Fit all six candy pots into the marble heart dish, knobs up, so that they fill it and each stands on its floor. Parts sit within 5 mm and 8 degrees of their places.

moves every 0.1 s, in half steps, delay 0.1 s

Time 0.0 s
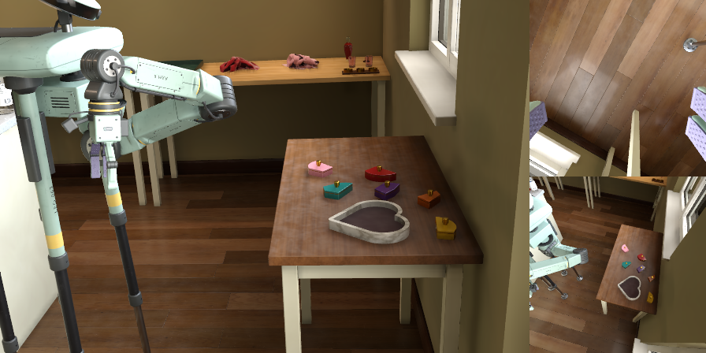C520 R411616562493598483459513590120e466591639

hold
B503503500
B510510500
B519520500
B527528500
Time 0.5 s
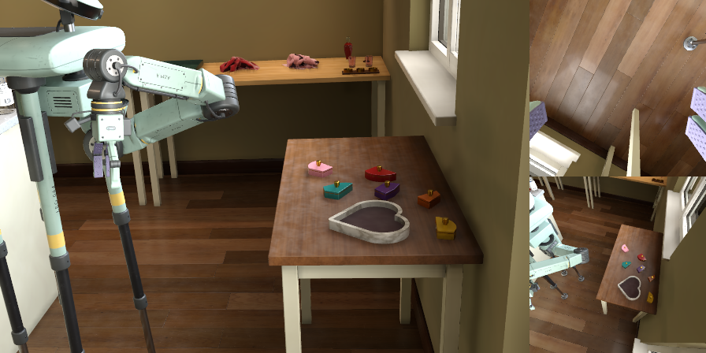C520 R414616564494598483459513590120e468591640

B532534499
B534534499
B529530500
B522523500
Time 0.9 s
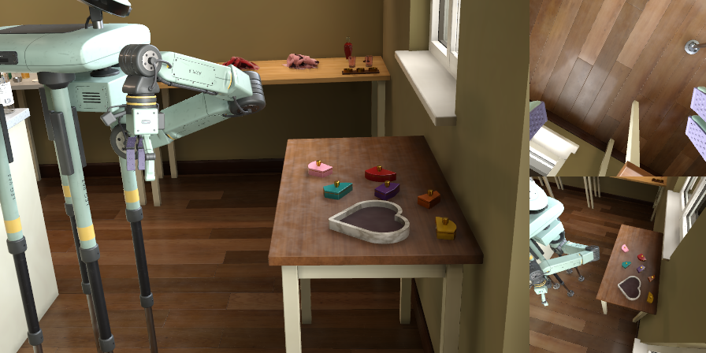C520 R431616573493598483459513590120e483591648

B513513500
hold
hold
hold
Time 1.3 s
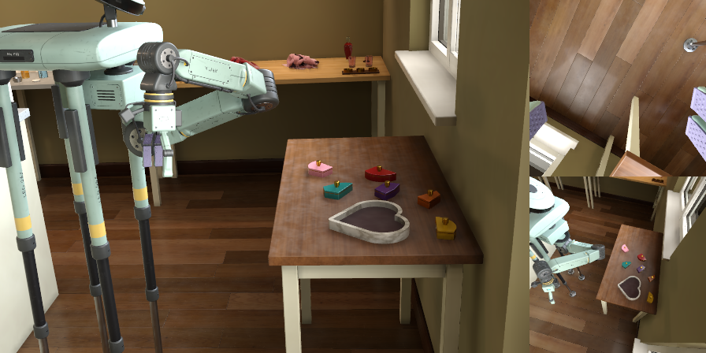C520 R437616576493598483459513590120e492591653

hold
hold
hold
hold
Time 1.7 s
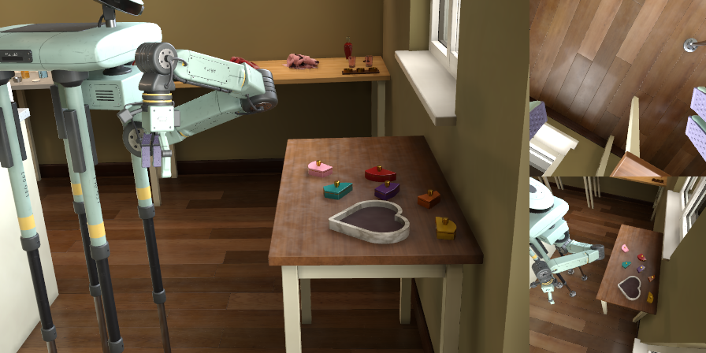C520 R437616576493598483459513590120e491591652

R500500500502482502460
R500500500503462506460
R500500500505440511460
R500500500504422515460
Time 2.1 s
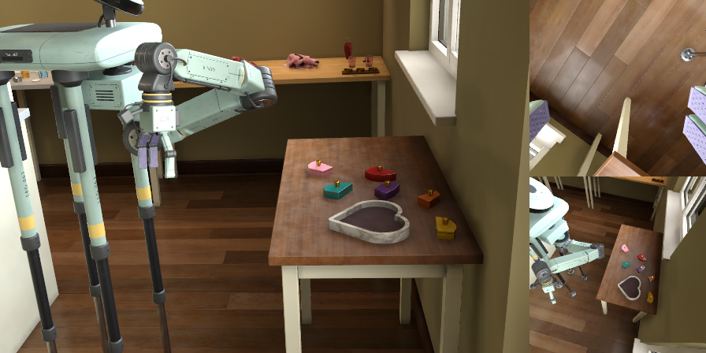C520 R437616576494598483443510582114e491590653

R500500500504414515460
R500500502506412515460e497490508
R500500500506412515467e500500500
R500500498506416515500e503510494
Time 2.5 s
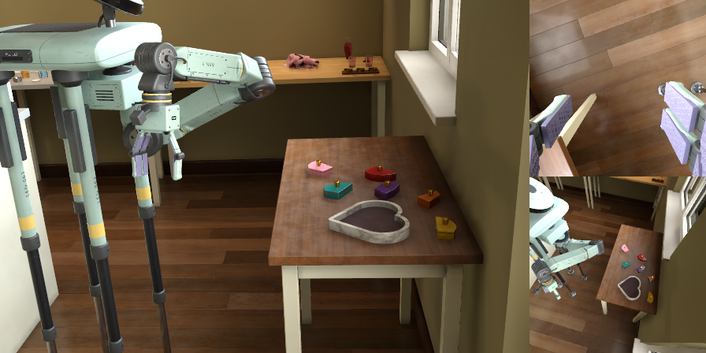C520 R437616576494598483406500533079e489584657

R500500500504426513500e502504498
R502500502503442510500
R511500510501466504500
R521502521498486500500
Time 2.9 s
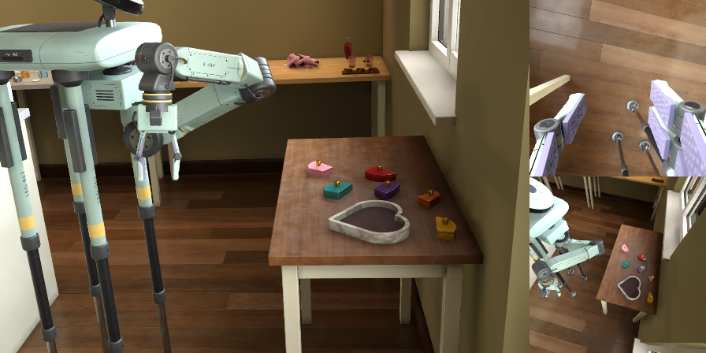C520 R437616576494598483402491485060e490585657

R539504542494496497500
R558506561493498495500
R569508570491496495500
R572512575493496493500
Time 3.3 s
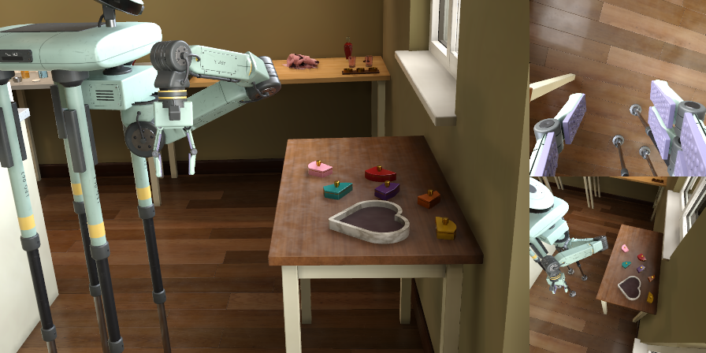C520 R447617586497598478402493481060e493587669

R574514577493496493500e509532612
R574516575493496495500
R574518575493494495500
R576520577493494495500
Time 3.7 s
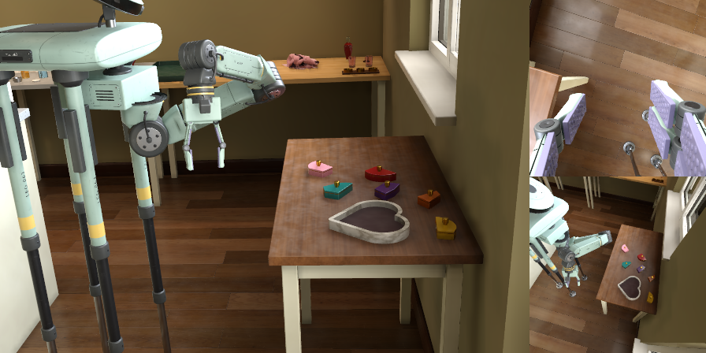C520 R462620601502596472402495478060e496594692

R572522577493496493500
R574526577493496493500
R574528577493496495500
R572530575495494495500
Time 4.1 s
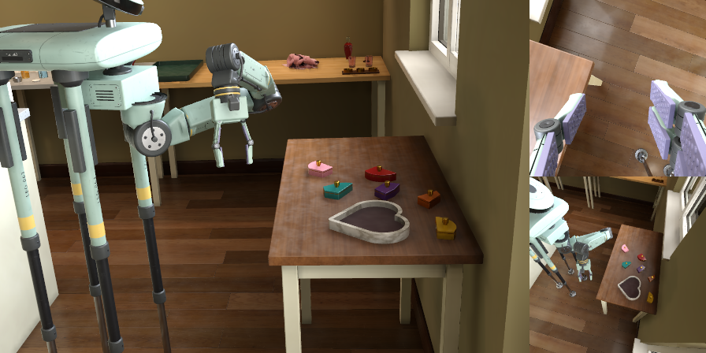C520 R478625618507594466403498475060e493608714

R574532577493494495500e449550594
R569532570493496495500e446542587
R544520546
R516508518500498498500
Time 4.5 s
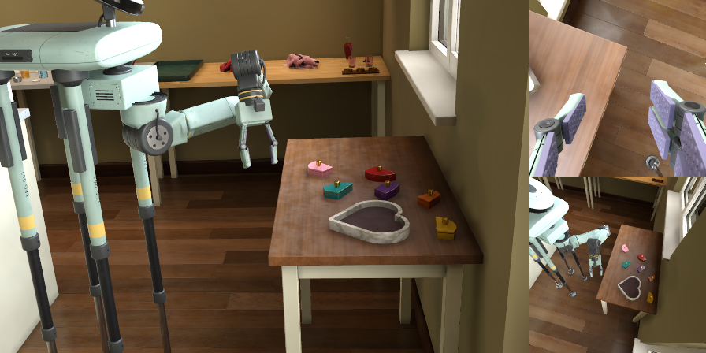C520 R493631633510591461404499472060e484620733

R500502500
hold
hold
hold
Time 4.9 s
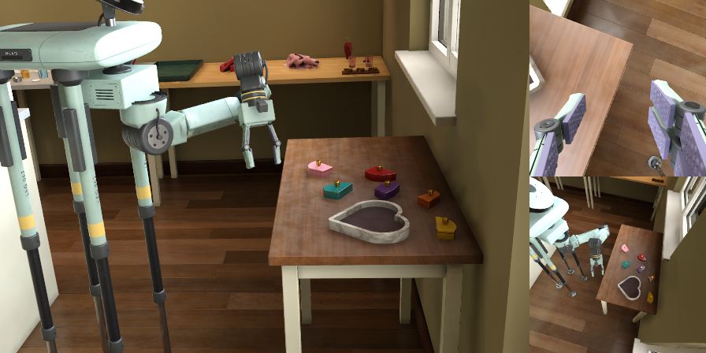C520 R493632633511592461404500472060e482621735

R530514530496498497500
R560528561492496497500
R578536579490494497500
R576534577491496495500
R574532577491496495500
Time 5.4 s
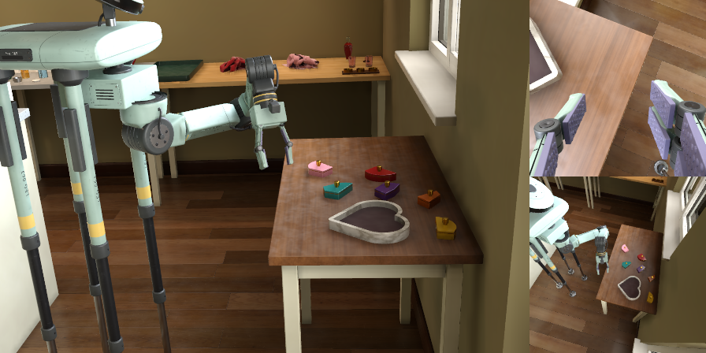C520 R503636643514589457405500470060e475631742

R574530577491494495500
R574530577493494495500
R576528579493494495500
R574524577493494495500e475538509
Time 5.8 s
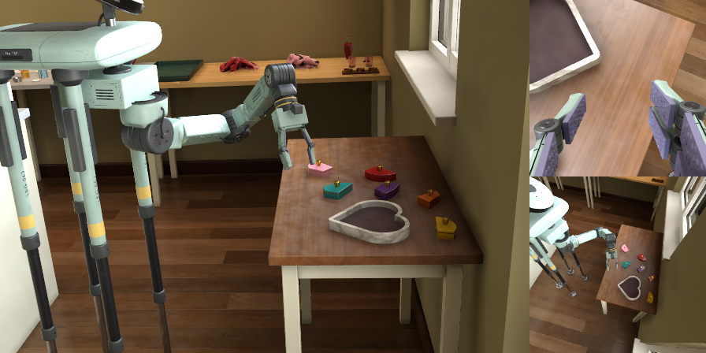C520 R519643659518586452406501467060e465643749

R574524577493494495500
R574522575493494495500
R574518575493494495500
R574518577491494495500
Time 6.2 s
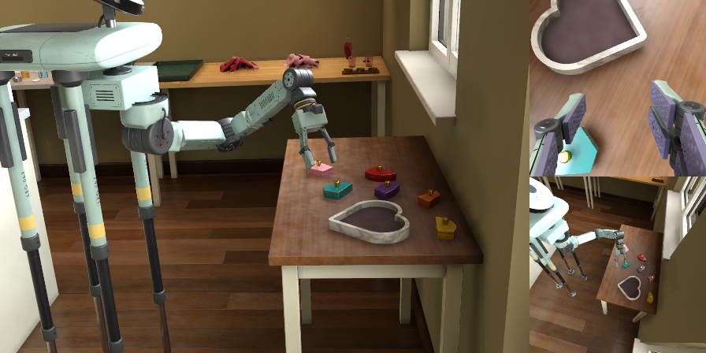C520 R535648675522582447407501463060e461650750

R574518577491494495500
R574516577491494495500
R574512575493496495500
R576510575492496497500
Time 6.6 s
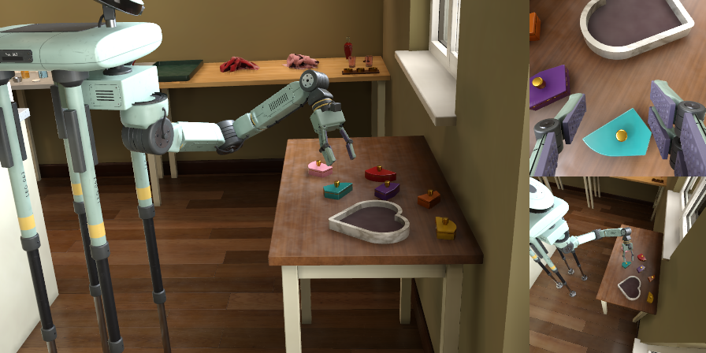C520 R550652691526578443408501460060e460651750

R575510573492494497500
R574508575491494495500
R571506572491494495500
R562504561493494495500
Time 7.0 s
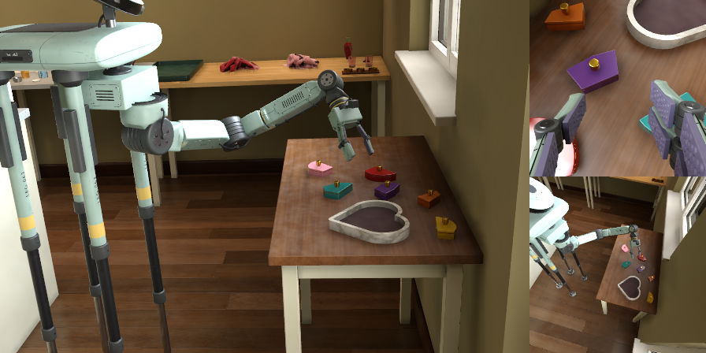C520 R566654708529573438410500457060e466647747

R552502550493494495500
R536500533494494497500
R522500519
R513498508500498498500
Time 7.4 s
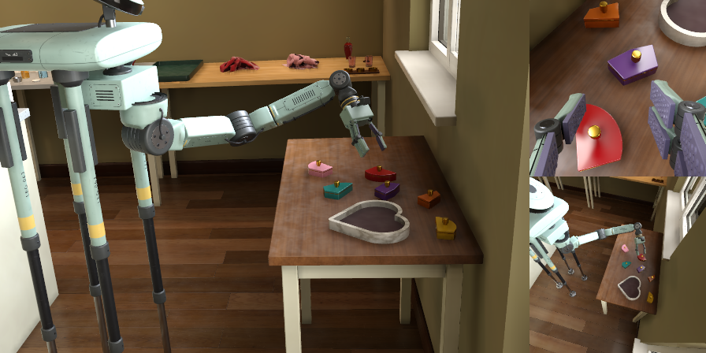C520 R576655718533569435411499454060e472642744

hold
hold
hold
R501500504
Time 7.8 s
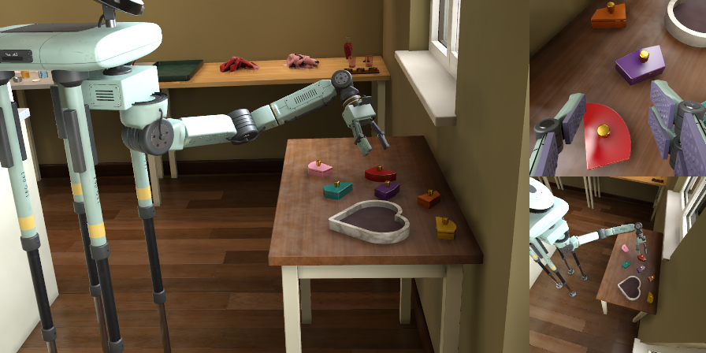C520 R578655719534568435411500454060e473641743

R505504511
R508512515
R508522515
R510536514
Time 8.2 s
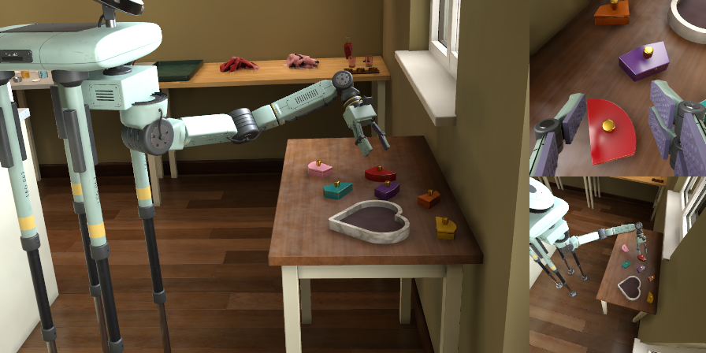C520 R579657722534568435411500454060e473640743

R511548512500498500469
R507548505
R504544501500500500500
R502532498
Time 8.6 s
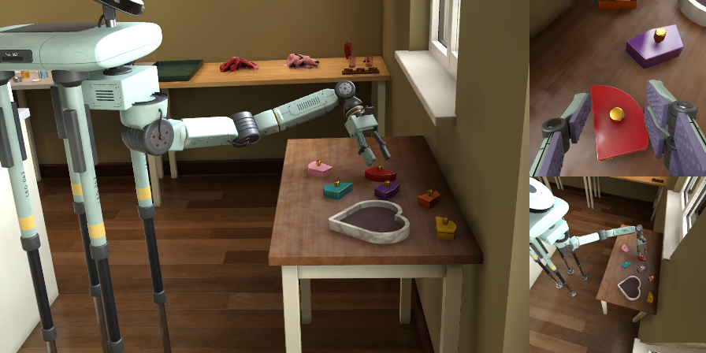C520 R581666723534568435412500453048e474643741

R500520498
R500508500
hold
hold
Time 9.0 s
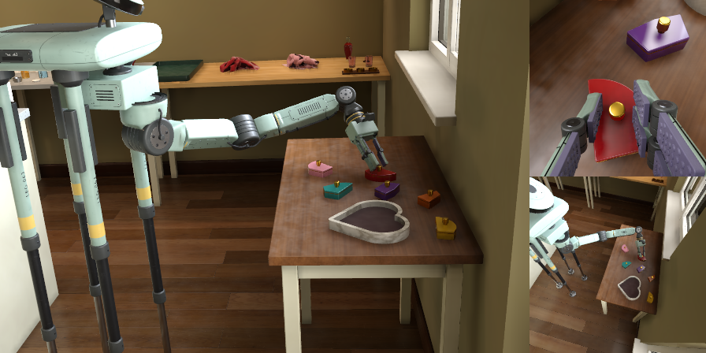C520 R581670723534568435411500454029e474645741

R500500500500500500471
hold
hold
hold
hold
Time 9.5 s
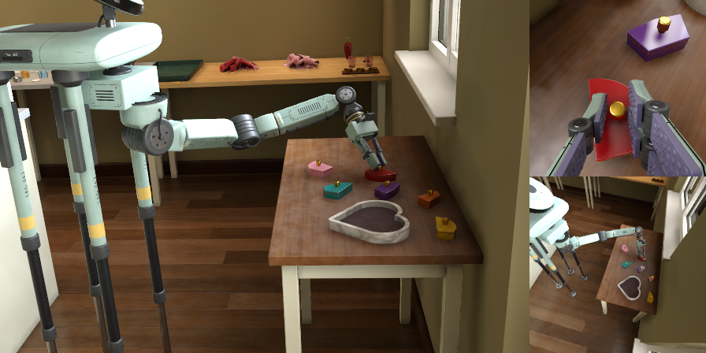C520 R581670723534568435411500454016e474645741

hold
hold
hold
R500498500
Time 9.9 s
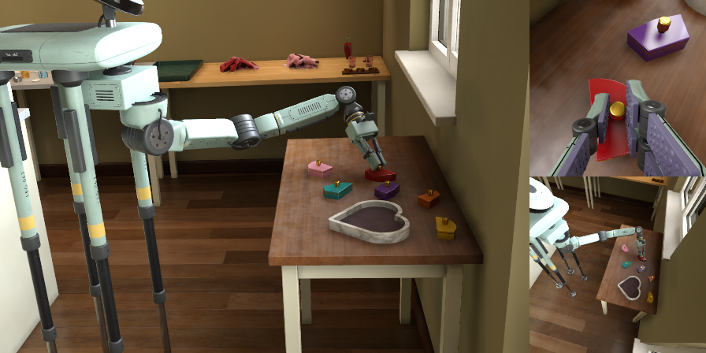C520 R581670723534568435411500453015e474645741

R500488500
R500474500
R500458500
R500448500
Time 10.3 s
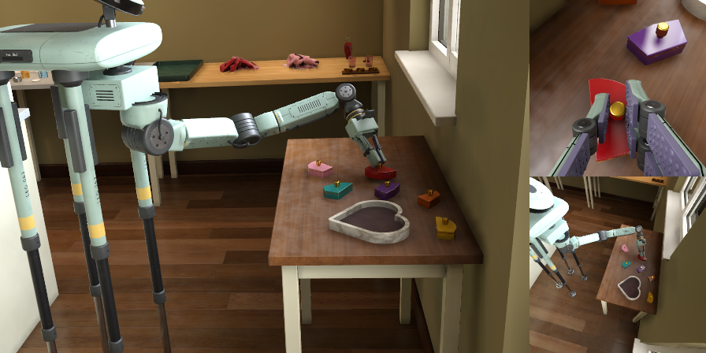C520 R581666723534568435411500453015e474644741

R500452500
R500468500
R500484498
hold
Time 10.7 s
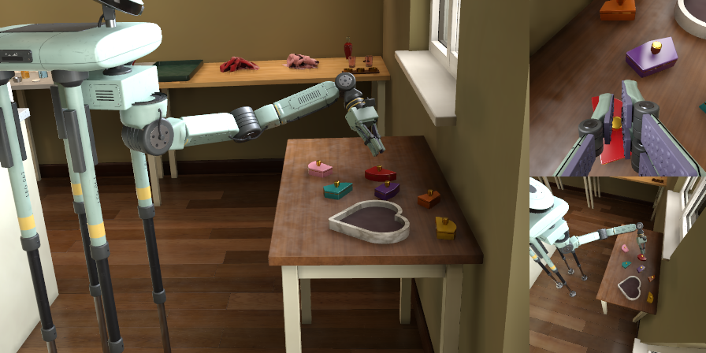C520 R581658723534568435412500453003e475639741

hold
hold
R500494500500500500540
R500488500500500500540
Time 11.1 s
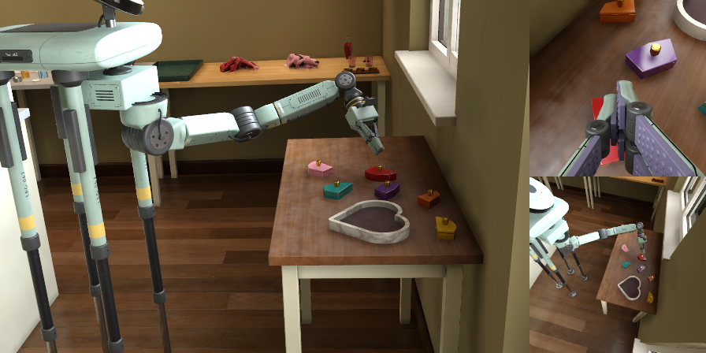C520 R581657723534568435411500453000e475638741

R500480500500500500540
R500478500500500500540
R500480500500500500540
R500488500500500500539
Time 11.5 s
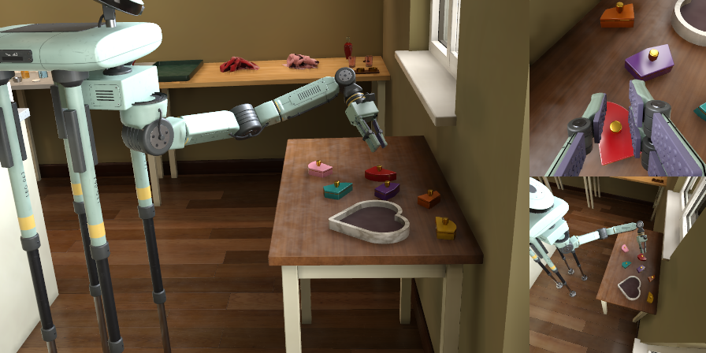C520 R581653723534568435411500453025e476636741

hold
hold
hold
hold
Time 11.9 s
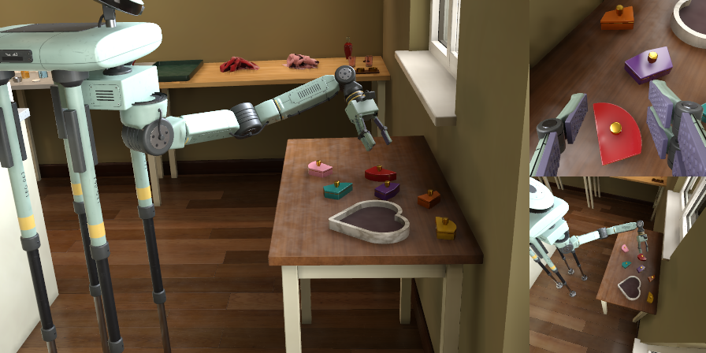C520 R581652723534568435411500453060e476636741

R500512502
R499526506500498500500
R497544508500496500500
R497552510
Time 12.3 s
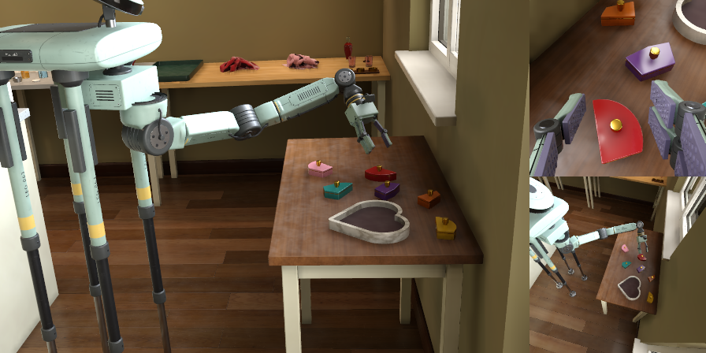C520 R581656724534568436412500453060e475637741

R497544508500498500500
R499528506500498500500
R498512502
hold
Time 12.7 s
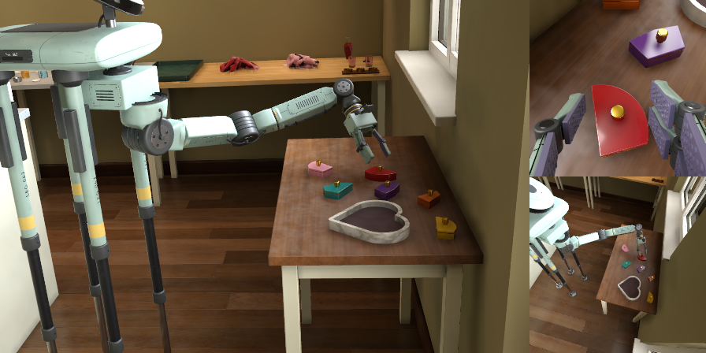C520 R580664725536568436413500451060e473642742

R500500500
hold
R500502500500500500469
R503516496
R505530493
R505530491
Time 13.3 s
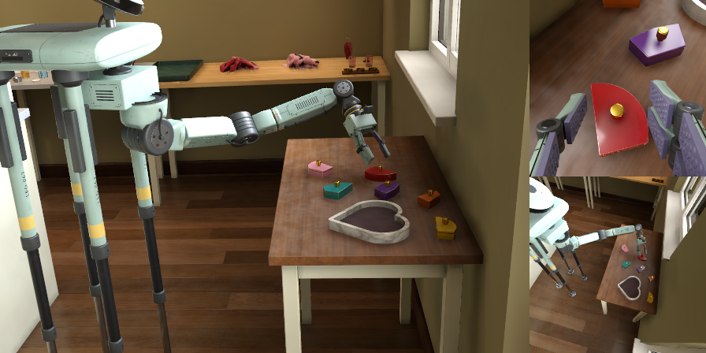C520 R580665725536568436413500451055e473643742

R505520495
hold
R500504500
hold
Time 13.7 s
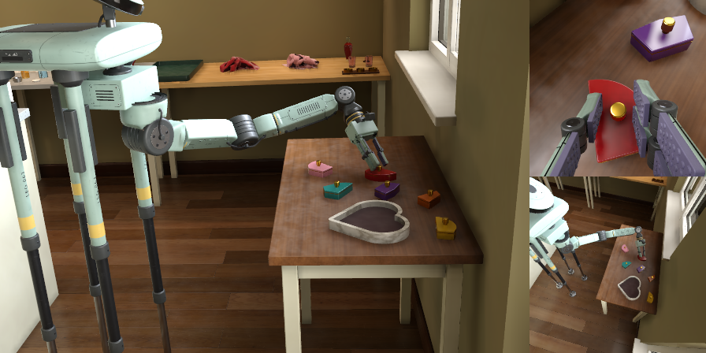C520 R581670724536568436413500451029e473645741

R500500500500500500471
hold
hold
hold
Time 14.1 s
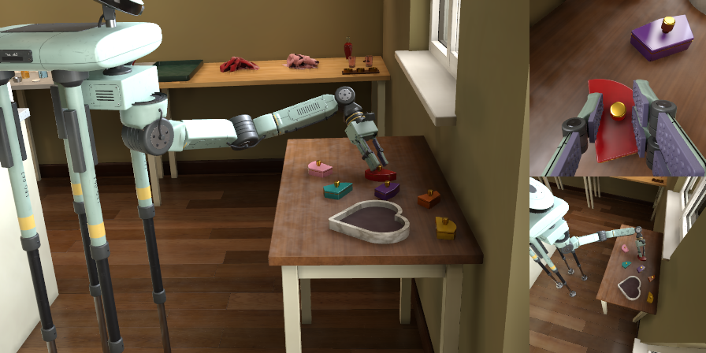C520 R581670724536568436413500451025e473645741

hold
hold
hold
hold
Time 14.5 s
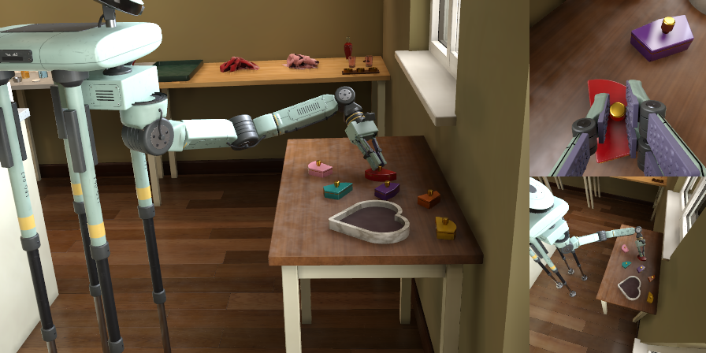C520 R581670724536568436413500451015e473645741

R500494500
R500482500
R500466500
R498452500
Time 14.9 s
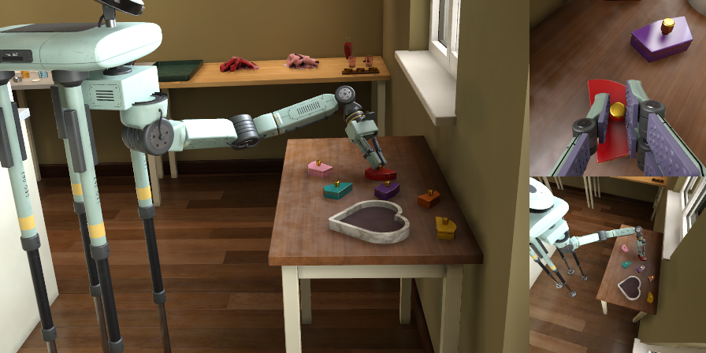C520 R581668724536568436413500451015e473645741

R500450500
R500456500
R500474498
R500488500
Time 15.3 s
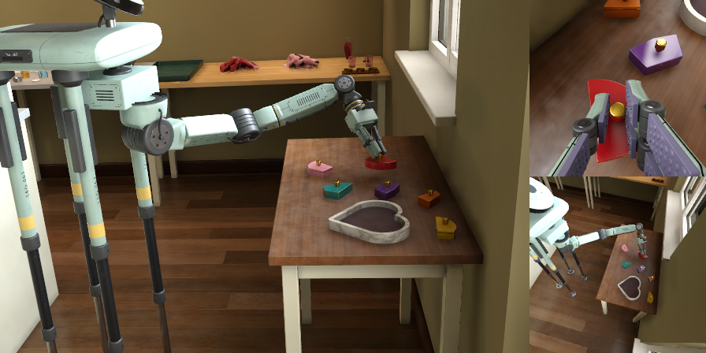C520 R581659724536568436413500451015e474640742

R500498500
hold
hold
R499496494500492500500
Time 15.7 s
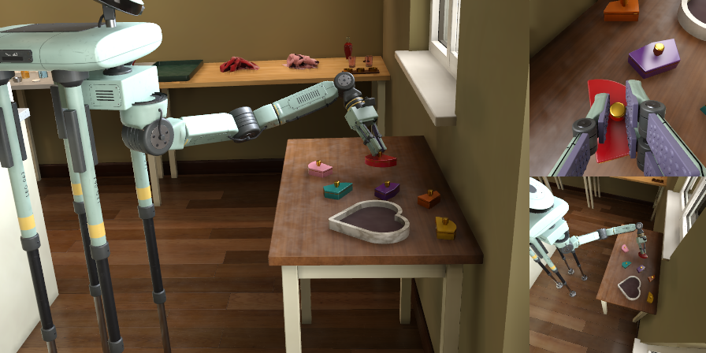C520 R581658724536568436413500451015e474639742

R498492486500482500500
R498488471500470500500
R497486461500464500500
R497488451500460500500
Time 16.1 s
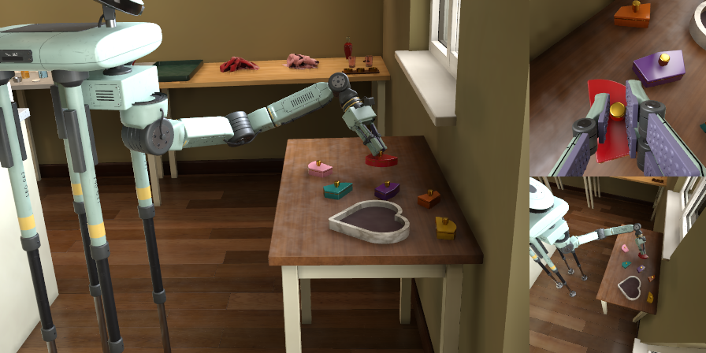C520 R581656720545569443422500438015e470643745

R497492447498460500500e470534512
R497496445498460500500e475532507
R495498445498460500500e483524504
R495498447500460500500e490514501
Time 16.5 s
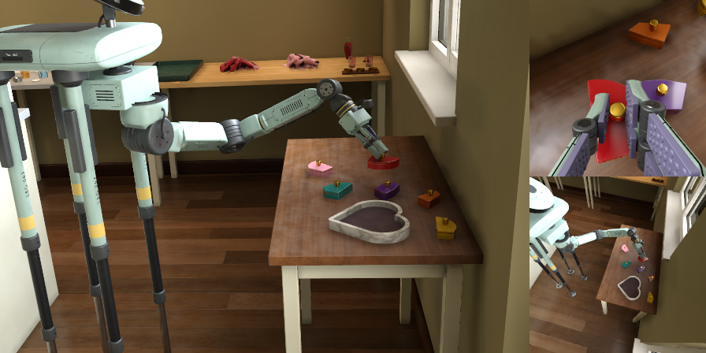C520 R580655709560568458443500418015e463650748

R495498447500460500500
R495500447498460500500
R495502447498460500500
R495500447500460500500
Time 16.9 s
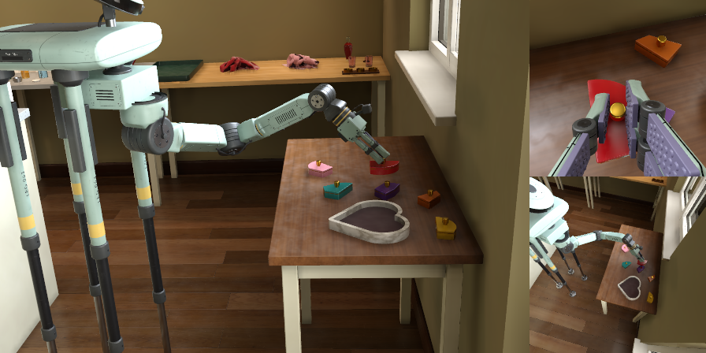C520 R579655698570568477469500405015e463652748

R495498447500458500500
R495498449500458500500
R495500449500458502500
R495500447500460502500
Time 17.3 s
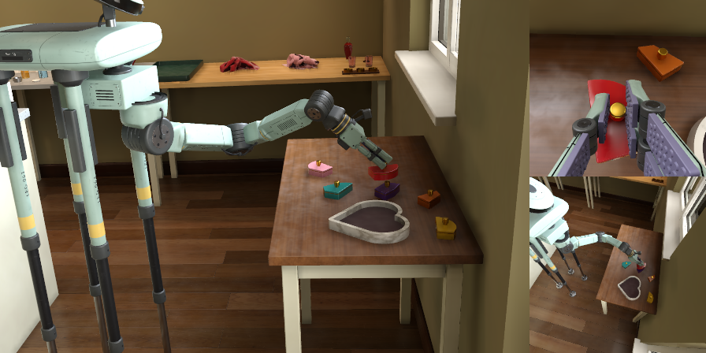C520 R578655687574568499498500400015e470651742

R495500445500460500500
R493500447500458500500e558462447
R494500445500458500500e557438449
R493498449500460500500e553424449
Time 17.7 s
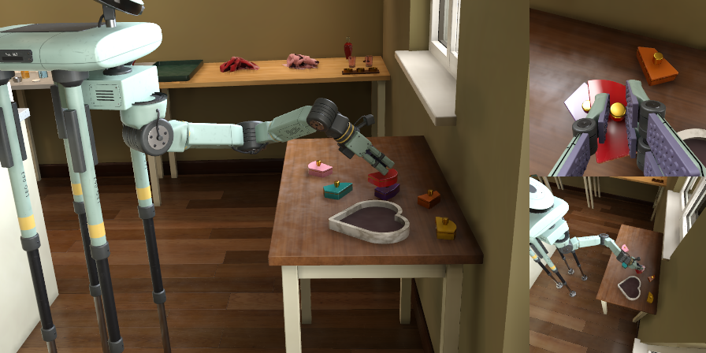C520 R577655675570568520528500404015e481646732

R493498449500460500500e553426435
R493500447500458500500e551426426
R493500447500458500500e546430417
R491500446498460500500e540440413
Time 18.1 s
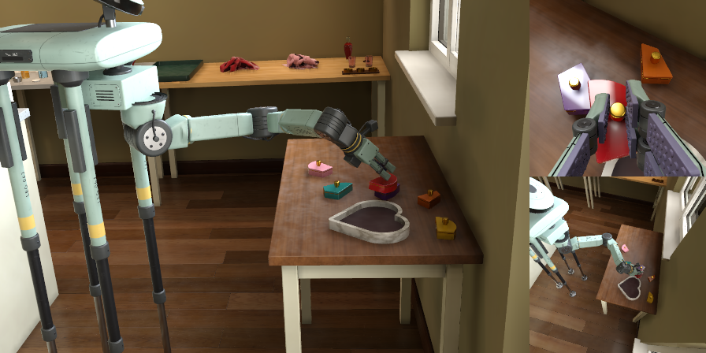C520 R576655664561568540555500416015e492631719

R491504446498460502500e533446408
R493514447500460502500e528454401
R493520451500460500500e522464400
R492524454500460498500e516472401
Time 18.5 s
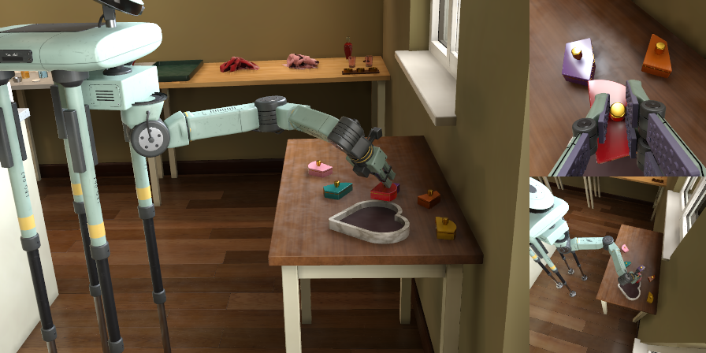C520 R574657653547568556577500436015e499620700

R495524465500464500500e508480412
R497518475498472500500e506486430
R498512484498482500500e502492454
hold
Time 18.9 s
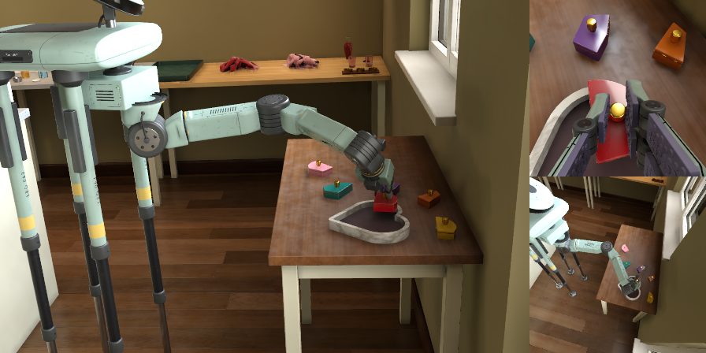C520 R573661647532568566590500456015e501615681

R498500498500498500500
hold
hold
R500500500
R500502500
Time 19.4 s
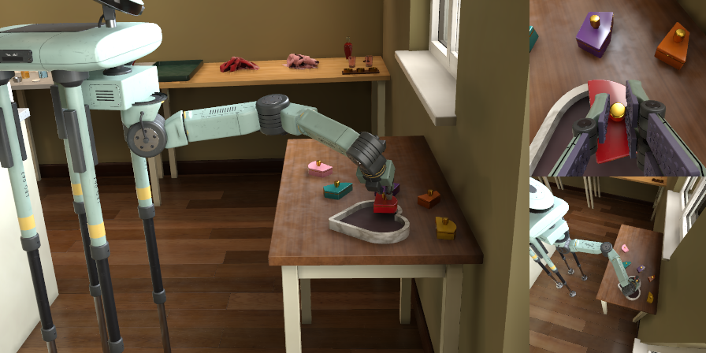C520 R573662646531568566591500458015e501615679

R500504500e501494496
R500508500e498488498
R500510500e501494496
R500510500e500498498
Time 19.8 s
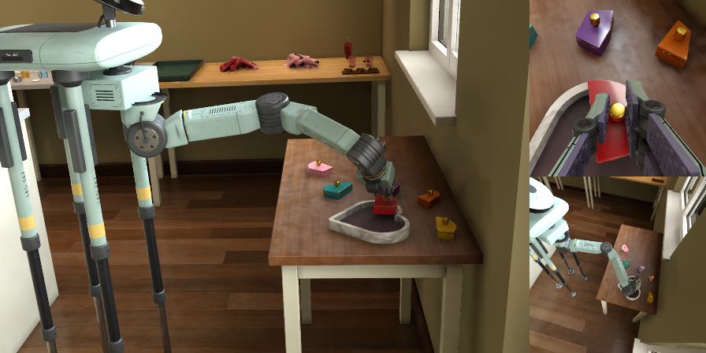C520 R573663646531568566591500458015e501614678

R500510500e501496496
R500510500e501496496
R502510500e501496496
R502512498e501498494
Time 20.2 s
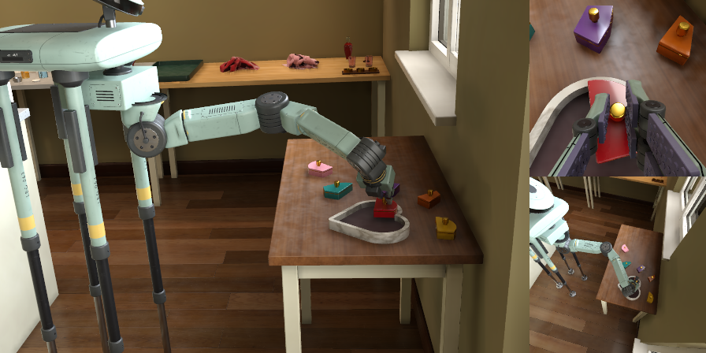C520 R573665646531568566591500458015e501613678

R500512500e501498496
R500510500e500500498
Re500498498
hold
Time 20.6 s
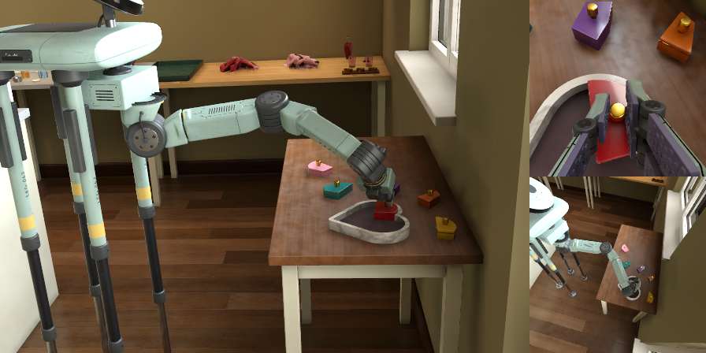C520 R573667646531568566591500458015e501612677

R500500500
hold
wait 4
R500502500500500500514
hold
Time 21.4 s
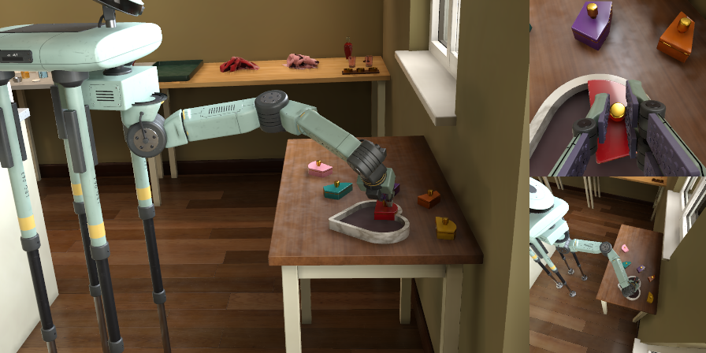C520 R573667646531568566591500458015e501612677

hold
hold
hold
hold
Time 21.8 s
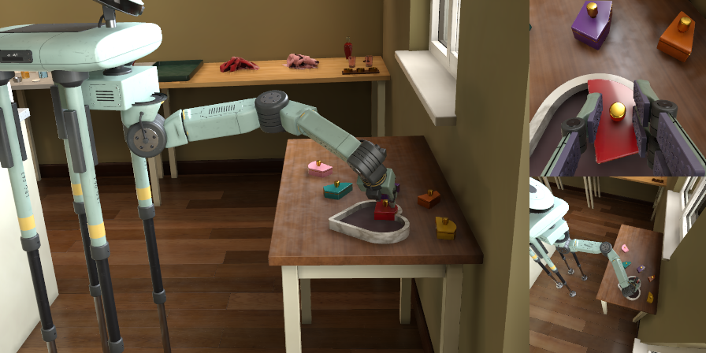C520 R573667646531568566591500458029e501612677

R500494500
R500478500e496478499
R500460502e494462497
R497438506e491454505
R491434519500500500531
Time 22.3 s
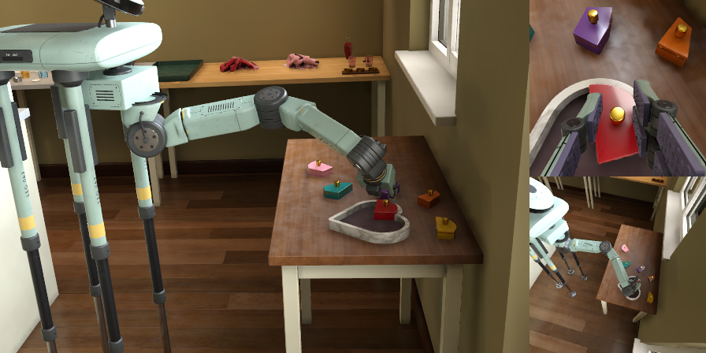C520 R573663646531568566591500458029e500608677

R482446542
R471468567500498502500
R462486588
R458496601
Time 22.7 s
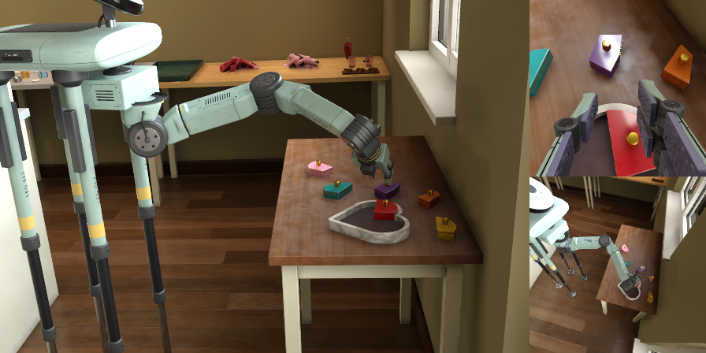C520 R570652654531568566591500458041e498600686

R455500605498498500500
R456500601
R456502603
R456502603500498502500
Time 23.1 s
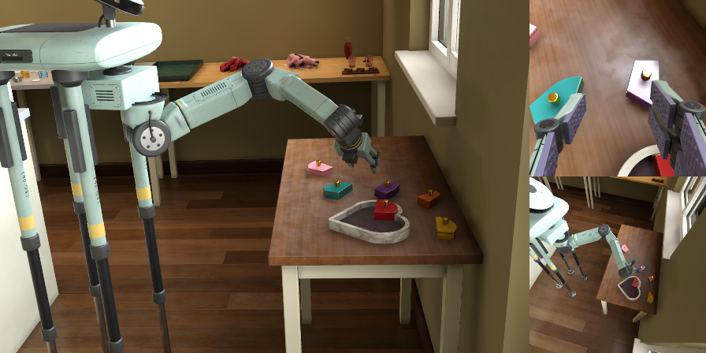C520 R561652675531569566591499458060e491594708

R453500605
R454500603500498502500
R455500605500498502500
R458502603498498502500
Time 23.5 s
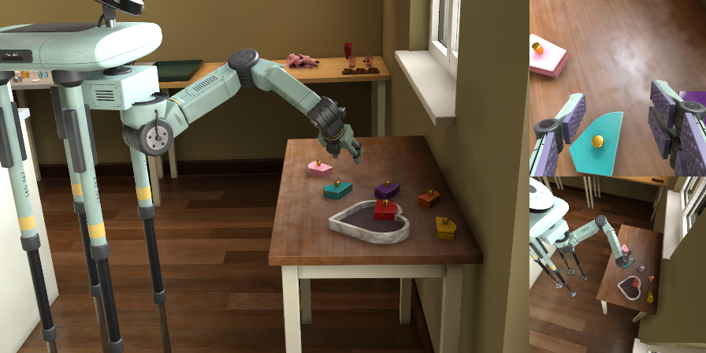C520 R551652697530569566591499459060e480590727

R456504603
R456510601500498502500
R456528601500498502500
R459544595e434540568
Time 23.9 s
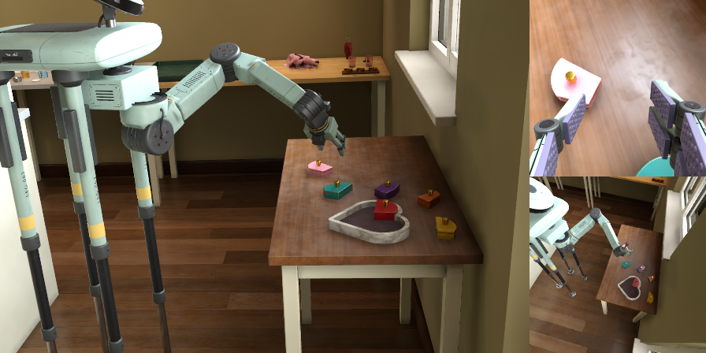C520 R542653718529570565591500459060e465588742

R465548580e447556559
R471544563
R482532540500498500500
R489518523
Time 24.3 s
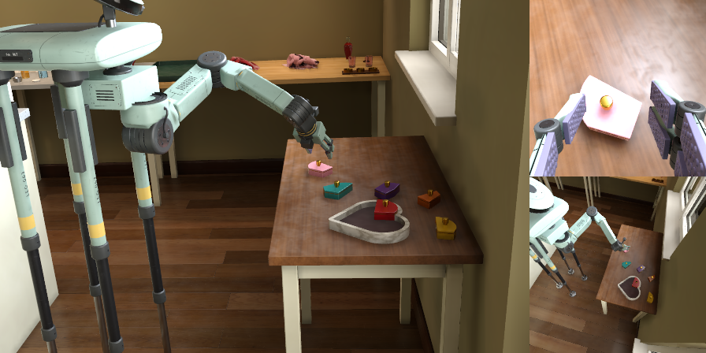C520 R535662735529570565592500460060e453596754

R497508510
hold
R500500500
hold
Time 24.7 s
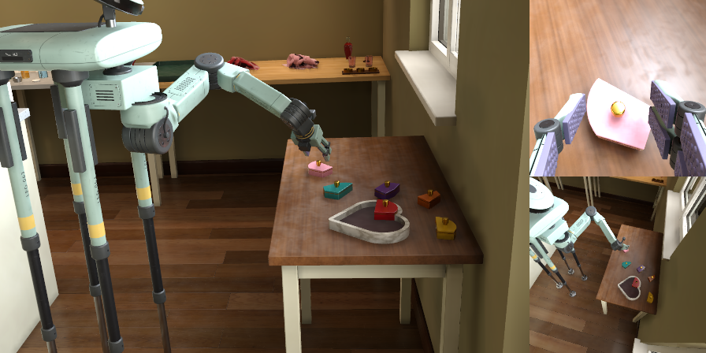C520 R534664738528570565592500461060e451597756

R500506502500500500469
R503520508
R505528511
R505526509
R503516505
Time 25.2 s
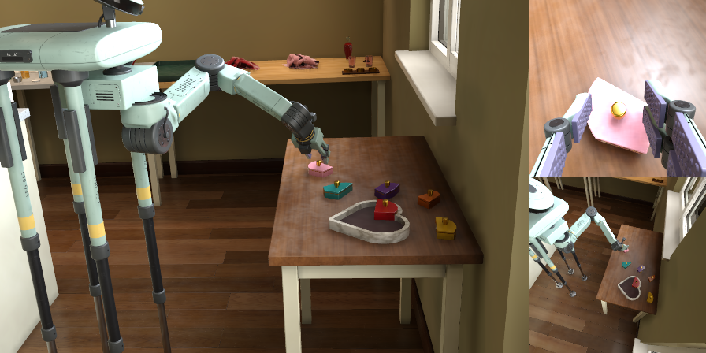C520 R534668740528570565592500461045e451599756

hold
hold
R500500500500500502471
hold
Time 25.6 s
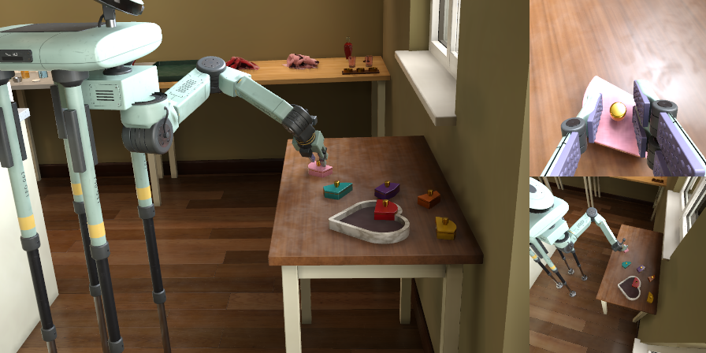C520 R535670740528570565592500461029e452600756

R500500500500500500500
hold
hold
hold
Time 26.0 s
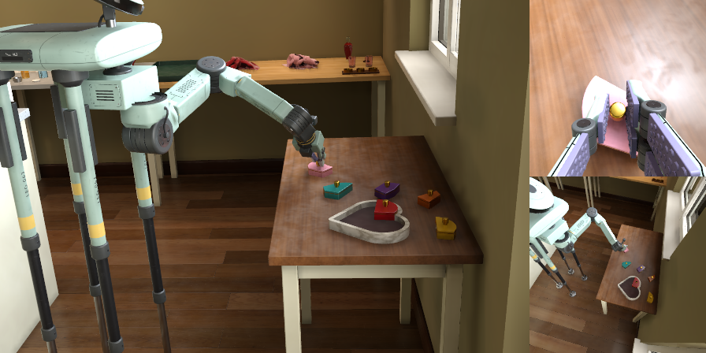C520 R534670740528571565592500461015e452600756

R500498500
R500490500
R500478500
R500462500
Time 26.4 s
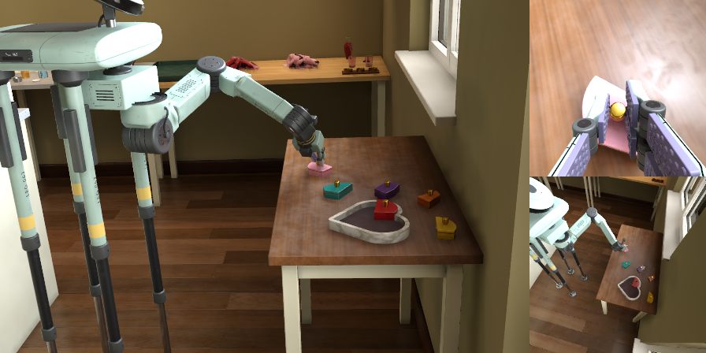C520 R534669740528571565592500461015e451600756

R500450500
R500450500
R500462500
R500480500
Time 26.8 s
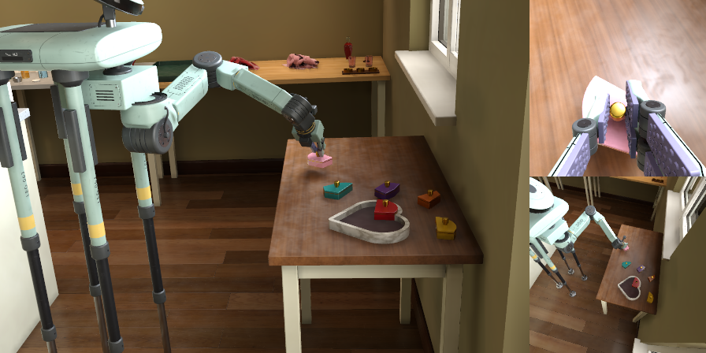C520 R534660740528571565592500461015e449595756

hold
R500498500
hold
R500498498500502500500
R503494492500508500500
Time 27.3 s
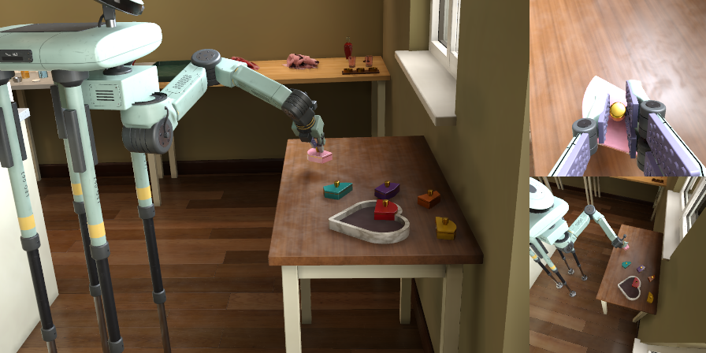C520 R534658740528571565592500461015e449594755

R506488485500514500500
R510480471500526500500e486510510
R516474458500534500500e486522514
R522476446500540500500
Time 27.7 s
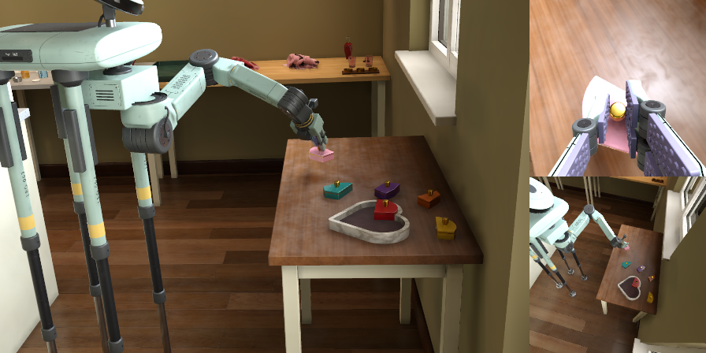C520 R536655736536571561586501448015e447594756

R524482441500542500500
R525490437500542498500
R523498439500540498500
R525500439500542500500
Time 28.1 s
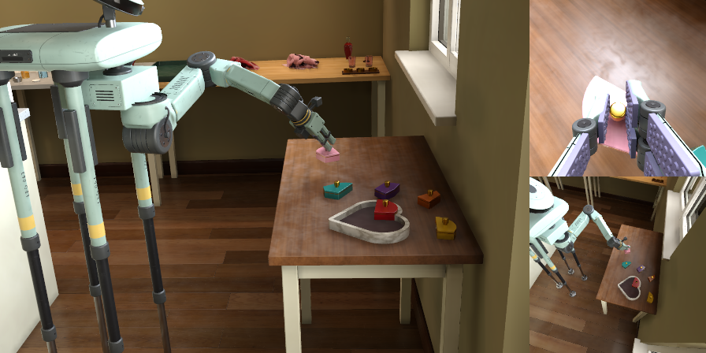C520 R541652723553570548567500426015e446596758

R523500439498542500500
R523500437498542500500
R523500437500542500500
R523498439500542500500
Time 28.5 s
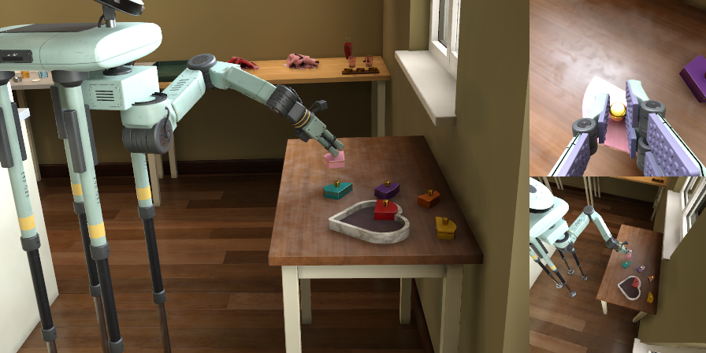C520 R546652710564571530542500409015e446598758

R523498439500542500500
R522498440498540500500
R521500438498540500500
R521500436500542500500e510510499
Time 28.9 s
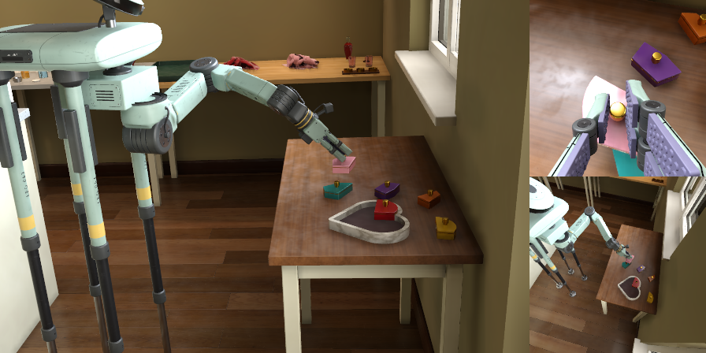C520 R550652697570571510514500401015e447600758

R521500438500542500500e515506494
R521500438498540500500e517508494
R521500438498540500500
R521500438500540500500
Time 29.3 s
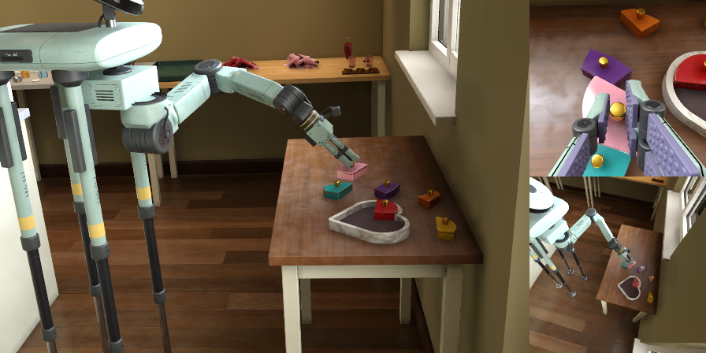C520 R555652684569571489484500401015e450602757

R521498438500542498500
R521498436498542498500
R520500440498540500500
R520500440500540500500
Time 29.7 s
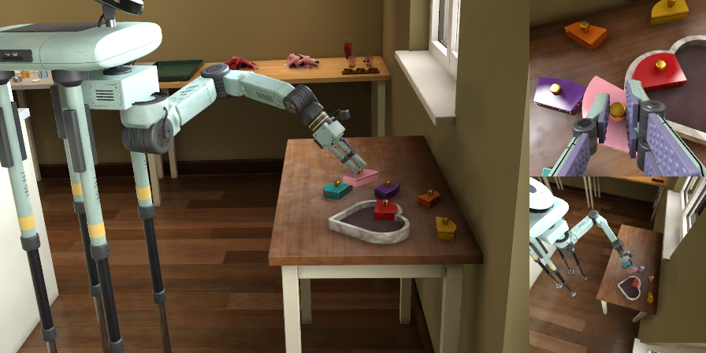C520 R559652671563571469456500410015e456605755

R520498440500540500500
R518498440500540500500
R519500438500542500500
R518500440500540498500
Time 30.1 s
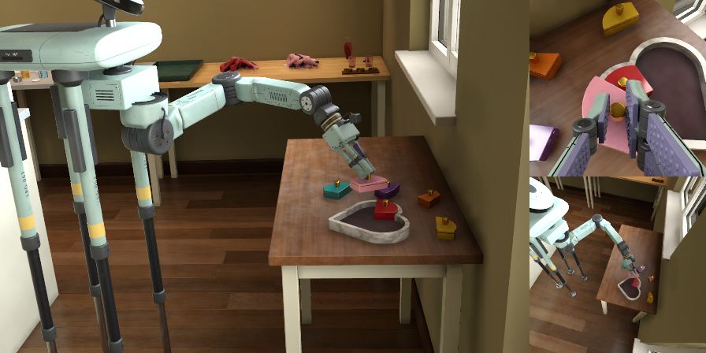C520 R563652660553571454434500425015e465611750

R520498440500540498500
R520500440500540498500
R521504438498542500500
R518514440500540500500
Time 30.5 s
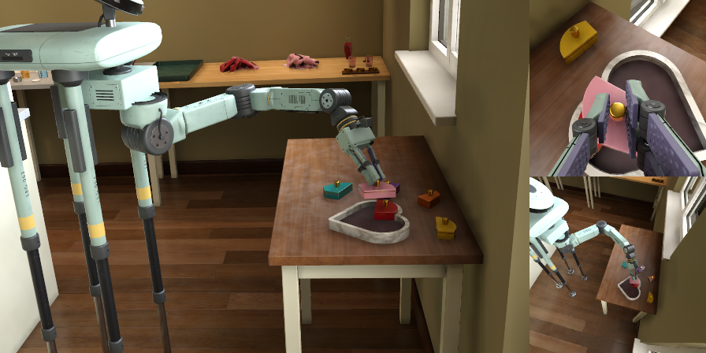C520 R568652646535571439413500450015e476619742

R518524440500540498500
R515532448500540498500
R514532459500538498500
R510526469500530500500
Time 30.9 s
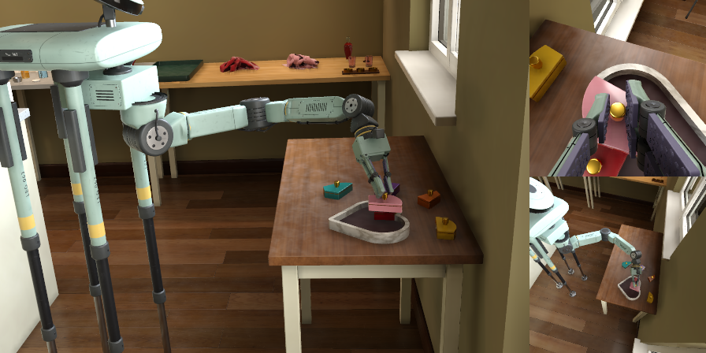C520 R571657634516571431402500478015e487626729

R505518480500520500500
R501508492
R500500498
R500498500500500500500
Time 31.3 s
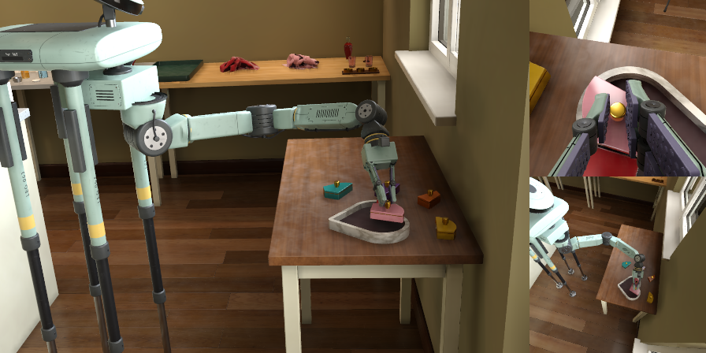C520 R572661630507571430400500490015e491630720

hold
hold
R502500500
R502502500500502500500
R500506500
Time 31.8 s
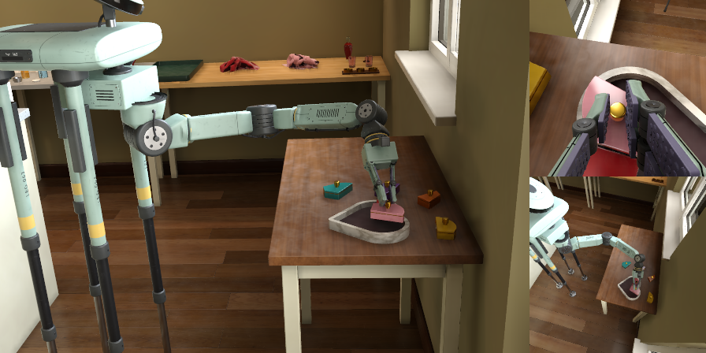C520 R572661630507571430400500490015e492630720

R498508500
R500510500
R500512500
R500514500
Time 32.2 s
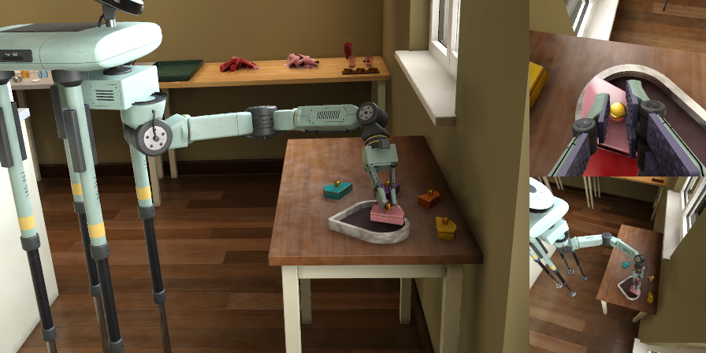C520 R572662630506571430400500491015e492631720

R500512500
R500510502
R500510502
R502512502
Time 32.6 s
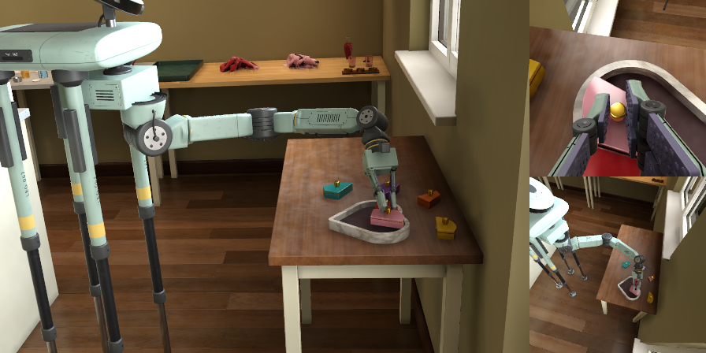C520 R572665630506571430400500491015e492632720

R502512500
R500510500
hold
hold
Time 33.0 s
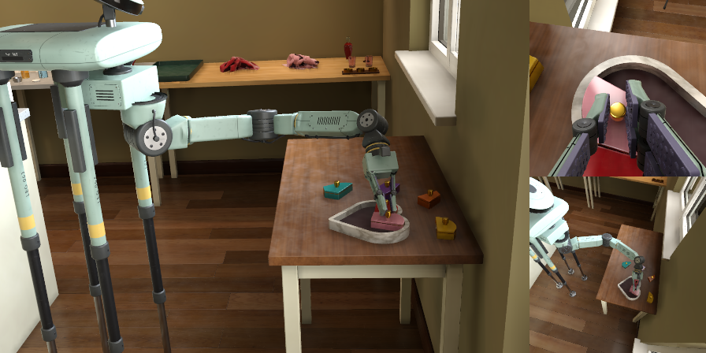C520 R572667630506571430400500491015e491633720

hold
R500500500500500500514
hold
hold
hold
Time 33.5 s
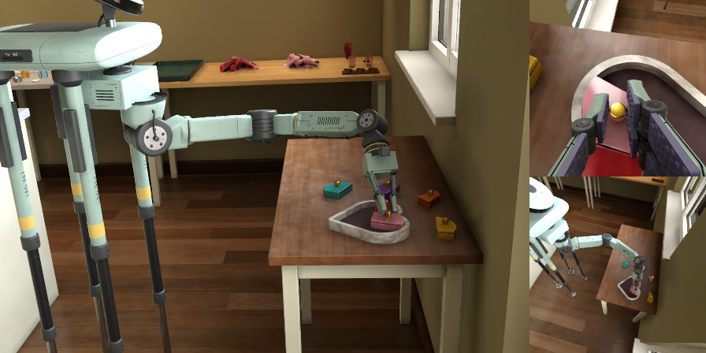C520 R572667630506571430400500491019e491633720

hold
hold
R500498500
R502492500500498500500
R505484505500494500500
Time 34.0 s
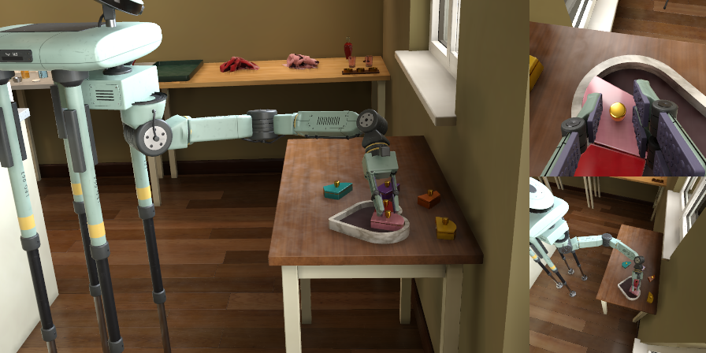C520 R572667630506571430400500491029e491633720

R517472521500484500500
R533466539498472500531
R551472557498466500500
R566482576498462500500
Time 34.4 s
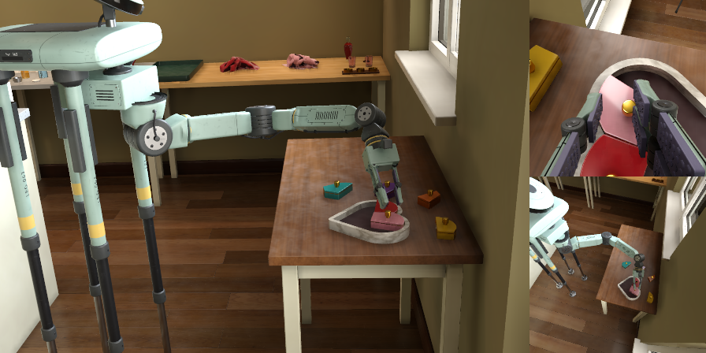C520 R576662634514571430402500480029e490630723

R575492585498462500500
R573500587498464498500
R575508587498462498500
R573514585498462498500
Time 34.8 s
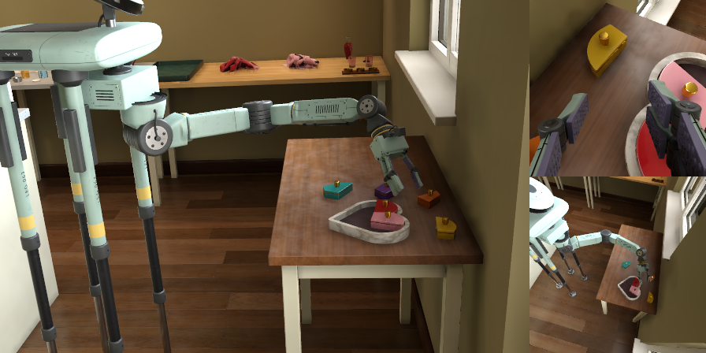C520 R590660651532570436410500455059e488628726

R563518573498462498500
R552518560500464498500
R535514539500472498500
R521508523500482498500
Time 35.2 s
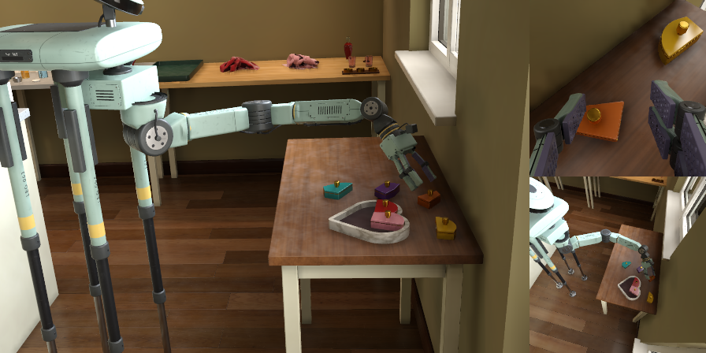C520 R604663666548569446425500433060e488628727

R511504512500492500500
hold
hold
hold
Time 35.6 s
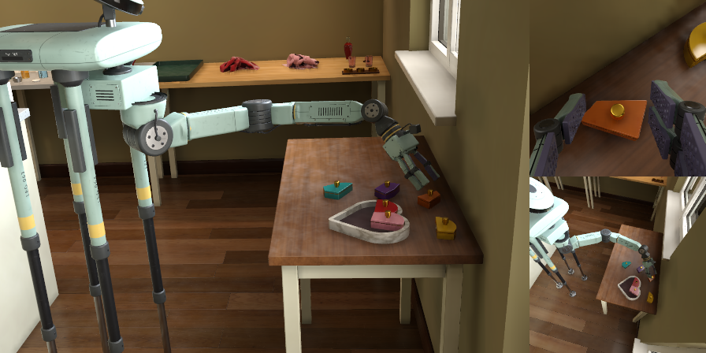C520 R607664670553568449431500428060e488628727

hold
R503514496500498500469
R507528495
R507530493
R505520495
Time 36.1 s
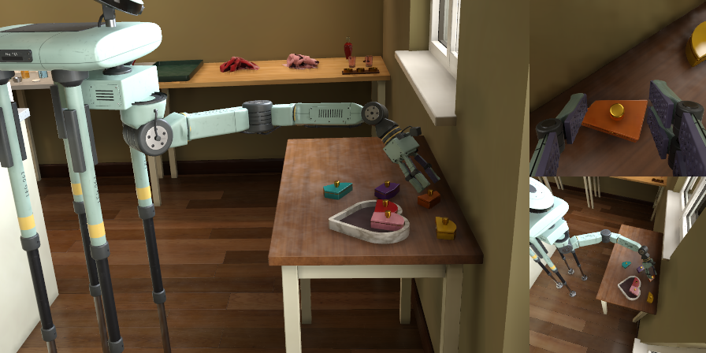C520 R607666669553568450432500427058e488629726

R500510498
hold
hold
R500500500500500498471
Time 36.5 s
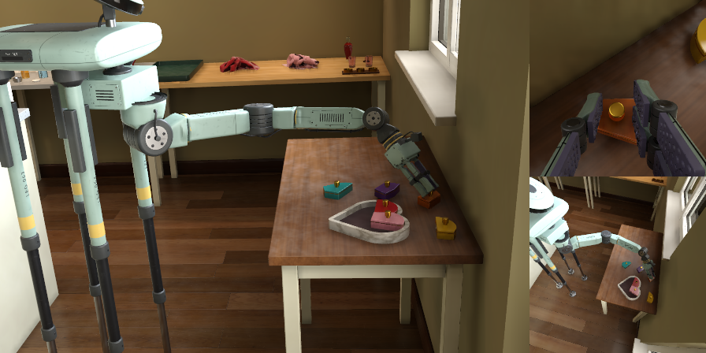C520 R608670668553568450432500427029e489630725

hold
R500500500
hold
hold
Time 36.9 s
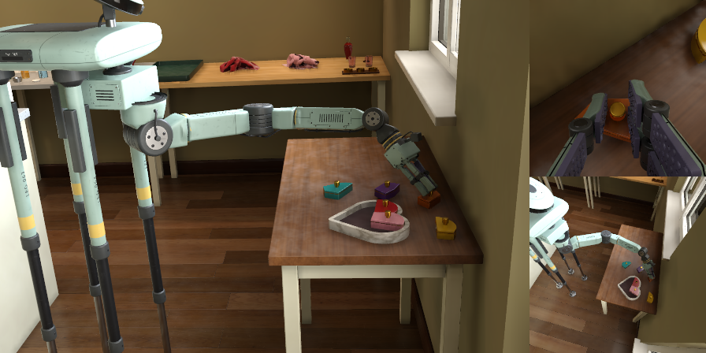C520 R608670669554568450432500427015e488630726

hold
hold
hold
R500498500
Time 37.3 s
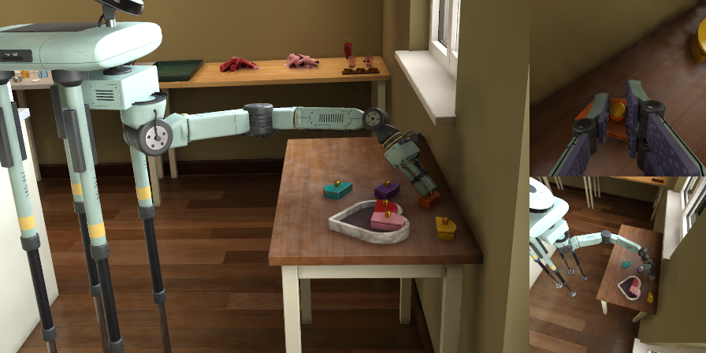C520 R608670668554568450432500427015e488630726

R500488500
R500474500
R500458500
R500448500
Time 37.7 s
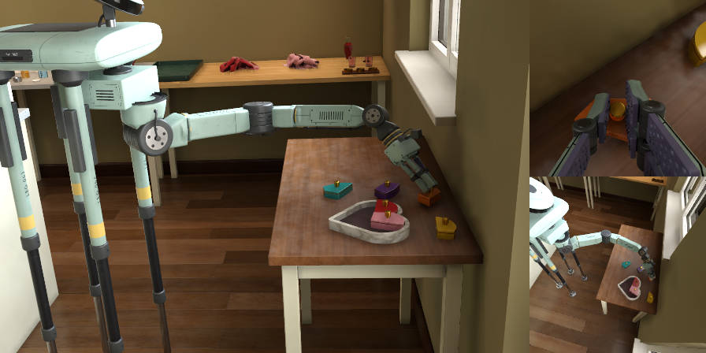C520 R608666668554568450432500427014e489629726

R500454500
R500466500
R500482500
hold
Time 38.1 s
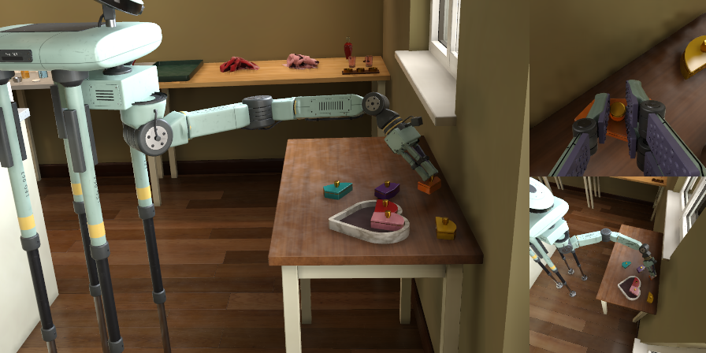C520 R608658668554568450432500427014e489624725

hold
hold
R489494494500498500500
R472486486500496500500
R445476472500492500500
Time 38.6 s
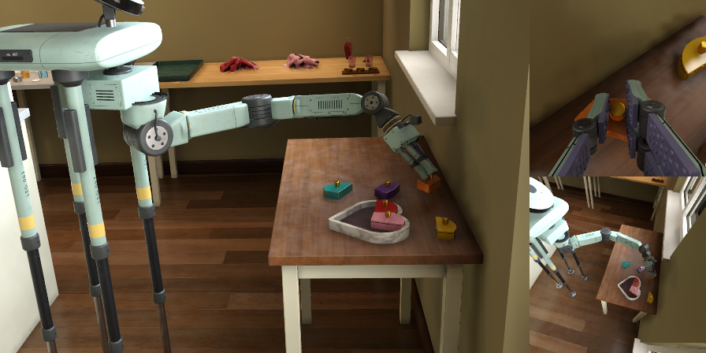C520 R606657668554568451432500426014e488624726

R422472463500490502500
R407476455500488502500
R400484452500488502500
R398494450500490502500
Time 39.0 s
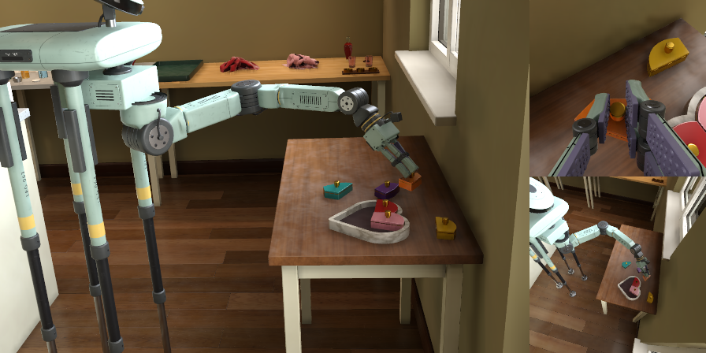C520 R590652660558568455439501421014e480615736

R398500450500490502500
R398502452500488502500
R400506452500488502500
R400518450500488502500
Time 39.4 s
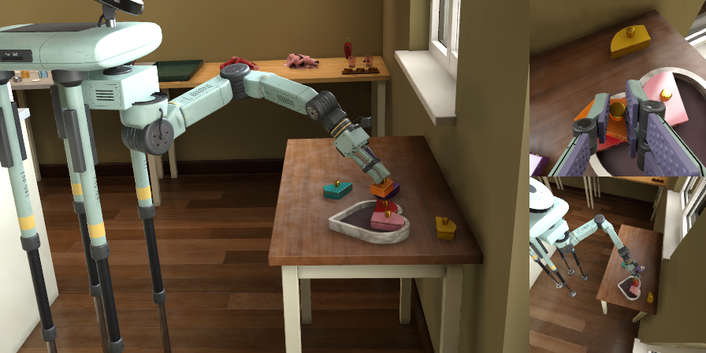C520 R569652650562568460446500416014e473604742

R406532453500488500500
R419540461500488500500
R434538467500490502500
R453528475500492502500
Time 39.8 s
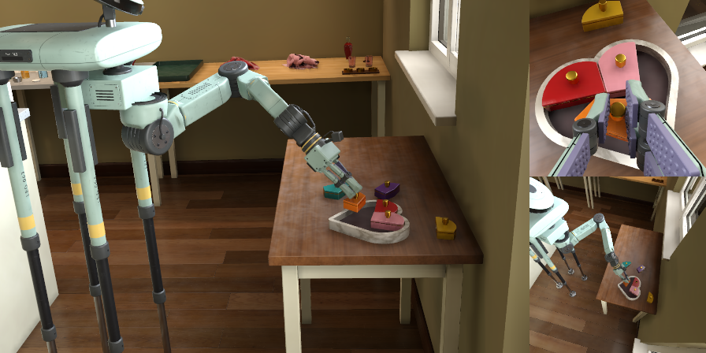C520 R552657642565568465452501412014e471602743

R472518486
R487508494500498500500
R496502497
hold
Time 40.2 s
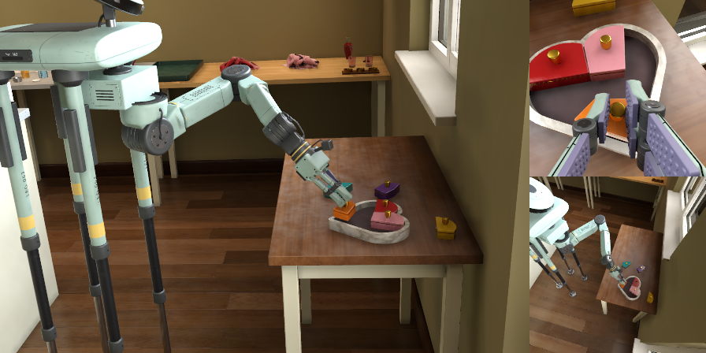C520 R544662638566568468456500410014e473605742

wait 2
R500502500
R502506500
R502510500
R500512500
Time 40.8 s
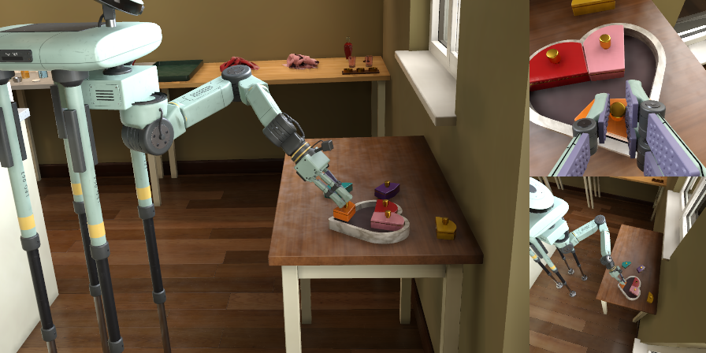C520 R545662638566568468456500410014e474605741

R498512500
R498512500
R500510500
R500510500
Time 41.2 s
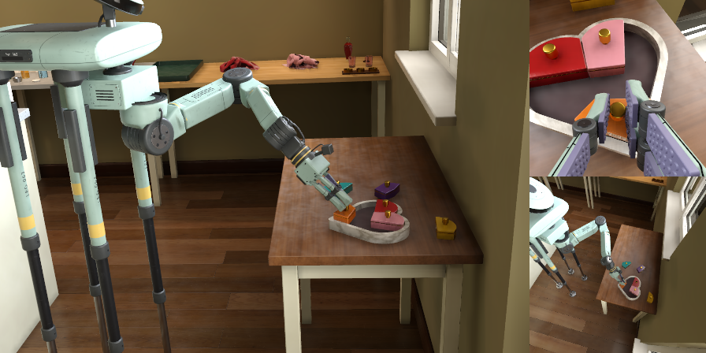C520 R545665638566568468456500410014e474607742

R498512500
R498512500
hold
R500500500
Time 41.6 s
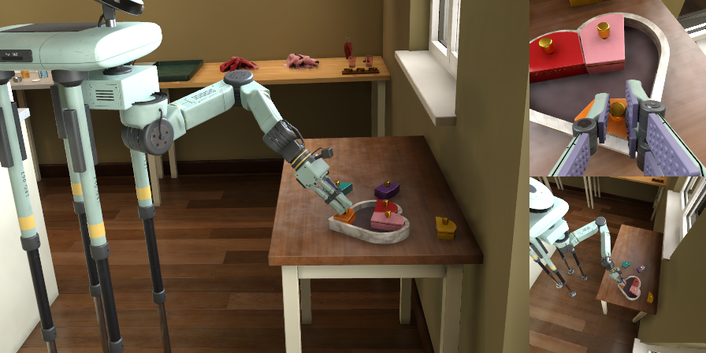C520 R544667638566568468456500410014e475609742

hold
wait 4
R500500500500500500514
hold
hold
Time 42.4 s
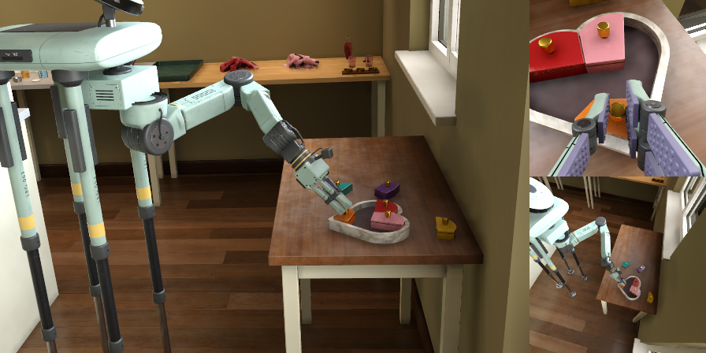C520 R544667638566568468456500410017e475609742

hold
hold
R500494502
R499486504
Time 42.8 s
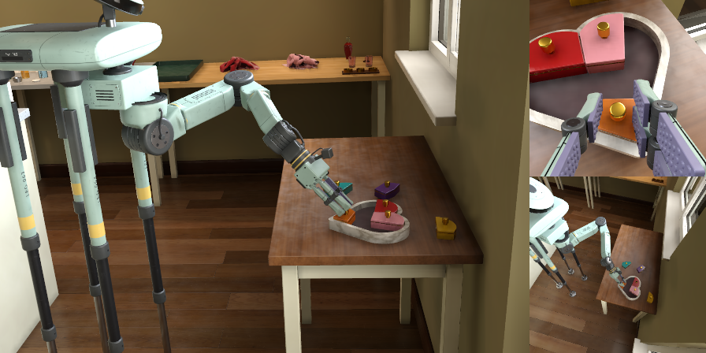C520 R544667638566568468456500410029e475609742

R500474516
R499466536500498502531
R499468563
R496478584500498502500
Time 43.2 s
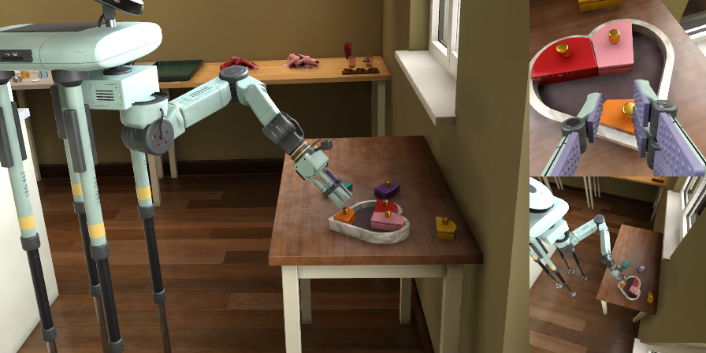C520 R544661643566569468457500410030e471606744

R497490596e420480552
R498496601502498502500
R498500603
R496504602
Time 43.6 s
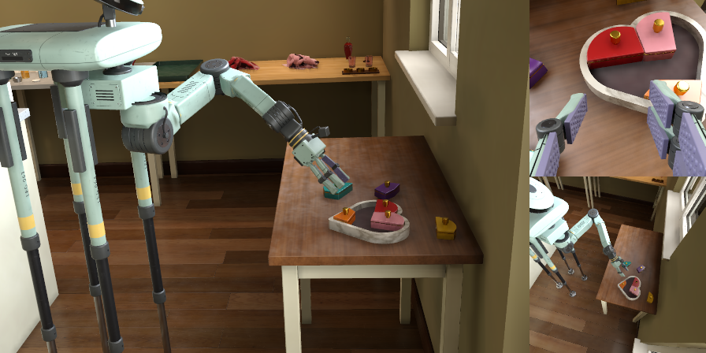C520 R544659661565569469457500410058e456601754

R496508602500498502500
R497514596e432494523
R498518589502498502500
R498518574
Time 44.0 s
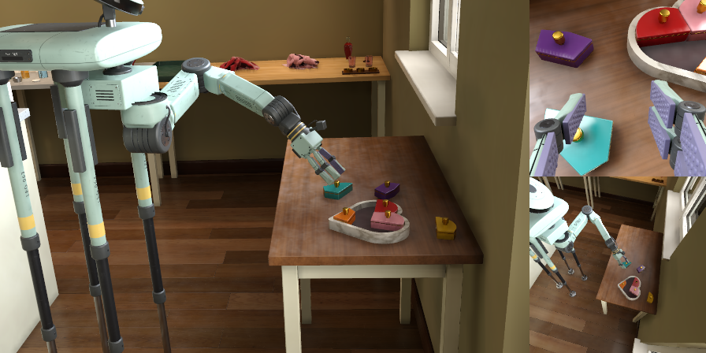C520 R543661684565570470458499409060e440601762

R499516554502498502500
R499512534
R500506516
hold
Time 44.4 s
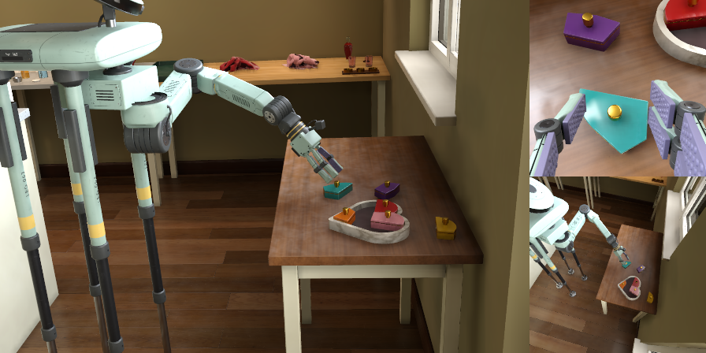C520 R543664694564571471459500409060e432601764

hold
R500500500
R500500500500500500469
R502510498
R506524497
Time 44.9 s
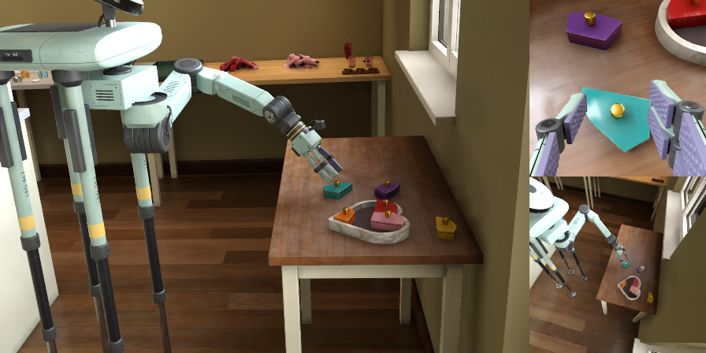C520 R543664694564571471459500409055e432601764

R506528497
R506522499
R502510498
R500504498
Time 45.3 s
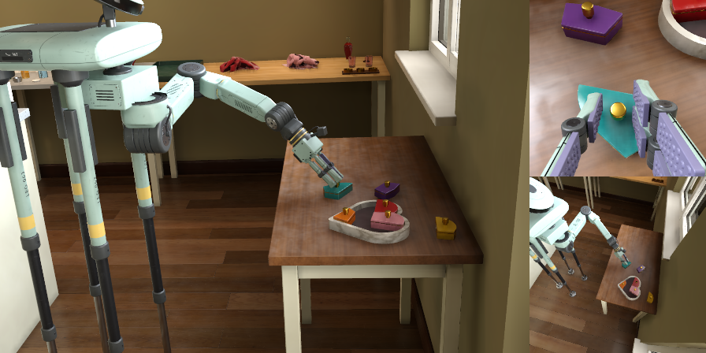C520 R544669694564571471459500409029e434605764

hold
R500500500500500500471
hold
hold
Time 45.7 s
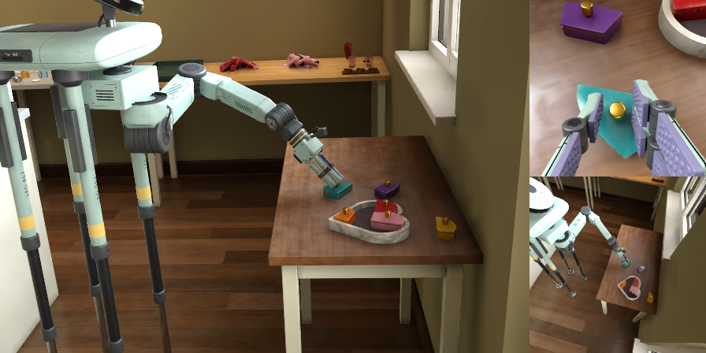C520 R544670694564571471459500409025e434605764

hold
hold
hold
hold
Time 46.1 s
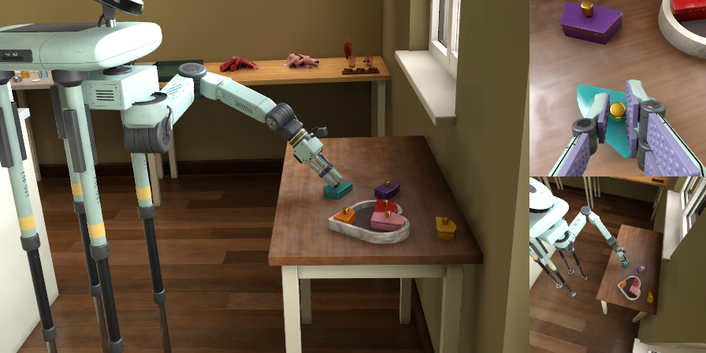C520 R544670694564571471459500409015e434605764

R500492500
R500480500
R500464500
R500450500e491464493
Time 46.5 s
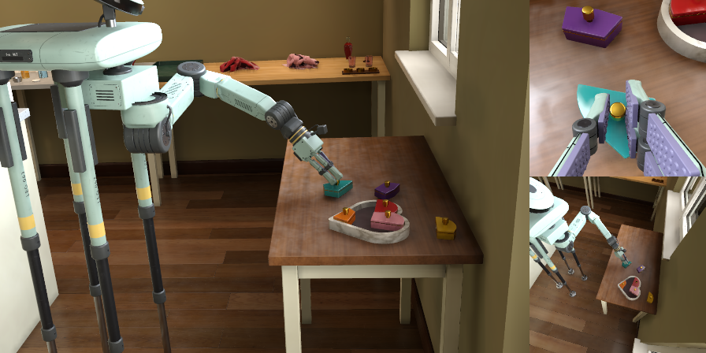C520 R544667694564571471459500409015e434604764

R500450500e491464493
R500460500e493474495
R500478500
R500490500
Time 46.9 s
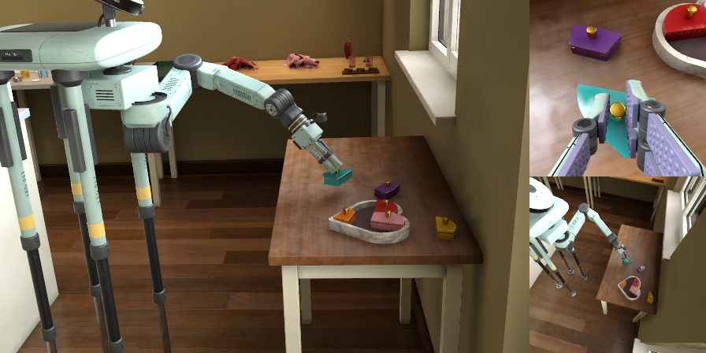C520 R544658694564571471459500409014e433598763

hold
hold
R504496486500496498500
R510492471500490500500
R520488442500484500500
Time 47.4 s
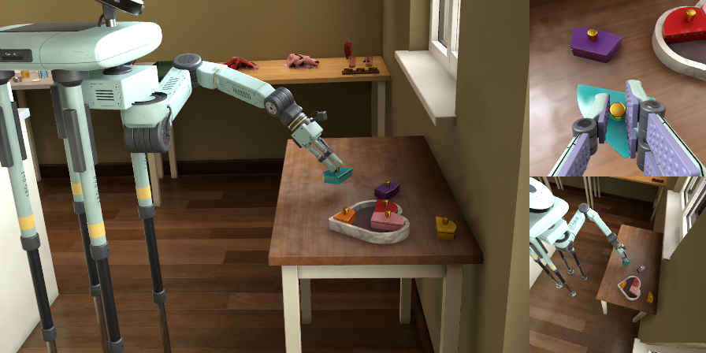C520 R544657693565571472460500408014e433597763

R529488419500482500500e584508473
R534488402500480500500e606526464
R536492398500478500500
R534500398500478498500
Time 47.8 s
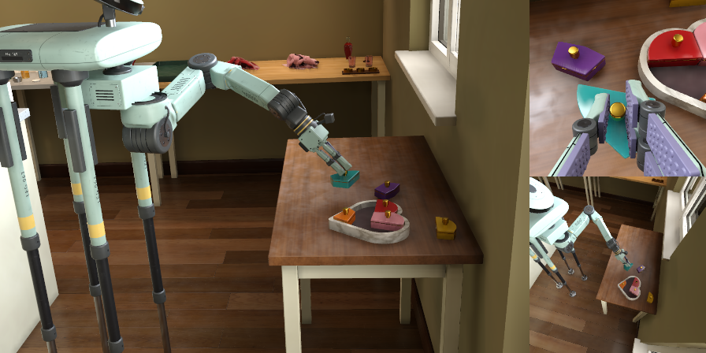C520 R550655678567571480472500404014e449598757

R532510401500480498500
R528520411498480500500
R524526429500482500500
R516522454500486498500
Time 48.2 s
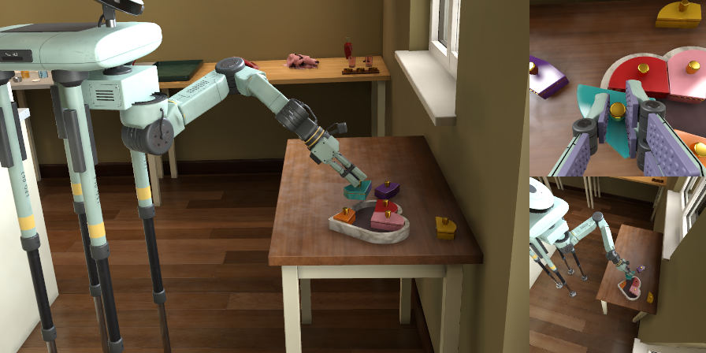C520 R557657657570571490487500401014e471599742

R510512471500490498500
R504504486
R501500496
hold
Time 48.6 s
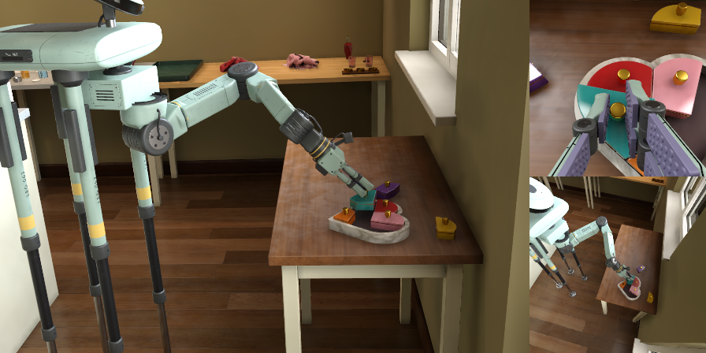C520 R559660650571570496494500400014e479601734

hold
R500500500
R500502500
R500506500
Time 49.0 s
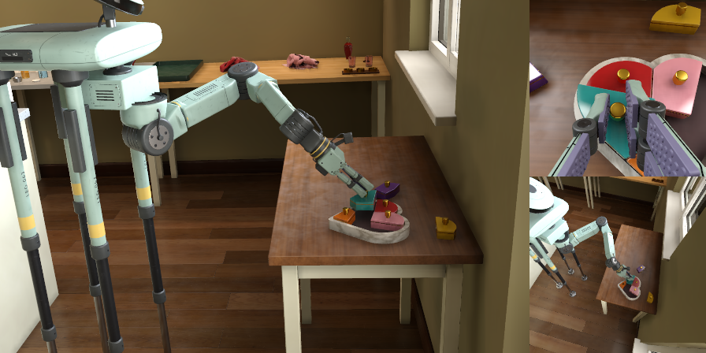C520 R559660650571571496494500400014e479602734

R500510500498500502500
R498512500
R498512500500500500500
R498510500
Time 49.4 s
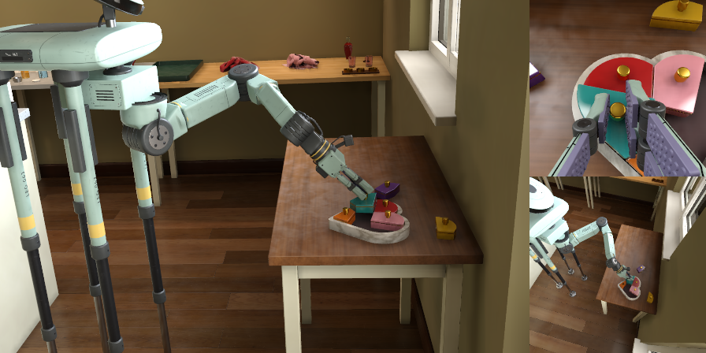C520 R559662650570571495494499400014e480603734

R500510500
R500512500
R500512500
R500512500
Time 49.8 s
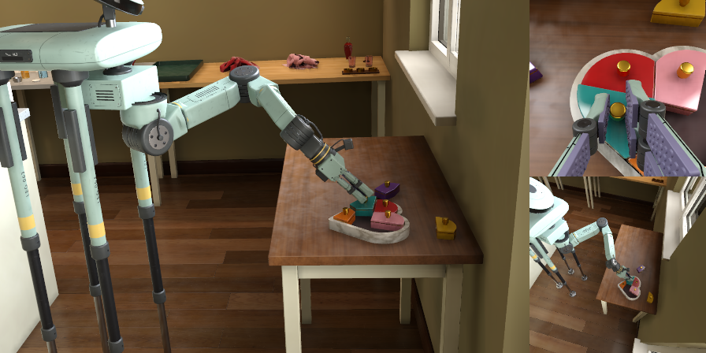C520 R559665650570571496494499400014e480604734

R500510500
R500510500
hold
hold
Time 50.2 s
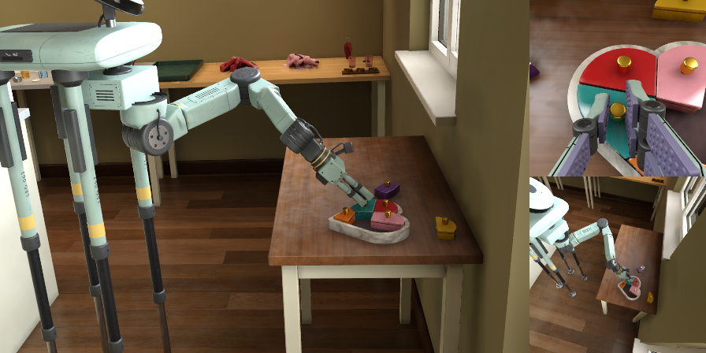C520 R559667650570571496494499400014e481606734

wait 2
R500502500500500500514
hold
R500500500
Re501492496
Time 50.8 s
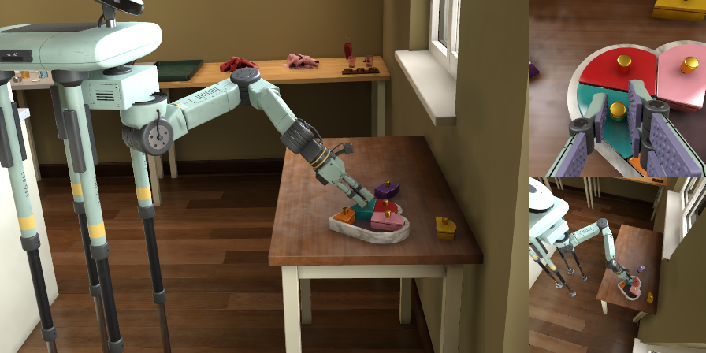C520 R559667650571571496494500400023e481606734

R500496500
R500484500
R502470502
R503454506
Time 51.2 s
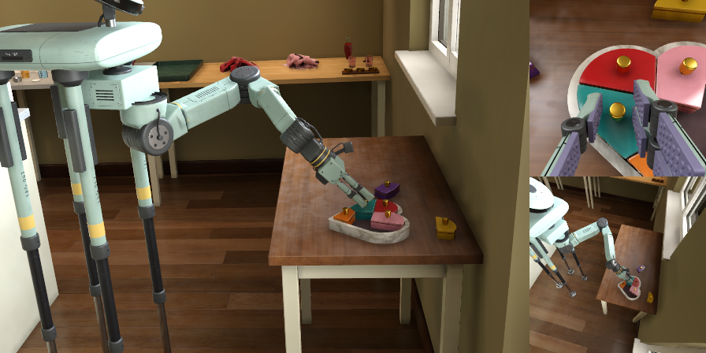C520 R559666650571571496494499400029e480604734

R508448517500498500531
R521458539500498498500
R534476563
R545492585e465502538
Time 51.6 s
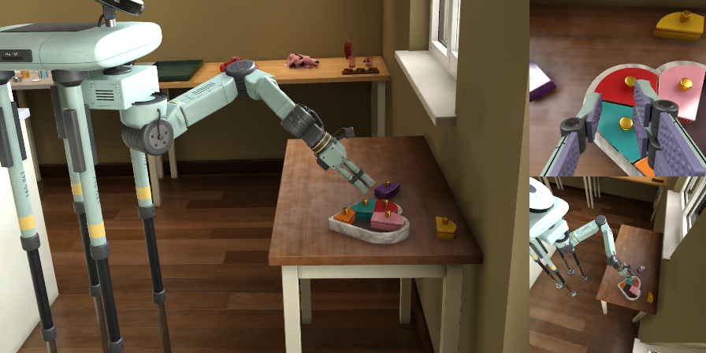C520 R561657654571570496495500400033e477600736

R551504598500498498500e462508541
R553520602e466522540
R548530593e473530535
R541536582501498496500e480528526
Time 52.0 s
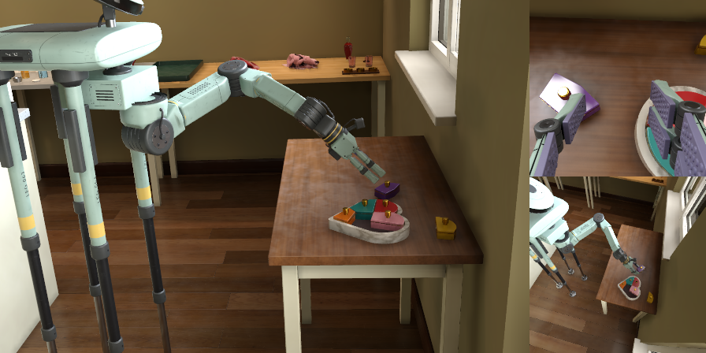C520 R571657673572570497496500400060e470602744

R532532563e485522518
R522524543
R513514526
R505506511
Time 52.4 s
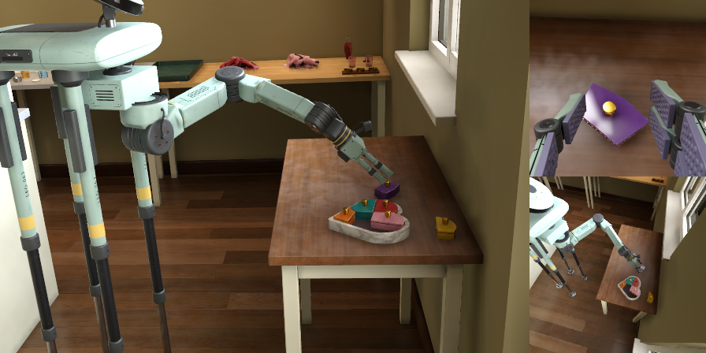C520 R578664687573569498497500400060e467607748

hold
hold
R504514499500500500469
R508528499
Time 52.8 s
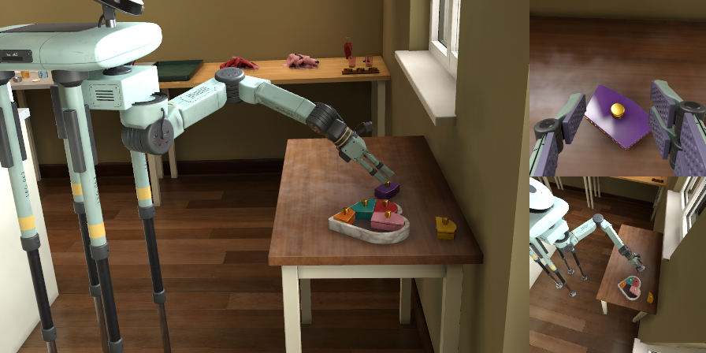C520 R579664688573568498497500400060e467608748

R510530499
R506518501
R504508501
hold
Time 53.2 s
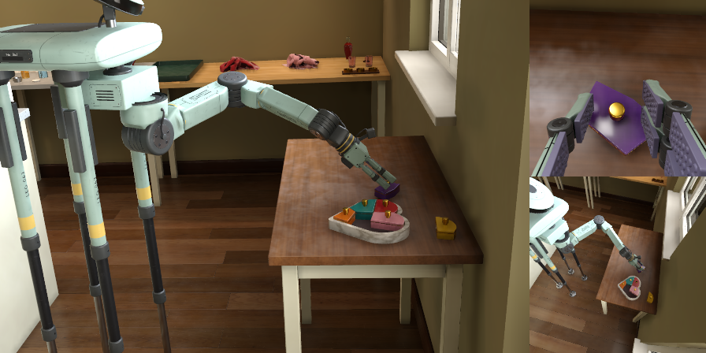C520 R581669688573569498497500400045e469611748

hold
R498500500500500500471
hold
hold
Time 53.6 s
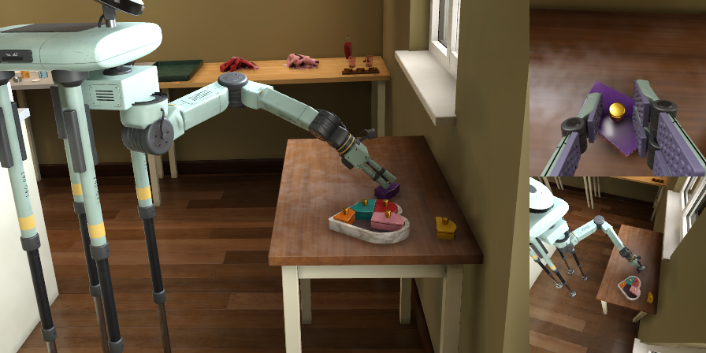C520 R581670688573568498497500400028e469611748

hold
hold
hold
hold
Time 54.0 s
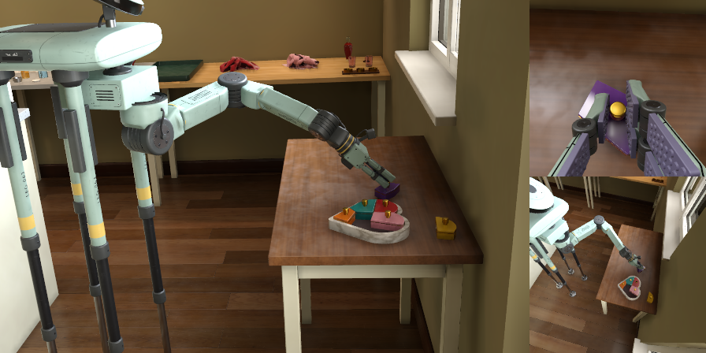C520 R581670688573568498497500400015e469611748

hold
R500498500
R500488500
R500474500
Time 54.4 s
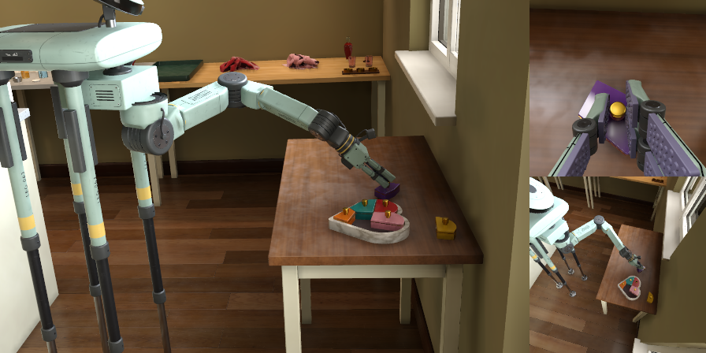C520 R581670688573569498497500400015e469611748

R500458500
R500448500
R500454500e494470497
R502466500e496478497
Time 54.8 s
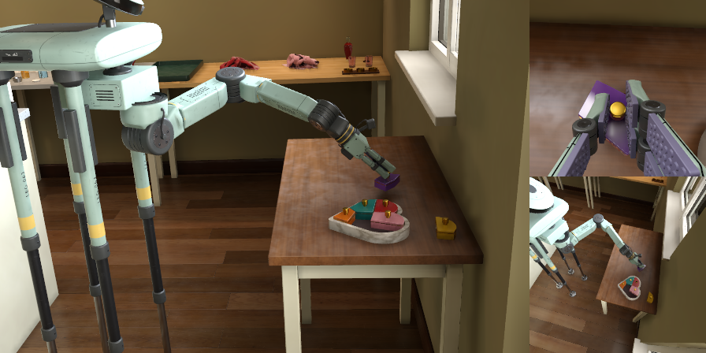C520 R581661688573569498497500400015e468607747

R502482500e496486499
R500494500
hold
hold
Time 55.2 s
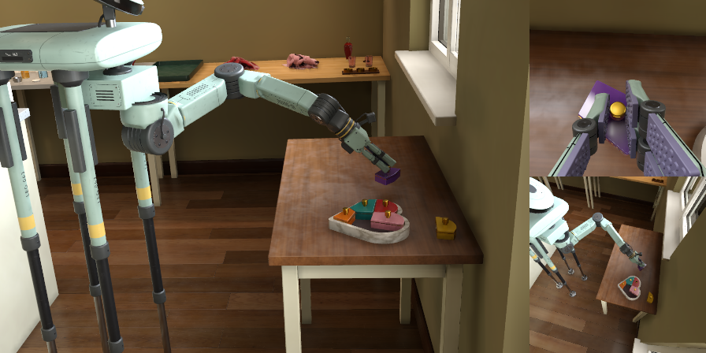C520 R581658688573568498497500400015e467604747

R494492487500498500500
R486486472500496500500
R473476444500492500500
R465474420500490500500
R457476403500490500500
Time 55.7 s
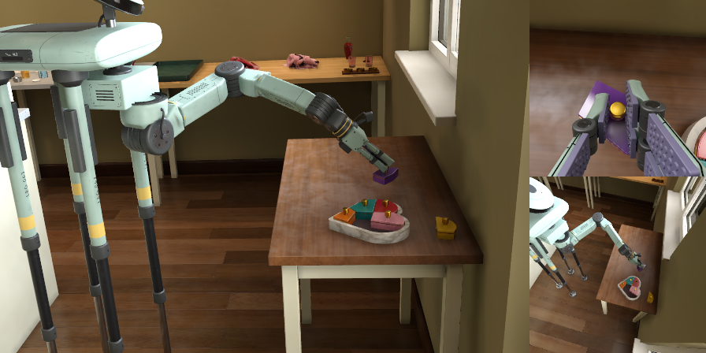C520 R578655683573569500500500400015e469602745

R453486399500488500500e541474449
R453492399500488500500e544478443
R454498397500490500500e547482436
R454502397500490500500
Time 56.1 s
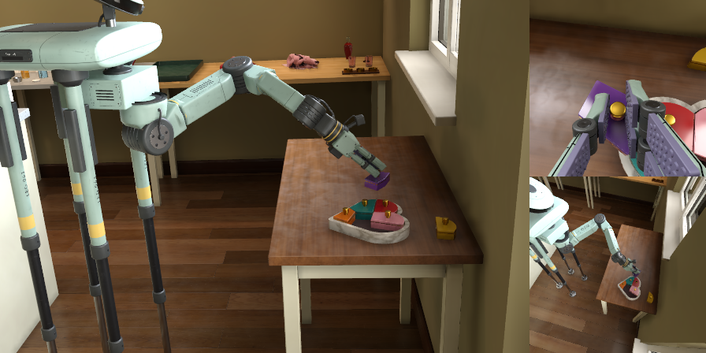C520 R568652662573568506508500400015e477597735

R454504397500488500500
R456514407500488500500
R461526418500490500500
R470534437500492500500
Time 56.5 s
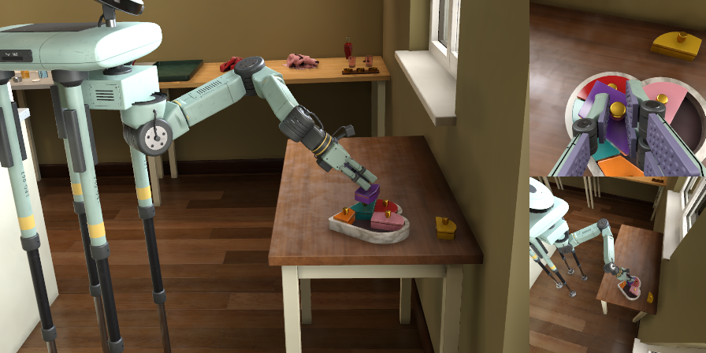C520 R559653641572568511516500401015e487596719

R480532455500494502500
R487526474500496502500
R495516489
hold
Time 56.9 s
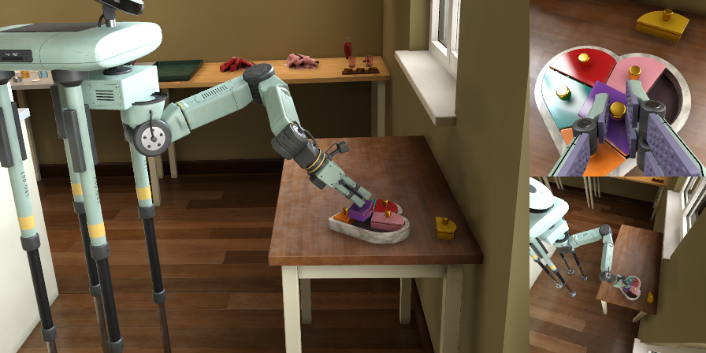C520 R554659631571568515521500402015e493599709

hold
hold
R500500500
R500502500
R500506500
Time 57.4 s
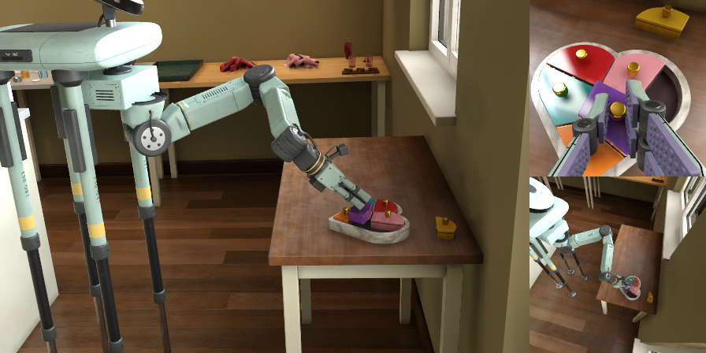C520 R554660631571569515521500402015e493600708

R500510500
R500512500
R500512500
R500510500
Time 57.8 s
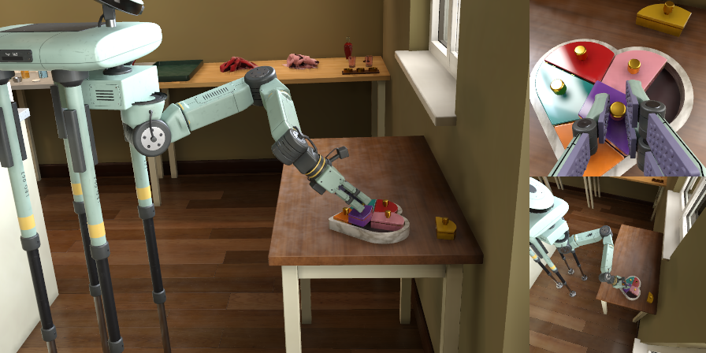C520 R554662631571569515521500402015e494601708

R498510500
R500512500
R500512500
R500510500
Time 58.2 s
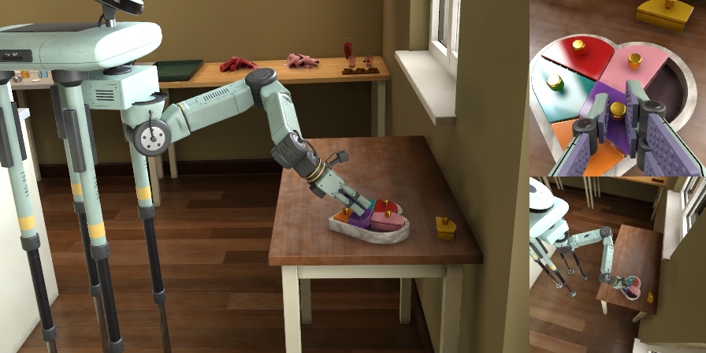C520 R554665631571569515521500402015e494602708

R500510500
R500510500
hold
hold
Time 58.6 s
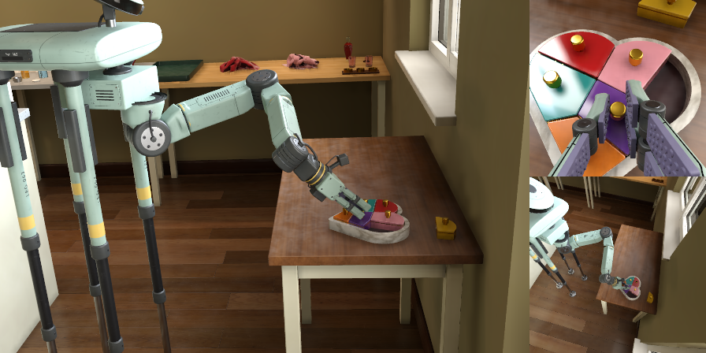C520 R554667631571568515521500402015e494603708

R500500500500500500514
hold
hold
hold
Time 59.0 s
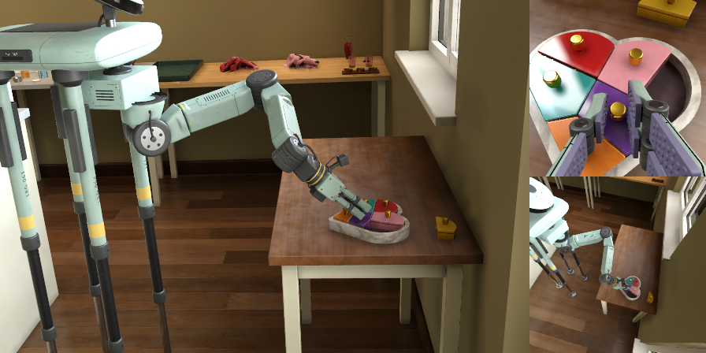C520 R554667631571568515521500402022e494603708

hold
R500494500
R502486498
R519476497500498500500
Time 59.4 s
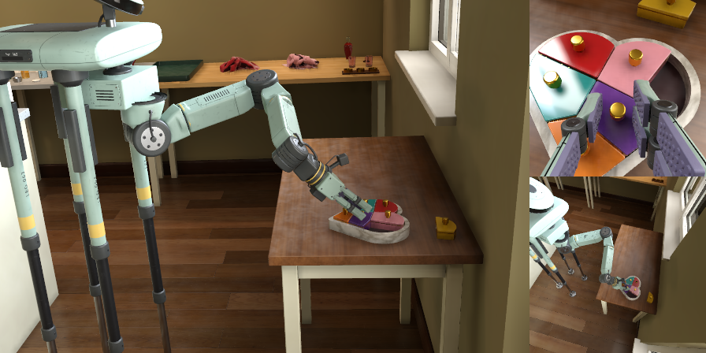C520 R554666631571568515521500402029e494603708

R540468491500496500531
R569470483500494500500e509492465
R592480478500494500500e515502450
R608490475500494498500
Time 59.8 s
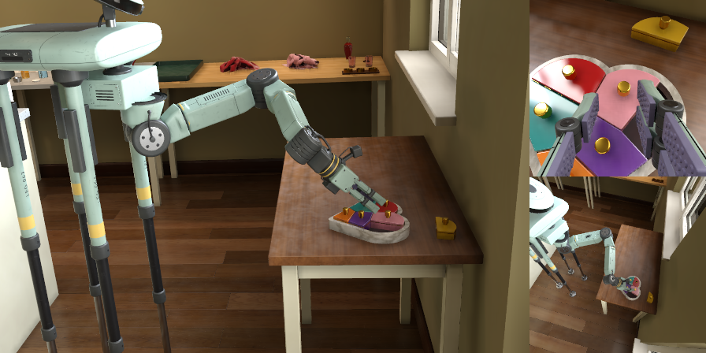C520 R564661628571569517524500403040e495601704

R613498473500496498500
R610506475500496498500
R610512475500496498500
R600516477500496498500
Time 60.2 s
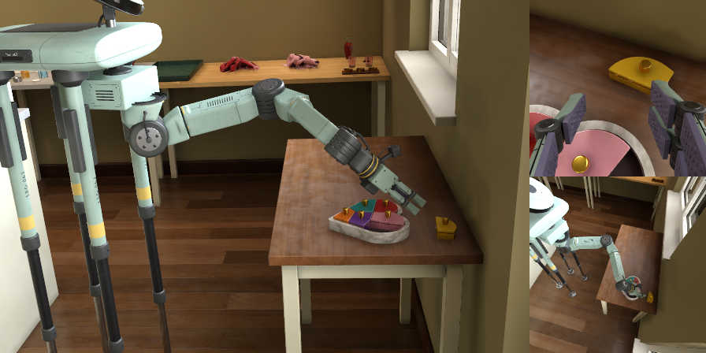C520 R588660623570569521528500404060e499606690

R581518481498496498500
R560514486498496498500
R540510489
R519504495
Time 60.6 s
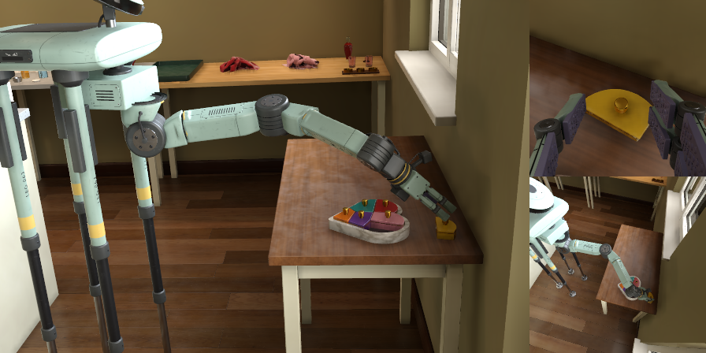C520 R602663619569569523531500405060e501614673

hold
hold
hold
hold
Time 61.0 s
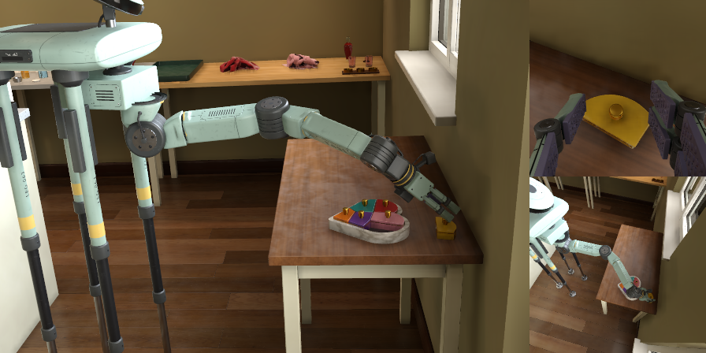C520 R605664619569568523531500405060e501615671

R504516503500500500469
R507530505
R507532505
R506518503
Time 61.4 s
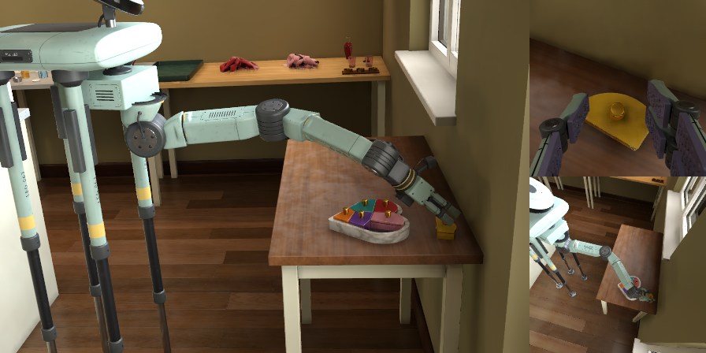C520 R606668619569568523531500405050e501616671

R504506503
hold
R500502500
R500502500502500500471
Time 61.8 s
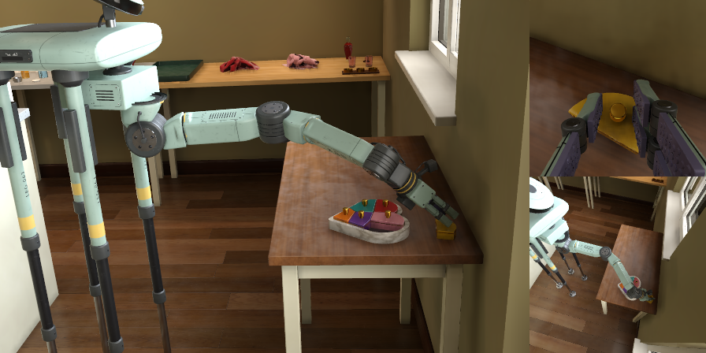C520 R606669620570568523531500405029e501618670

R500500500
R500500500500500500500
hold
hold
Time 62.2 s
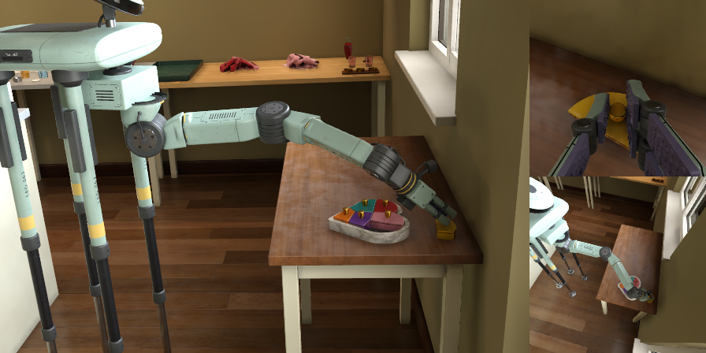C520 R606670620569568523531500405015e501618670

hold
hold
hold
R500498500
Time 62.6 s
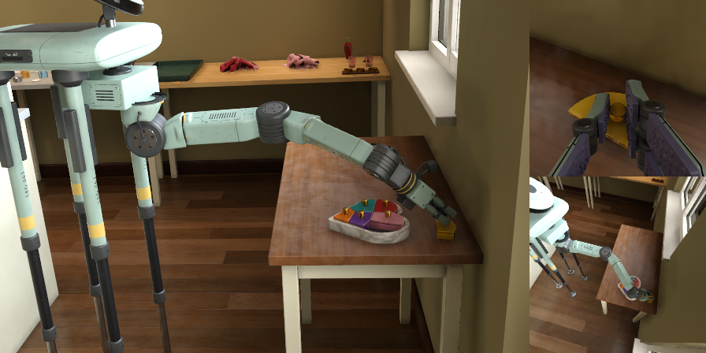C520 R606670620569568523531500405014e501618670

R500488500
R500474500
R500458500
R500450500
R500452500
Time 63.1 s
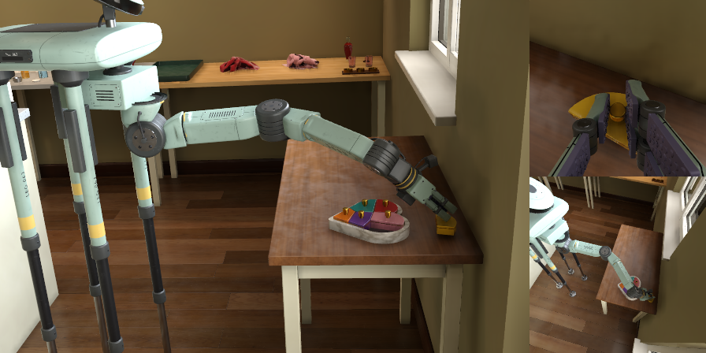C520 R606666620569568523531500405014e501616670

R500466500
R500480500
hold
hold
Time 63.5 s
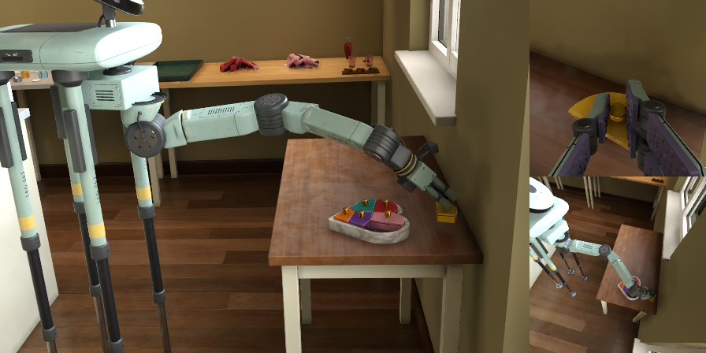C520 R606658620569568523531500405014e500612670

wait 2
R496496499500508500500
R492492499500516500500
R484488500500528500500
R476486499500536500500
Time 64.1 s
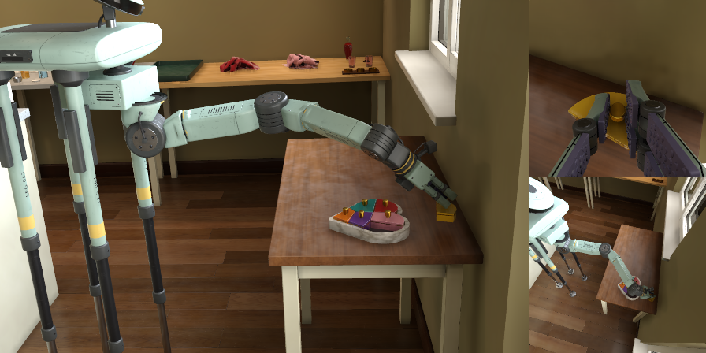C520 R605657619571568519526500403014e501611674

R472488500500540500500
R470490500500540502500
R470496500500540502500
R470498498498540500500
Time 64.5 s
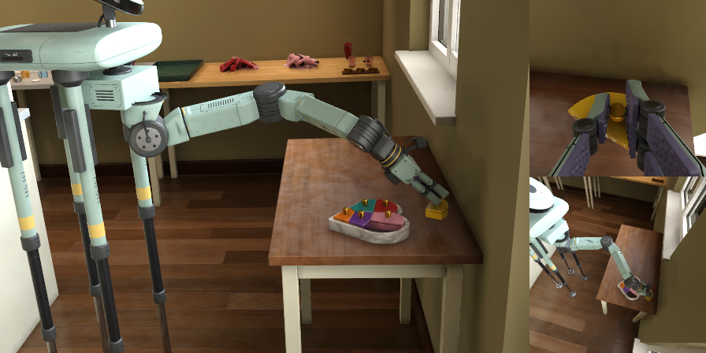C520 R600655619573568500499501400014e499608691

R470500500498540500500
R470500500500538500500
R470500500500540500500e482498556
R470500498500540502500e483504550
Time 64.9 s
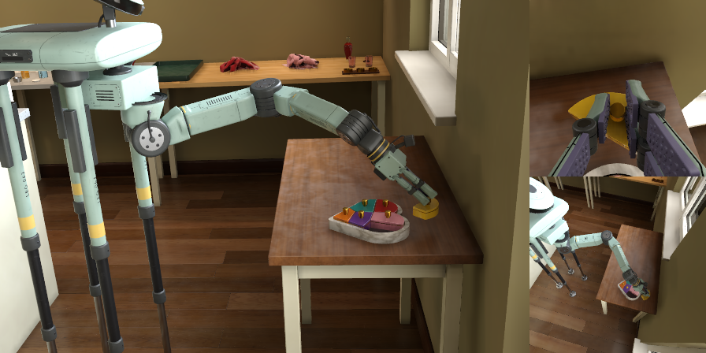C520 R594654619570568479472500404014e497608705

R470498500500540502500e483512548
R468500498500540500500e484516544
R470500500500540500500
R468498500500540500500
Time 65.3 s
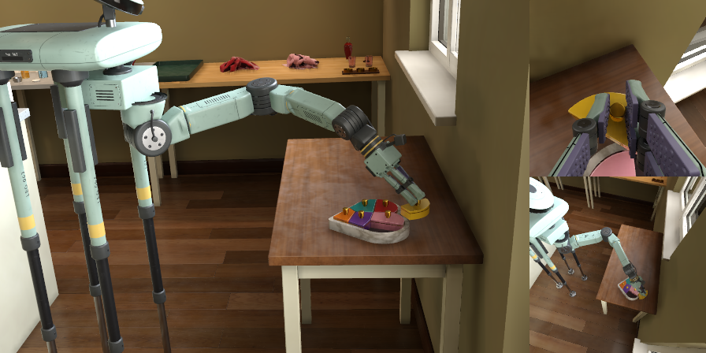C520 R587655619562568460446500416014e493610714

R468500500500540500500
R468500500498540500500
R470500500498538502500
R470500500500538502500
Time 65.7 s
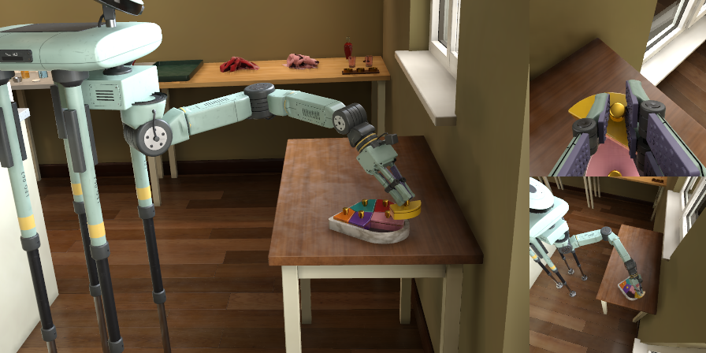C520 R580655619548568445424500435014e491616721

R468502500500540500500
R467504502500540500500
R469510502500540500500
R470518500500540500500
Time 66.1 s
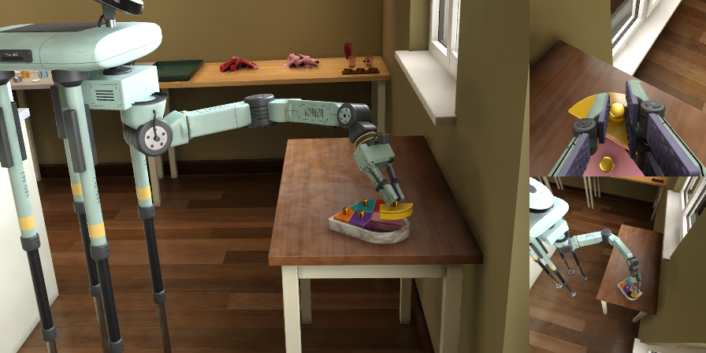C520 R573655619530568433409500459014e490624723

R472522500500540500500
R478522501500536500500
R484516500500528500500
R490510499500518500500
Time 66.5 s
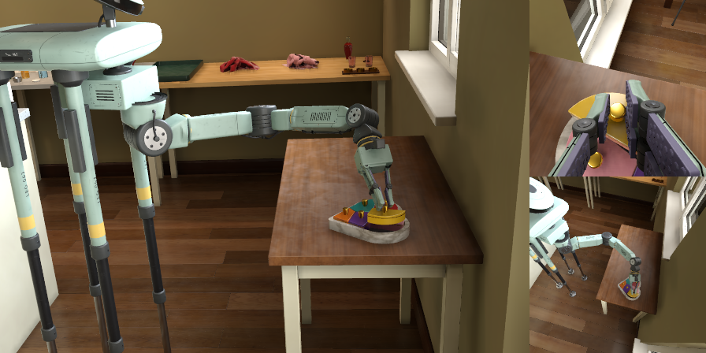C520 R568659619511568427401500485014e492631720

R496504499
hold
hold
hold
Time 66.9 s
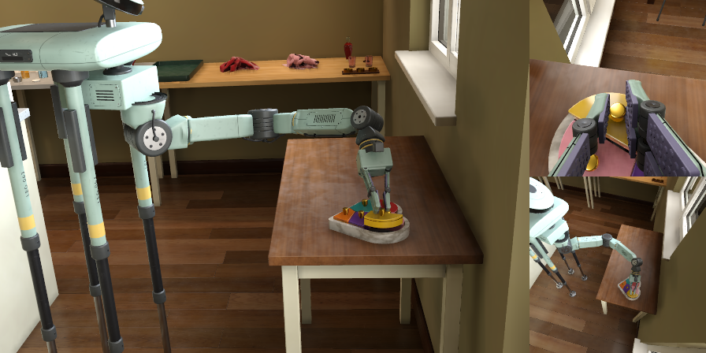C520 R566660619505568427400500493014e492632718

R500500500500502500500
R500502500
R500506500
R500510500
R500512500
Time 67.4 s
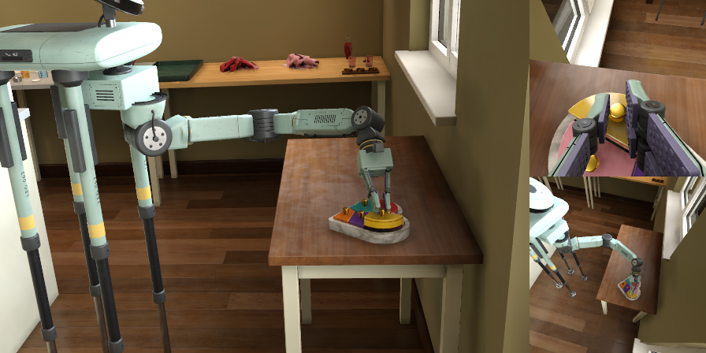C520 R566661619504568427400500494014e492633718

R500512500
R500512500
R500512500
R500512500
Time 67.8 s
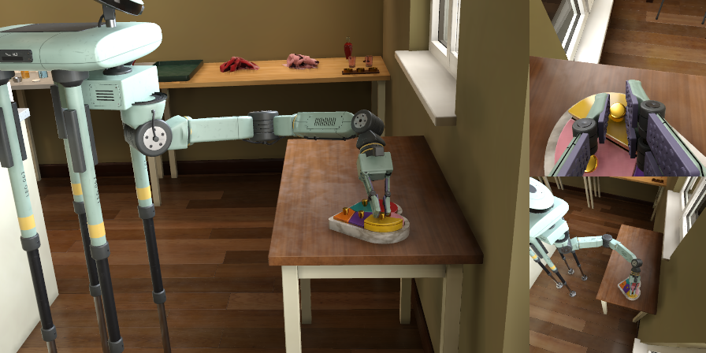C520 R566663619504568427400500494014e492634718

R500510502
R500510502
R500510500
R500510500
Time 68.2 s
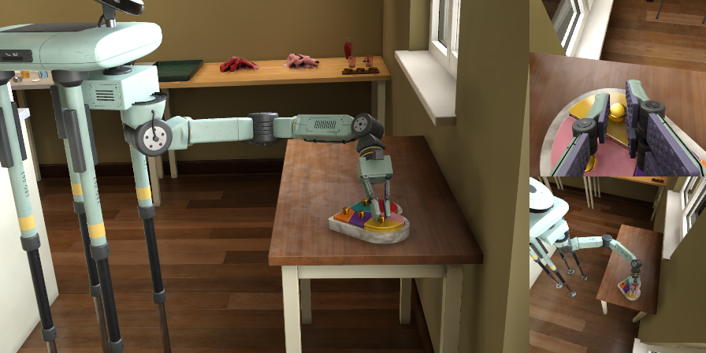C520 R566666619504568427400500494014e492635718

R500506500502500500500
hold
hold
hold
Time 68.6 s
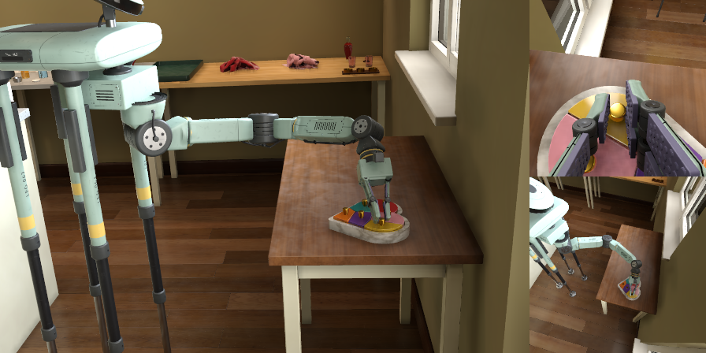C520 R566667619504568427400500494014e492636718

hold
R500502500
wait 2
R500504500500500500514
hold
R500502500
hold
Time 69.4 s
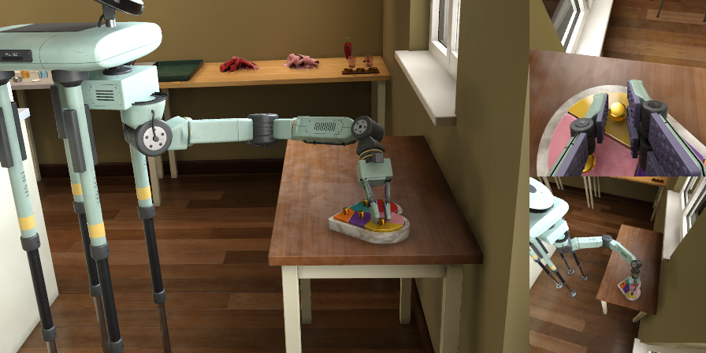C520 R567668619504568427400500494020e492636718

hold
hold
R500496500
R498484500
R494464501
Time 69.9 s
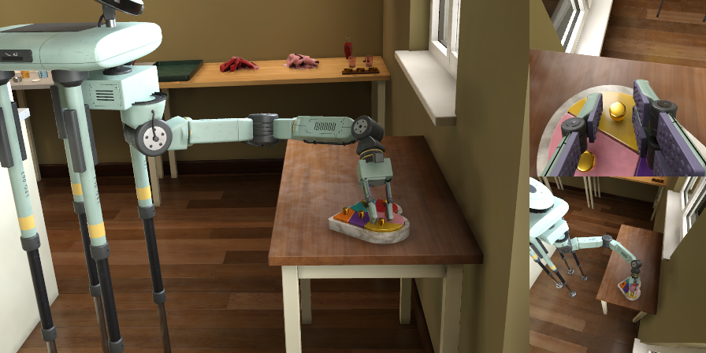C520 R566667619504568427400500494029e492636718

R479436507
R464418513500500500540
R455420518500500500540
R453434518500500500540
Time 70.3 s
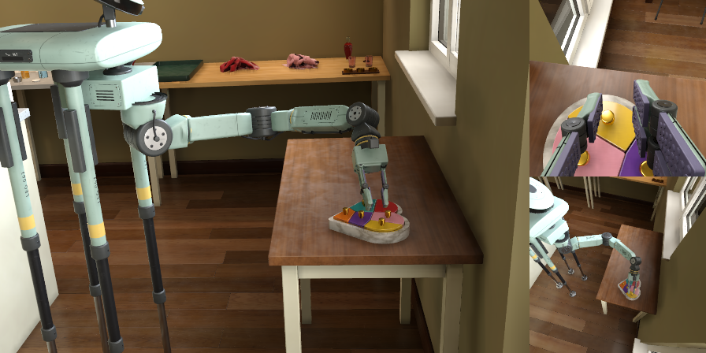C520 R562656621505568427400500494029e491630722

R466456513500500500540
R479474507
hold
hold
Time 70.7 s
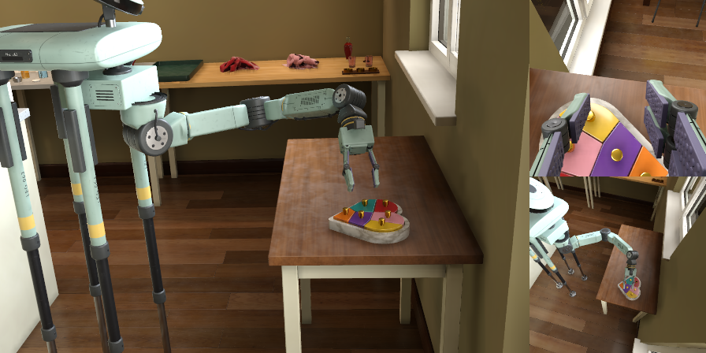C520 R555645624505569427400501494056e487625728

R500500500
hold
hold
hold
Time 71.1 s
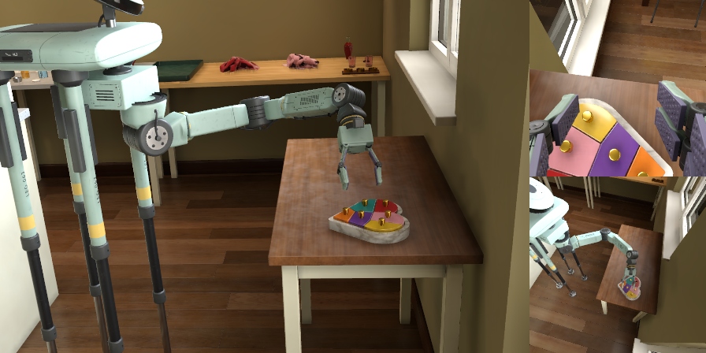C520 R555645624505569427400500494072e487625728

hold
hold
hold
hold
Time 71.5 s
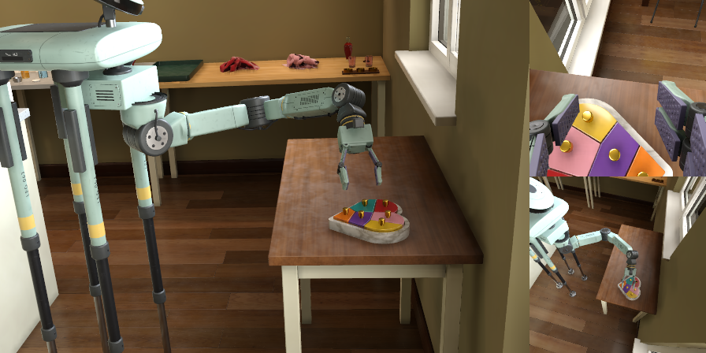C520 R555645624505569427400500494072e487625728

hold
hold
hold
hold
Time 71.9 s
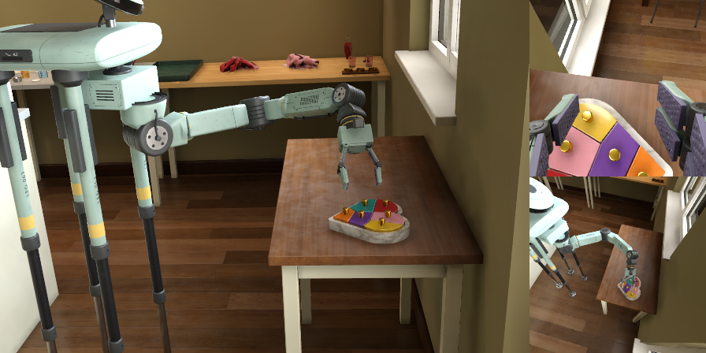C520 R555645624505569427400500494072e487625728

done
